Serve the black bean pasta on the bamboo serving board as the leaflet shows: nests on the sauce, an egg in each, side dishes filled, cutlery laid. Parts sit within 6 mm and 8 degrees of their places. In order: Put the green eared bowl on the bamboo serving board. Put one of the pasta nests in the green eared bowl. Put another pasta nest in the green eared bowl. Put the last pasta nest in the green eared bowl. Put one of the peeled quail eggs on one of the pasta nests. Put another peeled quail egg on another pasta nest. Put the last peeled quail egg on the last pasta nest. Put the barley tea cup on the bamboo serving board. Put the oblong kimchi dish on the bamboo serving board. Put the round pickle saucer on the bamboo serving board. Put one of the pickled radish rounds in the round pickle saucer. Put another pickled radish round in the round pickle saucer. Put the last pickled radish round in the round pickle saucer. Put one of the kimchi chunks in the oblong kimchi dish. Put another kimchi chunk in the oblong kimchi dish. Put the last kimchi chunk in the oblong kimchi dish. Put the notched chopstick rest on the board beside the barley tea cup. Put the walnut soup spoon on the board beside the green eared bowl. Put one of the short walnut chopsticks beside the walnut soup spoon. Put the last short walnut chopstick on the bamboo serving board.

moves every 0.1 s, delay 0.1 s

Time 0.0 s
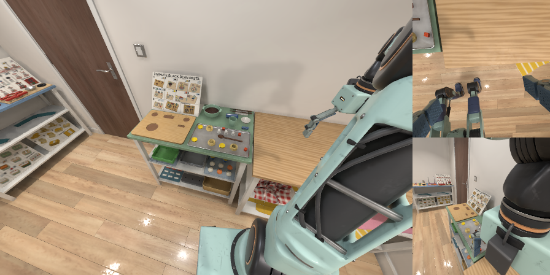C546 R610589340500600500600500494138e549503278

hold
B501501500
B503504498
B507508497
B510513495
B513517494
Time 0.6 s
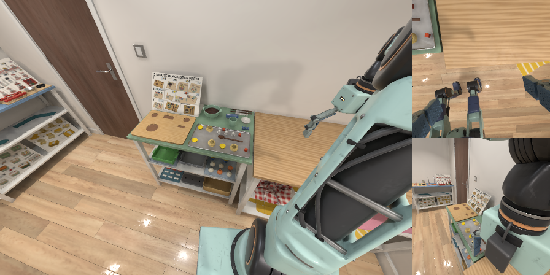C546 R610589340500600500600500494138e548503279

B517520493
B520523492
B522526490
B524529489
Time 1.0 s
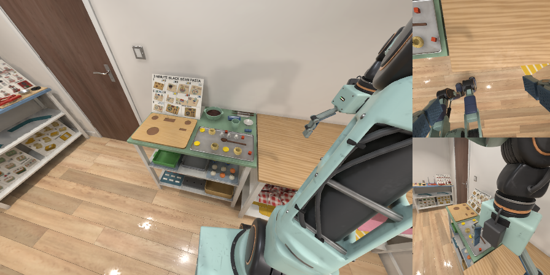C546 R610589340500600500600500494138e547503280

B526532488
B527534487
B529535487
B530536486
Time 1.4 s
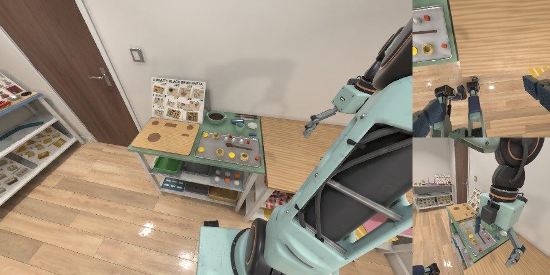C546 R610589340500600500600500494138e549503278

B531537486
B531538486
B531538486
B530536486
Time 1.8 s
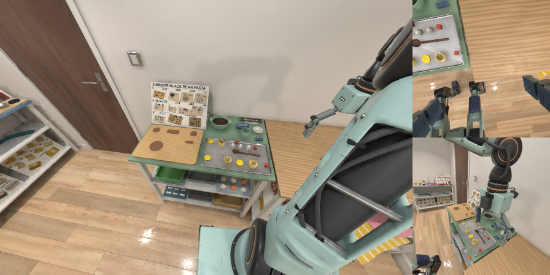C546 R610589340500600500600500494138e549503278

B530535487
B528534487
B526532488
B524530489
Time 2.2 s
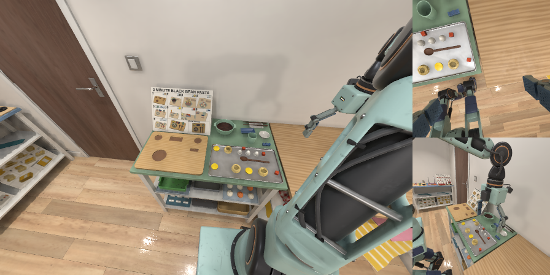C546 R610589340500600500600500494138e549503278

B522527490
B520524491
B518521492
B514517493
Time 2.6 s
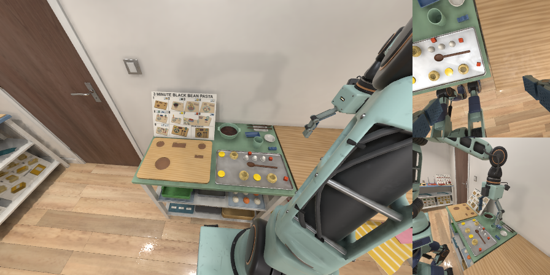C546 R610589340500600500600500494138e549503278

B511514495
B508510497
B504505498
hold
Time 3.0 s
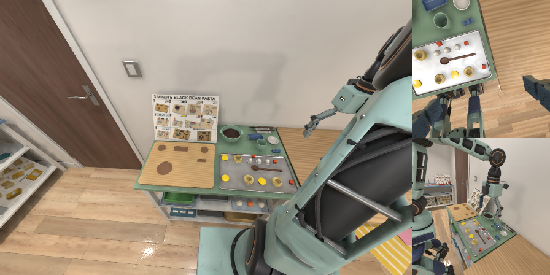C546 R610589340500600500600500494138e549503278

hold
hold
hold
R495496504500499500460
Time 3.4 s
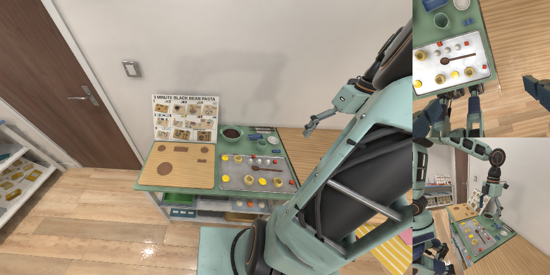C546 R610589340500600500600500494138e549503278

R489495510500497499460
R479502519500494499460
R471512526500492499460
R467520530500491499460
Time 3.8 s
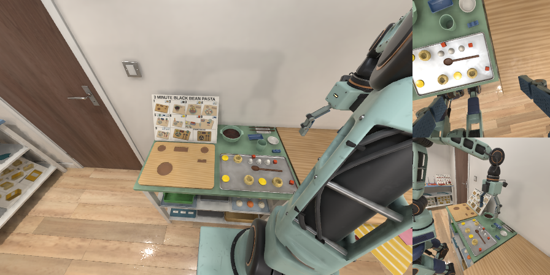C546 R605589344501600500600499499122e547503279

R466524531500491498460
R466527530500491498460
R466528530501490499460
R468528530501490499470
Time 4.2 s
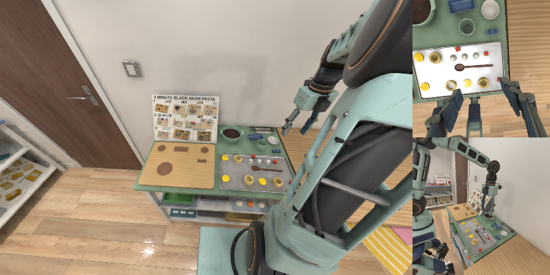C546 R590599357504600500599496513064e545504284

R468528529501491499500
R467529530501491498500
R467529529501490498500
R468529529501490499500
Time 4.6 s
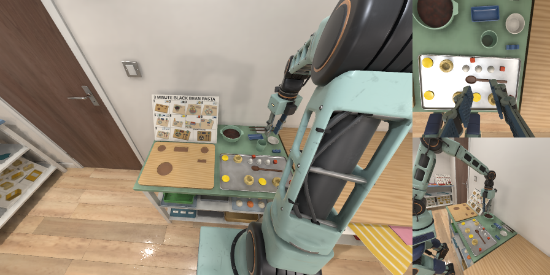C546 R575612370506600501596494527034e543507293

R468529529501491499500
R467529530502491499500
R467528530502491499500
R468527530501490499500
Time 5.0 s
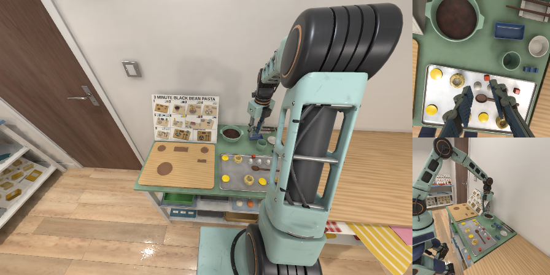C546 R562623382507600502592492539034e539513305

R468527530501490498500
R466527530502491498500
R466526530502491499500
R467524530502491499500
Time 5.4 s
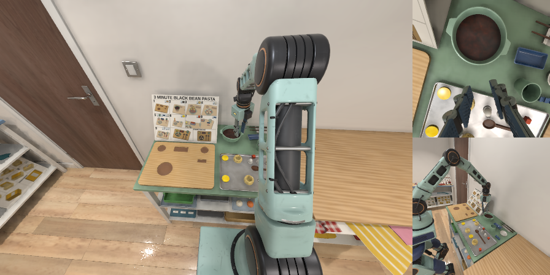C546 R546637396510599505584489553034e534522317

R469522528502491499500
R476517521502493500500
R485511514501496500500
R493505507501498500500
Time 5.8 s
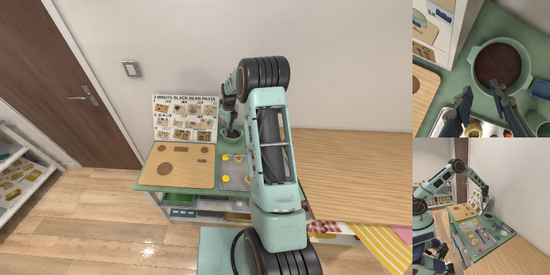C546 R533646407510599507577488563034e529532326

hold
hold
hold
hold
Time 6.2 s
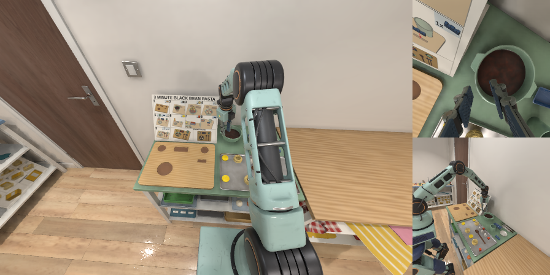C546 R531648410510599508575487565034e528534328

hold
R500512498500499500500
R499524496
R499529497
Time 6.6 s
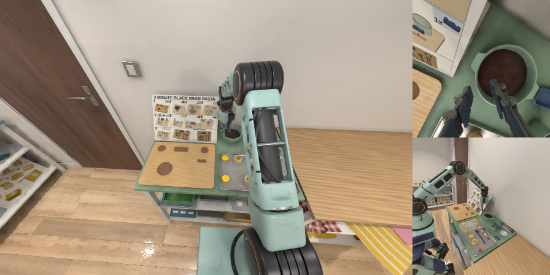C546 R531651409510599508575487565034e528534328

R499525499
R500515499
hold
hold
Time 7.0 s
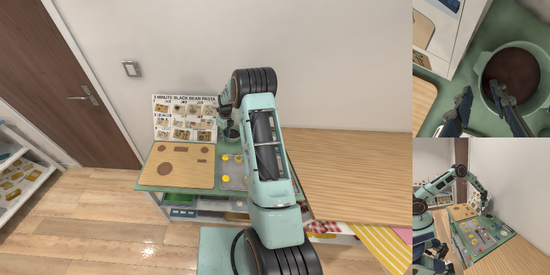C546 R530660408510599508575487565034e528539331

R500499500500500500466
hold
hold
hold
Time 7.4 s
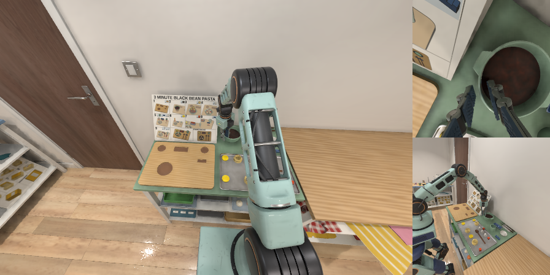C546 R530660408510599508575487565019e528539331

hold
hold
R500499500
R500492500
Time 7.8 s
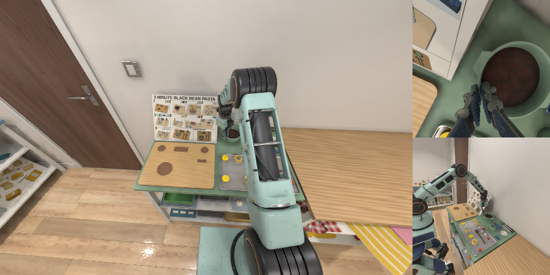C546 R530660408510599509575487565005e527538331

R500483498
R502473488
R502467475
R496469463
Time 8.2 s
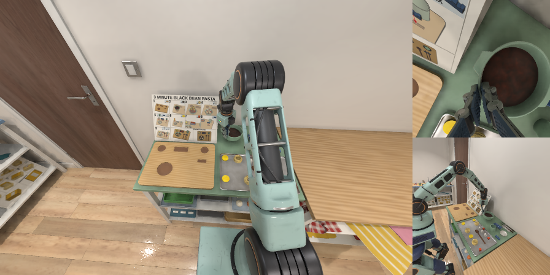C546 R531654406509599508575488565005e528534327

R486478459
R471489464
R458495470500499499500
R452499474
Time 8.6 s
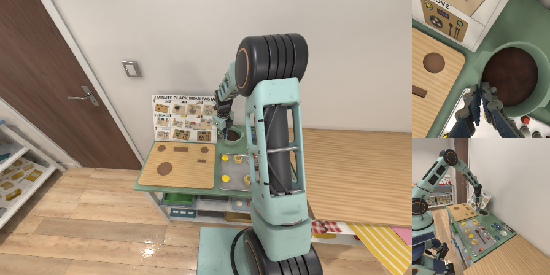C546 R522644388509599509575487565005e526521314

R451500476e474495487
R451501477e474497488
R451500478
R451500477
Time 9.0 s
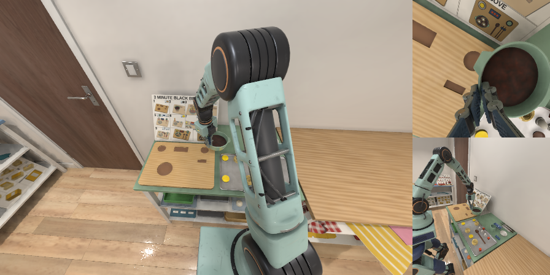C546 R501645377510599508574487566005e516518308

R450500477
R451500477
R451500478
R452500478
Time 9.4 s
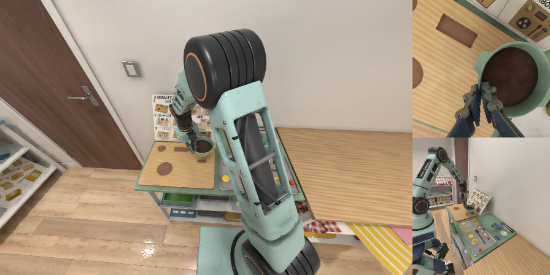C546 R479646367510599508574487566005e506518303

R451500477
R451500477
R452500477
R452502477
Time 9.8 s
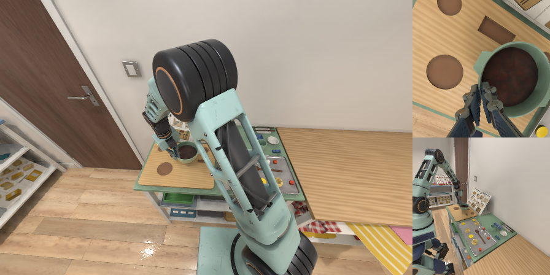C546 R458646357510599508574487566005e497521299

R452504477
R453507479
R458509480
R468509485
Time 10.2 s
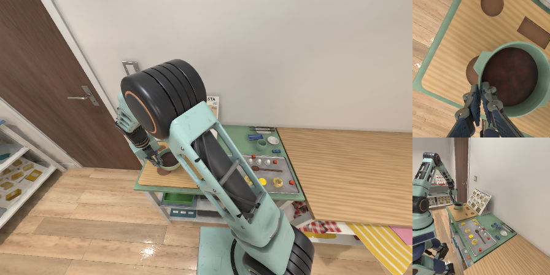C546 R437649347510599508574487566005e486526296

R479507490
R490503496
hold
R500498500
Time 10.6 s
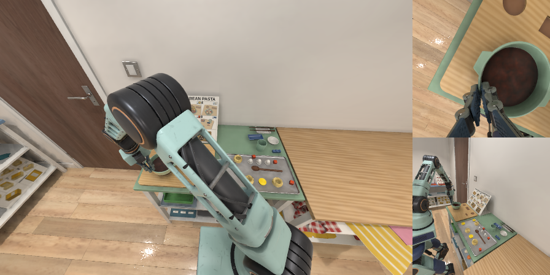C546 R429652344510599508574487566005e480530295

hold
R500499499501500499500
R501501499503500497500
R501504498505499496500
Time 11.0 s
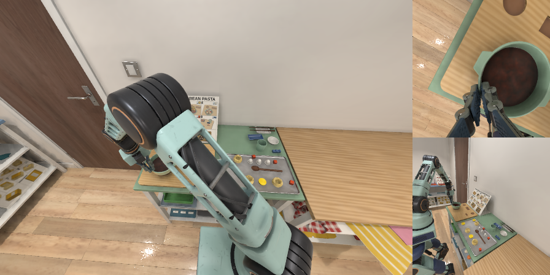C546 R429652343510599509574487566005e480530295

R500508498504499496500
R500511498503500498500
R501511500
R501507500501500499500
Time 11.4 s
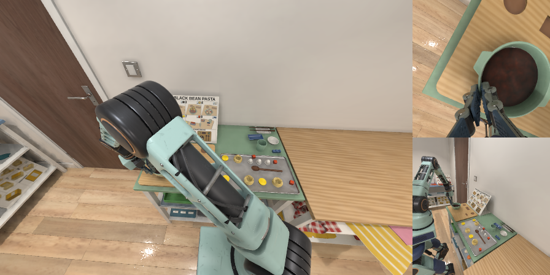C546 R429657343513598514573481565005e477532293

R501503500
hold
hold
R500499500
hold
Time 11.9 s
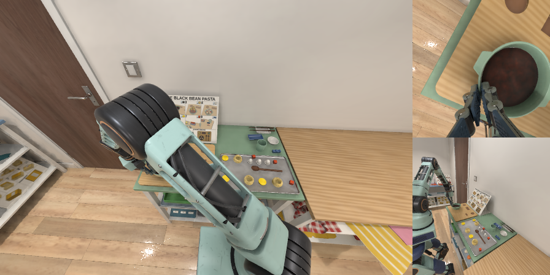C546 R429658343514598514573480566005e475534293

hold
hold
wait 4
R500500500500500500518
hold
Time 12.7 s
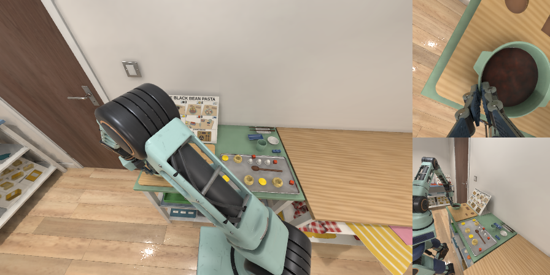C546 R429658343514598514573481566005e476534293

hold
hold
hold
hold
R500498500
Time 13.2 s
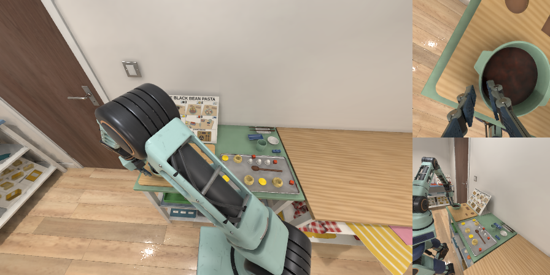C546 R429658343514598514573481566024e476534293

R501491500
R503483500
R507475501499502501500
R515471503499505501540
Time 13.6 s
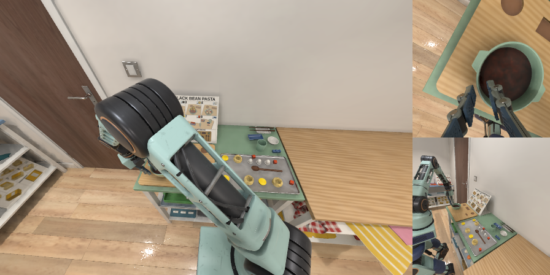C546 R430653343513598514573481565024e477531293

R530477506499508501540
R543486509499509501540
R550493511498509502532
R551497511498509502500
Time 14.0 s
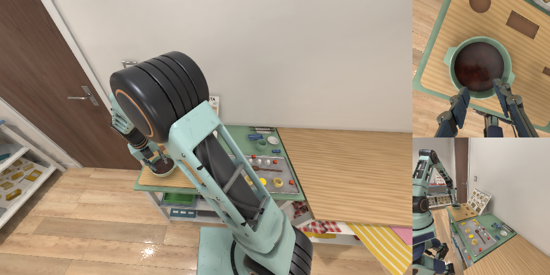C546 R444644346513599511581484557054e487523292

R552501511499510502500
R551503511499510501500
R551504512498510501500
R551505512499509502500
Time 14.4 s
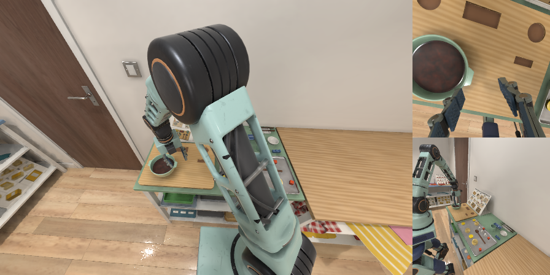C546 R467644351511599507589487544066e498516294

R551506511499509502500
R551505511499509502500
R551506511499510502500
R551507511499510501500
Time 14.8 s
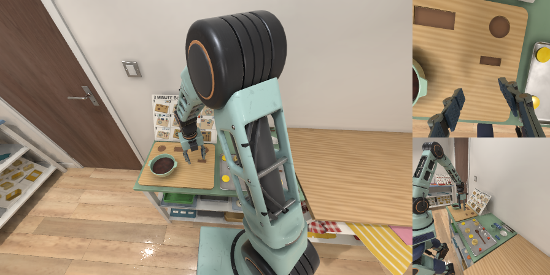C546 R489647356508600504594491532066e508514297

R550507511500509501500
R551508511500509502500
R551508511500510502500
R551508511499510502500
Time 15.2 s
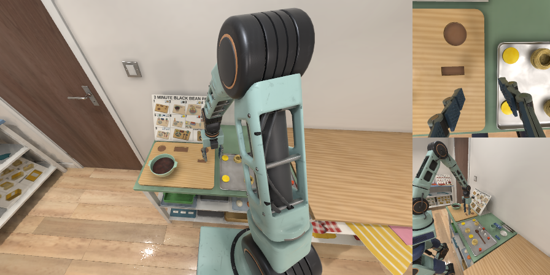C546 R512650361505600503598495518066e517513302

R550508511500509502500
R551509511500509502500
R549509511500509502500
R544510510500509501500
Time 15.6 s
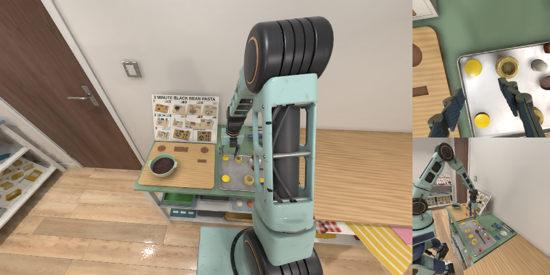C546 R534654366502600501600498503066e528516308

R533509507501506501500
R521508505501504501500
R510504502
hold
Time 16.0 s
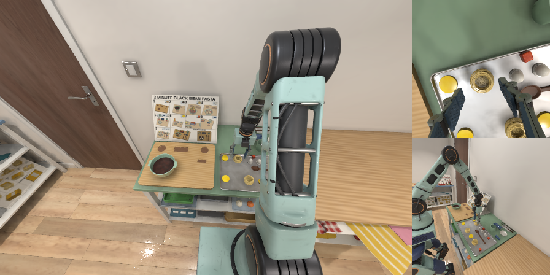C546 R547658369500600501600501495066e536519313

R499500500500500499500
hold
hold
R501508501
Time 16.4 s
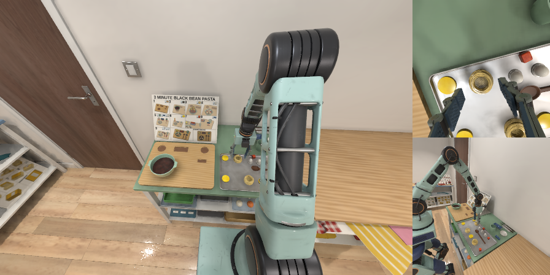C546 R547658369500600501600500495066e536519313

R501516501
R500520501
R500517500
R500510500
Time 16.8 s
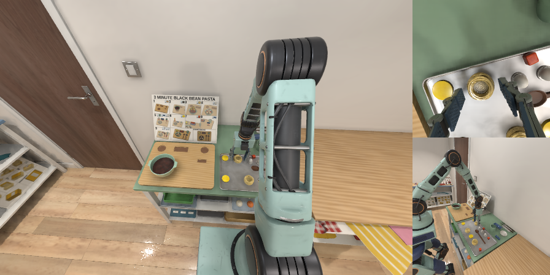C546 R547663369500600501600500495066e536522317

hold
hold
R500499500500500500480
hold
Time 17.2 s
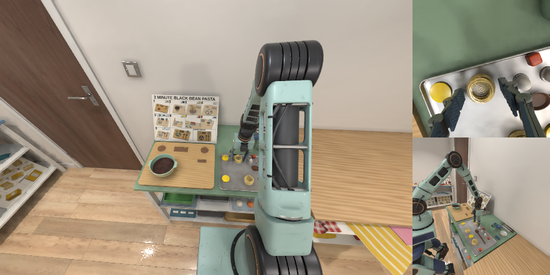C546 R547666370500600501600500495066e536524319

hold
hold
R500499500
R500492500
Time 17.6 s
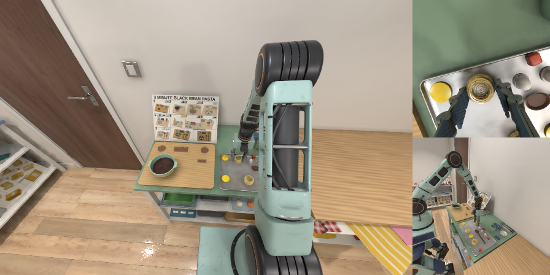C546 R547666370500600501600500495049e536524319

R498484500500500500496
R487480499
R473481497
R458484496
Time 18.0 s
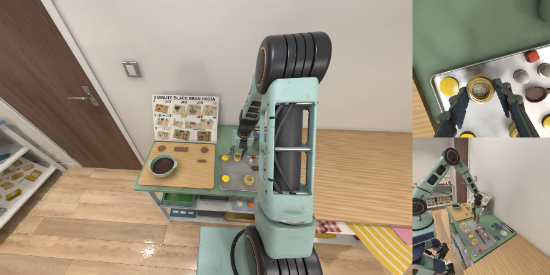C546 R543659369500600502600500495048e535520315

R450486496e471493487
R447488496
R446489496
R446490496
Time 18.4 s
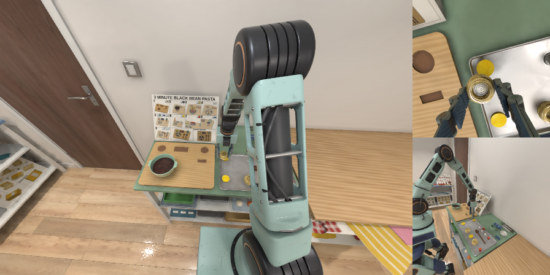C546 R521653367501600501600499495048e523517309

R446490496
R446491496
R445492496
R445493495
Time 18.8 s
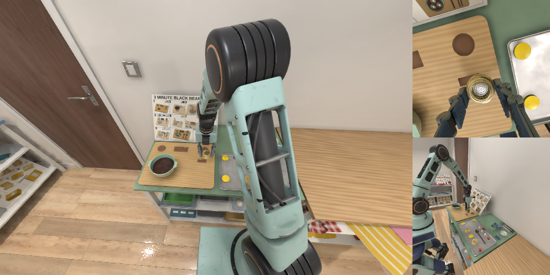C546 R497649365501600501600499495048e513516304

R445493495
R445493496
R445494496
R445495496
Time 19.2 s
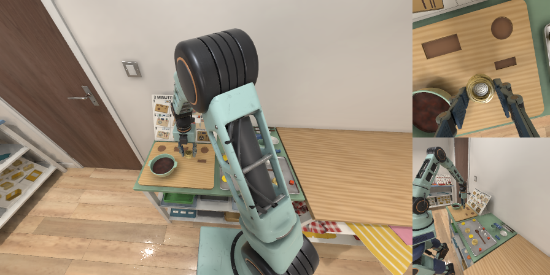C546 R476646364501600501600499495048e503518302

R445497495
R447501496
R451505497
R465513498
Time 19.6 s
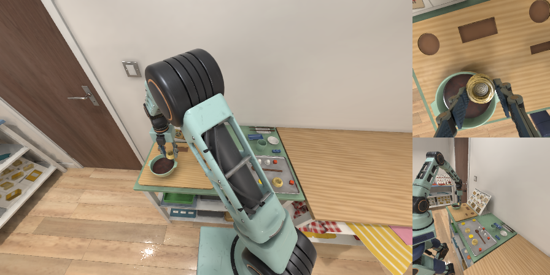C546 R452645361501600501600499495048e493524301

R480520498
R492522500
R498519500
R500515500
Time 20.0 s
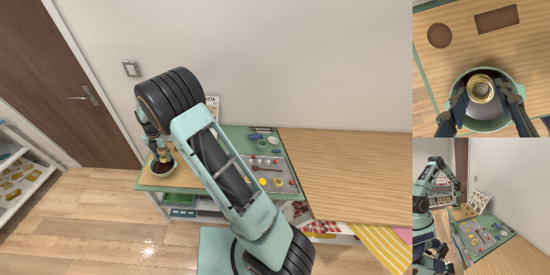C546 R442654361501600501600499495048e486531303

R500510500
R500505500
hold
hold
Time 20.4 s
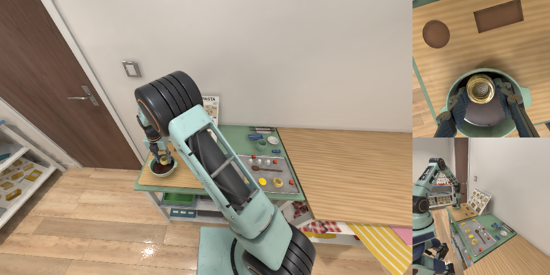C546 R442657361500600501600500495048e485533305

R501501500500500500515
R501501500500500500507
hold
hold
R500494500
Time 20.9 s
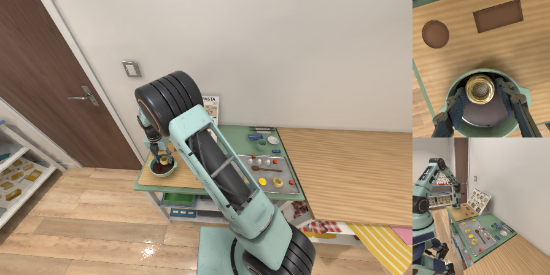C546 R442658361500600501600500495056e485533305

R500485500
R504479499
R512478497
R526483494500500500510
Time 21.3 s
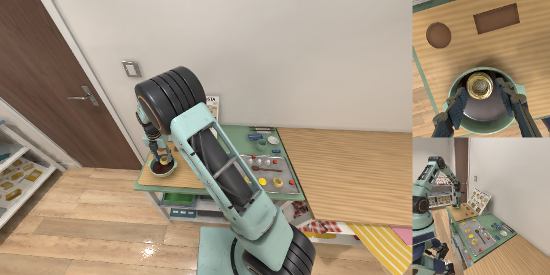C546 R442652360500600502600500495056e487530303

R541489492
R550494491
R554497489
R555499488e524482490
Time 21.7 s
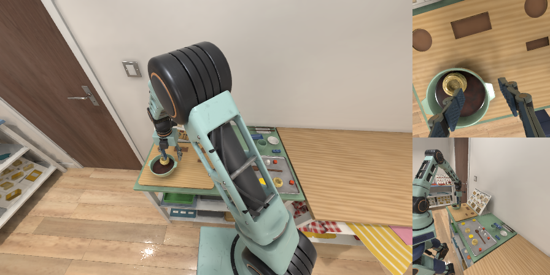C546 R456647358500600502600500495066e496520299

R555501489
R555501489
R555502489
R555503489
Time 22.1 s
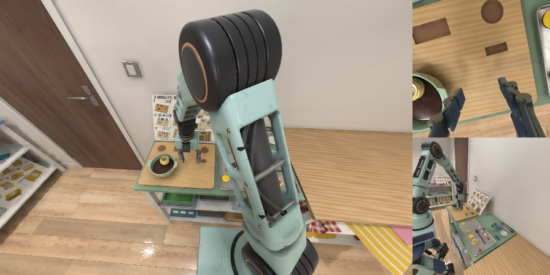C546 R483647353499600502600501495066e508513295

R554503489
R555504489
R554504489
R554505489
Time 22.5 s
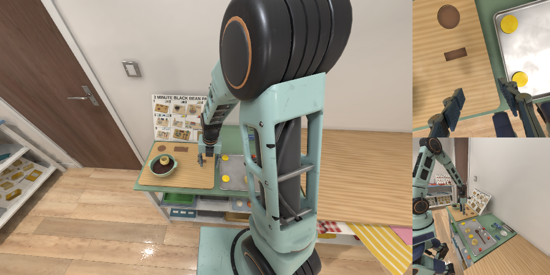C546 R504648348499600502600501495066e519509293

R554505489
R555506489
R554507489
R552509490
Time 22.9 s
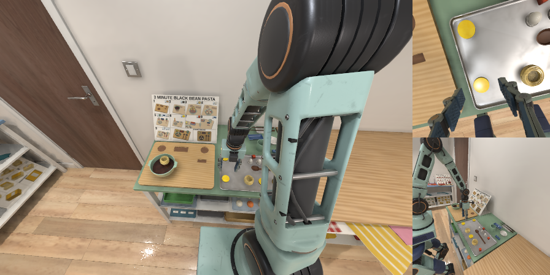C546 R531650343499600502600501495066e529507293

R550512490
R543513491
R530513494
R516510497
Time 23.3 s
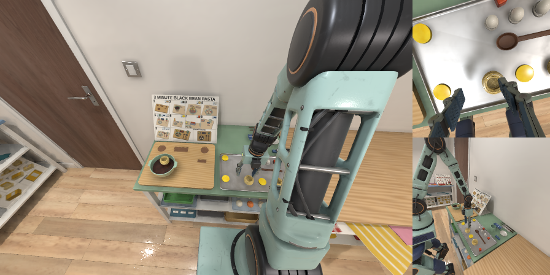C546 R552655339499600501600501495066e539508296

R506504499
hold
hold
hold
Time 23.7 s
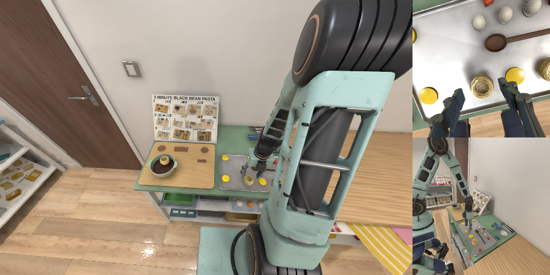C546 R557657338500600501600500495066e541510299

R500509500
R500517500
R500519500
R500516500
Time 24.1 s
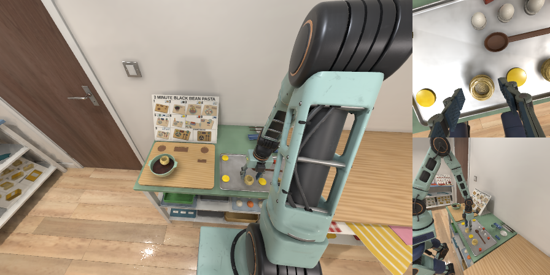C546 R557661338500600501600500495066e542512302

R500510500
hold
hold
R500500499500500500480
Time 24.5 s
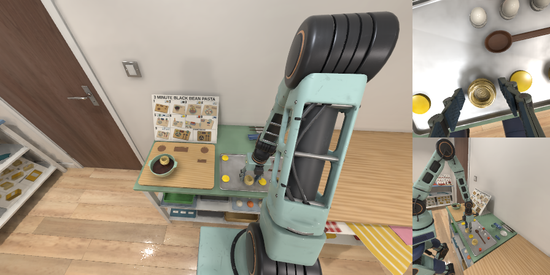C546 R557666338500600501600500495066e543514306

hold
R500500500
hold
R500498500
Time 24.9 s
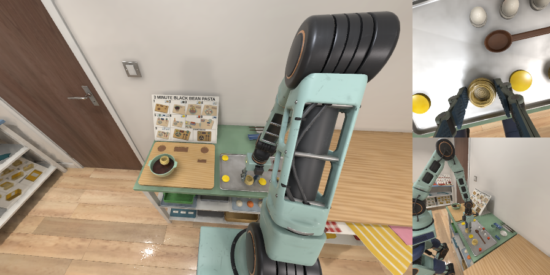C546 R557666338500600501600500495049e543514306

R500492500
R498485500500499500496
R488481501500496500500
R476482503500493500500
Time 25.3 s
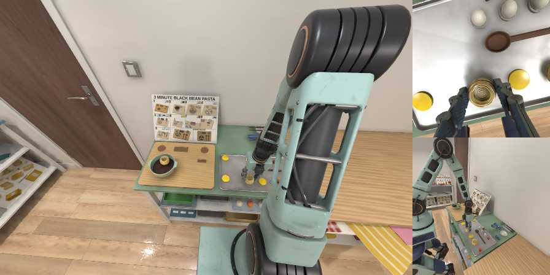C546 R556662338500600501600500495049e542512303

R463484505500489500500
R454487506500487500500
R449488506500486500500
R448490506499486500500
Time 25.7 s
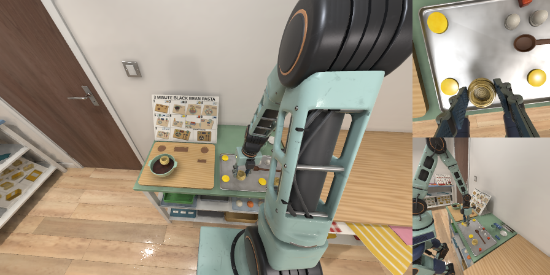C546 R541655340500600502599499510049e534508296

R449491506500486500500
R448491506500486500500
R448491506500486501500
R449492506500487501500
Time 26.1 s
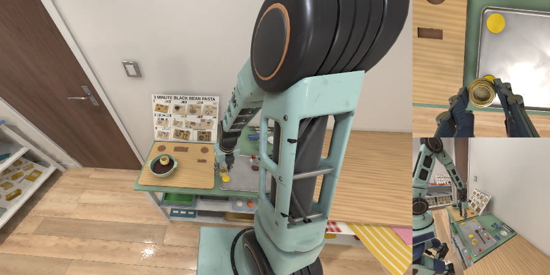C546 R519651342501600502595498532049e525507293

R449493506500487501500e480503500
R448493506500486500500e480505501
R447493506500486500500e482506503
R448494506500486501500e482507505
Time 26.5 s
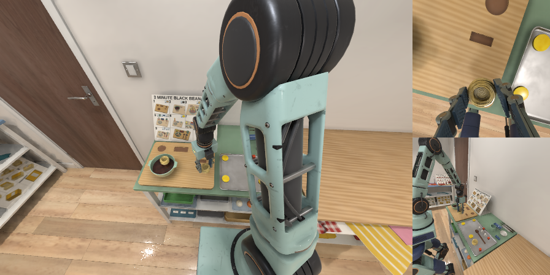C546 R499648345500600501588499548049e517509293

R448494506500486501500
R447495506500486500500
R448497506500486500500
R448499506500486501500
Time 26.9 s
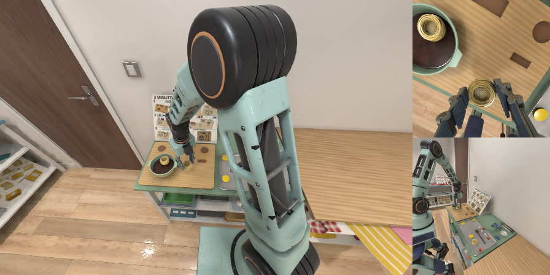C546 R473645347501600501574498568049e508513295

R451502506501487501500
R455507506501488501500
R469514504500491500500
R485520502500495500500
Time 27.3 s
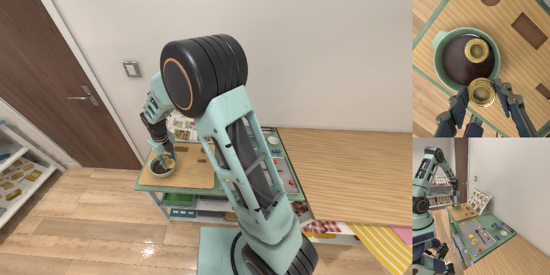C546 R453646349501600501560498580049e498520300

R495521501
R499518500501499501500
R501514500
R501510500
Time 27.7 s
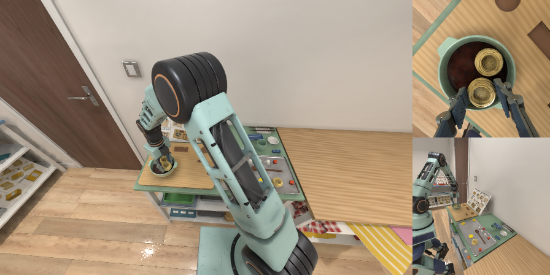C546 R447655350501600502555498584049e494525304

hold
R500501500
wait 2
R500501500500500500515
R500501500500500500507
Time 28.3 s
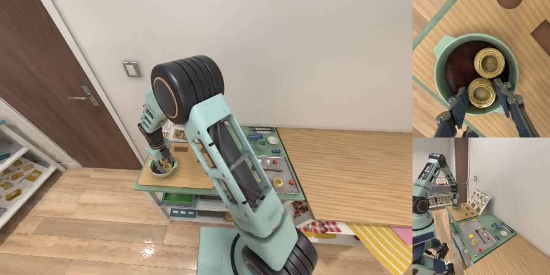C546 R447657350500600502554498584049e493526305

hold
hold
R500494500
R500485500
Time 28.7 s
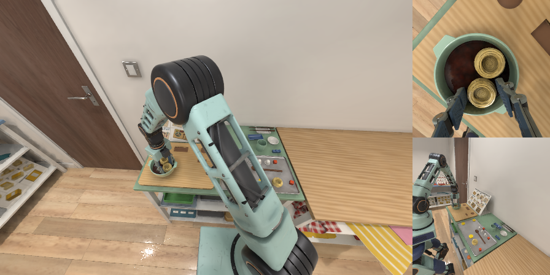C546 R447658350500600502554498584056e493526305

R504479500
R510478499500501500500
R522483497499502500510
R537488495499502500500
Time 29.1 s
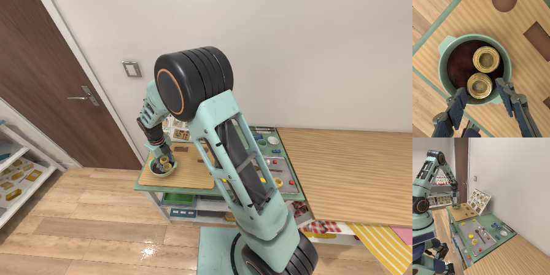C546 R449650350500600502555498584056e497522302

R548493494500502500500
R552496493500503500500
R553498493500503500500
R554500494499503499500
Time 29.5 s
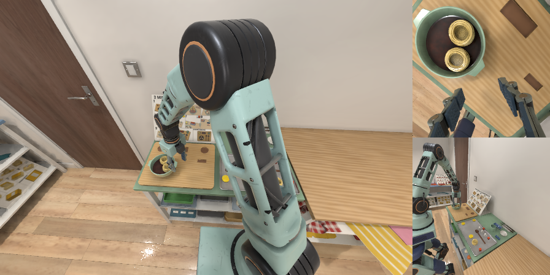C546 R468646348500600502558499582066e508514297

R554500494499503499500
R553501494
R554501493500502499500
R554502493500503499500
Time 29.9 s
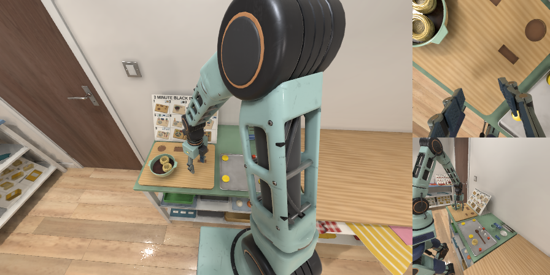C546 R492646345500600502561499579066e519509293

R553502493500503500500
R553502493499503500500
R554502494500503499500
R553503494500503499500
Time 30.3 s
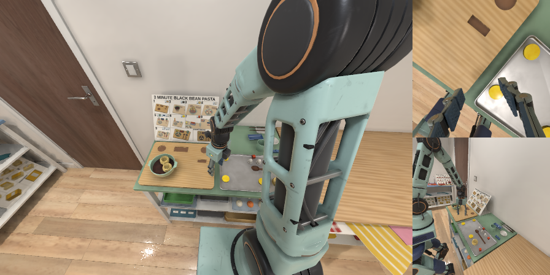C546 R515647342499600502564499577066e529506290

R553503493500503499500
R554504493499503499500
R554504493499503499500
R554504494500503499500
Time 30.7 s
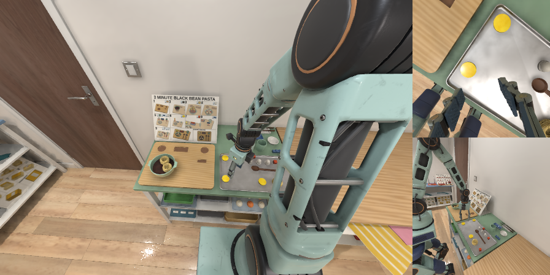C546 R539648340499600502568499574066e537505289

R553504494
R552505494500502499500
R553506493500503499500
R553507493500503499500
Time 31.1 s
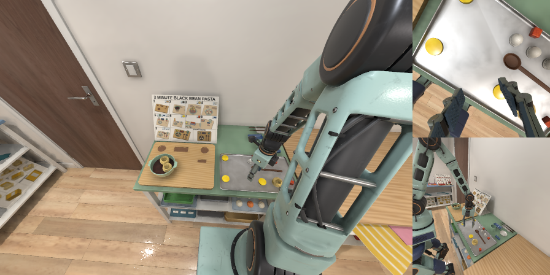C546 R562650337500600502570499571066e546506290

R553508494500503499500e521508510
R550510494500503499500
R541511495500502499500
R529511496500502499500
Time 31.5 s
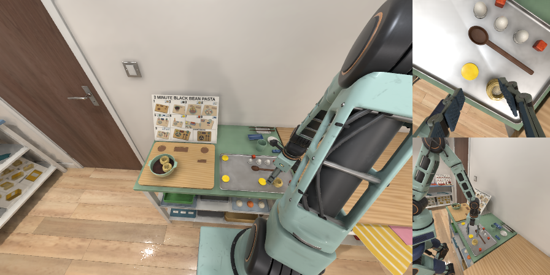C546 R583653335500600501573499568066e557510294

R516508498
R506504500
hold
hold
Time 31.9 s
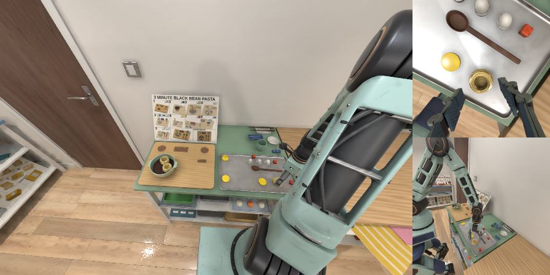C546 R594657333500600501575499567066e562513297

R499508501500500500500
R500516501
R501519501
R500517500
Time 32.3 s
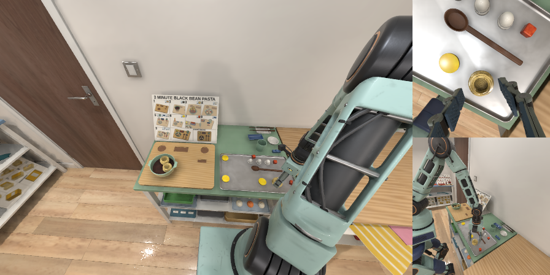C546 R594661334500600501574499567066e564515299

R499511500
hold
hold
R500500500500500500480
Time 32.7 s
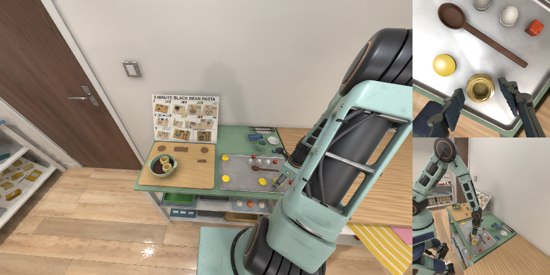C546 R594666334500600501575499567066e566517302

hold
hold
hold
hold
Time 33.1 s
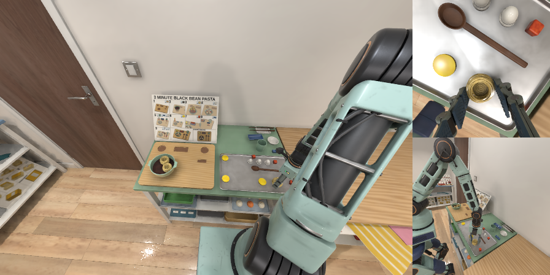C546 R594666334500600501575499567049e566517302

hold
R500498500500500500497
R499491500500499500497
R496484500
R484482502500496500500
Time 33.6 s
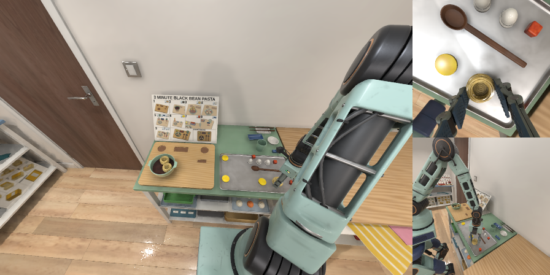C546 R593663334500600501574499567048e565516301

R468485504500492500500
R455487506500489500500
R448489506500487500500
R445491506500487500500
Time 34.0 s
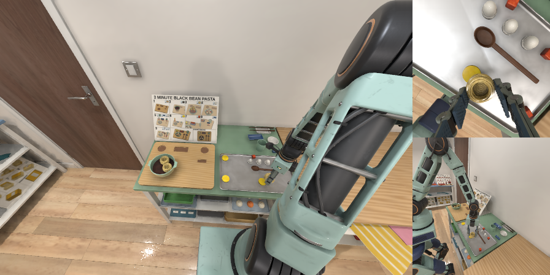C546 R578657335500600502565499576048e557511297

R445492506500487500500
R445492507499487500500
R445492506499487501500
R444493507500487501500
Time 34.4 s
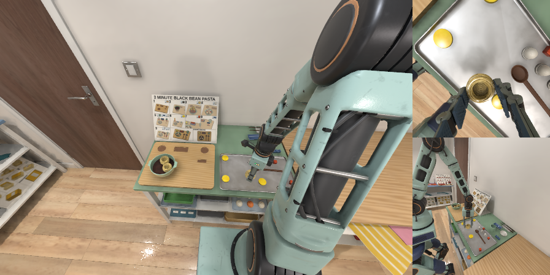C546 R557653338501600501550498586048e545507293

R444493506500487501500
R444493507500487500500
R445494507500487500500
R444494506500487501500e480502501
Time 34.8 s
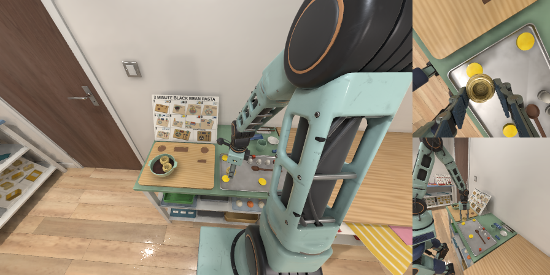C546 R529650341501600501530498596048e535506291

R444494507500487501500
R444494507500487501500
R445495507500487501500
R445495506500487501500
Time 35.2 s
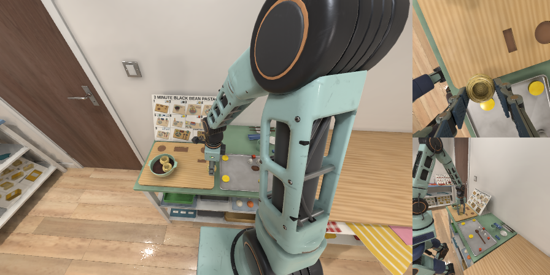C546 R508647343501600501513499599048e527507292

R444495506500487500500
R444496507500487500500
R444496507500487501500
R444496507500487501500
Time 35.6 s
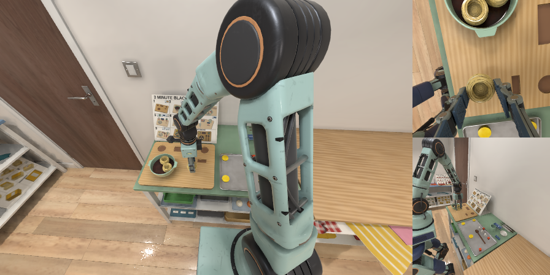C546 R483645346501600501493499600048e518511297

R444497507500487501500
R444499506501487501500
R445500507501487501500
R446502506500488500500e471520511
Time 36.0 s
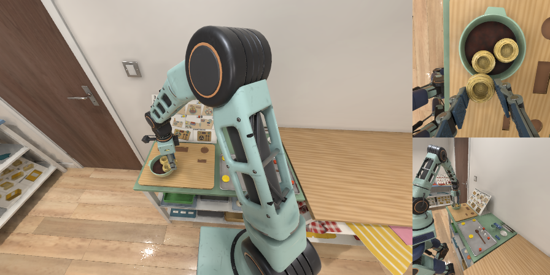C546 R455644348500600501471499596048e508517302

R450506506500488500500
R463513504501491501500
R480519503501494501500
R492522502
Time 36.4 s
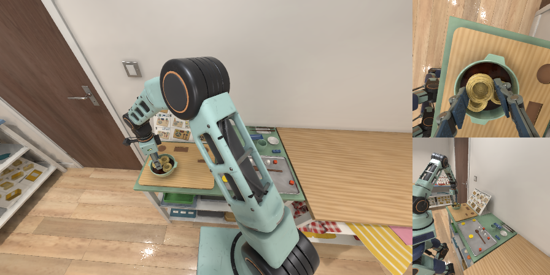C546 R437649350501600501456499590048e496527307

R498520501
R500515500
R500511500
R500506500
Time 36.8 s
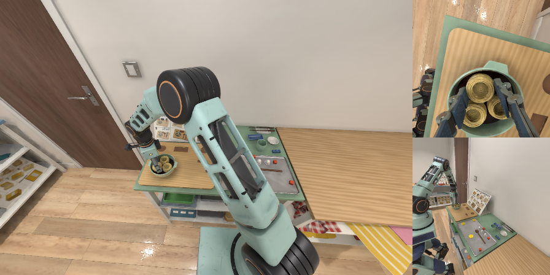C546 R435657351501600501455499589048e492532310

hold
hold
R500501500500500500515
R500501500500500500507
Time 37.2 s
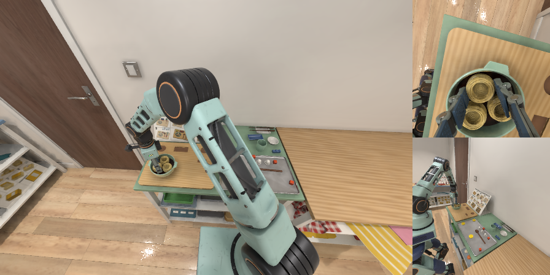C546 R435657351500600502455499589048e492532311

hold
hold
R500494500
R500484500
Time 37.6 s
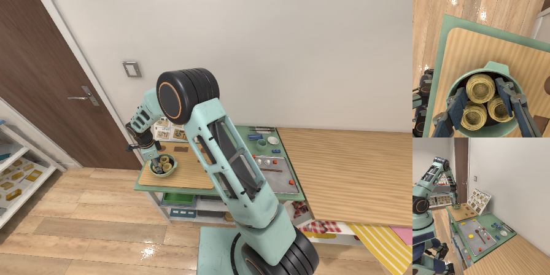C546 R435657351500600502455499589056e492532311

R505478500500501500500
R512479501500503500500
R525483502500506500482
R541488504500508500500
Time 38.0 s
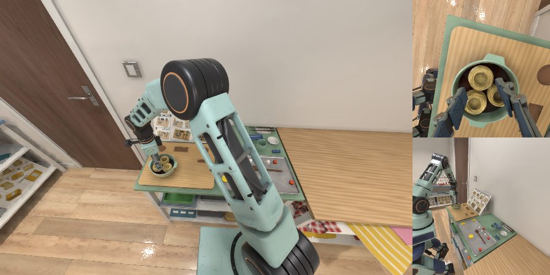C546 R439649351500600502458498591056e496527308

R552493505499510500500
R555496505499511500500
R556498505500511500500
R557499505500510500500
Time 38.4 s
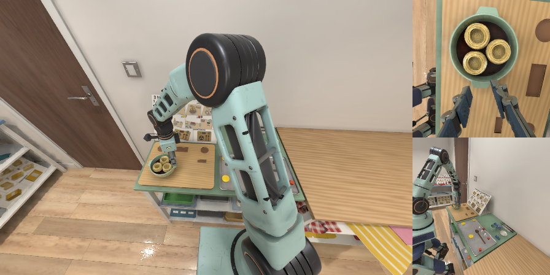C546 R461646353500600502472498596038e507519305

R556500505499510500500
R556500505499511499500
R556500505500511499500
R556501504500511500500
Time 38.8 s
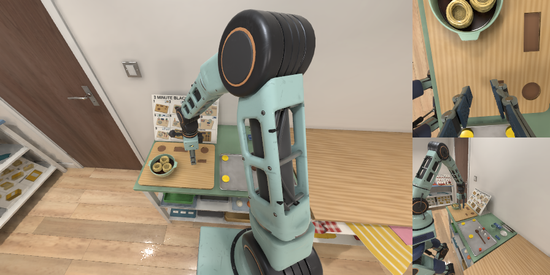C546 R486646356500600502488498599038e519514303

R556501505500511500500
R556502505499511499500
R556502505499510499500
R556502505500510500500e516499498
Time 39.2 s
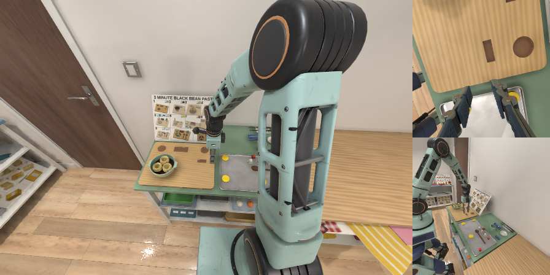C546 R508646358500600501503499600038e529511301

R556502505500511500500e516500499
R556503505500511499500
R556504505500511499500
R555503505500510500500
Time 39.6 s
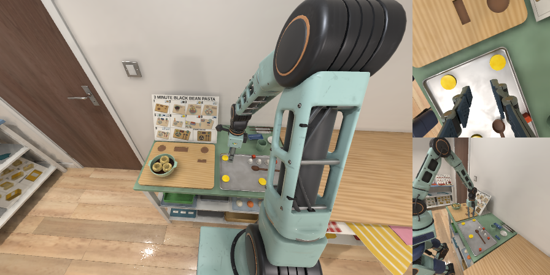C546 R536647360500600501521499598038e537511301

R555504505500510500500
R556505505500511499500
R555505505500511499500
R556506505500511499500
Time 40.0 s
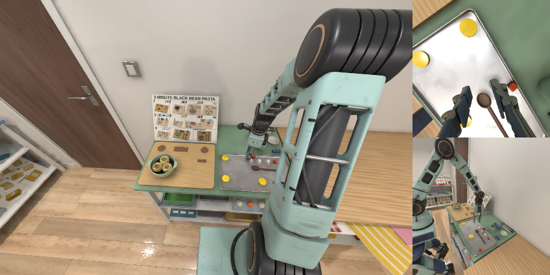C546 R560649363500600501536499593038e546513304

R556508505501511500500
R553510505501510500500
R544510503500509499500
R531511503500507499500
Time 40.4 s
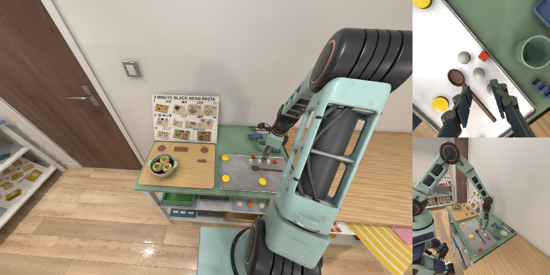C546 R583653365499600501550499586038e557518308

R517509502
R508504500501501499500
hold
R499499500
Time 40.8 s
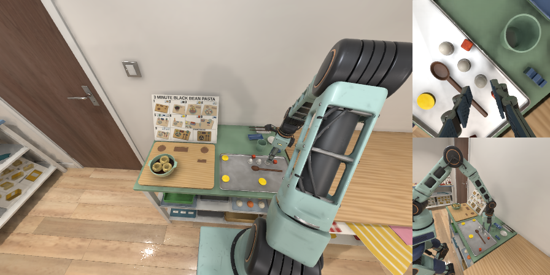C546 R590656366500600502554499584038e562522311

R499500501500500500500
hold
hold
R500509500
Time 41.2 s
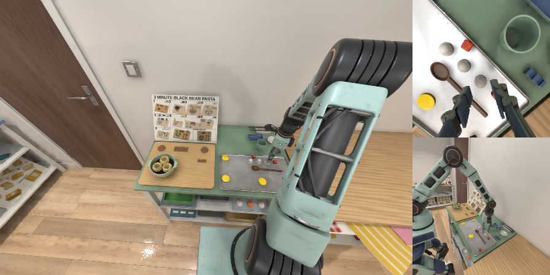C546 R590656366500600502554499584038e562522311

R500518500
R500521500
R499519500
R499511500
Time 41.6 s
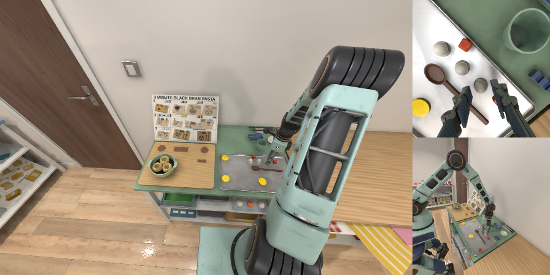C546 R590663366500600502554499584038e563525314

R500504500
R500500500
R500500500500500500481
hold
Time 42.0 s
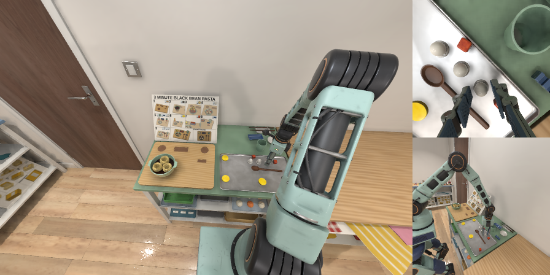C546 R590665366500600502554499584038e564526315

hold
hold
hold
hold
R500498500
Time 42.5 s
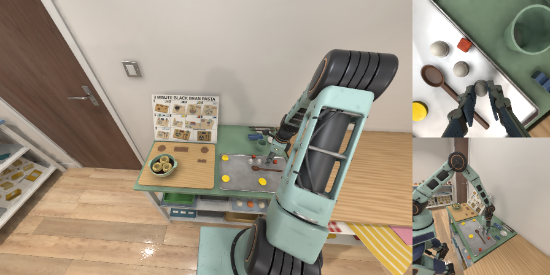C546 R590665366500600502554499584023e564526315

R500491500
R498483500
R489474499
R477471497
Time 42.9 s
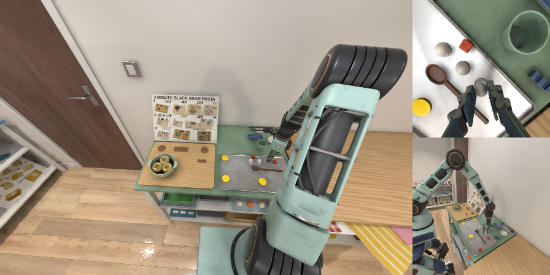C546 R589660366500600502554498584023e563524313

R463474495
R454480495e470482487
R450486495
R447489494
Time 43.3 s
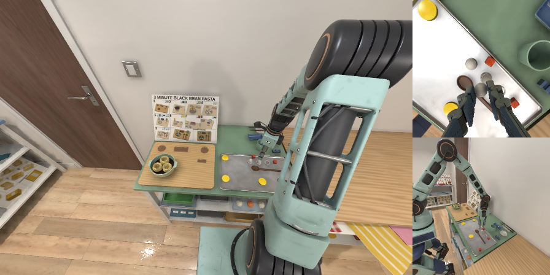C546 R572649364501600502554498584023e553516306

R447491494
R447492495
R447494494
R447495494
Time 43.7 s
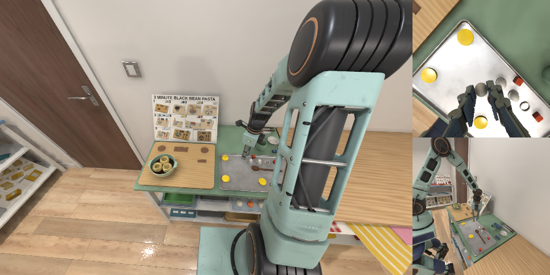C546 R549645361501600502554498584023e541511301

R447495494
R447496495
R447497495
R447497494
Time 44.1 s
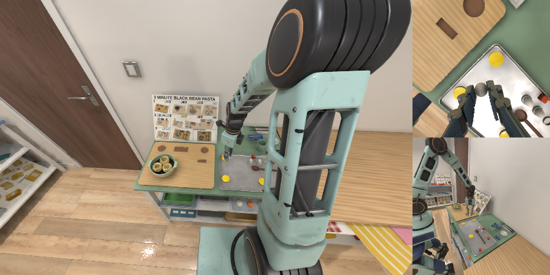C546 R525643358501600502554498584023e533509297

R447497494
R447498494
R447499495
R446499495
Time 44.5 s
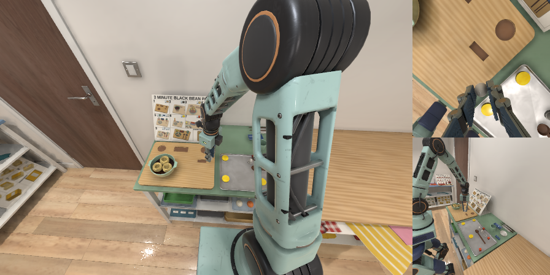C546 R502642356501600502554498584023e524509296

R447499494
R447500494
R447501495
R446502494e473510502
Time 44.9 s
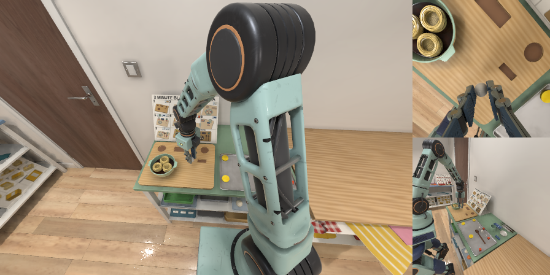C546 R478642353501600501554498584023e515512297

R447503494
R448505494
R455508496
R465511496
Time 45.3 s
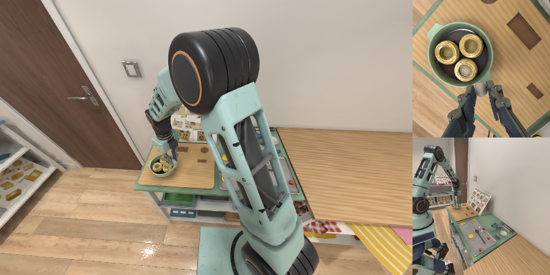C546 R456644350501600501554498584023e503517299

R479514498
R492516499
R499514500
R500510500
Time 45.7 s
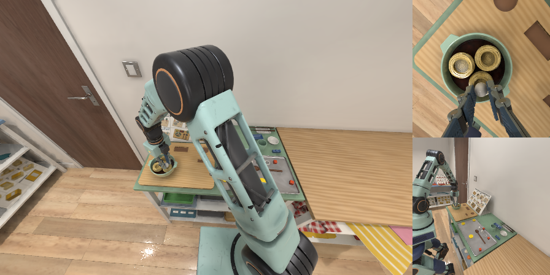C546 R448650349501600501554499584023e496522301

hold
R500502500
hold
hold
R500500500500500500515
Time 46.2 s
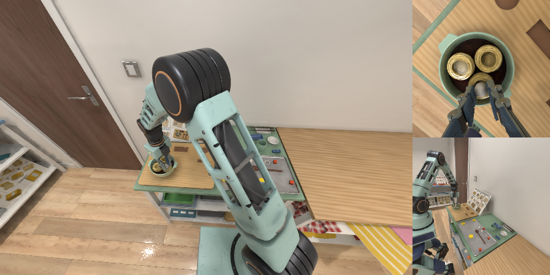C546 R448652349500600501554499584023e495523302

R500500500500500500510
hold
hold
R500495500
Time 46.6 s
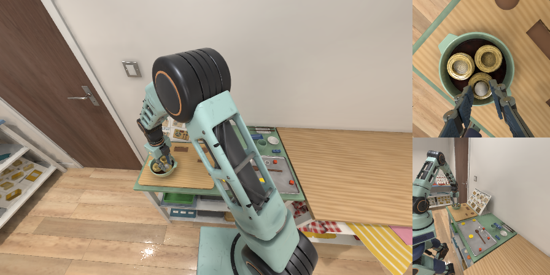C546 R448652349500600501554499584033e495523302

R500486500
R506480501500502500500
R516481502500505500500
R530486504500509500505
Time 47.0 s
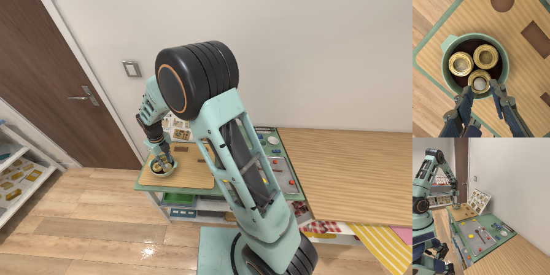C546 R450646350500600502556499583033e497521300

R544491507500512500500
R553496508500513500500
R555499508499513500500
R556501508499514500500
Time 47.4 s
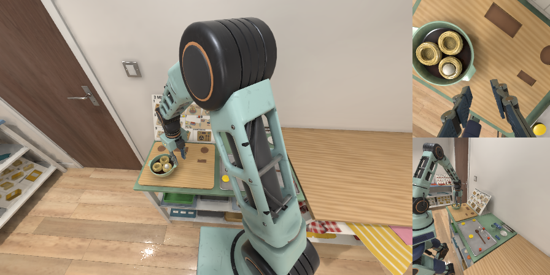C546 R469643353500600502570499571038e506515298

R555502508500514500500
R554503507500514500500
R555504508500514500500
R555504508500514499500
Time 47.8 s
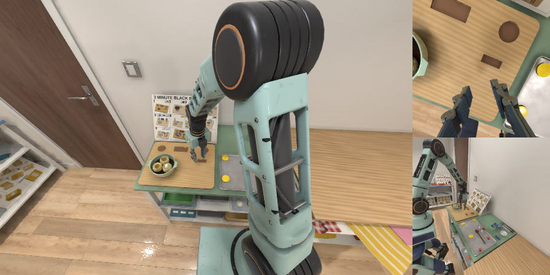C546 R494644356499600502584500555038e516511297

R554504508500513499500
R555505508500513500500
R555506508500514500500
R555506508500514499500
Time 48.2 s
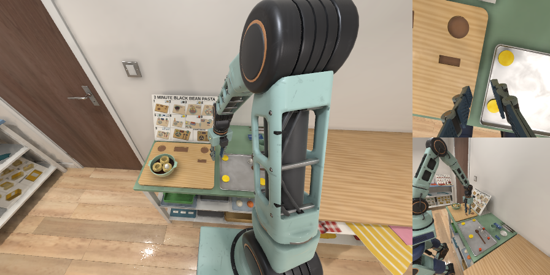C546 R518646360499600502593500536038e524511299

R555507508500514499500e513505511
R555508508500514500500e514506513
R554508508500514500500
R553509508500514500500
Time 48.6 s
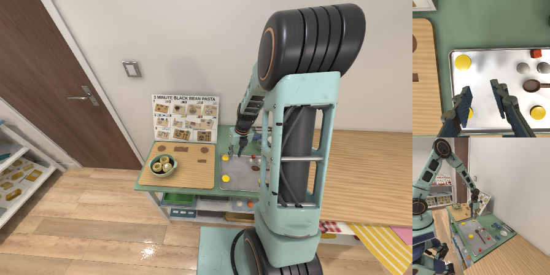C546 R542649364500600501599500516038e531513304

R550512507500513500500
R542513506501511499500
R530513505501508499500
R516509502500505499500
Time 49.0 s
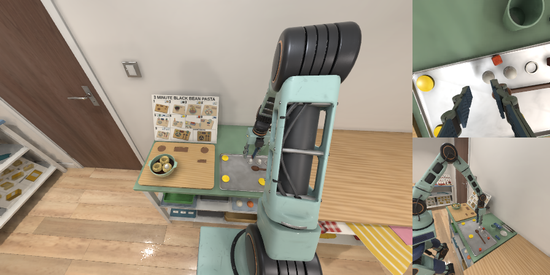C546 R562654367500600501600500497038e540517311

R507504501
R501501500
hold
hold
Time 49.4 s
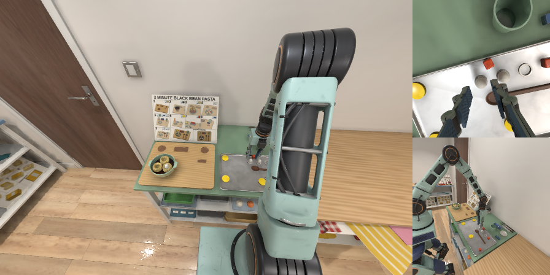C546 R565656367500600501600500494038e542519313

R500509500
R500518500
R500521500
R500518500
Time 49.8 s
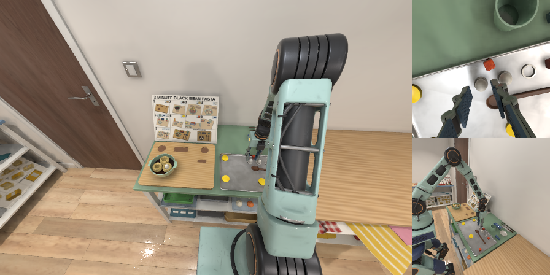C546 R565660367500600501600500494038e542521316

R500511500
hold
hold
R499500500500500500481
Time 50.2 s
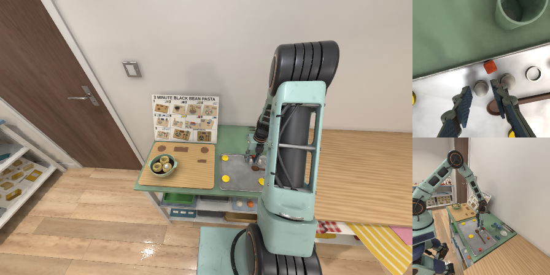C546 R565665367501600501600500494038e543524319

hold
R500500500
hold
R500498500
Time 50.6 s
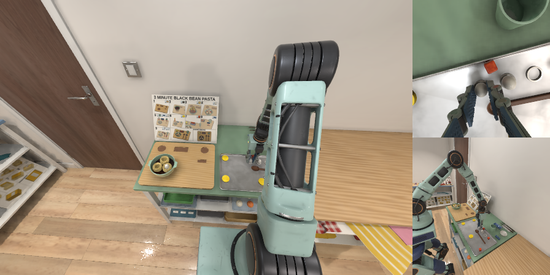C546 R565665367501600501600500494023e543524319

R500491500
R498484500
R487482499
R473483498
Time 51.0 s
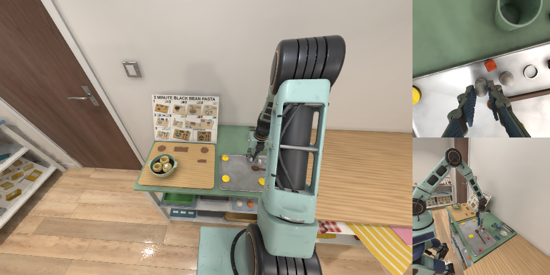C546 R564661367500600501600500494023e542522316

R459485499500500500500
R450487498
R446489498
R445490498
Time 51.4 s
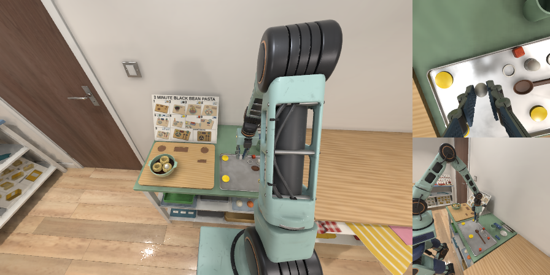C546 R545654366501600502600499494023e533517310

R446491498
R446491498
R446492498
R445492498
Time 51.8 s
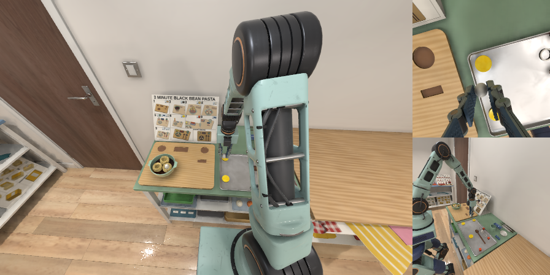C546 R521650365501600502600499494023e522515305

R445492498
R446493498
R447494498e476504493
R445494498
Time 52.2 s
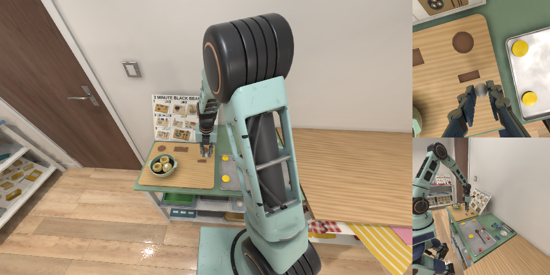C546 R497647364501600502600499494023e512515302

R446494498
R446495498
R446496498
R445497498
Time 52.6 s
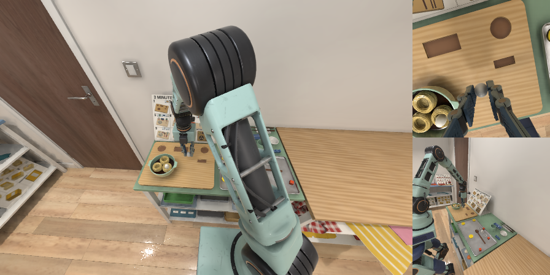C546 R473644363501600501600499494023e502518299

R445498498
R446501498
R453505498
R463509498
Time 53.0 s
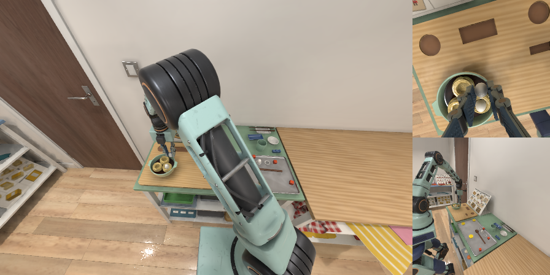C546 R452644362501600501600499494023e491524300

R478514499
R491516500
R498515500
R500510500
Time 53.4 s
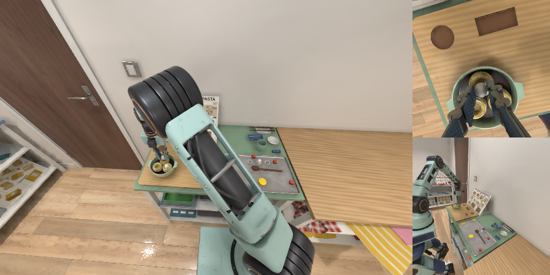C546 R441650361501600501600500494023e485530301

R501506500
hold
R500500500
hold
R500500500500500500515
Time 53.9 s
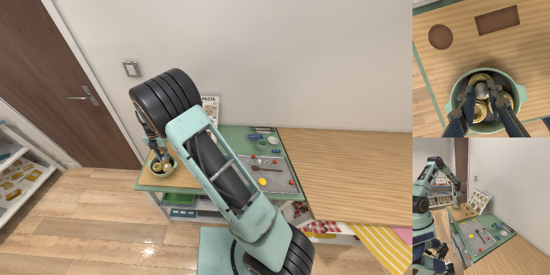C546 R442652361500600501600500494023e484531302

R500500500500500500510
hold
hold
R500500500
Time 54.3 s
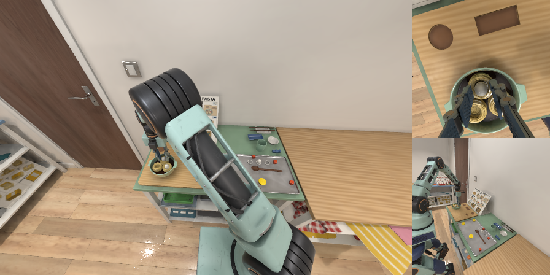C546 R442652361500600501600500494033e484531302

R500494500
R500485500
R506479500
R516478500500500500505
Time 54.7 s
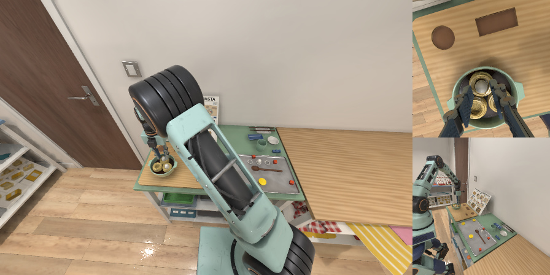C546 R442649361500600502600500494033e485530301

R529482501
R543488502
R551495502
R553499502e522486497
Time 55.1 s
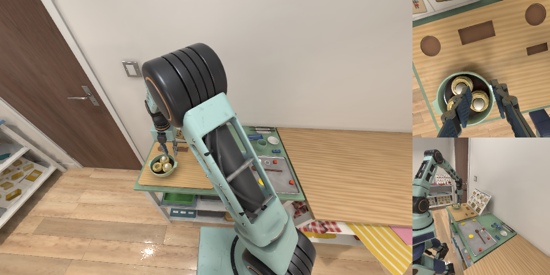C546 R457641362500600502600500494038e493522299

R553501502
R553502501
R554504502
R553505502
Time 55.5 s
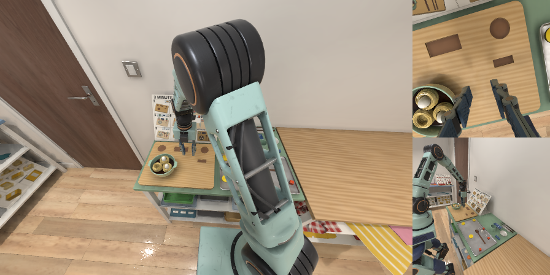C546 R480642363500600502600501494038e504516298

R552505502
R553505501
R553505501
R552506502
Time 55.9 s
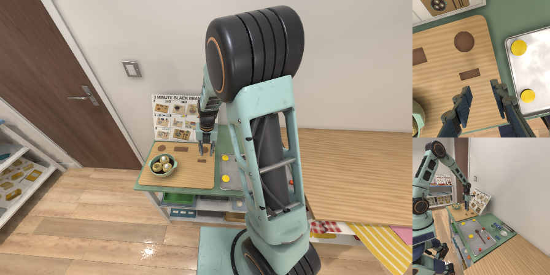C546 R503644363500600501600500495038e513513299

R552506502
R553507501
R553507501
R553507502
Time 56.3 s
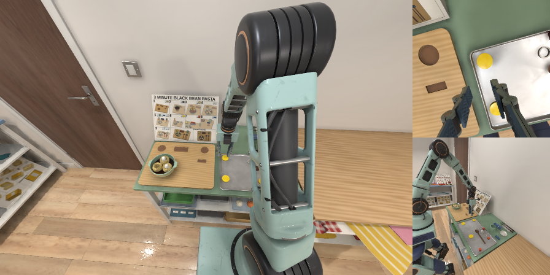C546 R527647364500600501600500494038e523513302

R552507502
R552507502
R552507502
R553508502
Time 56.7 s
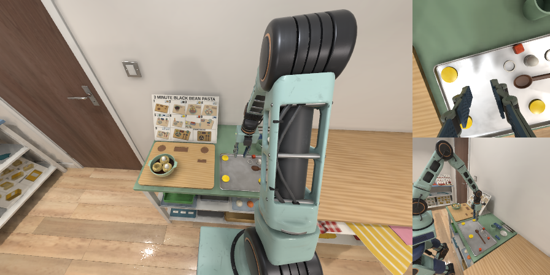C546 R550650365500600501600500495038e533514307

R551508501
R549509501e520510512
R540509501
R528508501
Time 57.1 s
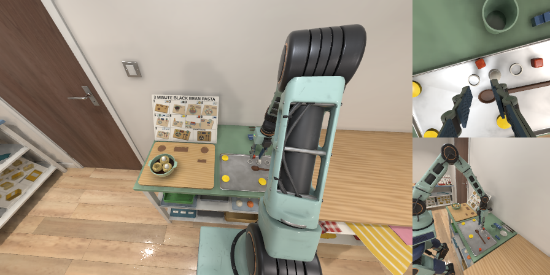C546 R572654366500600501600501494038e543518312

R516506501
hold
R501500500
hold
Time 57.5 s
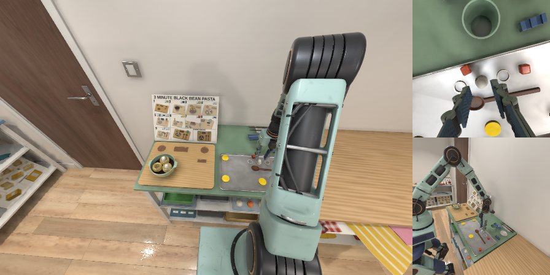C546 R577656366500600501600500494038e547521314

R500500500
R500506500
R500515500
R500520500
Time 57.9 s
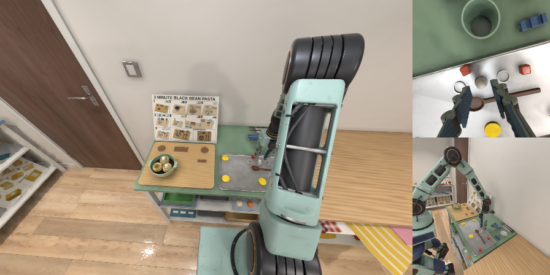C546 R578658366500600501600500494038e547521315

R500520500
R500514500
hold
R500501500
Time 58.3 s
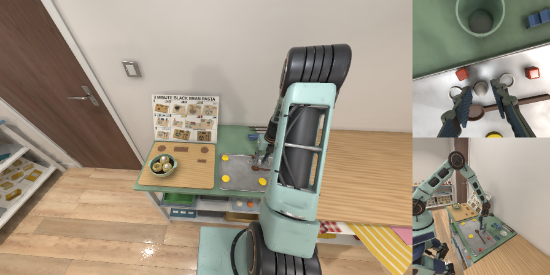C546 R578665366500600501600500494038e549525319

R500500500500500500481
R500500500
hold
hold
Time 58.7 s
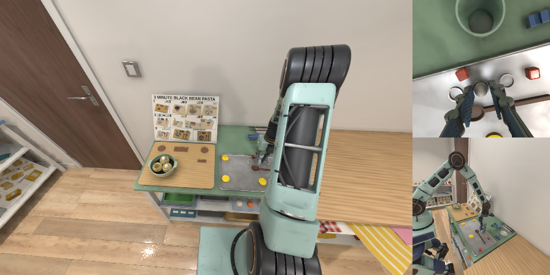C546 R578665366500600501600500494024e549525319

hold
R500494500
R500486500
R491482499
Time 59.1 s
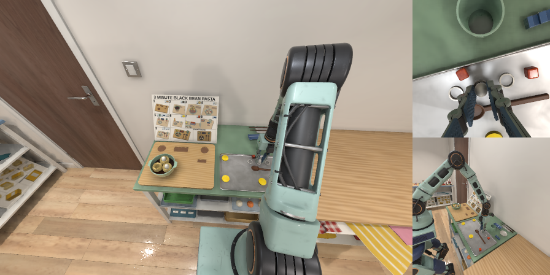C546 R578663366500600501600500494023e549525318

R478482498
R464484496
R454485495
R449486494
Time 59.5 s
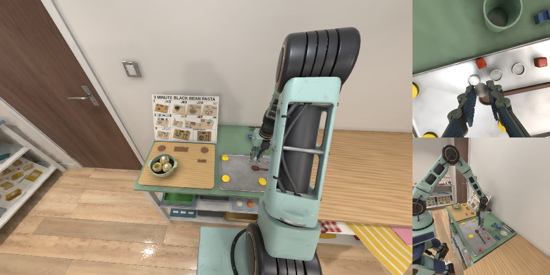C546 R569656365500600502600500494023e543519313

R446487494
R446489494
R447489495
R446489495
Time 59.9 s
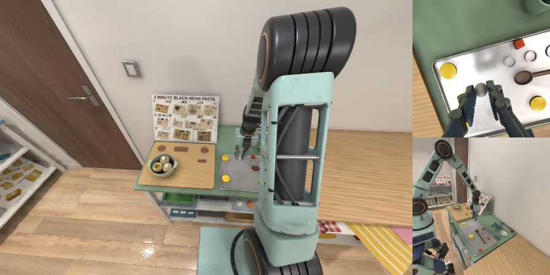C546 R543650362501600502600499494023e531514306

R446489494
R446490494
R447490495
R446491495
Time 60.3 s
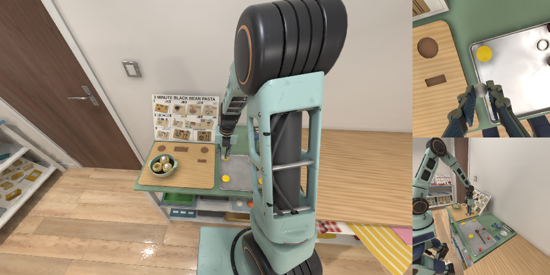C546 R519645360501600502600499494023e522511299

R446491494e479500490
R445491494
R446492494
R447493495
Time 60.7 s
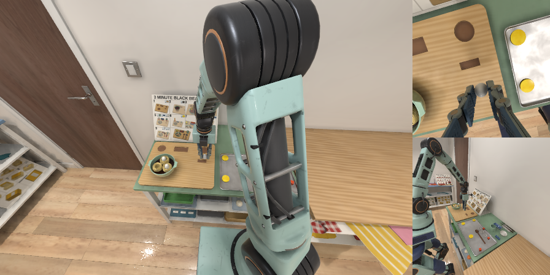C546 R495641357501600501600499494023e513511294

R446494494
R445494494
R445495494
R446497495
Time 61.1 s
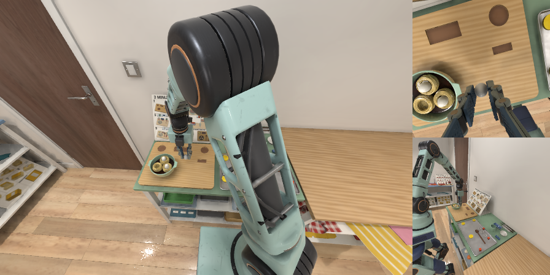C546 R471639354501600501600499494023e504513292

R446499495
R445502495
R447506495
R455514495
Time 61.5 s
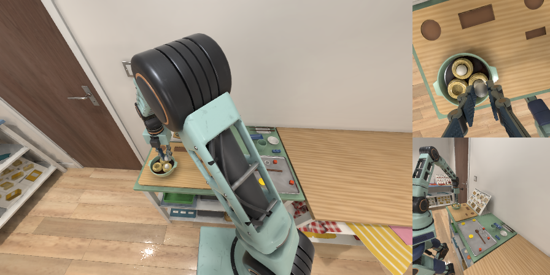C546 R447639352501600501600499494023e493519293

R466521496
R479524498e481516503
R491522500
R498517500
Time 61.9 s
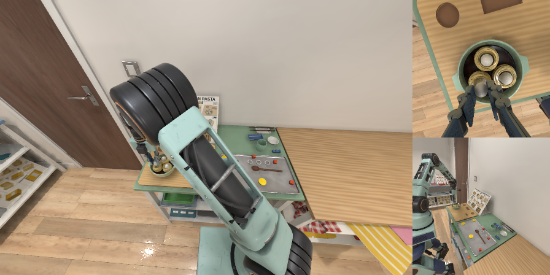C546 R435648350501600501600499494023e483527295

R501512500
R501507500
R500503500
hold
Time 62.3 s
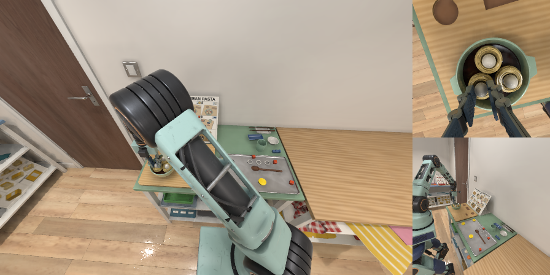C546 R435653350500600501600500494023e481530296

hold
R500500500500500500515
R500500500500500500510
hold
hold
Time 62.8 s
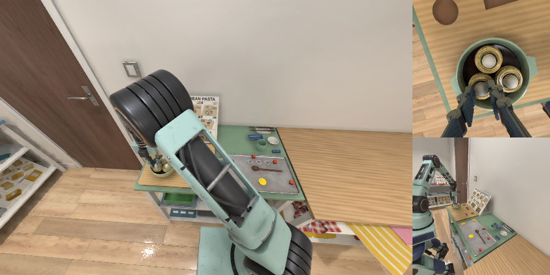C546 R434653350500600501600500494029e481530296

R500498500
R500489500
R503480501
R513476504
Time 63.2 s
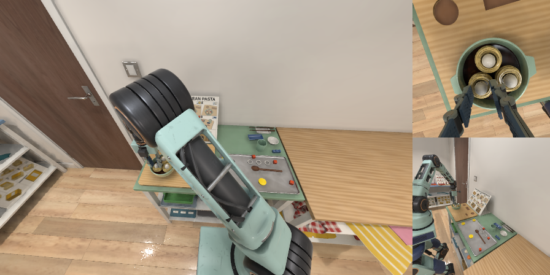C546 R435652350500600501600500494033e482529295

R526479507500500500540
R540485511500500500540
R550490514500500500540
R554494515499500500534
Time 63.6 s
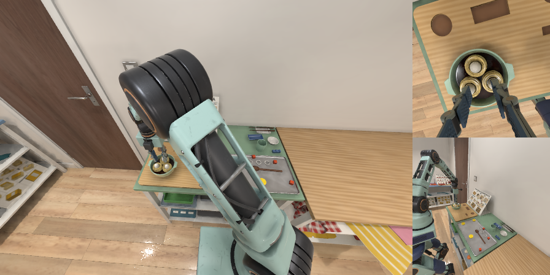C546 R445642353500600502600500495044e490522294

R554496515
R555498515500500499500
R554499515
R554500515
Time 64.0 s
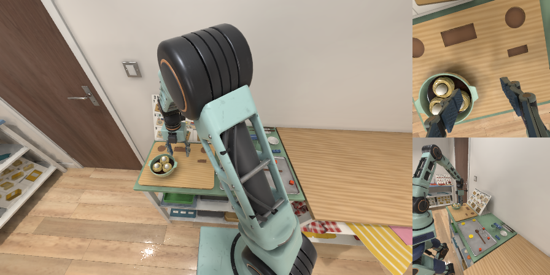C546 R469640360500600501600501495074e501516296

R554501515
R554501515
R554501515
R554501515
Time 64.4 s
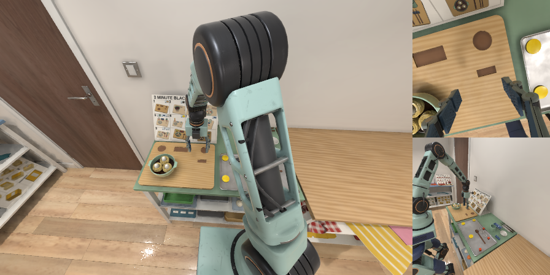C546 R493640367500600502600500495078e511514300

R554502515
R555503515
R555503515
R553503515
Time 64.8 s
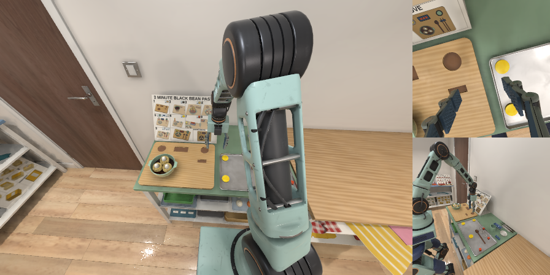C546 R517641374500600501600500495078e520515305

R554503515e516508514
R555504515
R553504515
R553504515
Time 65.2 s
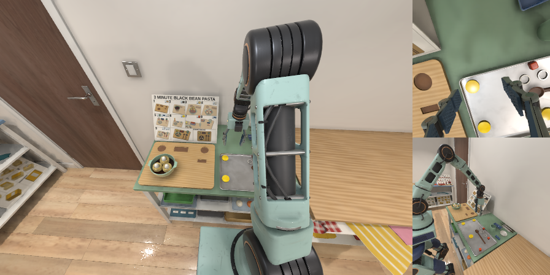C546 R540642381500600501600500495078e528518311

R554505515
R555506515
R553508514
R552509515
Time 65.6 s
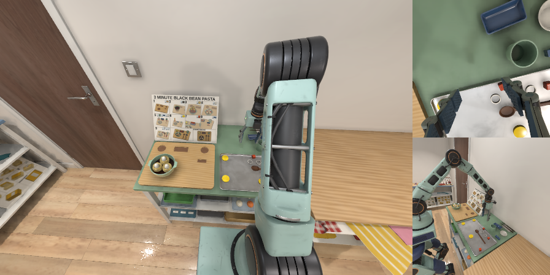C546 R564644387500600501600500495078e539524319

R547511513
R535511510
R522510506
R510506504
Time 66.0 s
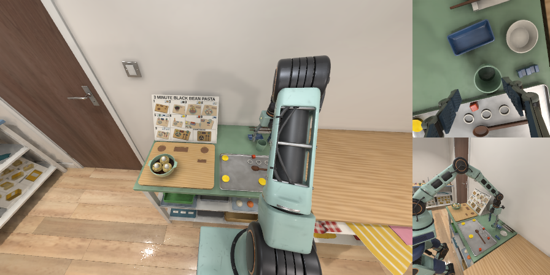C546 R584649393499600501600501495078e550532325

R503502501
hold
hold
R500508501
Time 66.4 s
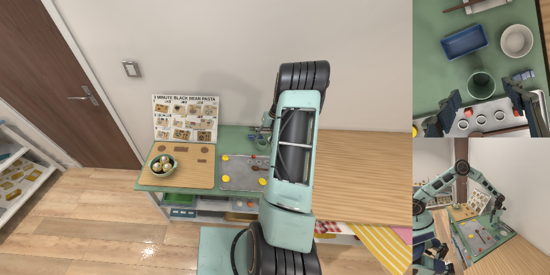C546 R586650394500600501600500495078e551534326

R500516501
R500519501
R500517500
R500510500
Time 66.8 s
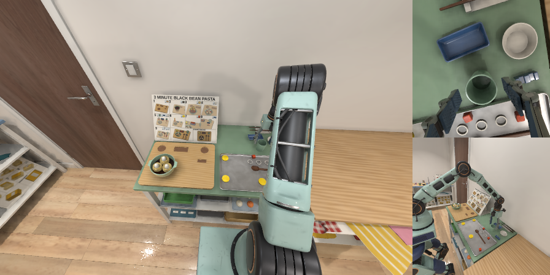C546 R586656394500600501600500495078e552536328

hold
hold
R500500500500500500474
hold
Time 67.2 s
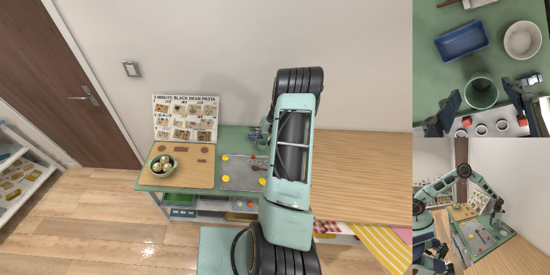C546 R586658394500600501600500495078e552538329

hold
hold
hold
hold
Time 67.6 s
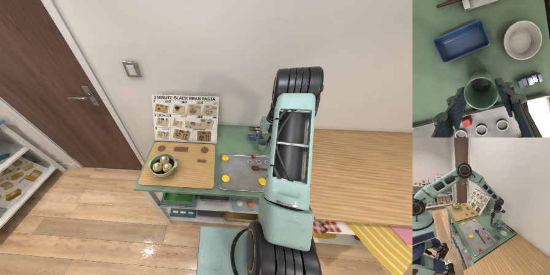C546 R586658394500600501600500495055e552538329

R500499500
R500492500
R498483500
R490479499
R480480499
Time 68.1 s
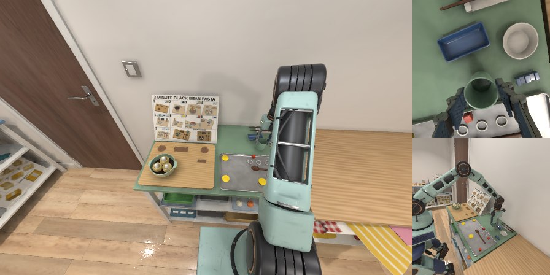C546 R586654394500600502600500495055e552536328

R465485498
R453489497
R446492496
R446494496
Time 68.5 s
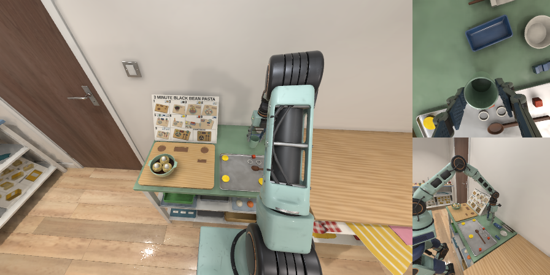C546 R569648393500600502600500495055e544529324

R447496497e471492493
R447497497
R446498497
R446498497
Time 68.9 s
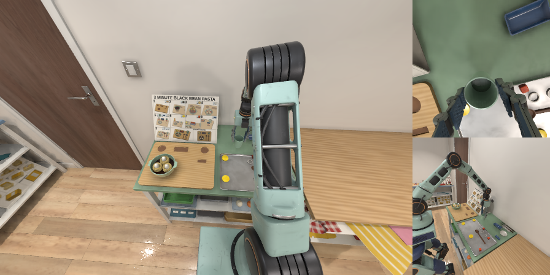C546 R545646391500600502600500494055e531525320

R446499496
R446500496
R446501497
R446502497
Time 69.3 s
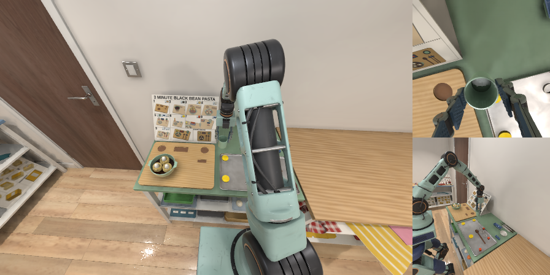C546 R521646389501600501600500494055e521524317

R449506497
R453509497
R467512498
R482514499
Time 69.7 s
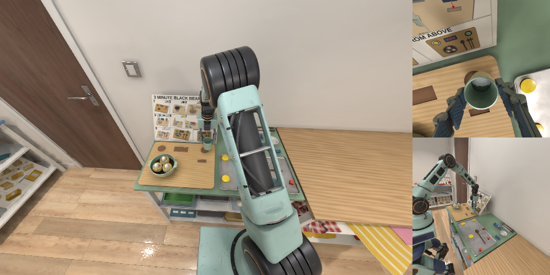C546 R500649388501600501600499495055e511527316

R493509500
R498503500
hold
hold
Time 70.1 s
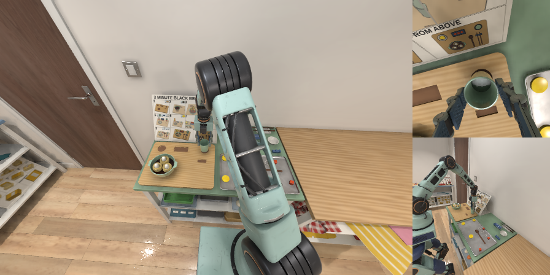C546 R497652388500600501600500495055e508529317

R501504500501500500500
R501509500
R500510500501500500500
R500508500
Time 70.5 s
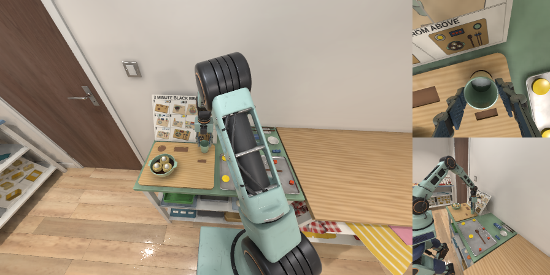C546 R497655388500600502600500495055e508529318

hold
hold
hold
R500501500500500499517
hold
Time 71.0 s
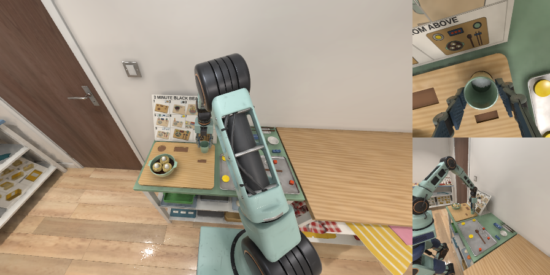C546 R497656388500600503600500494055e508530318

R500500500
hold
R500494500
R500485500
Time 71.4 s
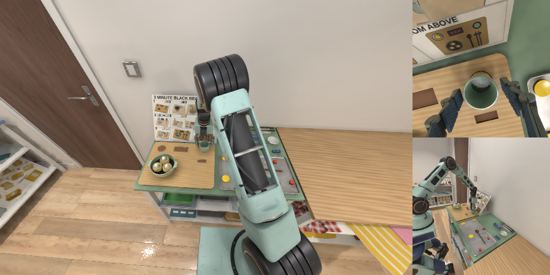C546 R497656388501600503600499494072e507530318

R502471501500499500540
R505458501500499500540
R513452504500499500540
R524455507499498500535e513486489
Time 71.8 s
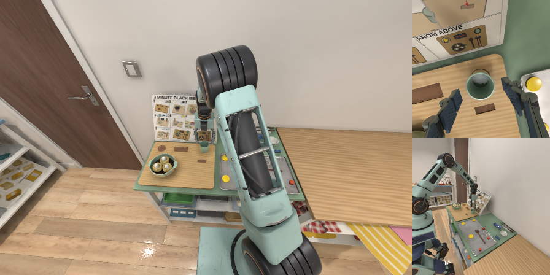C546 R498644388501600503600499495081e510525313

R536466512
R545482515499499500500
R551498516499498500500
R552510517
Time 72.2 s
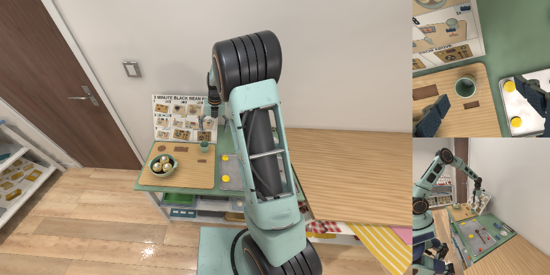C546 R513629393501600503600500498116e517521312

R550516517500499500500
R549519516500498500500
R549522516
R548524516500499499500
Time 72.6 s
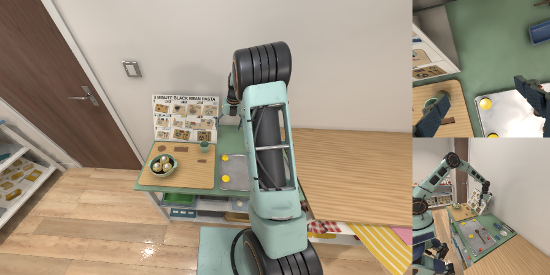C546 R535635400500600502600500501116e526526320

R547525515500498499500
R547526515
R547526515501499500500
R547526516501499500500
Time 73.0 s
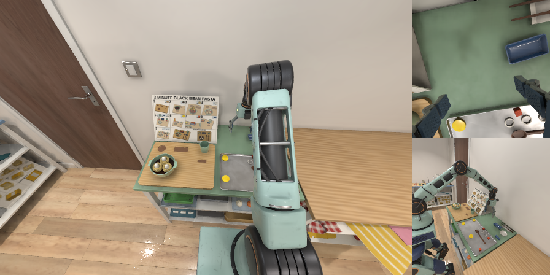C546 R553645406500600501600500503116e537537330

R546524515501498499500
R545524515
R539521513501499500500
R528516509501499500500
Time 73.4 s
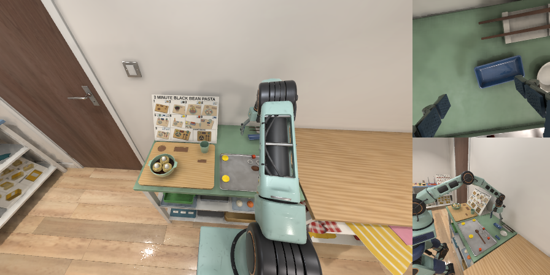C546 R576657414500600501600500505116e549551338

R516509505
hold
hold
hold
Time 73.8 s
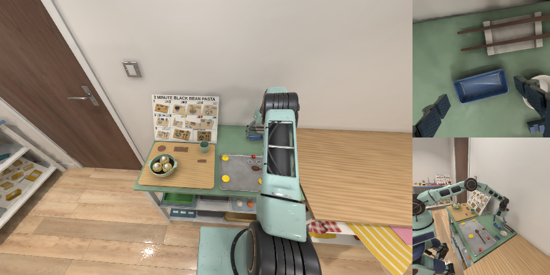C546 R584662416500600501600500506116e555559340

R500500500
R500504500
R500509500
R500512501
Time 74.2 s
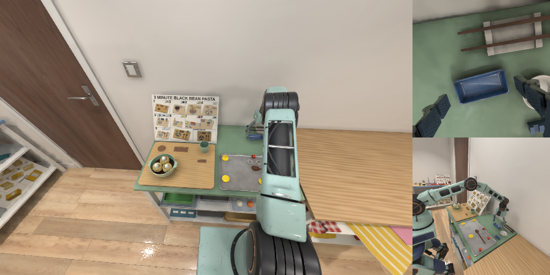C546 R584663417500600502600500506116e554558340

R501513501
R500510500
R500505500
hold
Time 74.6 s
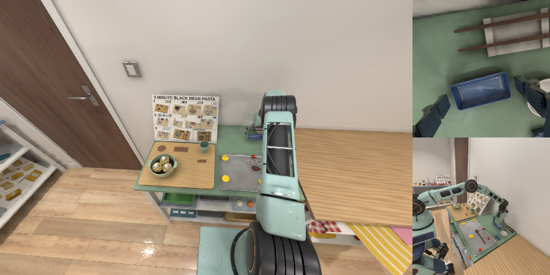C546 R584668417500600501600500506116e555562341

R500499500500500500478
hold
R500500500
hold
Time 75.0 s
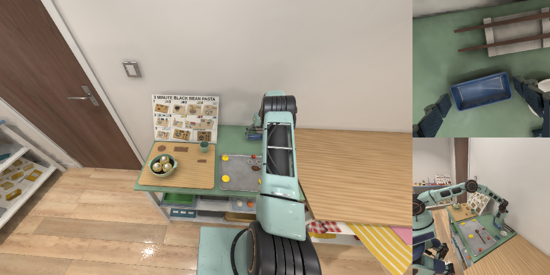C546 R584668417500600501600500506107e555562341

hold
hold
R500499500500500500494
R500492500
R499483499
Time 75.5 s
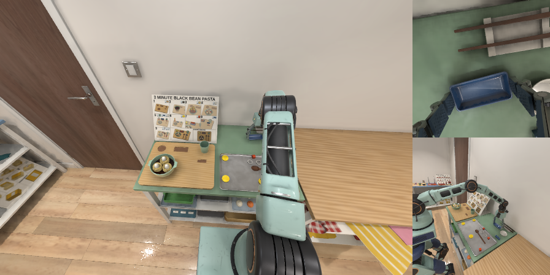C546 R584668417500600501600500506099e555561341

R493476494500501500500
R485475489e484472492
R471476485e476467489
R458479483499501500500
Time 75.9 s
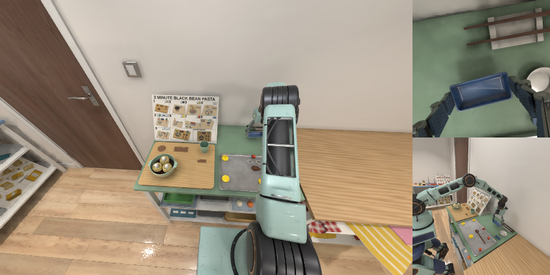C546 R580658413500600502600499505099e551553338

R452483483
R450485485499501500500
R449488487499502501500
R448489487
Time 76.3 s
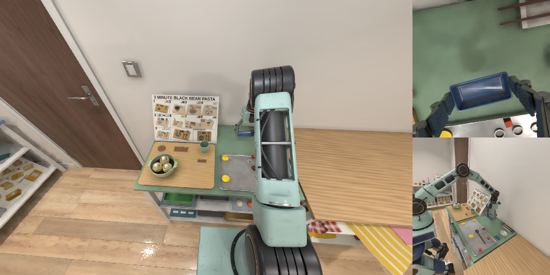C546 R559650406501600502600499503099e539539331

R448490488499501500500
R447490489499501500500
R448491490
R448492490500501501500
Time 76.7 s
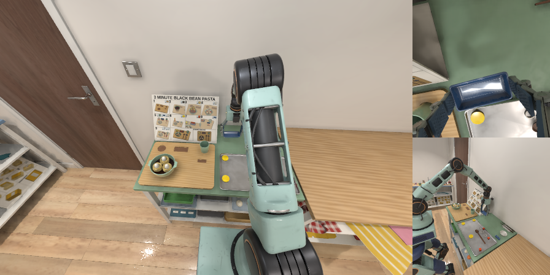C546 R538646402501600501600499502099e527531325

R447493490500502501500
R447494491
R447496491499501500500
R447497491
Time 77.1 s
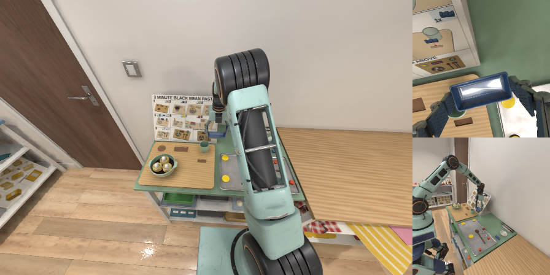C546 R512643397500600501600500499099e517528320

R447498492500501501500
R446500492500501501500e473505493
R446503493500501500500e472508494
R446507493500501500500
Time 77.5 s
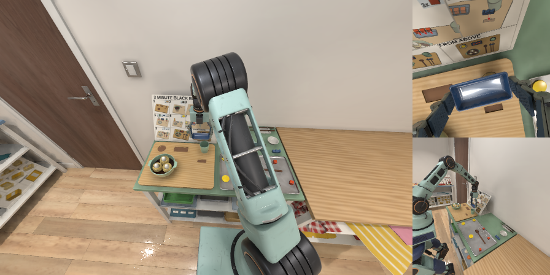C546 R489643393500600501600500498099e506529317

R449512494
R452517494500501501500
R459526495501502501500
R467533497
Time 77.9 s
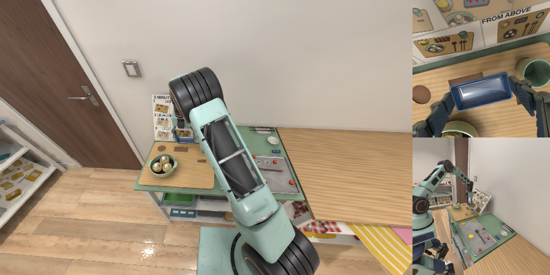C546 R469647390501600500600499496099e495536317

R481531499
R492523500
R499512500500501501500
hold
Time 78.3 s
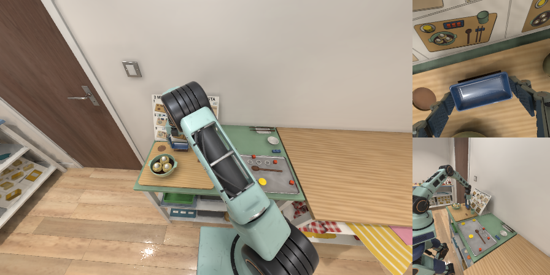C546 R460660389500600501600500495099e489544319

hold
hold
R500505500501500499500
R500509500
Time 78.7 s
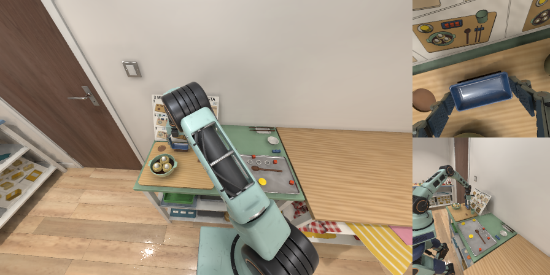C546 R460661389500600501600500494099e489545319

R500510499501500499500
R501507500
R500504500
R500501500
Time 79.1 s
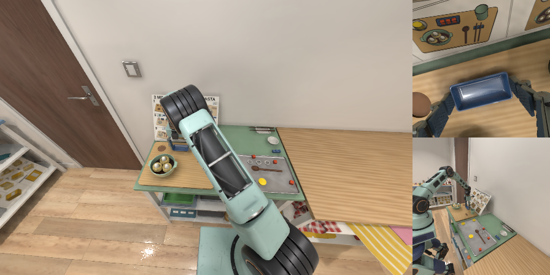C546 R460665389501600503600499494099e488546320

hold
hold
R500500500500500500514
hold
hold
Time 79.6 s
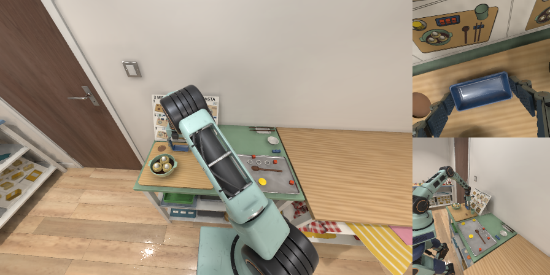C546 R460665389501600503600499494103e488546320

hold
R500495500
R500485500
R505472500
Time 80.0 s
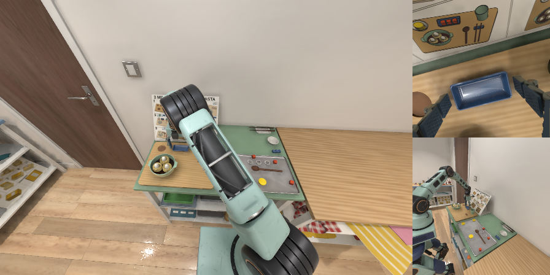C546 R460664389501600503600499494113e488546319

R514461502
R527460503501500499476
R540470505
R549480506500500500500
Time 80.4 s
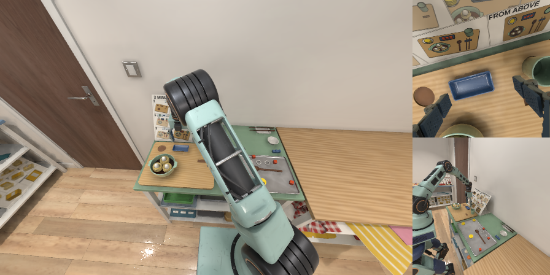C546 R468648390501600504600499494109e493537316

R554487506
R555493506500500500500e522487500
R554497506501500500500
R555499507
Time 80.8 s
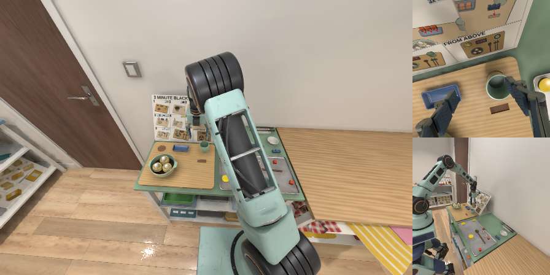C546 R492643393501600505600500494089e504529315

R556501507501500499500
R556502507
R555503506
R555504507501500500500
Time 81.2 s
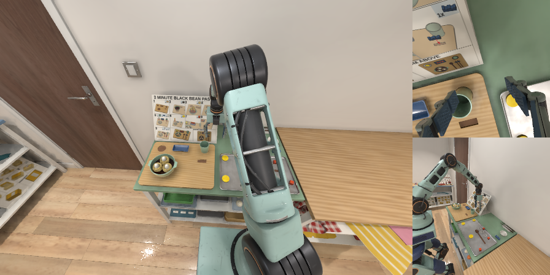C546 R513644396501600506600499494089e514526317

R555506506
R556506506
R555506507501501499500
R554507507
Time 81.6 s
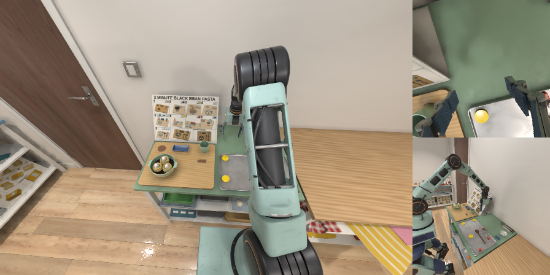C546 R540646399501600507600500494089e526527321

R554507506502500500500
R555508506
R555508507
R554509507501500499500
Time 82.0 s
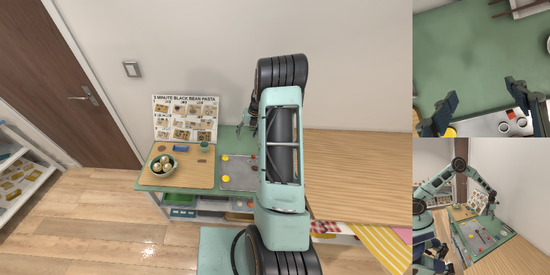C546 R564650402500600508600500494089e539531326

R555509506
R555509506502500500500e527519508
R554510506e528521508
R553512506
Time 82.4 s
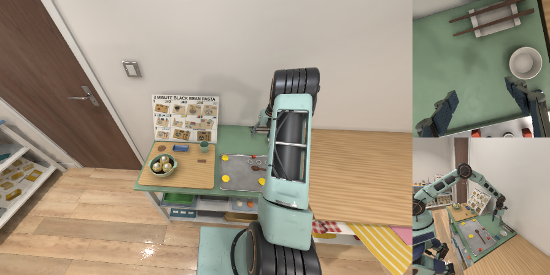C546 R588653405500600510600500494089e551538330

R551513506501500499500
R543513505
R530512504502500499500
R517509503
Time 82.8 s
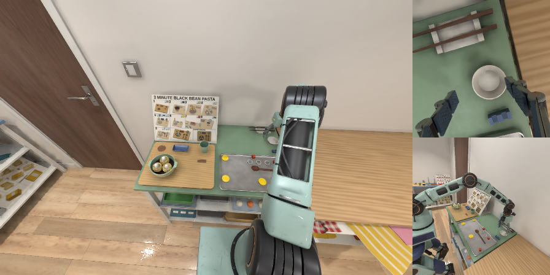C546 R608659408501599510600500495089e564550333

hold
hold
R500499500
hold
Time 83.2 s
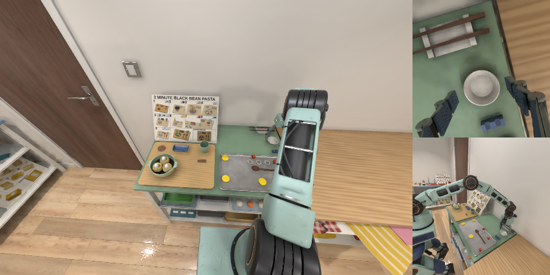C546 R611661408501599511600500495089e567553333

hold
R499506499
R499511499
R500514500
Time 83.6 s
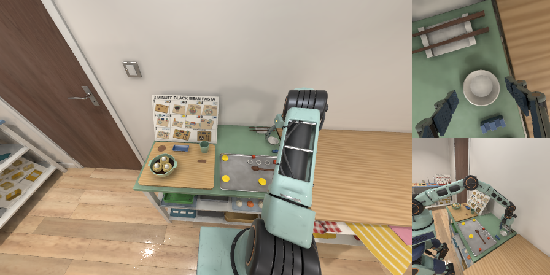C546 R611662408501599512600499495089e567553334

R501512500
R500507500
R500502500
R500500500
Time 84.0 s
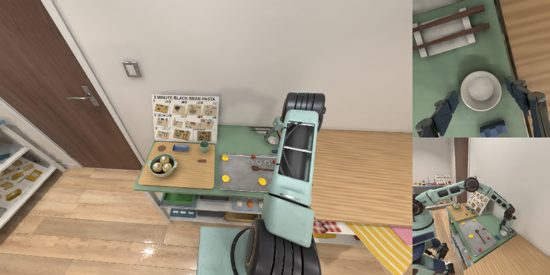C546 R611666408501599511600499495089e568556334

R500500500500500500478
hold
hold
hold
hold
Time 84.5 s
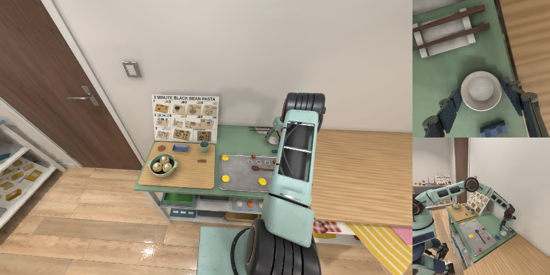C546 R611666408501599511600499495071e568556334

hold
R500495500
R500487500
R495478499
R485473498
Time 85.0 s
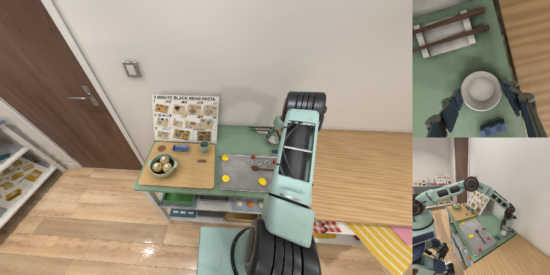C546 R611664408501599512600499495071e568554334

R471473498
R456478497
R448484495
R446488495
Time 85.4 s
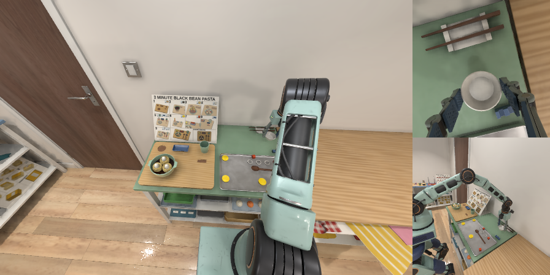C546 R599653407501599512600499494071e559543331

R446490495499500501500
R446491496
R445492496
R446493495
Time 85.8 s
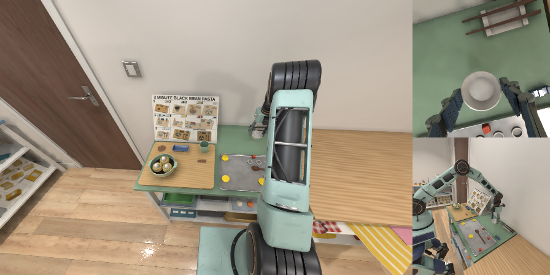C546 R575648405501599512600499494071e546533326

R445494495e468489491
R445494495
R445494495
R446495495
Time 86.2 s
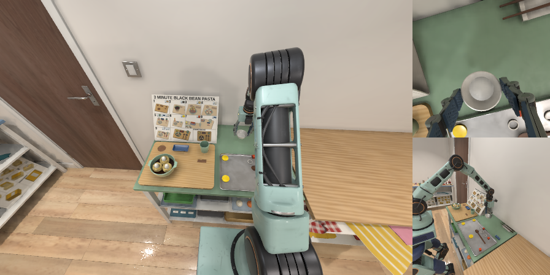C546 R554646403501599512600499494071e532528322

R445495496
R445496495
R444496495
R445497495
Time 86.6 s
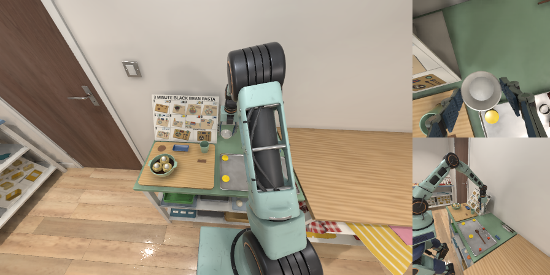C546 R530644400501599511600499494071e521525318

R445497496
R445498496
R445498495
R445499495
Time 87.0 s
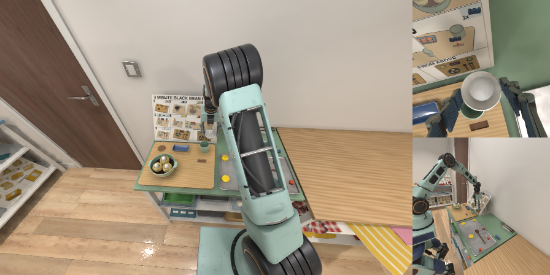C546 R503642398501599511600499494071e510526315

R444500495
R445501495
R445501495e472513496
R444502495
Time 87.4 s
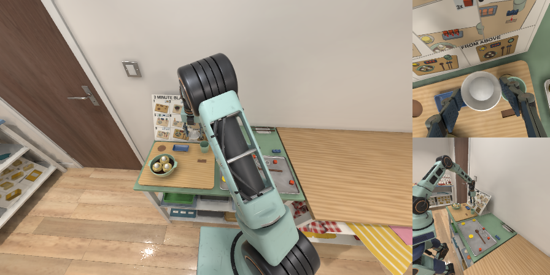C546 R482642396501599511600499494071e499530313

R445504496
R446506496
R446509496
R447512495
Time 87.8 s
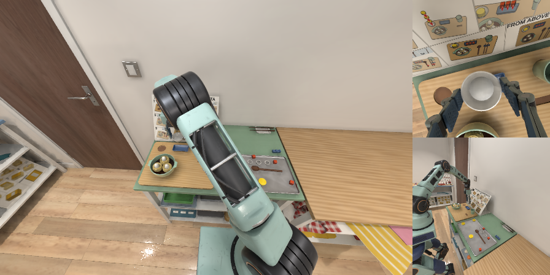C546 R454644393502599511600499494071e487538312

R450518496
R456526497
R469529498
R484526499
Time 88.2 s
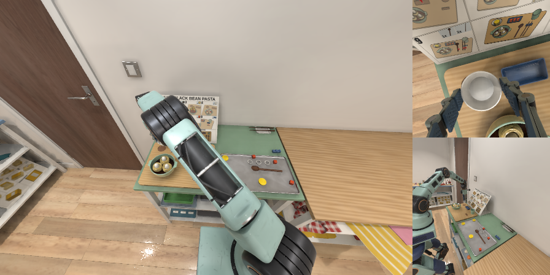C546 R433652391502599511600499494071e477552314

R495518500
R499508500
hold
hold
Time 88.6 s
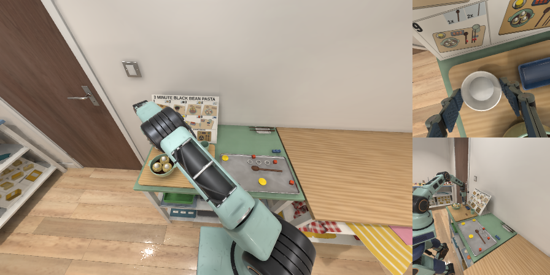C546 R429660391501599511600500494071e475559315

hold
R500505500
R500510500
R500510500
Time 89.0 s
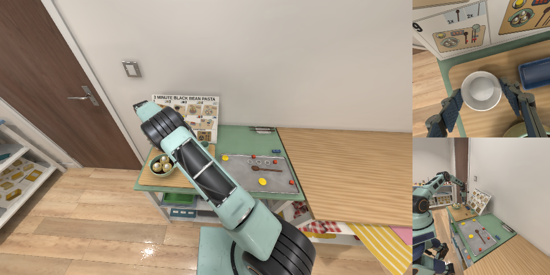C546 R429661391501599511600500495071e475559315

R500507500
R500504500
hold
hold
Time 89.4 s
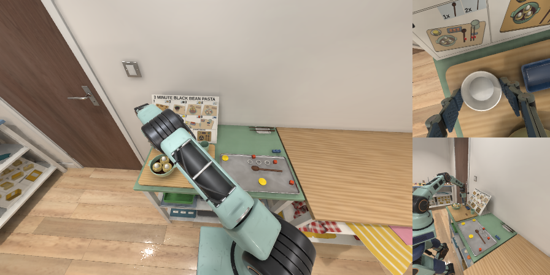C546 R429664391501599511600500494071e474561316

R500501500500500499514
hold
hold
R500499500
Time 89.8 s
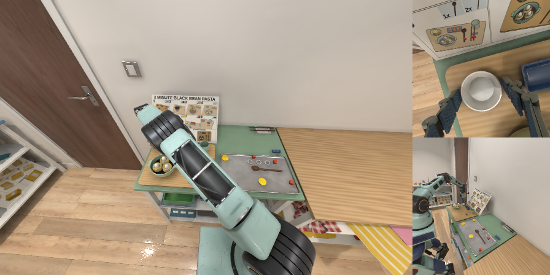C546 R429664391502599511600499494083e474561316

R500494500
R500486500
R506481497
R517482493
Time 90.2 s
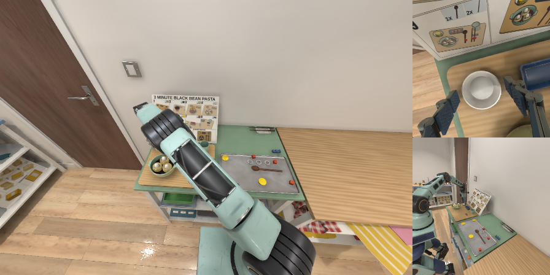C546 R429663391502599511600499494085e475560315

R530486489499500500469
R543490484
R550493481499500500500
R552495480499500500500
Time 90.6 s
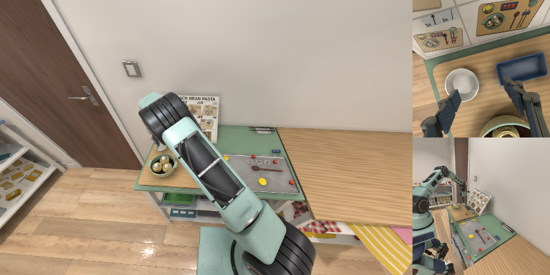C546 R441655386501599511600499495075e480545311

R552497480498500500500e521469489
R552498479e521473490
R553498479498501499500
R553499480
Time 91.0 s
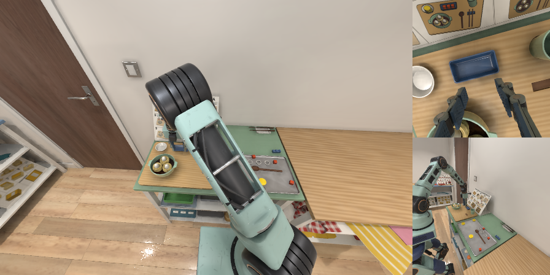C546 R464654377500600510600500495054e490530306

R552500480498500499500
R551500480
R551500480498500500500
R551500480
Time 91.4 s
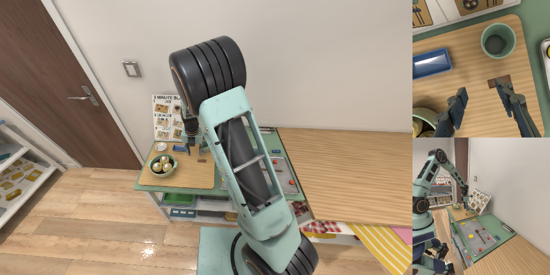C546 R487653369501600508600500494054e502520303

R552500481498500499500
R552501480498500499500
R552502480
R552502480498500500500
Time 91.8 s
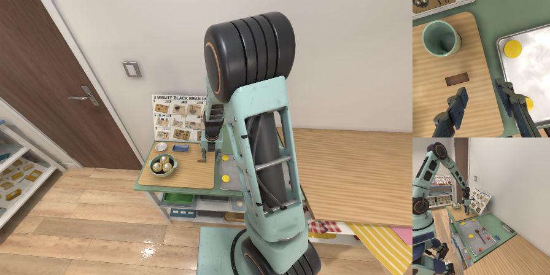C546 R509653360500600506600500495054e514514301

R551501480
R552502480
R552503480499500499500
R552504481498500499500
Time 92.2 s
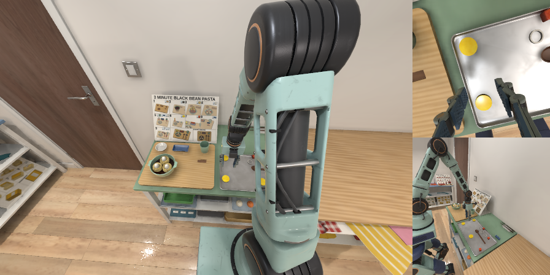C546 R532654352500600505600501495054e527511299

R552504481
R551505480
R550507480498501499500
R549509482
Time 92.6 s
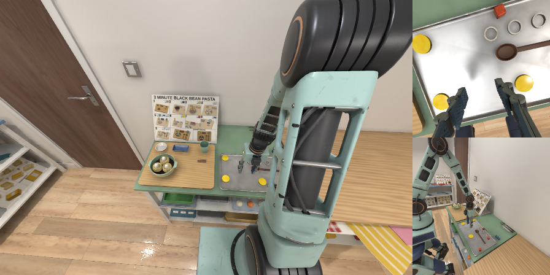C546 R552655344500600503600500495054e539510299

R541511485
R529511489499500500500
R516508493
R507504498
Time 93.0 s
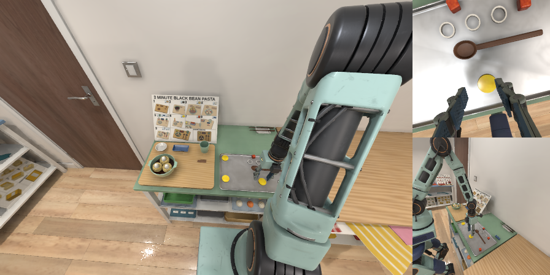C546 R573660336500600501600501494054e549512302

hold
hold
hold
R500505500
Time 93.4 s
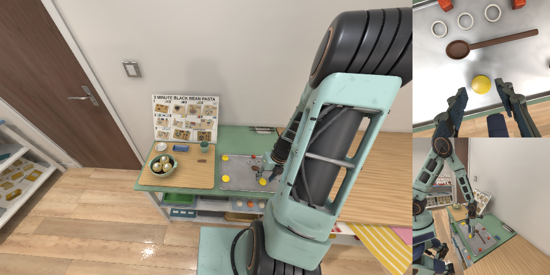C546 R575661336500600501600500494054e551513302

R500511500
R500513500
R500511500
R500507500
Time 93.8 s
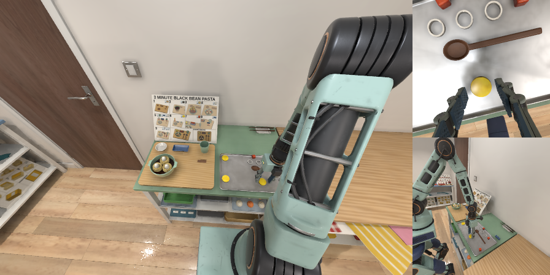C546 R575665336500600501600500494054e552515305

hold
hold
R500499500500500500482
hold
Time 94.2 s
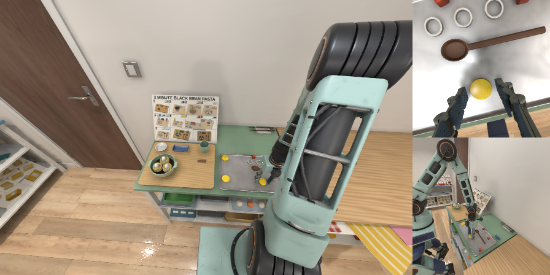C546 R575667336500600501600500494054e553516307

hold
hold
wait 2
R500499500500500500497
R500492500
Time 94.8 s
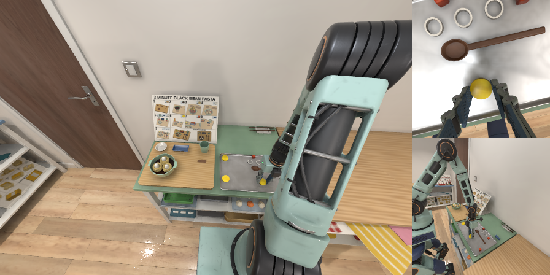C546 R575667336500600501600500494038e553516306

R498485501e488491490
R488483504
R476485509
R463488514
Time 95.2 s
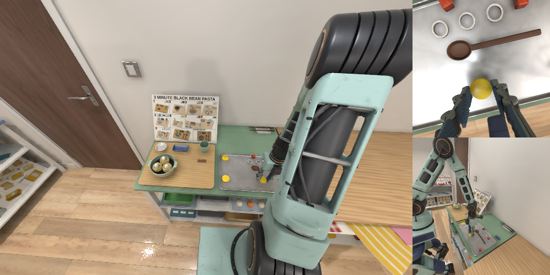C546 R574662336500600501600500494038e549513303

R454491518
R451493520
R450494519
R450495518
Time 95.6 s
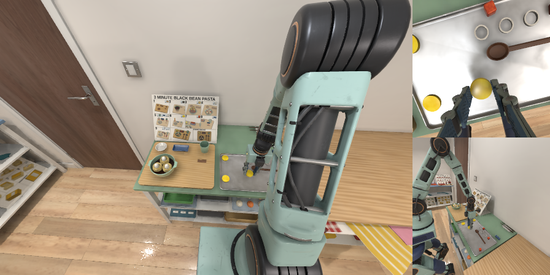C546 R557657343500600501600500494038e537511301

R451495519
R450496519
R450496520
R450496519
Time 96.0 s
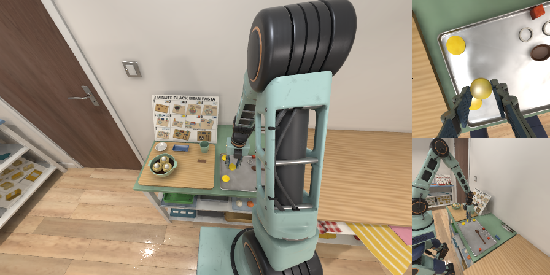C546 R535655351501600501600499494038e525512302

R450496519e474507503
R451497519
R450497519
R450497520
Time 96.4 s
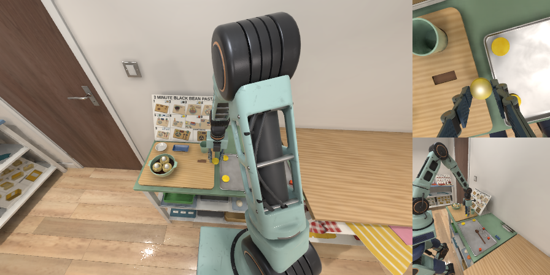C546 R510653360501600500600499494038e514515303

R450497519
R451498519
R451498519
R451499519
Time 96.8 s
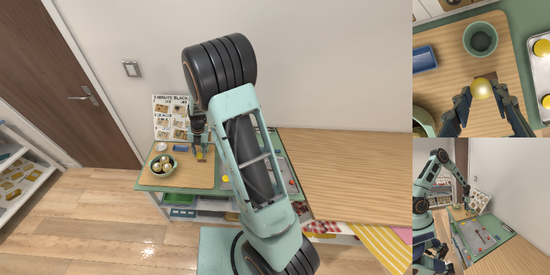C546 R488652369501600500600499494038e503521306

R450499519
R450499519
R450499520
R450500520
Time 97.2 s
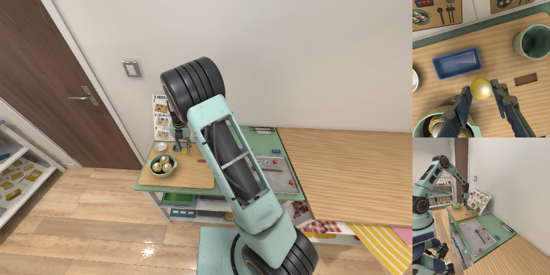C546 R466652377501600500600499494038e493531310

R450502519
R450503519
R452504519
R457507517
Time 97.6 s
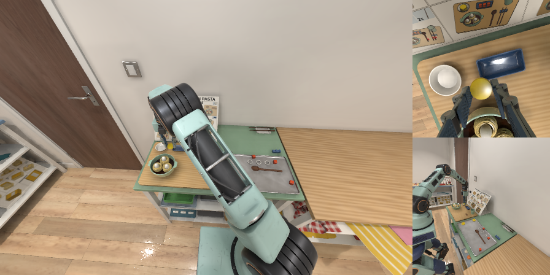C546 R444652385501600500600499494038e484545315

R466510514
R480513509
R491514505
R497513502
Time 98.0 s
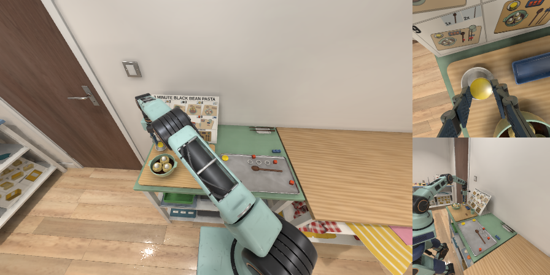C546 R430656390501600500600499494038e478564321

R499510501
R500506500
hold
hold
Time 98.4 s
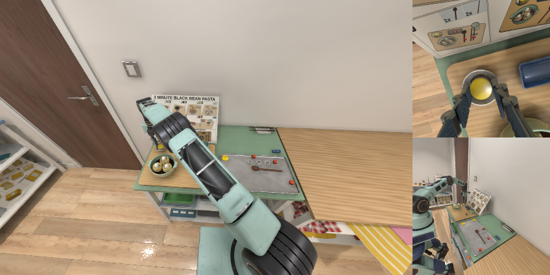C546 R429661391500600500600500494038e478567321

hold
hold
R500500500500500500508
hold
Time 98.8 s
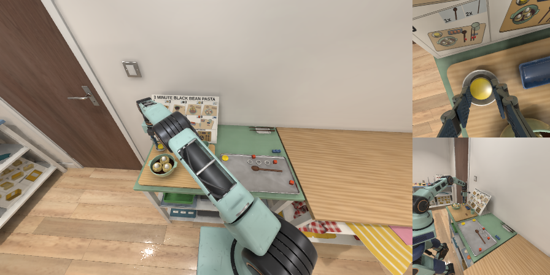C546 R429661391500600501600500494038e478566321

hold
hold
R501494500500499500500
R501484500500497500500
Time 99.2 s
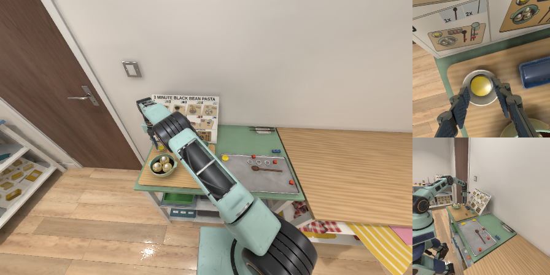C546 R429661391500600501600500494046e478566321

R508475496500493500508
R521470489500488500500e508456485
R534472482500484500500e514444480
R543481476500482499500e521444480
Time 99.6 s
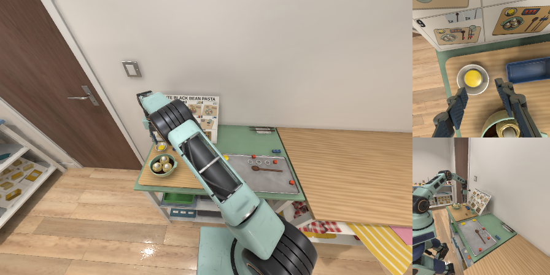C546 R435650388499600501600500508054e480555318

R549491474500482499500e526450482
R550498473499482499500
R550502473499482499500
R550505473499482499500
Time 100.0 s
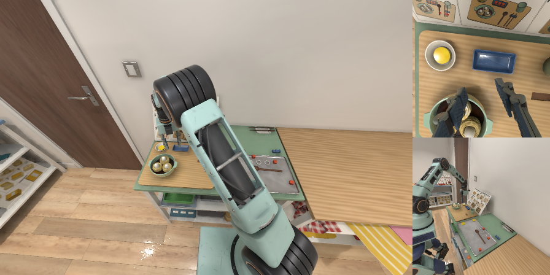C546 R456646377499600502594500535054e491532310

R550506473499483499500
R550507473499483499500
R550508474499482499500
R549509474499482499500
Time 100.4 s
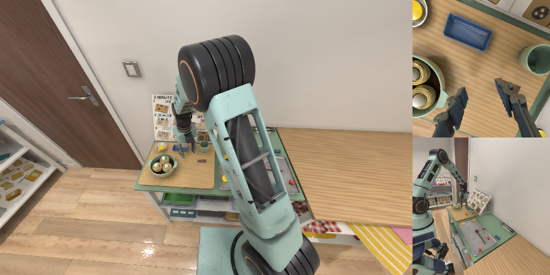C546 R478649365499600502581500559054e504520305

R549509474499482499500
R549510473499482499500
R549510474499483499500
R549511474500483499500
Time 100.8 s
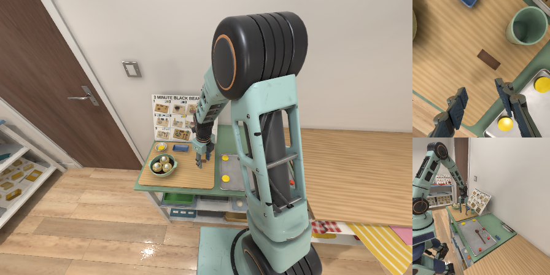C546 R500653354500600501561499579054e516514302

R548511474500482499500
R547512474499483499500
R539512479499485499500
R528511486500489499500
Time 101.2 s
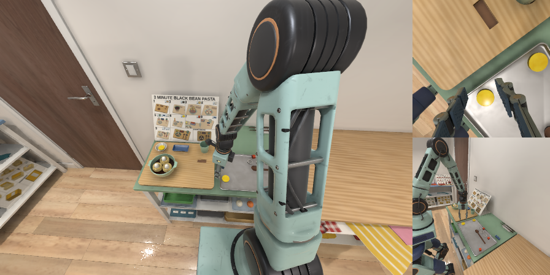C546 R518657344500600501542499591054e527511300

R516507492500494499500
R507503496
hold
hold
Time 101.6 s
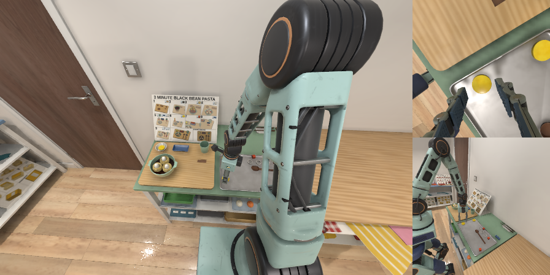C546 R526661340500600501532499595054e532511301

hold
R500506501
R500512502
R500515502
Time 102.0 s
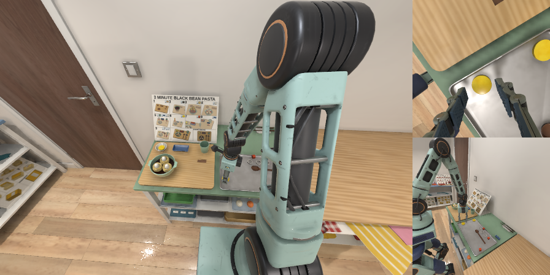C546 R526662340501600501532499595054e531512302

R500513501
R500508500
hold
R500499500500499500500
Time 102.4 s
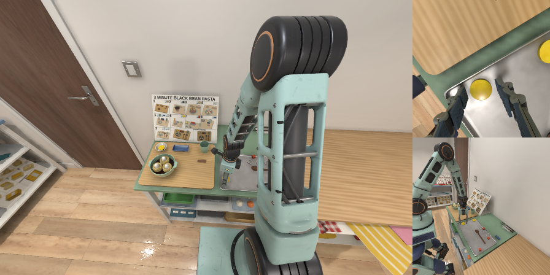C546 R526667340501600501532499595054e531515307

R500499500500499500481
hold
hold
hold
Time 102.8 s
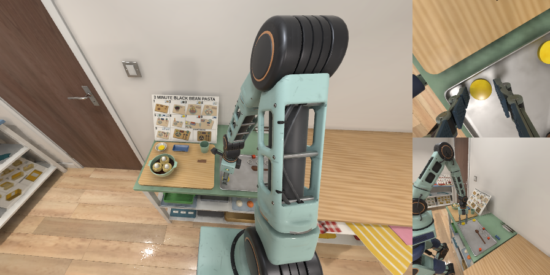C546 R526667340501600501531499595043e531515307

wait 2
R500499500
R500491500
R498483501
R487481506500502500500
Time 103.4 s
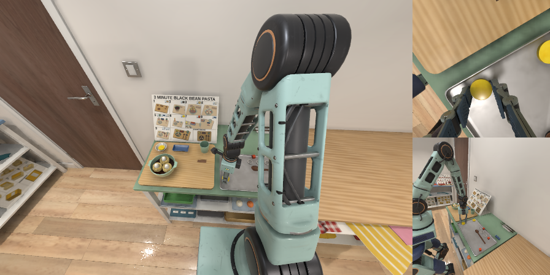C546 R526665340501600501531499595038e531514305

R475482513
R463484520500503500500e480499494
R455485524500503501500
R452487525500503500500
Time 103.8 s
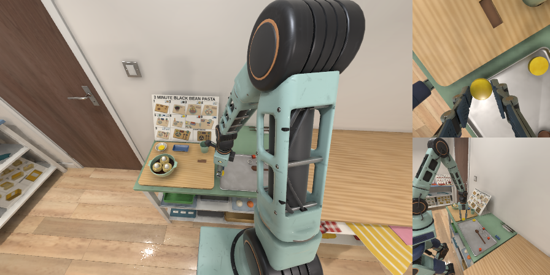C546 R516657345501600501534499594038e526511301

R452488525500504500500
R451489526500504501500
R452490526500503501500
R452491526501503501500
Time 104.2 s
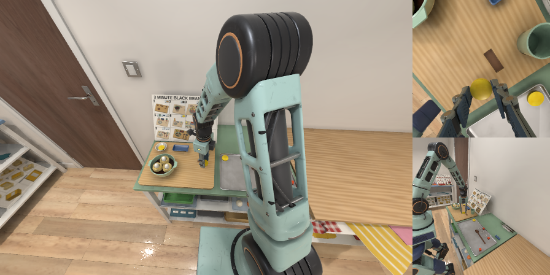C546 R495651356501600500539499592038e517514303

R451491526501504501500
R452492526501504501500
R452493526501503500500
R451494526500503500500
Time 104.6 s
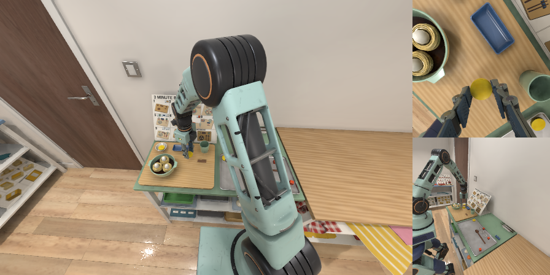C546 R474648368501600501544499590038e507521308

R451496526500503501500
R451498526501504501500e472530513
R450500526501504501500
R449504526501503501500
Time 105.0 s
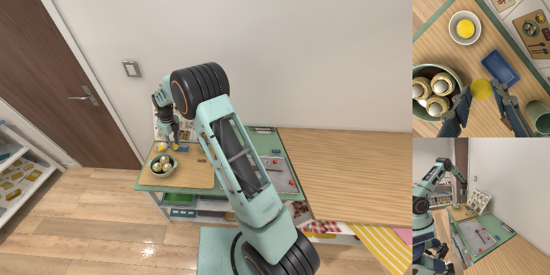C546 R452646379501600500549499587038e495534314

R454510526501503501500
R462518521501503501500
R473524516501503501500
R486524509
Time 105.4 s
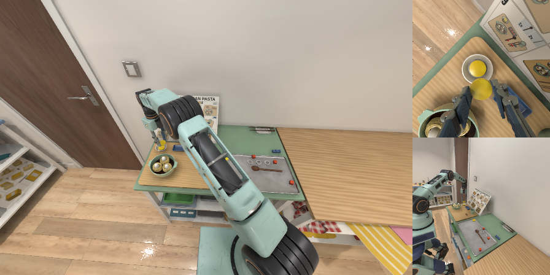C546 R432650389502600500553500585038e484556322

R495521504
R499515501
R500511501
hold
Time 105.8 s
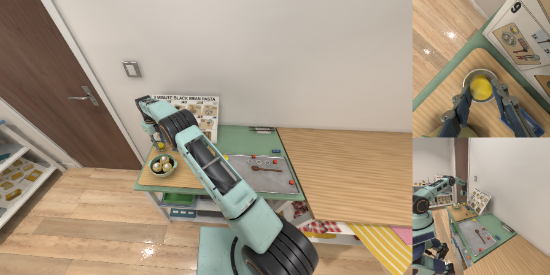C546 R428659391501600500554499584038e481566324

R500502500
hold
hold
R500500500500500500514
R500500500500500500507
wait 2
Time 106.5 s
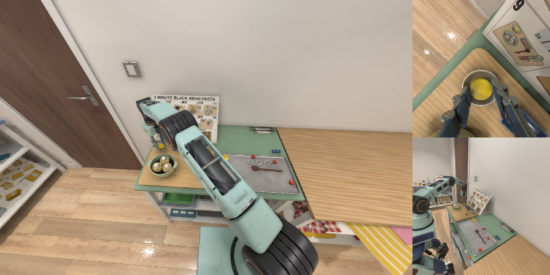C546 R429661391500600501554499584038e481566324

hold
hold
R500498500
R502491500500501500500
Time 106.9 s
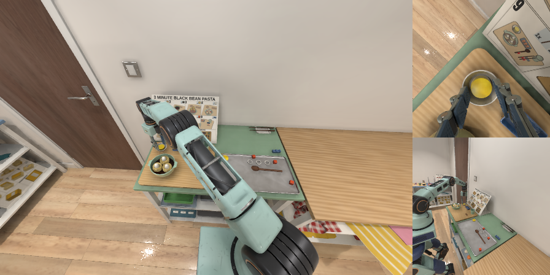C546 R429661391500600501554499584046e481566324

R506482499
R521478496500502500500
R536478493500503500500
R547482491500504500500
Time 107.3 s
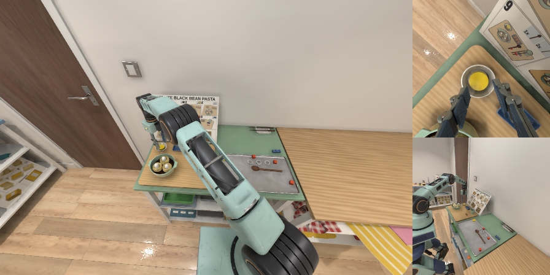C546 R431656391500600501555499583046e484558323

R551486490500504500500
R552489489500503500500
R552491489499503499500
R553493490499504499500
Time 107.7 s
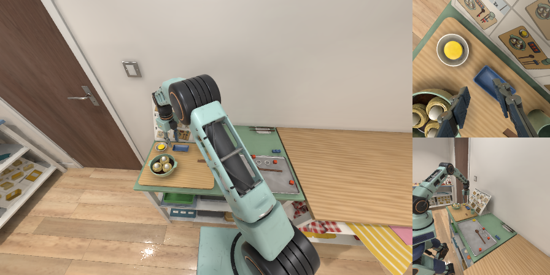C546 R454648386499600502560499580046e496537318

R553494490499504499500
R553495489499503499500e522479489
R553497489499503499500e521481489
R553499490499504500500
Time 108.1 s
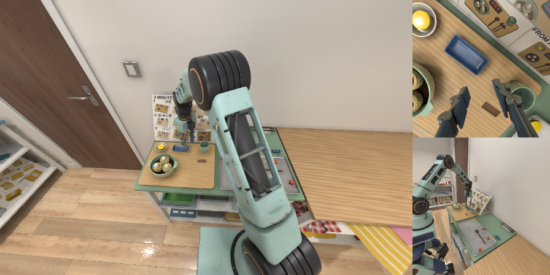C546 R477645382500600501565499576046e507526314

R553500490500504500500
R552503489500504499500
R552506489499504499500
R552510490499503500500
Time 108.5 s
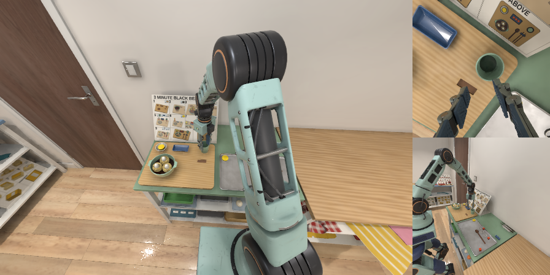C546 R501645377500600502569499572046e517519310

R551515491500503500500
R546522492500504499500
R538527493499503499500
R525526495500502499500
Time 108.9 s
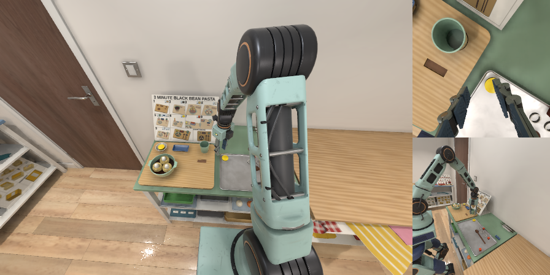C546 R522652374500600501573499569046e526518312

R513521497500502500500
R504512499
hold
hold
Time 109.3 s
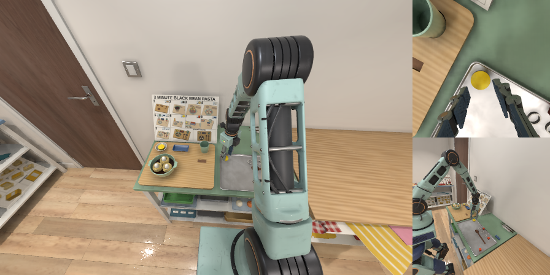C546 R530661372500600500575500567046e530522316

hold
R500506500
R500512501
R500514501
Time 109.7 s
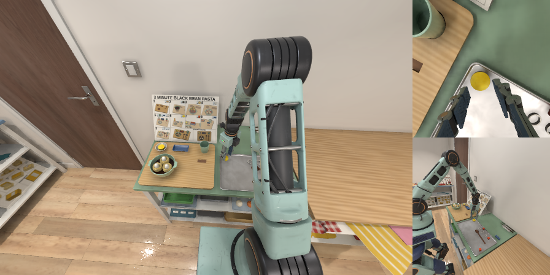C546 R530662372500600501574499567046e529522317

R500512500
R500507500
hold
hold
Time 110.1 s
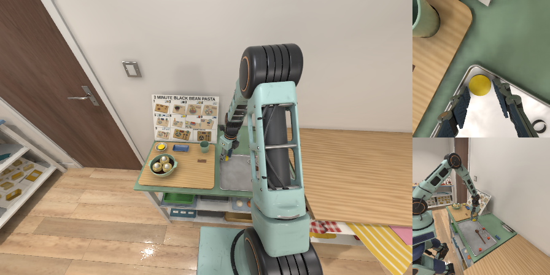C546 R530667372500600501574500567046e529525320

R499500499500500500490
hold
R500500500
hold
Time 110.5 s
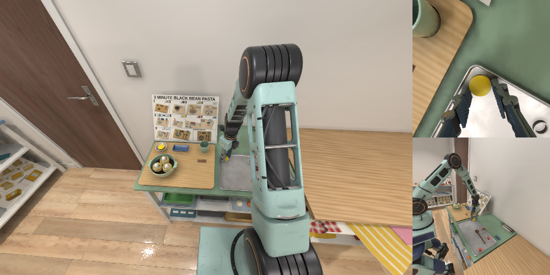C546 R530667372500600501574499567038e529525320

hold
hold
R500492500
R499481500
R495469501500499500500
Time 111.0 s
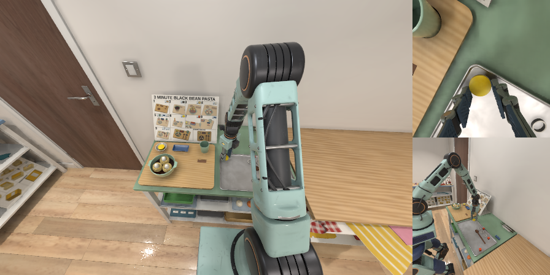C546 R530664372500600501574500567038e529525319

R488461502500497500500
R475462505500497499500e486485479
R463469506500497499500e481492486
R453479509500496500500e480498493
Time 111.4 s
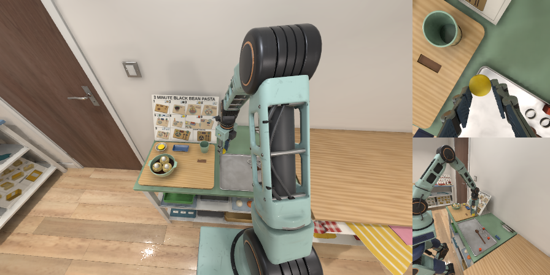C546 R522649374501600501572499569038e527518311

R450487510500496500500
R448493510499497500500
R447496510500497500500
R447499510500496501500
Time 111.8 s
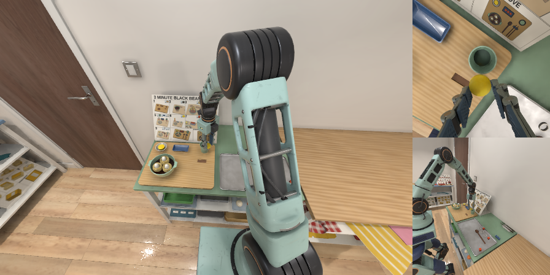C546 R503644377501600501569499573038e518518309

R447501509500496501500
R448504510500497500500
R448505510501497500500
R447506510501496501500
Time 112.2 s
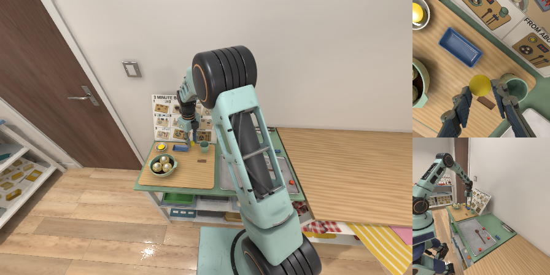C546 R477644382501600500564499577038e508525313

R448506510500496501500
R448508510500496500500
R447509510501496500500
R448511509501497501500
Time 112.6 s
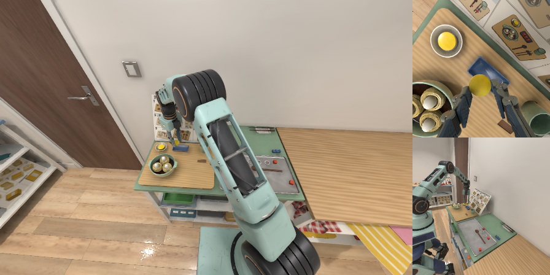C546 R454647386501600500560499580038e496536318

R451513509501497501500
R458515509501497501500
R467516507500497501500
R480516504
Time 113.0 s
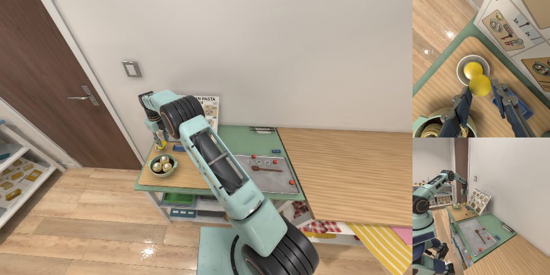C546 R434653389501600501556499583038e485554322

R492516502
R498513501
R499510501
R500506500
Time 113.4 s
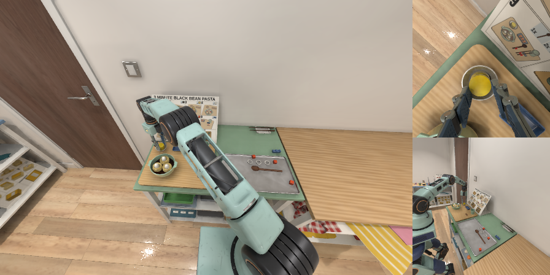C546 R430659390501600500555499584038e482563324

R500502500501500500500
hold
hold
R500500500500500500508
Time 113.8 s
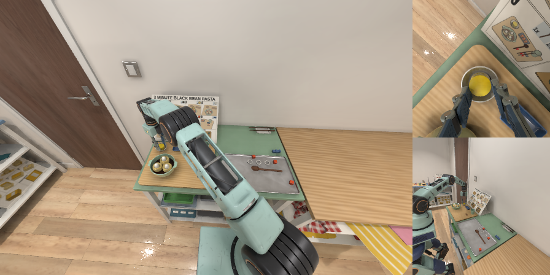C546 R430661390501600501555499584038e482563324

hold
hold
hold
R501498500
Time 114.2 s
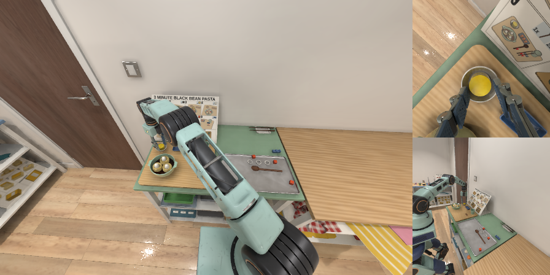C546 R430660390500600501555499583046e482563324

R501490500
R504480500500502500487
R518474497500505500500
R535474495500508500500
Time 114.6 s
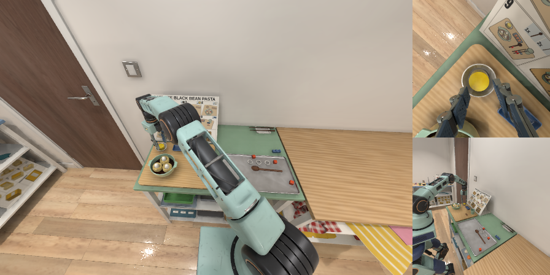C546 R432655390500600501557499582044e483560323

R547478493499509500500e523454489
R553485492499510500500e524459488
R555491492499510500500
R556494492500510500500
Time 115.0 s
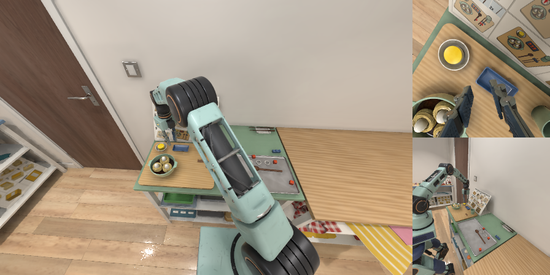C546 R452646387500600501568499573033e492540318

R555496492500510500500
R555497492499510499500
R555499492499509499500
R556500492499509499500
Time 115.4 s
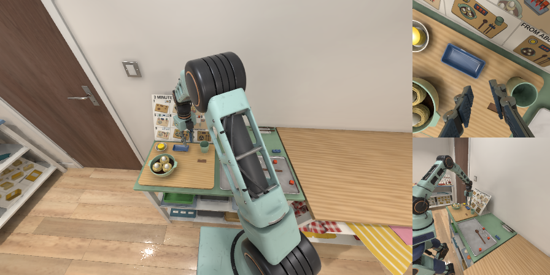C546 R474645384500600502577499564033e504528314

R556500492499510500500
R555500492499510500500
R555501492500510499500
R556502492500510499500
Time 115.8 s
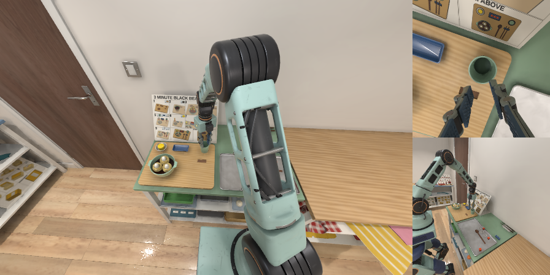C546 R501645380500600501587500550033e515521312

R556502492499510500500
R556502492499510500500
R555503492500510499500e517496498
R556504491500510499500e516497499
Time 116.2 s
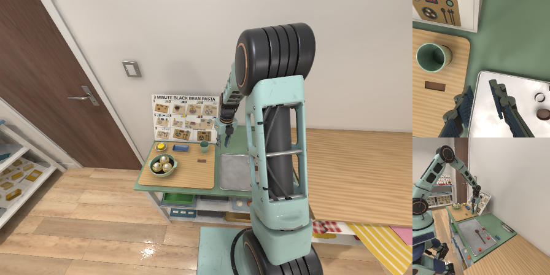C546 R526646377500600501593500536033e525518310

R555504492500509500500
R555504493500509500500
R556505492500510500500
R555506491500510500500
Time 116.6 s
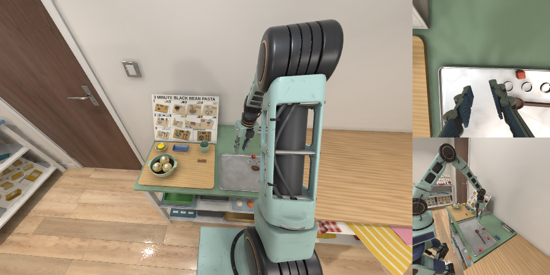C546 R551647374500600501598500522033e533517310

R555506492500510499500
R555506492500510499500
R555508492500510500500
R555510492500510500500
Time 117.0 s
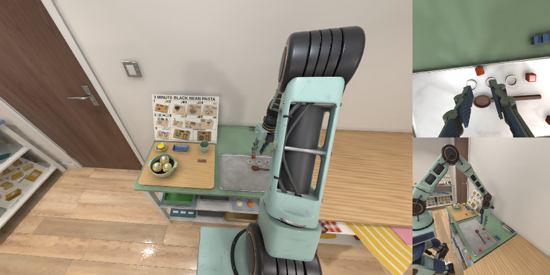C546 R575650370500600501600500507033e544519312

R553512493500509499500
R548514493500509499500
R537514495500507499500
R524513497500505500500
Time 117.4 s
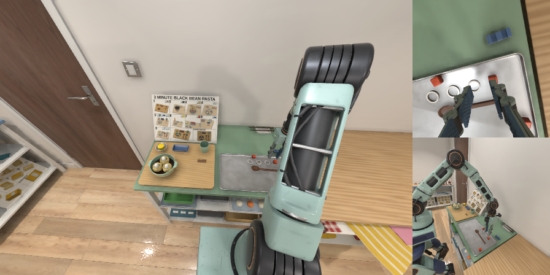C546 R597656367500600500600500493033e555524316

R510507499
R503502499
R500500500501500499500
R500500500
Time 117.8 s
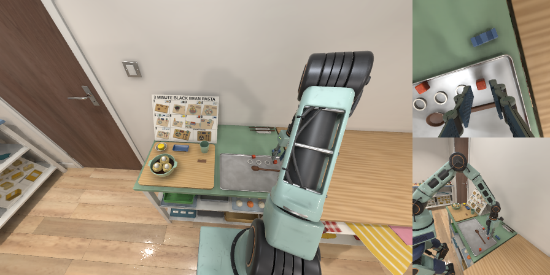C546 R601659366500600501599500490033e560527318

hold
R500500500
R500505500500501500500
R500510500500502500500
R500513500
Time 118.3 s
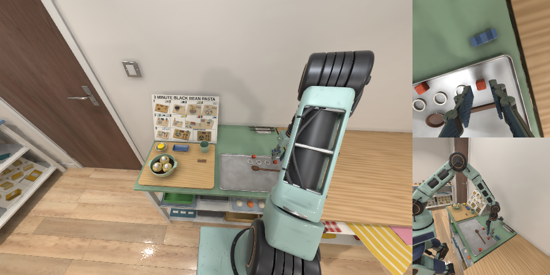C546 R601659367500600501599500489033e560528318

R500512500
R500508500
hold
hold
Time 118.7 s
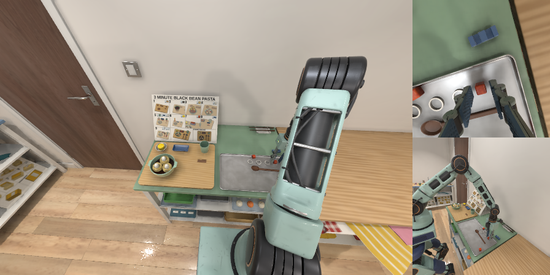C546 R601664366500600501599500488033e561530320

R499499500500500500482
hold
R500500500
hold
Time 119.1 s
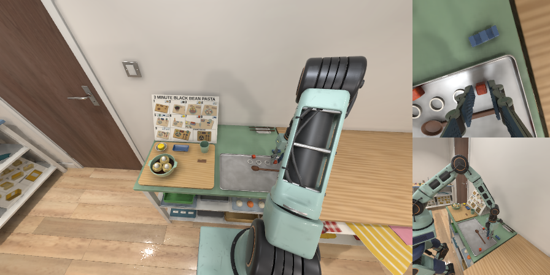C546 R601664367500600501599500488022e561530320

R500499500
R500492500
R498484500500499500496e491492496
R487481502500495500500e486489494
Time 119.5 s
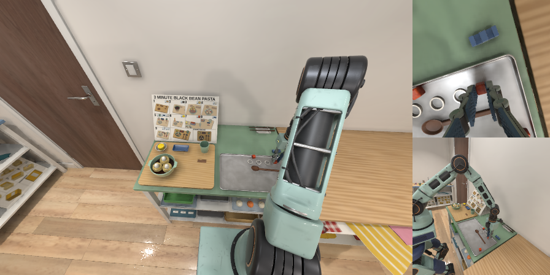C546 R601663366500600501599500488019e560529320

R474483504499491500500
R461484507499486499500
R453485509500484500500
R448487509500483500500
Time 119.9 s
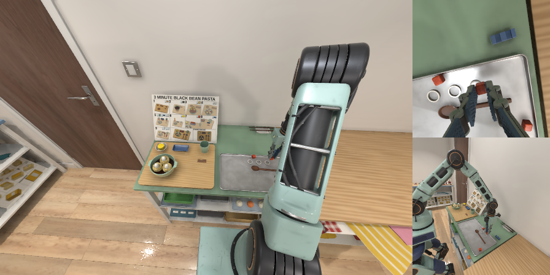C546 R591655368500600501600499501018e553524316

R448488508499483500500
R448489509499483500500
R448490509500483501500
R447490509500483501500
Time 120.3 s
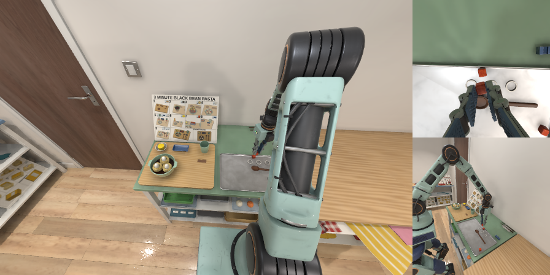C546 R568649372501600501596499527018e543519312

R448490509500483500500
R447491509499483500500
R447492510500482500500
R448492510500483500500
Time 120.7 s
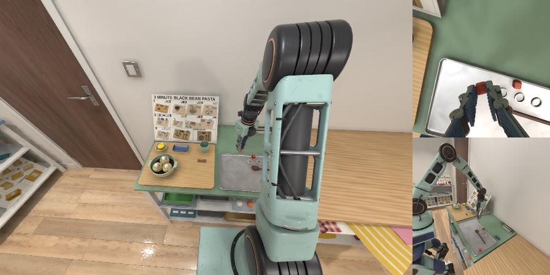C546 R545645376501600501586499551018e535517310

R448492509500483501500
R448493509500483501500
R447494509500483500500e480504503
R446496509500483500500e478507505
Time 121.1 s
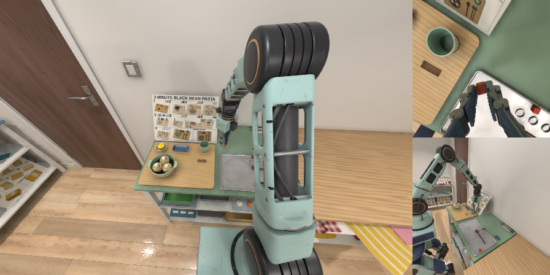C546 R525642379500600500572499570018e528517310

R446497509500483500500
R447498509500483501500
R447500509501483501500
R448503510501483500500
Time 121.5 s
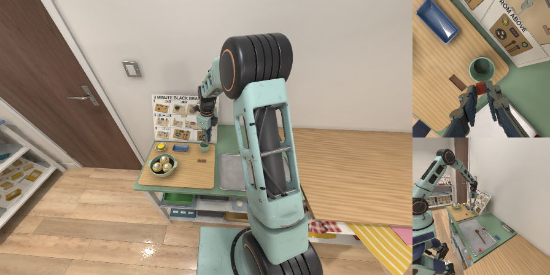C546 R498640383500600500549500587018e518521313

R448506510500483500500
R450514509500483500500
R455522508501483501500
R468529505501485501500
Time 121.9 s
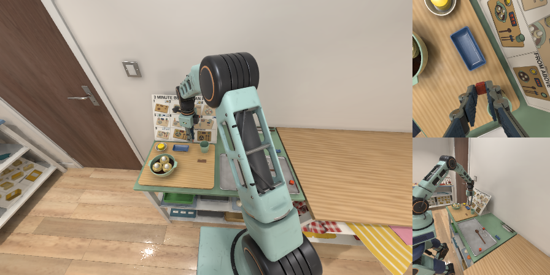C546 R478642387501600500527500596018e509530319

R483532503501488501500
R493527502501493501500
R498521501
R500514500500499500500
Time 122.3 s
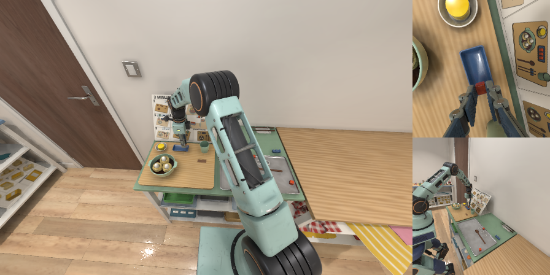C546 R466655389500600501507499600018e504539324

R501511500
hold
hold
hold
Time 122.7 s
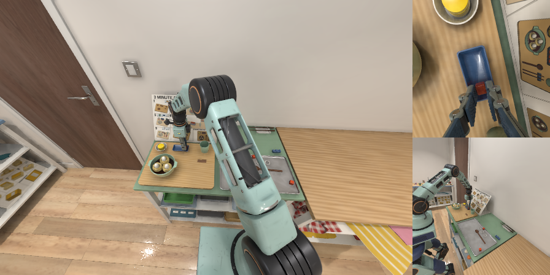C546 R466661389500600501505499600018e503541326

hold
R500500500500500500514
R500500500500500500507
hold
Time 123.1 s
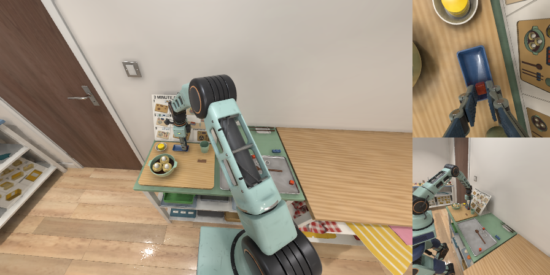C546 R466661389500600501506499600021e503541326

hold
R500499500
R500490499
R503480498500501500507
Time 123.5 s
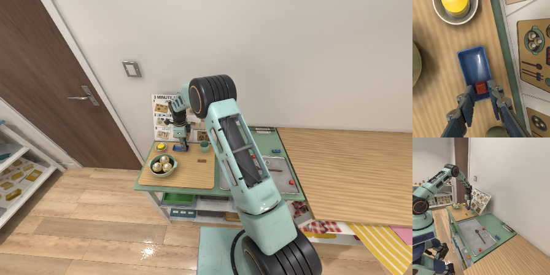C546 R466660389500600501506499600026e504541326

R513471495500502500500
R526467491500503500500
R538472486500504500500
R546482482499504500500
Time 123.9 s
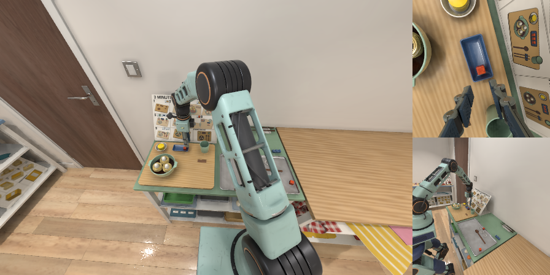C546 R474647386500600502509498600033e508532321

R550490481499504500500
R551494480499503500500
R551498480499503499500e519482483
R552500481500504499500
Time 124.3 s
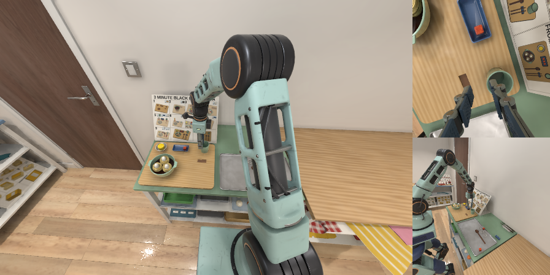C546 R496643378500600501514499599033e520520313

R550502481500504500500
R551503481499504499500
R552504480499503499500
R551504480499503500500
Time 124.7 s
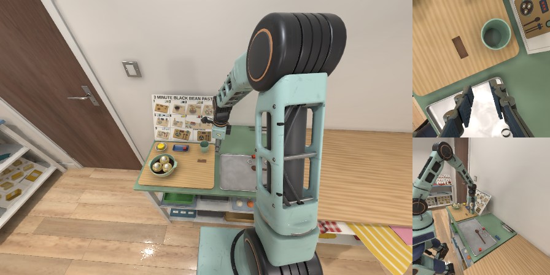C546 R518644369500600501520499598033e529514306

R551505480500504500500
R551506481500504499500
R551506481499504499500
R551506481499503500500
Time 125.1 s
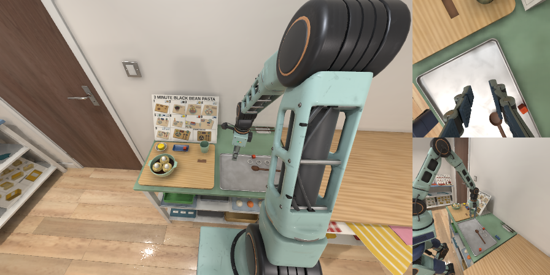C546 R541646361500600502526498597033e538511301

R551506481500503500500
R550507481500504499500
R550507481500504499500
R550508481500504499500
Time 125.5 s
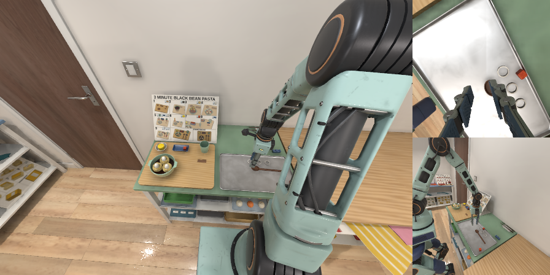C546 R561649354500600501530499595033e547510299

R551508480500504500500
R551508480499503500500
R551508481499503499500
R550508481500504499500
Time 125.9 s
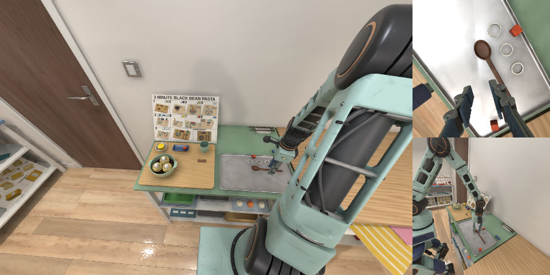C546 R586653344500600501536499593033e558512298

R549509481500504499500e523508500
R547509483500504499500e522509501
R536509486e519509501
R524508490500502500500
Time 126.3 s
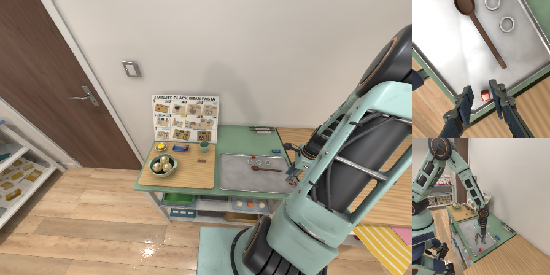C546 R607657336500600501541499591033e569516297

R511504496
R503501499500500499500
hold
hold
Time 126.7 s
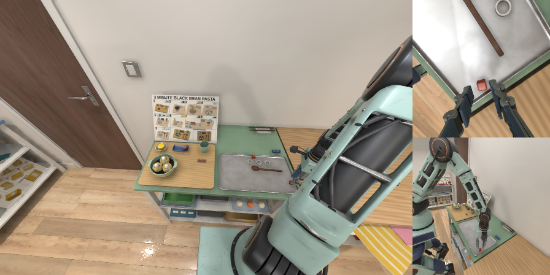C546 R611659335500600501542499591033e573518297

R499506501
R499511501
R499513501
R500511501
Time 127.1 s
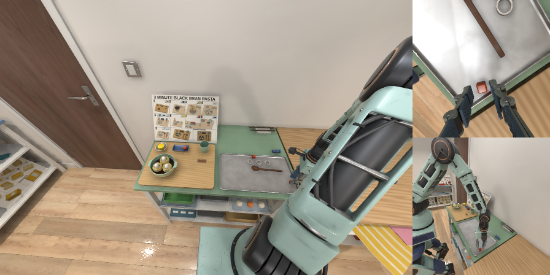C546 R611661335500600501542499591033e574519299

R500507500
hold
hold
R500500500500499500482
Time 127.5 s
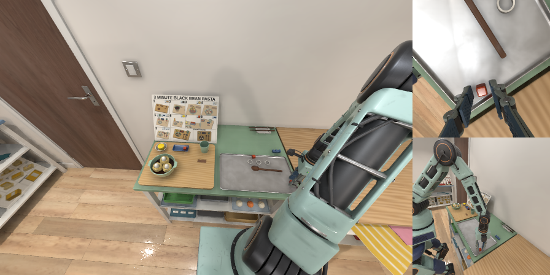C546 R611664335500600501542499591033e575521300

hold
hold
hold
R500499500
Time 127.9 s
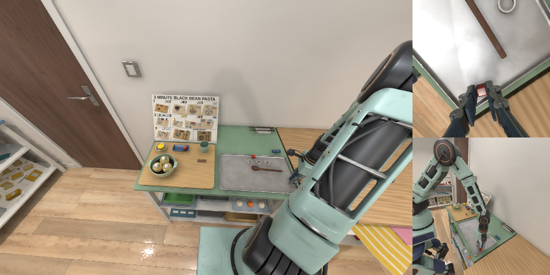C546 R611664335500600501541499591018e575521300

R500491500
R497483501
R484479504500499500500
R470481508500498500500
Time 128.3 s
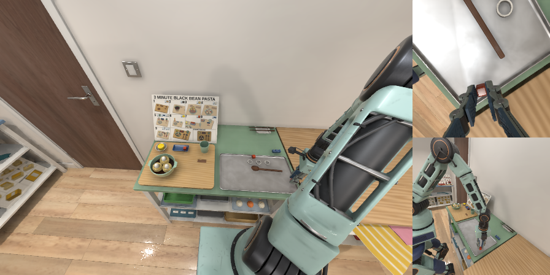C546 R610659335501600501541499591018e573518299

R458485511500497500500
R450488514500496500500
R448490515499496501500
R446492516499497501500
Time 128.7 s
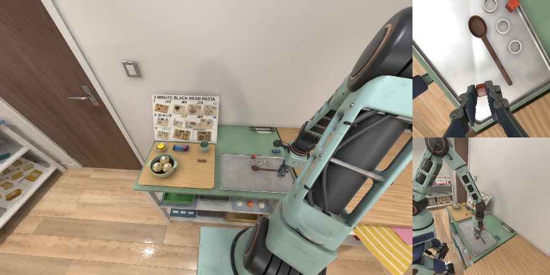C546 R594653340501600502537498593018e562512296

R447493516500497501500
R447494516500496501500
R447494517500496501500
R446495517500497500500
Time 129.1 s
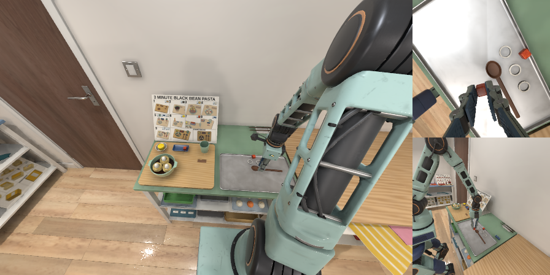C546 R567650348501600501531499595018e551509296

R447495517500497500500
R447495518500496501500e477501506
R447496518500496501500
R447496518500496501500
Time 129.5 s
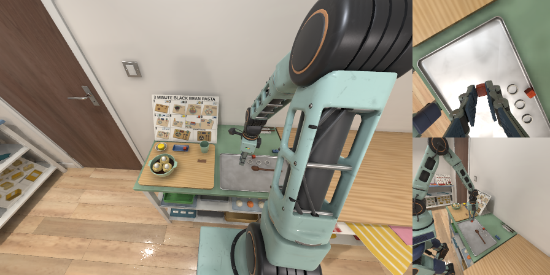C546 R544647355501600501526499596018e541509298

R447497518501497501500
R447497519501497501500
R447497519500496500500
R447498519500496500500
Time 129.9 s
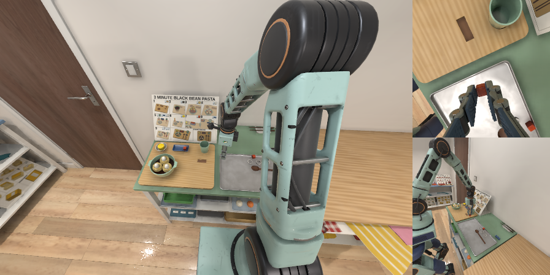C546 R523646362501600501522499597018e532511302

R448499520501497501500
R448499520501497501500
R448500521500496500500
R447501521500496500500
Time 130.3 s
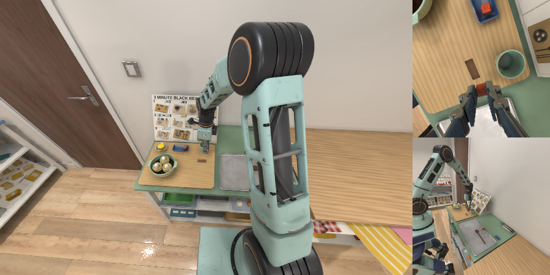C546 R497645371501600501516499599018e522516308

R449502522501496501500
R450503523501496501500
R450506524501497501500
R451511523501497501500
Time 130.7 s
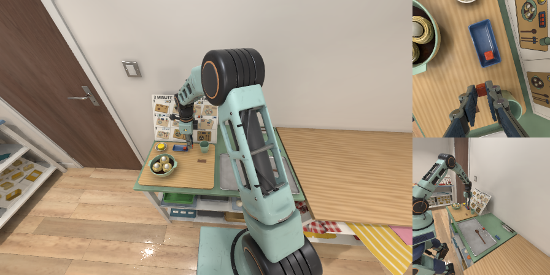C546 R474647381501600500510500599018e512526316

R460517521501497500500
R472523517501497500500
R486524510
R496520503
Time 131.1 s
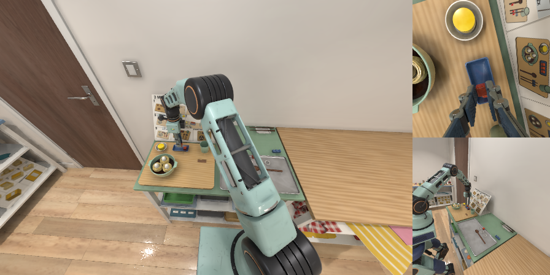C546 R459655389501600500506500600018e501540324

R501515500
R501511500
R501506500
Re497501499
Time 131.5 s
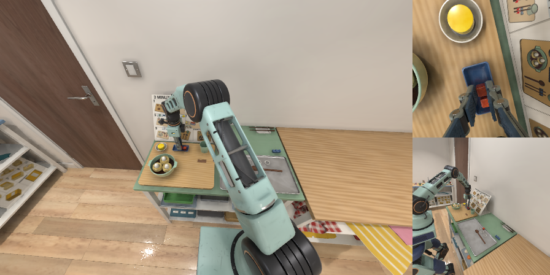C546 R459661389501600501506499600018e500544326

hold
hold
R500500501500500500515
R500500500500500500507
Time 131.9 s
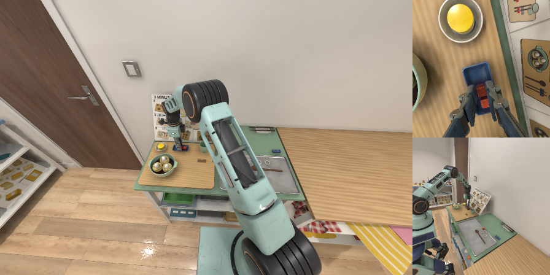C546 R459661389501600501506499600018e499544325

hold
hold
R500498501
R501490501500501500500
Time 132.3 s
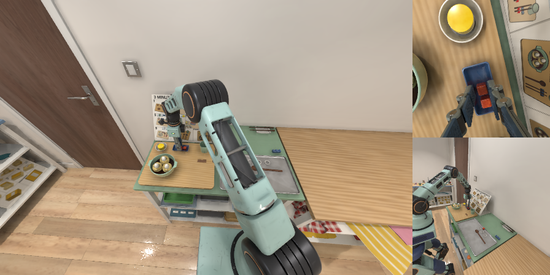C546 R459661389501600501506499600026e499544326

R503481500500504500507
R514472498500509500500
R526468496499514500500
R539472494499517501500
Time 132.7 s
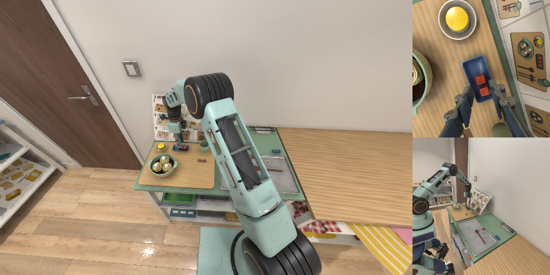C546 R461653389501600501513499599032e502539323

R547482493500518501500
R553489494500518500500
R553493493499518500500
R553497493499518500500
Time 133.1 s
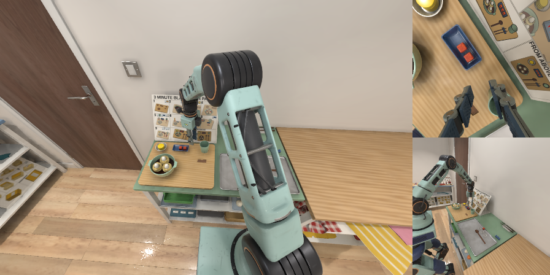C546 R484644386500600501542499591033e511527317

R554500493499518499500
R553501493499517500500
R552502493500517500500
R554503493500518500500
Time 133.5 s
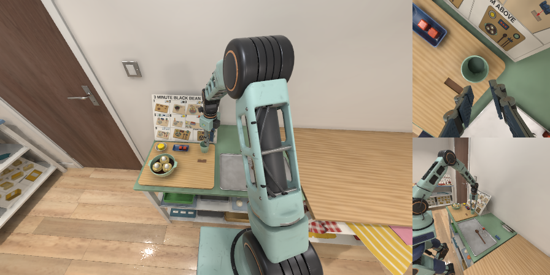C546 R507644383500600501565500576033e521521314

R553505493499518500500e513495498
R553506494499518499500e513497500
R553507493500518499500e516499500
R553507493500518500500e517500501
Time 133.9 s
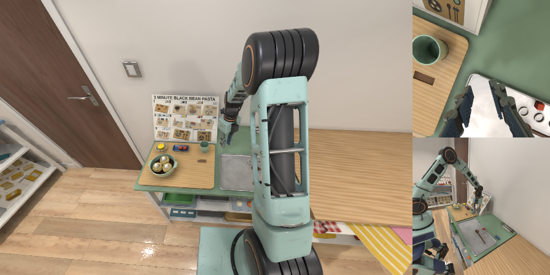C546 R531646381500600501583500555033e528519313

R553508493500518500500
R552510494500517500500
R551512493500517500500
R549515493500517499500
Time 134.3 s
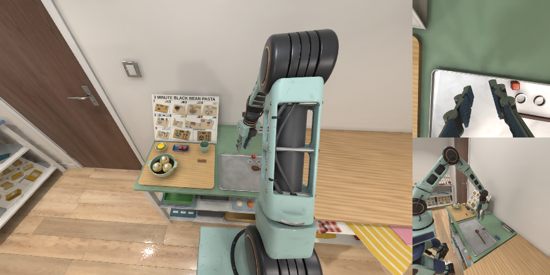C546 R554650378499600501595500531033e536520314

R544517494500516499500
R532517496500513499500
R520515498500509500500
R508508500
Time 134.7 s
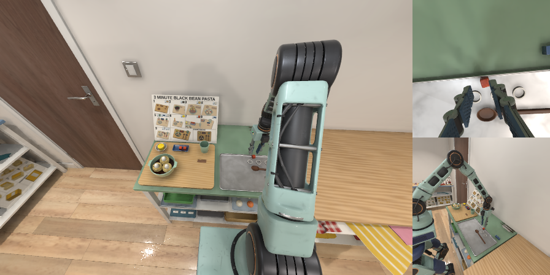C546 R571657375500600501600500509033e544524318

R502503500
hold
hold
R499502501500497500500
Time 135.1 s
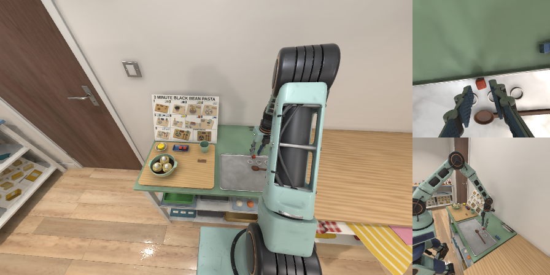C546 R572659375500600501600500508033e545525320

R499506501500494500500
R500512500500495499500
R501515500
R500511499500499500500
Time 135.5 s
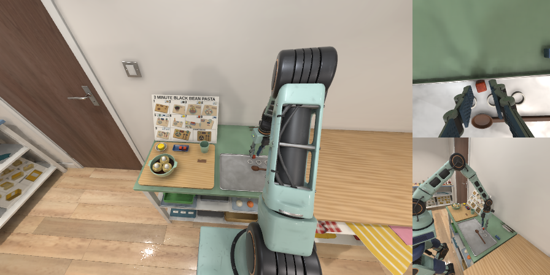C546 R572663376501600500599499514033e546527321

R500503500
hold
R499500500500500500482
hold
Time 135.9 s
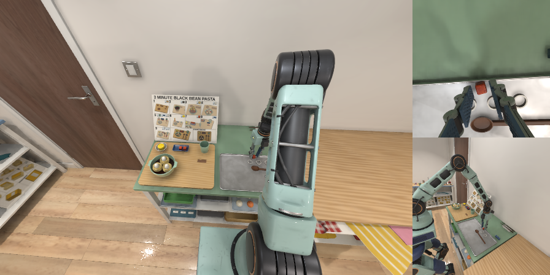C546 R572664376500600501599499514033e547528322

R500500500
hold
R500498500
R500491500
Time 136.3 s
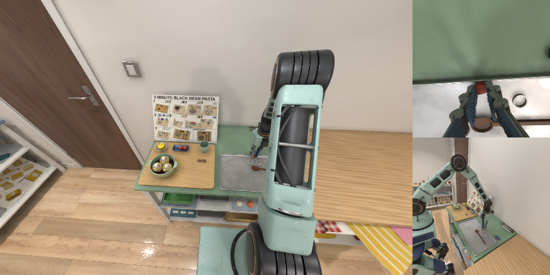C546 R572664375500600501599499514018e546528322

R498482500500499500500
R489472502500494500500
R478467503500488500500
R464471504500485500500
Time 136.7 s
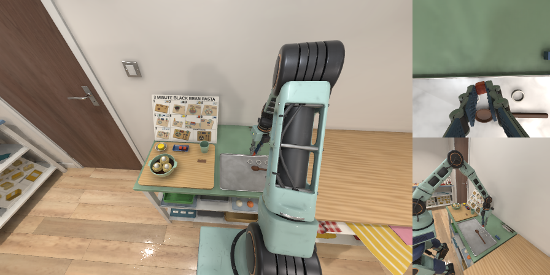C546 R568655376500600501598499521018e545524318

R453479505499484500500
R447485507499483500500
R446488507500483500500
R445490507500483500500
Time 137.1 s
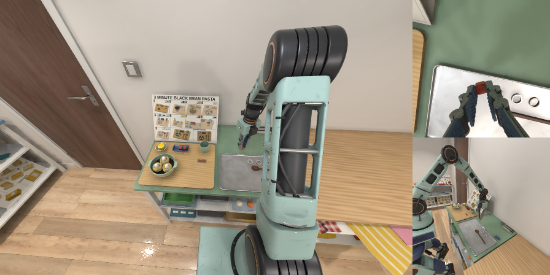C546 R548646378500600501590499545018e537518312

R445492507500484500500
R445495507500484500500e479502500
R446496507500484501500e479504502
R445496507500483501500
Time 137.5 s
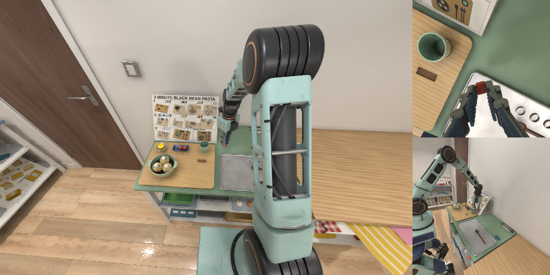C546 R524643381501600501576499565018e528518311

R445497507500483500500
R444498507500483500500
R445500507500484500500
R444501507500484501500
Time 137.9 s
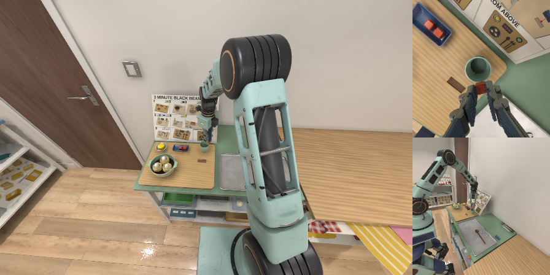C546 R499641384501600500556499583018e519521313

R444502507500483501500
R445504507501483500500
R446507507501484500500
R447512507500484501500
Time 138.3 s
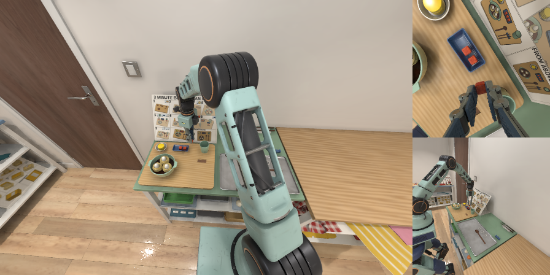C546 R478642387501600500537499593018e510528317

R450517507500483501500
R460524506501485500500
R473528504501488500500
R487527502501493501500
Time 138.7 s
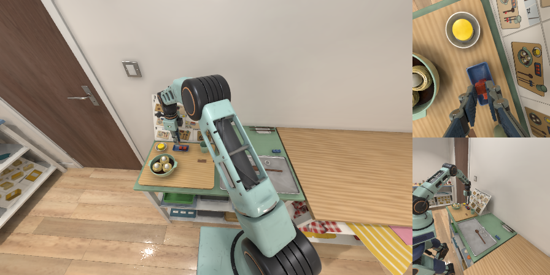C546 R455652389501600500511500599018e500540323

R497522501501497501500
R500515500
R500511500
hold
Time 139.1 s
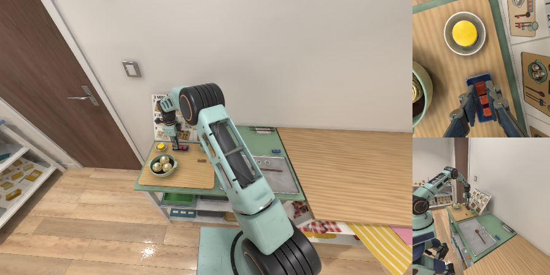C546 R453660390500600501506499600018e497546326

hold
R501500500
hold
R500500500
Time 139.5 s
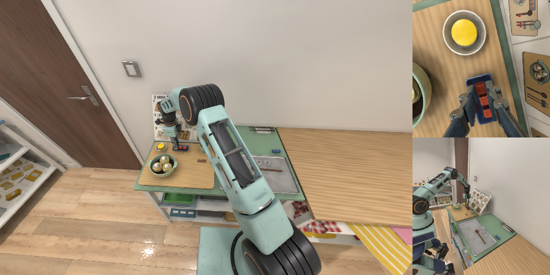C546 R453661390500600501506499600018e497547326

hold
R500500500500499500515
R500500500500499500507
hold
hold
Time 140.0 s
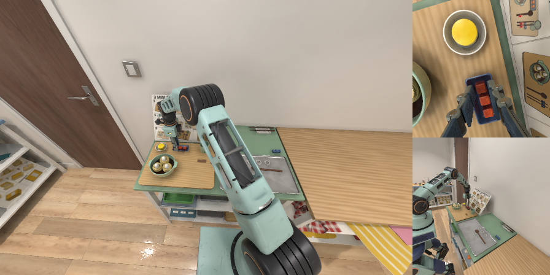C546 R453661390500600501505499600026e497547326

R500495500500501500500
R501485500500503500500
R510475499500506500540
R525469499500509500500
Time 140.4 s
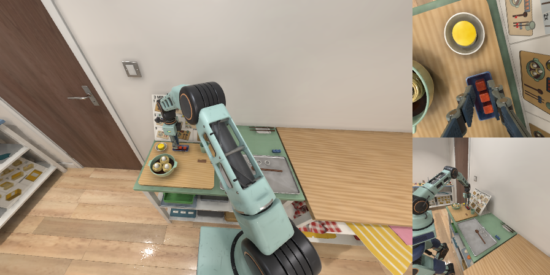C546 R454657389500600501509499600026e498545325

R539472500500512500500
R549480500499514500500
R554487499499515500500
R555492498499514500500e522480491
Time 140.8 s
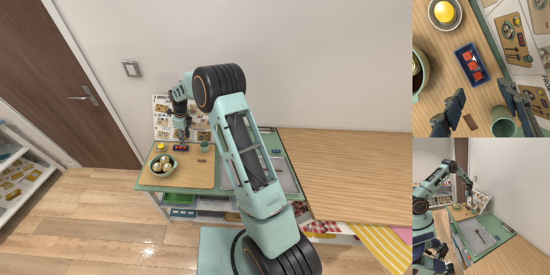C546 R472646389500600501527499596066e506534321

R555496498499514500500
R556498499500514500500
R557499499500514500500
R555500499499514500500
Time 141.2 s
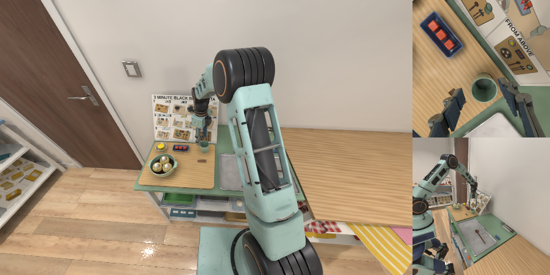C546 R496645389500600501547499588066e517526318

R556501499499515499500
R555502499500514499500
R555502499500514500500
R556503499500514500500
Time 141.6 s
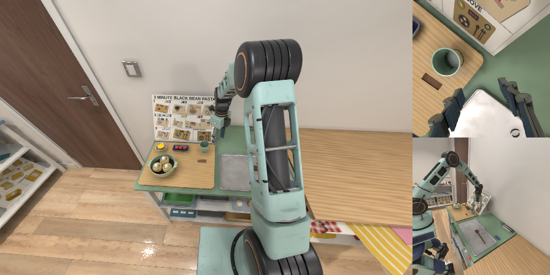C546 R521645389500600501565499576066e526523317

R556505499500514500500
R555505498500514500500
R556505498500515500500
R555505499500514499500
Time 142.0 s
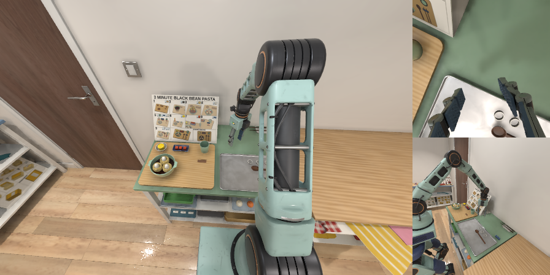C546 R545647388499600501580500560066e536523318

R555506499500514499500
R555507499500514500500e519509507
R556507499500514500500
R556507499500514500500
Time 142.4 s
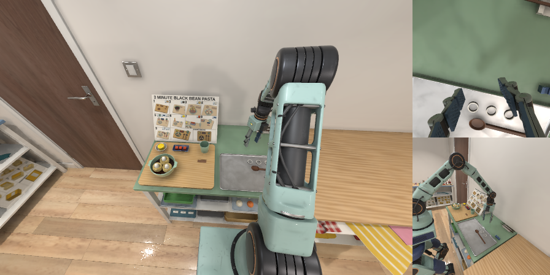C546 R570650388500600501591500541066e545526320

R555509499500515500500
R554510499500514499500
R554512499501514499500
R551515499501514500500
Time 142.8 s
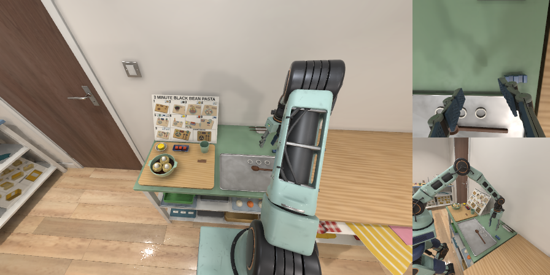C546 R594654388500600500598500520066e556533324

R543516499501512500500
R529515500500508499500
R516510500500505499500
R506505500
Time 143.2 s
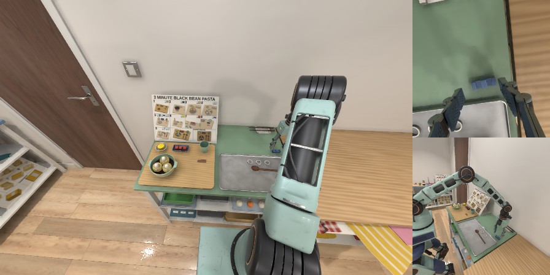C546 R610660387500600500600500504066e566541327

hold
hold
hold
hold
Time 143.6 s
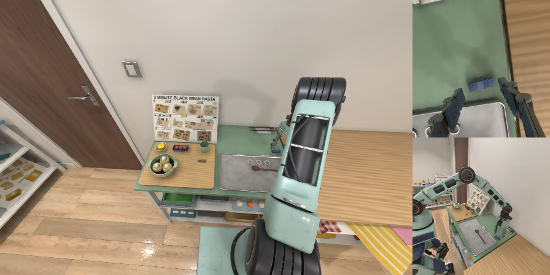C546 R611661387500600501600500504066e567542328

R500505500500501500500
R500511500
R500514501500501500500
R500512501
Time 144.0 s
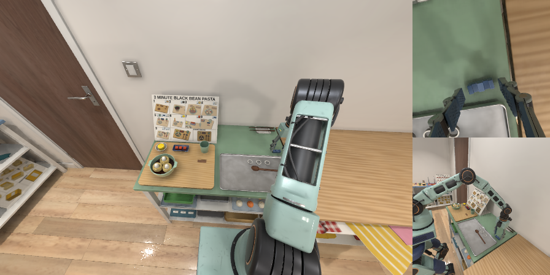C546 R611663387500600501600500503066e567544328

R499507500
hold
R500500500
R500500500500500500477
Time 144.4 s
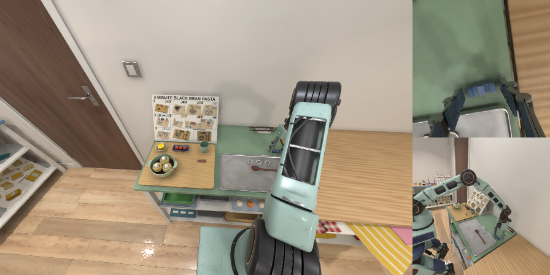C546 R611667388500600501600500502066e567546329

hold
hold
hold
hold
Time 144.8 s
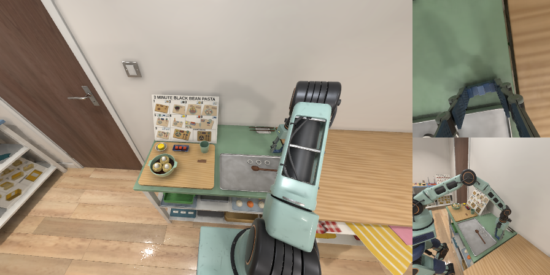C546 R611667388500600501600500502049e567546329

hold
R500499500500500500493
R500491500
R499482500
R490479498
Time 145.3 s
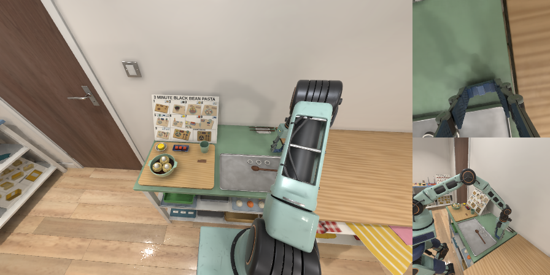C546 R611664388500600501600500502049e567545329

R479481496
R463485494500501500500
R451490492
R445493491e465478492
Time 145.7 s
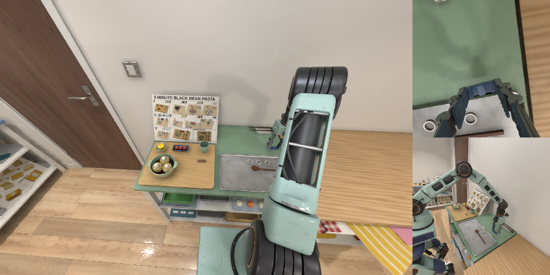C546 R599656386500600502600500501049e561536325

R444494491499501500500
R445496491
R444497491499501501500
R444497491500501501500
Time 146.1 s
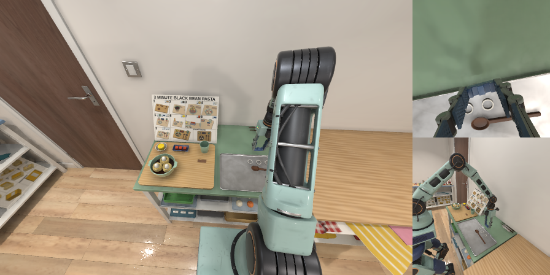C546 R575654381501600501600499500049e546527321

R444497490500501500500
R444498490499501500500
R445499491499501501500
R445500491500501501500
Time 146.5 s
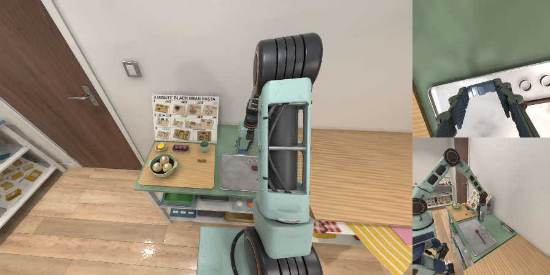C546 R550653377501600501600499498049e534521316

R444500491500501501500
R444500491
R444501491499501500500
R445502491
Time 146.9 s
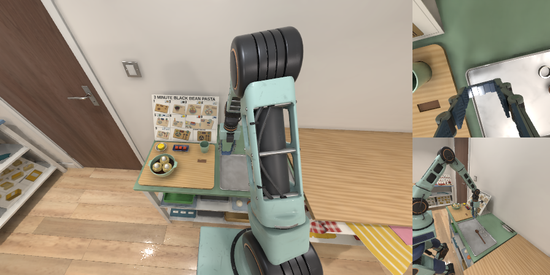C546 R525653373501600501600499497049e523519312

R445504491500501501500
R447506491e472504493
R451508492500501501500e472507495
R463512494e480508500
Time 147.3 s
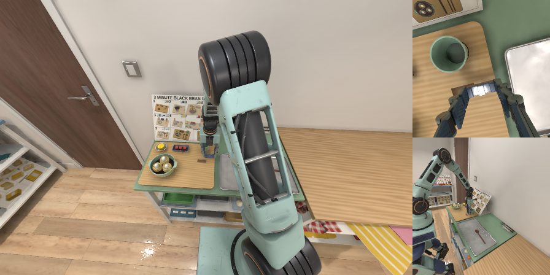C546 R505655369500600501600500495049e510520308

R479514497500501500500e489508504
R491509499
hold
hold
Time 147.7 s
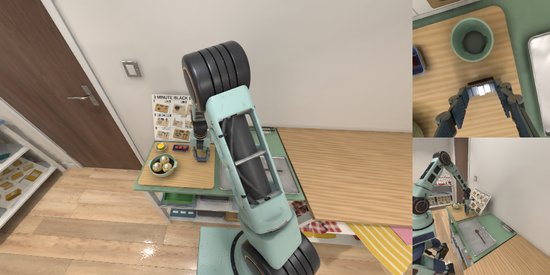C546 R493660367501600501600499494049e504523309

hold
R501506500
R501511500
R501511501
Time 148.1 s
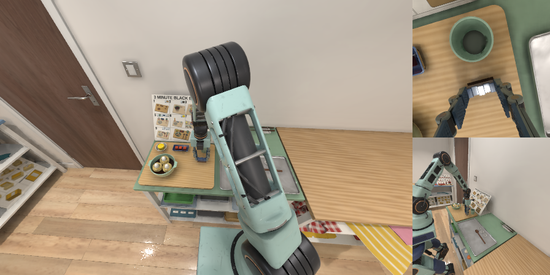C546 R494661367500600501600500494049e504524310

R501508501501500501500
R500504500
R500501499
hold
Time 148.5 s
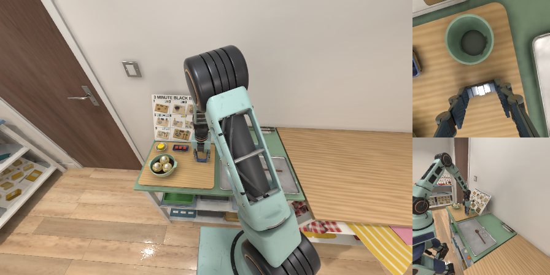C546 R494664368500600502600501494049e504525312

hold
R500501500500500500515
R500501500500500500511
hold
hold
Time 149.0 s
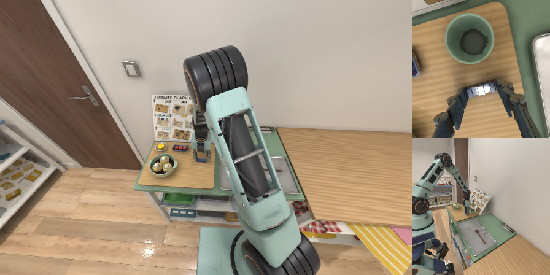C546 R494664367500600502600500494054e504525312

R500495500
R500486500500499500500
R507481499500495500500
R519482497499489499500
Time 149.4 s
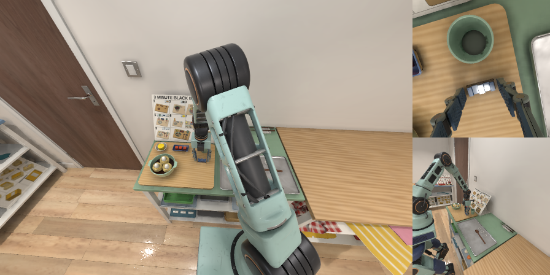C546 R494662367500600502600500495060e505524310

R530487496499485499466
R537491494500483500500
R541494493500481500500
R543496494500480500500
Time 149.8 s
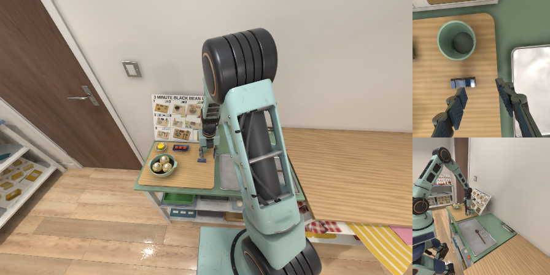C546 R505655366500600501599500515051e514518307

R542498494499481500500
R542498494499481499500
R543498494500480499500
R542499493500481499500
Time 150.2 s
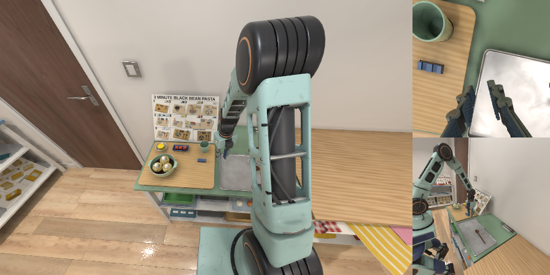C546 R524654363500600501590500544026e526515307

R542500494500481499500
R542501493499480500500
R543501493499480500500
R542500494500481499500
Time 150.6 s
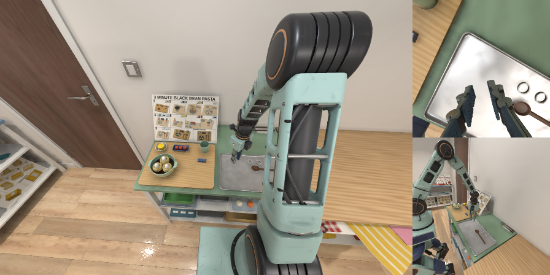C546 R543654360500600501573500569026e538514306

R542501494500481499500
R542502494500481499500
R542503494500481499500
R542503494500481500500
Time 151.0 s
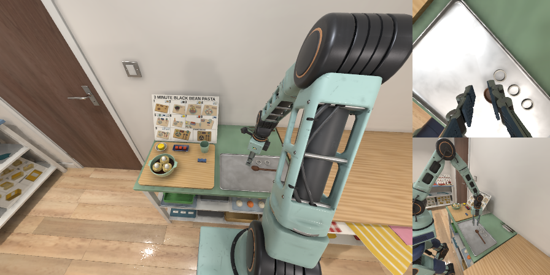C546 R561654358500600501550500587026e549514305

R542504493500481500500
R541505493500481499500
R533507495500484499500
R523508497500488499500
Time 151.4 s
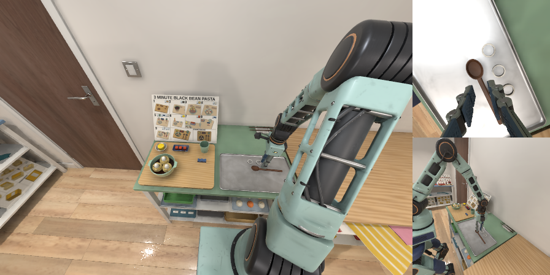C546 R580656355500600501523500597026e560516304

R514506498501493500500
R505503499501497500500
hold
R500500500
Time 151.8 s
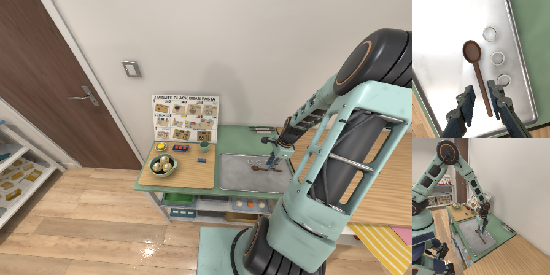C546 R586659354500600501511499599026e566518304

hold
hold
R497508501
R494516501e497507513
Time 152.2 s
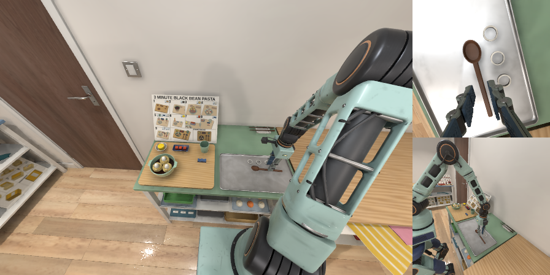C546 R587659354500600501510499599026e566518304

R495520501e499510515
R498518501e503510512
R500512500e503507507
Re501502502
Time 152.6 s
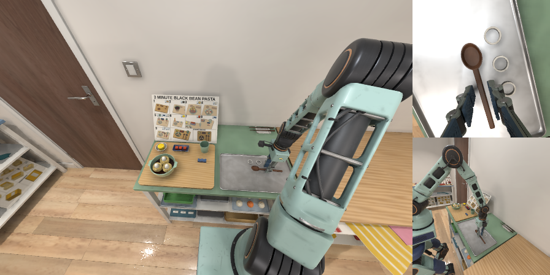C546 R585666354500600501510499599026e566522309

hold
R500500499500500500482
hold
R500500500
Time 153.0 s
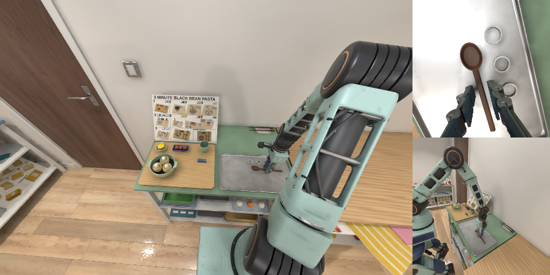C546 R585667354500600501510499599023e566523310

hold
hold
hold
R500498500500500500497
R500491500
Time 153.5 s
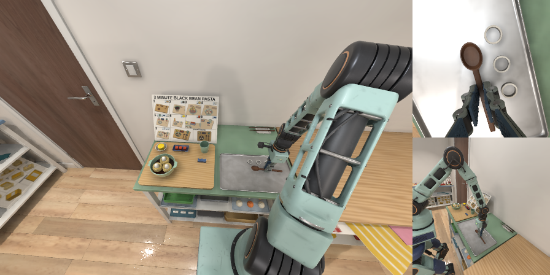C546 R585667354500600501510499599010e566523310

R497484500500501500500
R487482500500506500500
R475484500500511500500
R464487500499515500500
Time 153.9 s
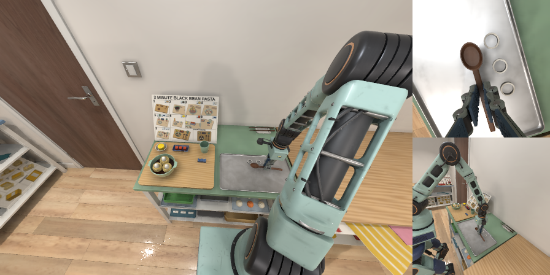C546 R581661354500600501517498599010e563519307

R457490500499518500500
R452493500500519500500
R452494500500519500500
R452494500500518501500
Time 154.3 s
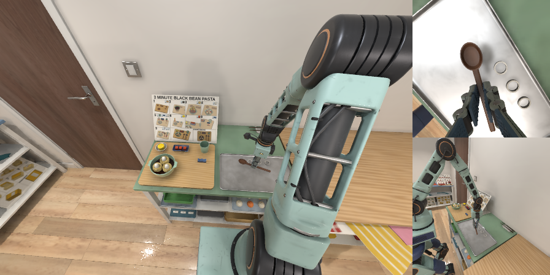C546 R565657354501600501539499592010e550514305

R452495499500518501500
R451495500500519501500
R452496500499519501500
R452497500499519501500
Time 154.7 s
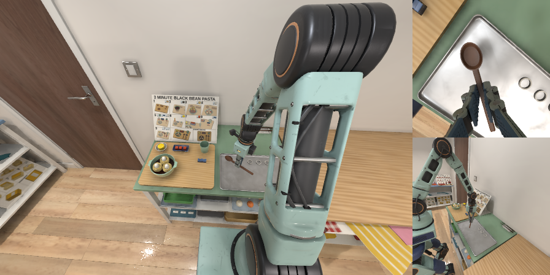C546 R541654354501600501566499575010e538512303

R451497500500519501500
R451497500500518501500
R452498500500518501500
R452499500500519501500
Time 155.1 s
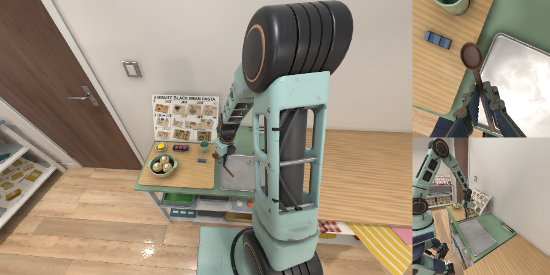C546 R519653354500600501584499554010e526512302

R451500500500519500500
R451501500500519500500e469506496
R452502499500519501500e469507496
R452504499500519501500e471509497
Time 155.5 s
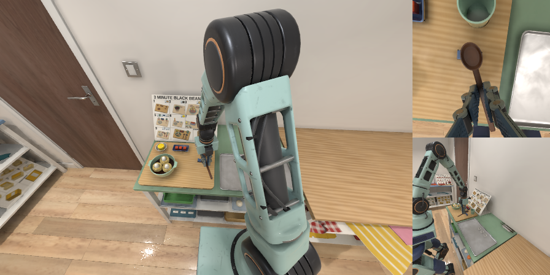C546 R498653353501600500596499527010e513514300

R453507500500518501500
R461512500500516500500
R470516500501514500500
R483518500501509501500
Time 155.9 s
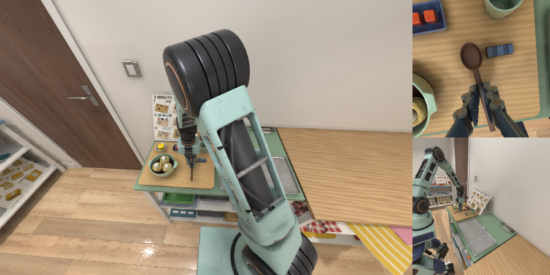C546 R479657353501600500600499501010e500519300

R494517501500505501500
R499514500500502501500
R500510500
R501505500
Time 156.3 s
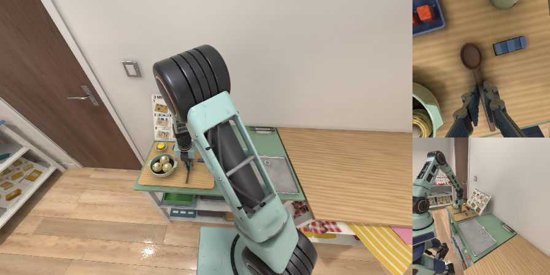C546 R476664353500600501600500494010e495523302

hold
hold
hold
R500500500500500500511
hold
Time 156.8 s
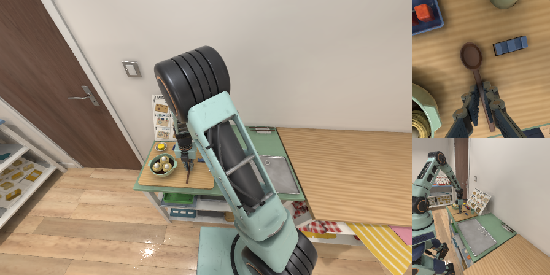C546 R477665353500600501600500494010e495524303

hold
hold
R500495500
R501486501500498500500
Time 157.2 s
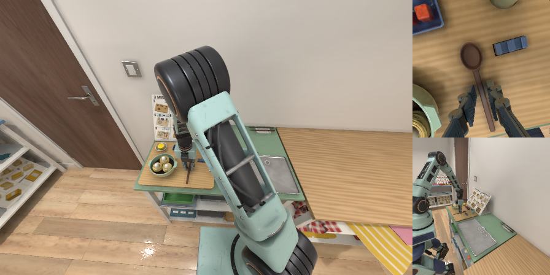C546 R477665353500600501600500494021e495524303

R510481506500495499500
R525481515500490498500
R537484523500486498494
R545489527500484497500
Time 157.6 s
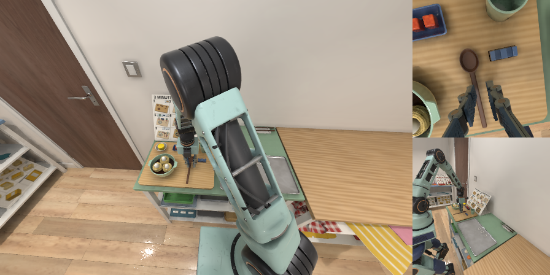C546 R480659355501600501600499500021e500520302

R547493529500483497500
R548495530501483497500
R548497529501484497500
R548497529501484497500
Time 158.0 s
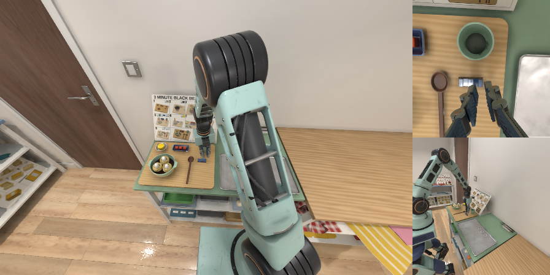C546 R502654369505600502596495528015e510520308

R548498530501483497500
R548499530502483497500
R547499530502483497500
R548499530502483497500
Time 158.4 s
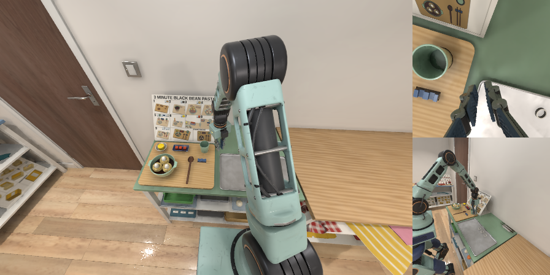C546 R522653382508600505586491551015e520522315

R548500529502483498500
R547500529503483498500
R548500530503483498500
R547500530502484498500
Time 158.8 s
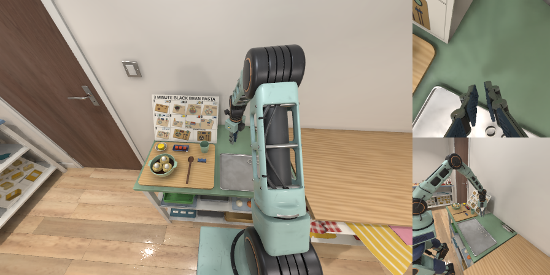C546 R544653395509599510569487571015e533526321

R548501530503484498500
R547502529503483498500
R547502529503483498500e530519511
R548502530503483499500
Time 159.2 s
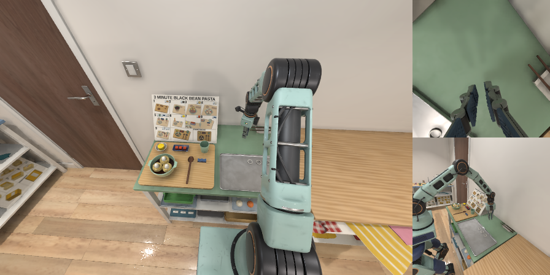C546 R564653408508599515549483586015e547534327

R548502530503483499500
R549503530504483499500
R546505529504484499500
R545506529504484499500
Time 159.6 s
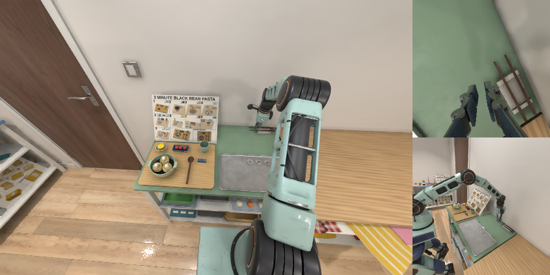C546 R585655422505598520525479595015e562546332

R538507525503486499500
R528508518502490499500
R516506511502494499500
hold
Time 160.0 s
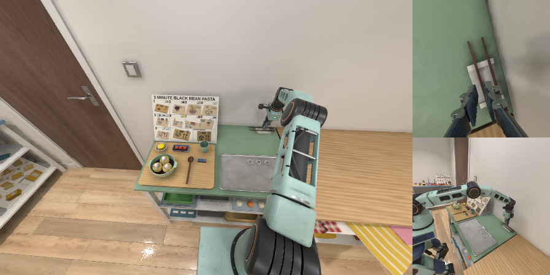C546 R602658432501597524505476597015e573565336

hold
R500499501501500500500
hold
hold
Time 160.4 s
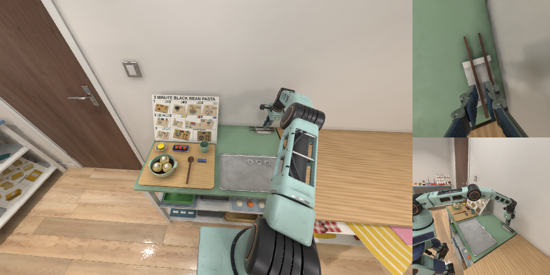C546 R603659433501597525503475597015e574567336

R491507501
R484514501
R488520501
R497520501
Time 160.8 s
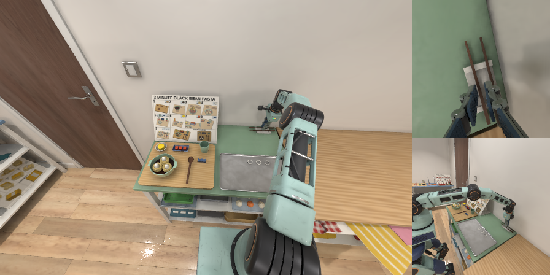C546 R600662434501597525503475597015e573567336

R500514500
hold
hold
R500500500
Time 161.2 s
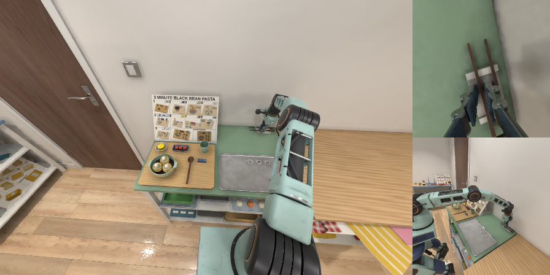C546 R599667434501597525503475597015e573570337

R500501500500501500485
hold
R499500500500500500500
hold
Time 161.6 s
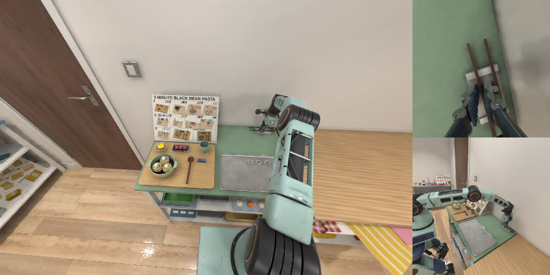C546 R599667434501597525504475597008e572570337

hold
hold
R500495500
R500487500
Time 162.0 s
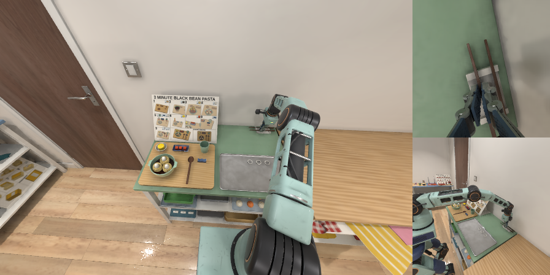C546 R599667434501597525503475597005e572570337

R495481496500503500500
R485482489499507501500
R473482481498511501500
R464483474498514501500
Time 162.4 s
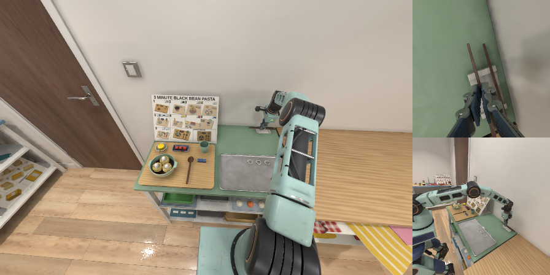C546 R596661432502597525508475596005e571561335

R459484470498516501500
R457486469497517501500
R458488469497517501500
R457488469497517502500
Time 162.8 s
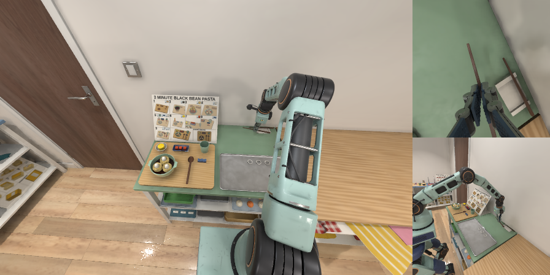C546 R579654419506597523531477592005e558540329

R456488469497517502500
R457489469497516502500
R457490469498516502500
R457490469498516502500e465481482
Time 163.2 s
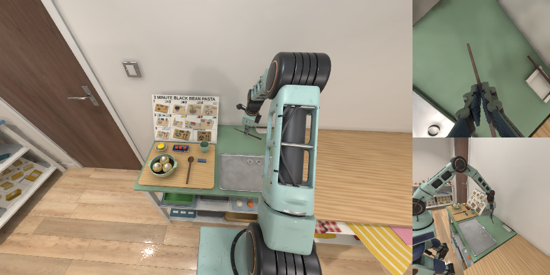C546 R560648405509598518554480582005e544528322

R456490470498516502500e466484482
R455491470498517502500e470485481
R457492469498517502500
R456493468498516502500
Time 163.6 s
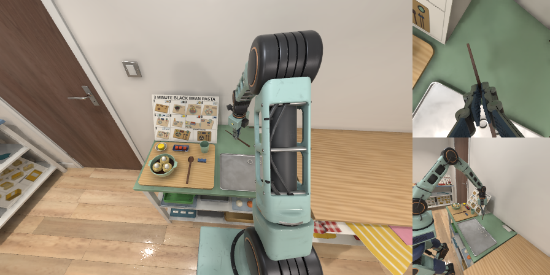C546 R544644394510598515571482568005e530519313

R456495469498516502500
R456496469499517502500
R456498468499517502500
R455499468499516502500
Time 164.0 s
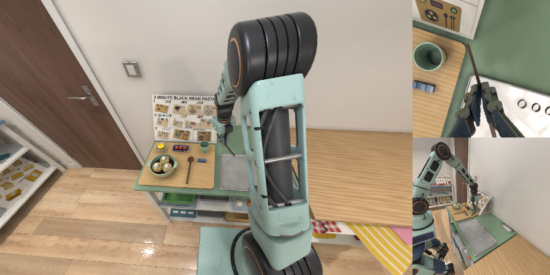C546 R522641378511599510588486546005e520514304

R456503469499516502500
R457507470499517502500
R459515471500517502500
R462525473500516502500
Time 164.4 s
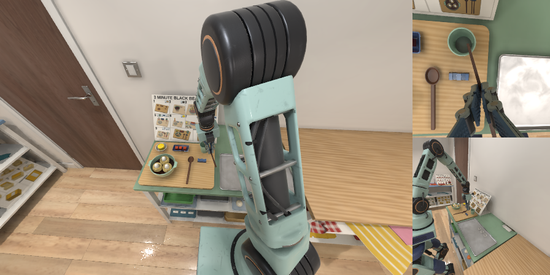C546 R505642366511599508596488526005e511512296

R470532479500515503500
R482534487500513503500
R492531495500510502500
R497525498500506501500
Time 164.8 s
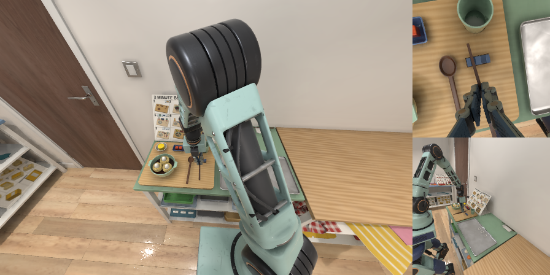C546 R491655355509599505600491500005e501517298

R499517500501503501500
R500512500
R500508500
hold
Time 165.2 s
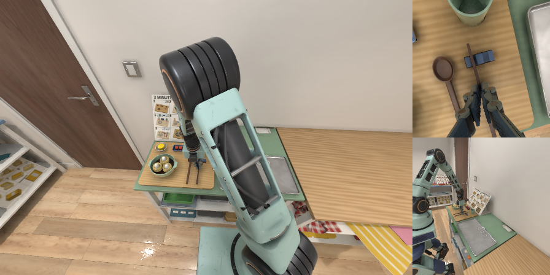C546 R490663354509599506599492494005e498521302

hold
hold
R500500500500500500514
R500500500500500500503
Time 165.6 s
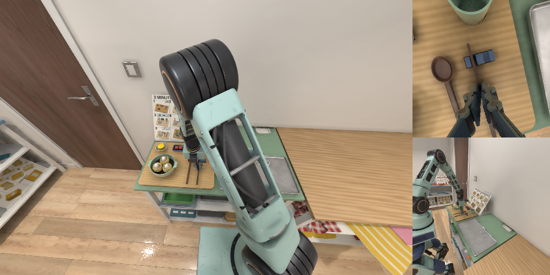C546 R490664354508599506599492494005e498522302

R500495500
R500486500
R507482505500497499500
R518484512499492498500
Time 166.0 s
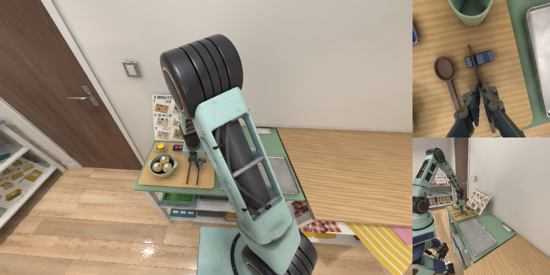C546 R490661354508599506600492494008e499520301

R529488522499488498507
R538491528499485498500
R543494531500483497500
R544496532500483497500
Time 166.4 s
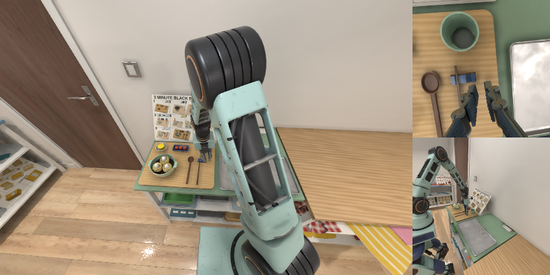C546 R504656364510599506598489514015e506518303

R544497533500483497500
R543497533501483497500
R544497533501482497500
R544498532501482497500
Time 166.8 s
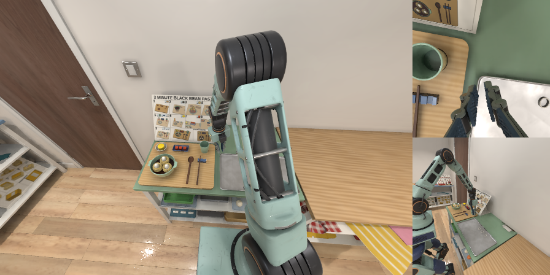C546 R523654379512599510591485539015e517520311

R544499532501483497500
R544499532502483497500
R544499533502483497500
R544499533502483497500
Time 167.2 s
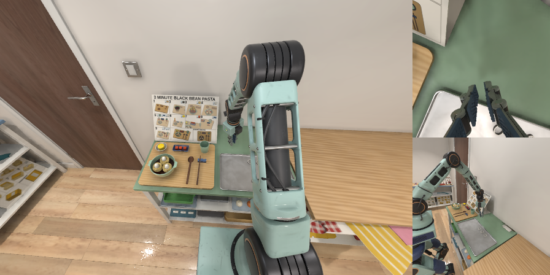C546 R542654393513598514576481562015e529524318

R544500532502483498500
R544501532503483498500
R544501533503483498500
R543500533503483498500
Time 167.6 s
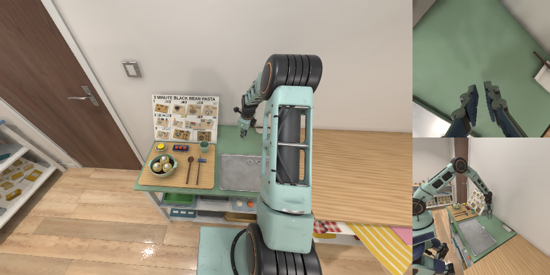C546 R561654408512597520557477579015e543530325

R544501532503483498500
R543502532503483498500
R543502533503482498500
R544503533503482498500
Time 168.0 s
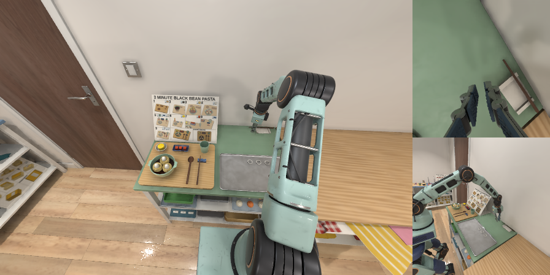C546 R580655423509596525534473590015e559540329

R543504532503483499500
R540505531504484499500
R535507527504486499500
R526508519503490499500
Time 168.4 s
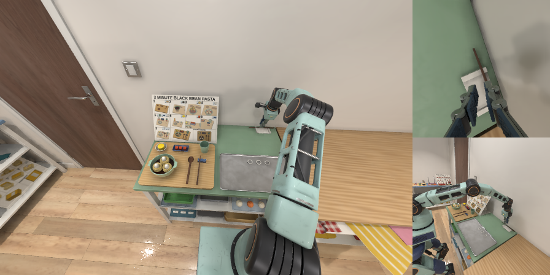C546 R598656436503595530510469595015e573559334

R514506511502494499500
R506502506
R501500502
hold
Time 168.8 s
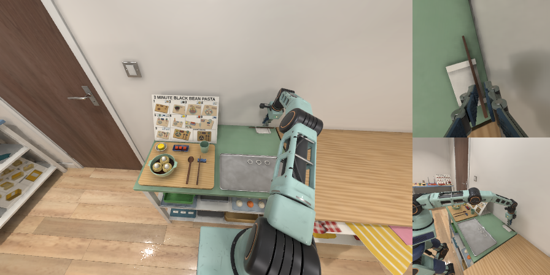C546 R604659440501595532503468595015e576573336

hold
R491506501
R484513502500502500500
R487519502
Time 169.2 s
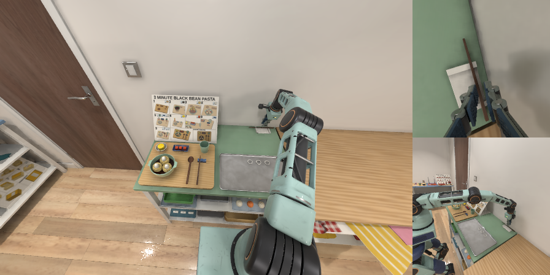C546 R601660441501595533503467595015e575572336

R495522501
R499515500
hold
R500500500500500500485
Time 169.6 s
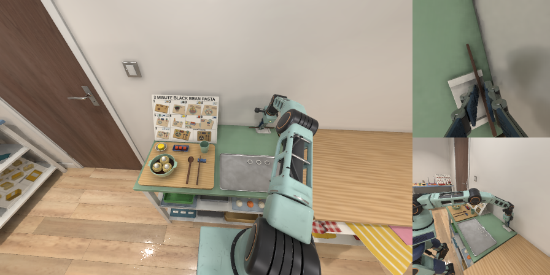C546 R599667441502595532504467594015e574575338

hold
hold
hold
R500499500
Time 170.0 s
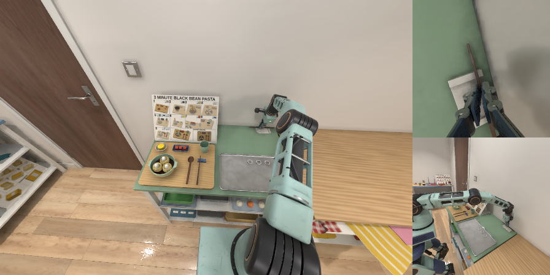C546 R599667441502595532504468594005e574575338

R500491500
R499483499
R491480493500504500500
R481482485499509501500
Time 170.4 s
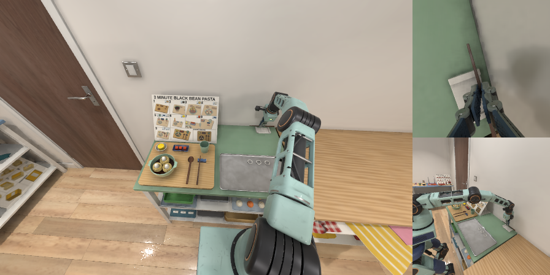C546 R599664441502595533504467594005e574572337

R470482476498513501500
R463483469497515501500e470447489
R461485466496516501500
R460486465496517502500
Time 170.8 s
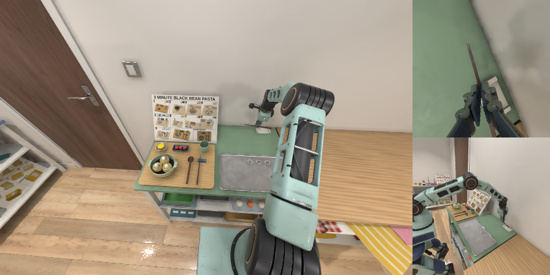C546 R585655429507595530524469592005e566550332

R459487465497517502500
R458488465497517502500
R458489466497516502500
R458489466497516502500
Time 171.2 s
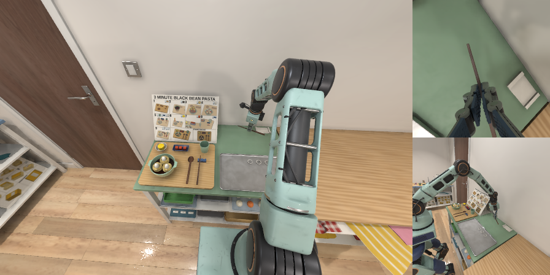C546 R568649414512596525548472583005e551533326

R457490466497517502500
R457491466497517502500
R458491466497516502500
R458491466497516503500
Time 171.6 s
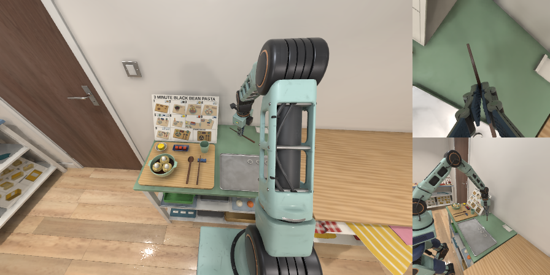C546 R549644399514597519568476569005e537522317

R458493466498517503500
R457494465498517502500
R457495465498516502500
R457496465498516503500
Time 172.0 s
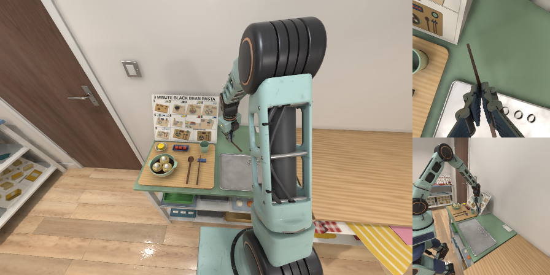C546 R531641384515598514584480550005e526516308

R458499466499516503500
R457501466499517503500
R458505465499517503500
R459511466499517503500
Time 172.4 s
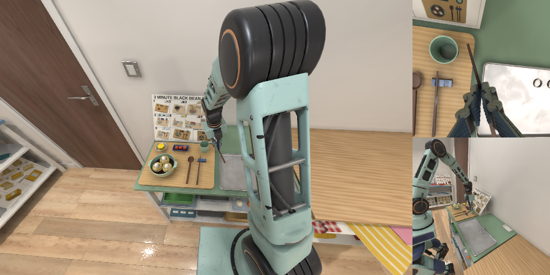C546 R513640368514599509595484528005e518512299

R462520469500516503500
R467529474500516503500
R478534482500515502500
R488535490500512502500
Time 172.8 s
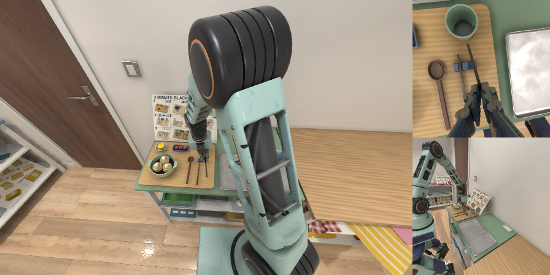C546 R499648357513599507599487507005e509513296

R495528497500507502500
R499521499500504502500
R500515500
R500511500
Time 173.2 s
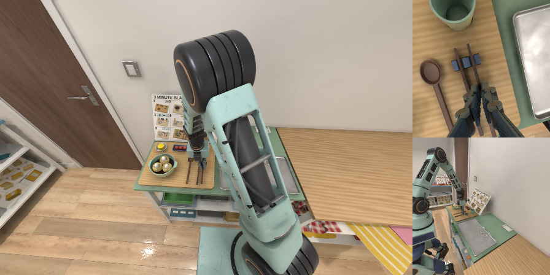C546 R496661354511599505599489494005e503519302

hold
hold
R500500500
hold
R500500500500500500514
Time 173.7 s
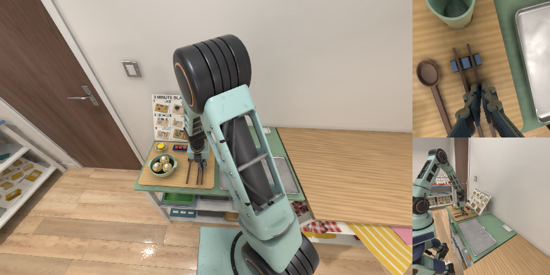C546 R495664354511599505599489494005e502521304

R500500500500500500503
R500499500
R500492500
R500482500
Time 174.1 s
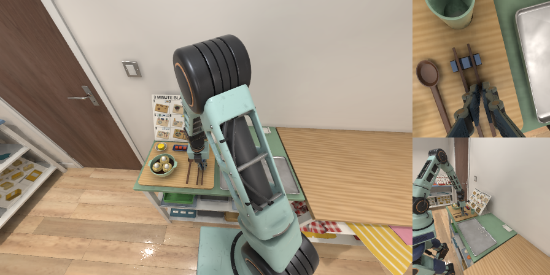C546 R496664354511599505599489494008e502520304

R500470498
R502461496
R505456491
R507457484500500499540
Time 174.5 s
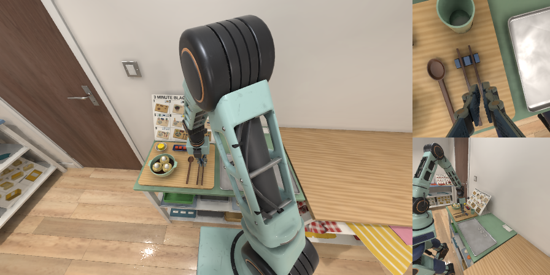C546 R496652353511599505599490494008e507514296

R509461477500500499540
R511469473499500499540
R511480476499500500540
R508489483499500500540
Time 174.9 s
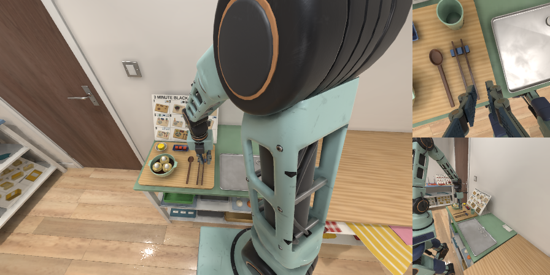C546 R499636346511599506599489494020e518505281

R504495491499500499540
R501498497499500499540
R500500500500500500540
R500500500500500500540
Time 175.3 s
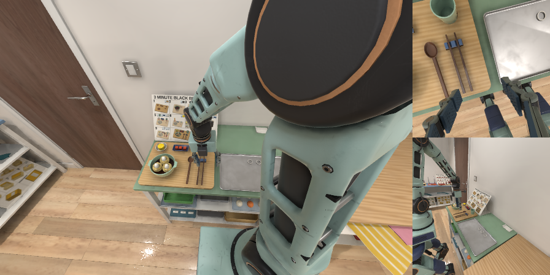C546 R502631339511599506599489494076e521503276

R500500500500501500540
hold
hold
hold
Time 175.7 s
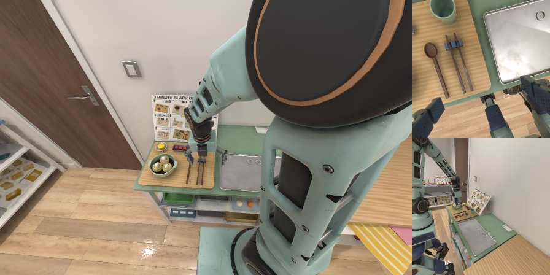C546 R502631339511599506599489493137e522503276

hold
hold
hold
hold
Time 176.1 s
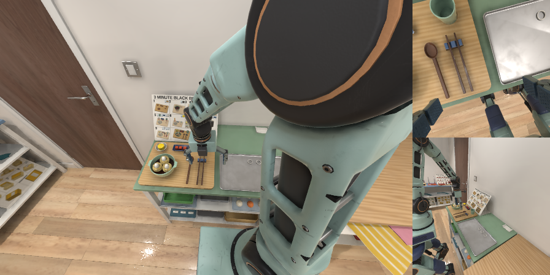C546 R502631339511599506599489493137e521503276

hold
hold
hold
hold
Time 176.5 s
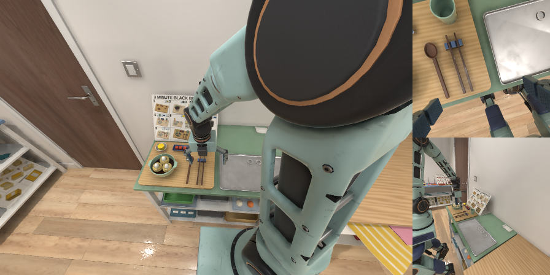C546 R502631339511599506599489493137e521503276

done
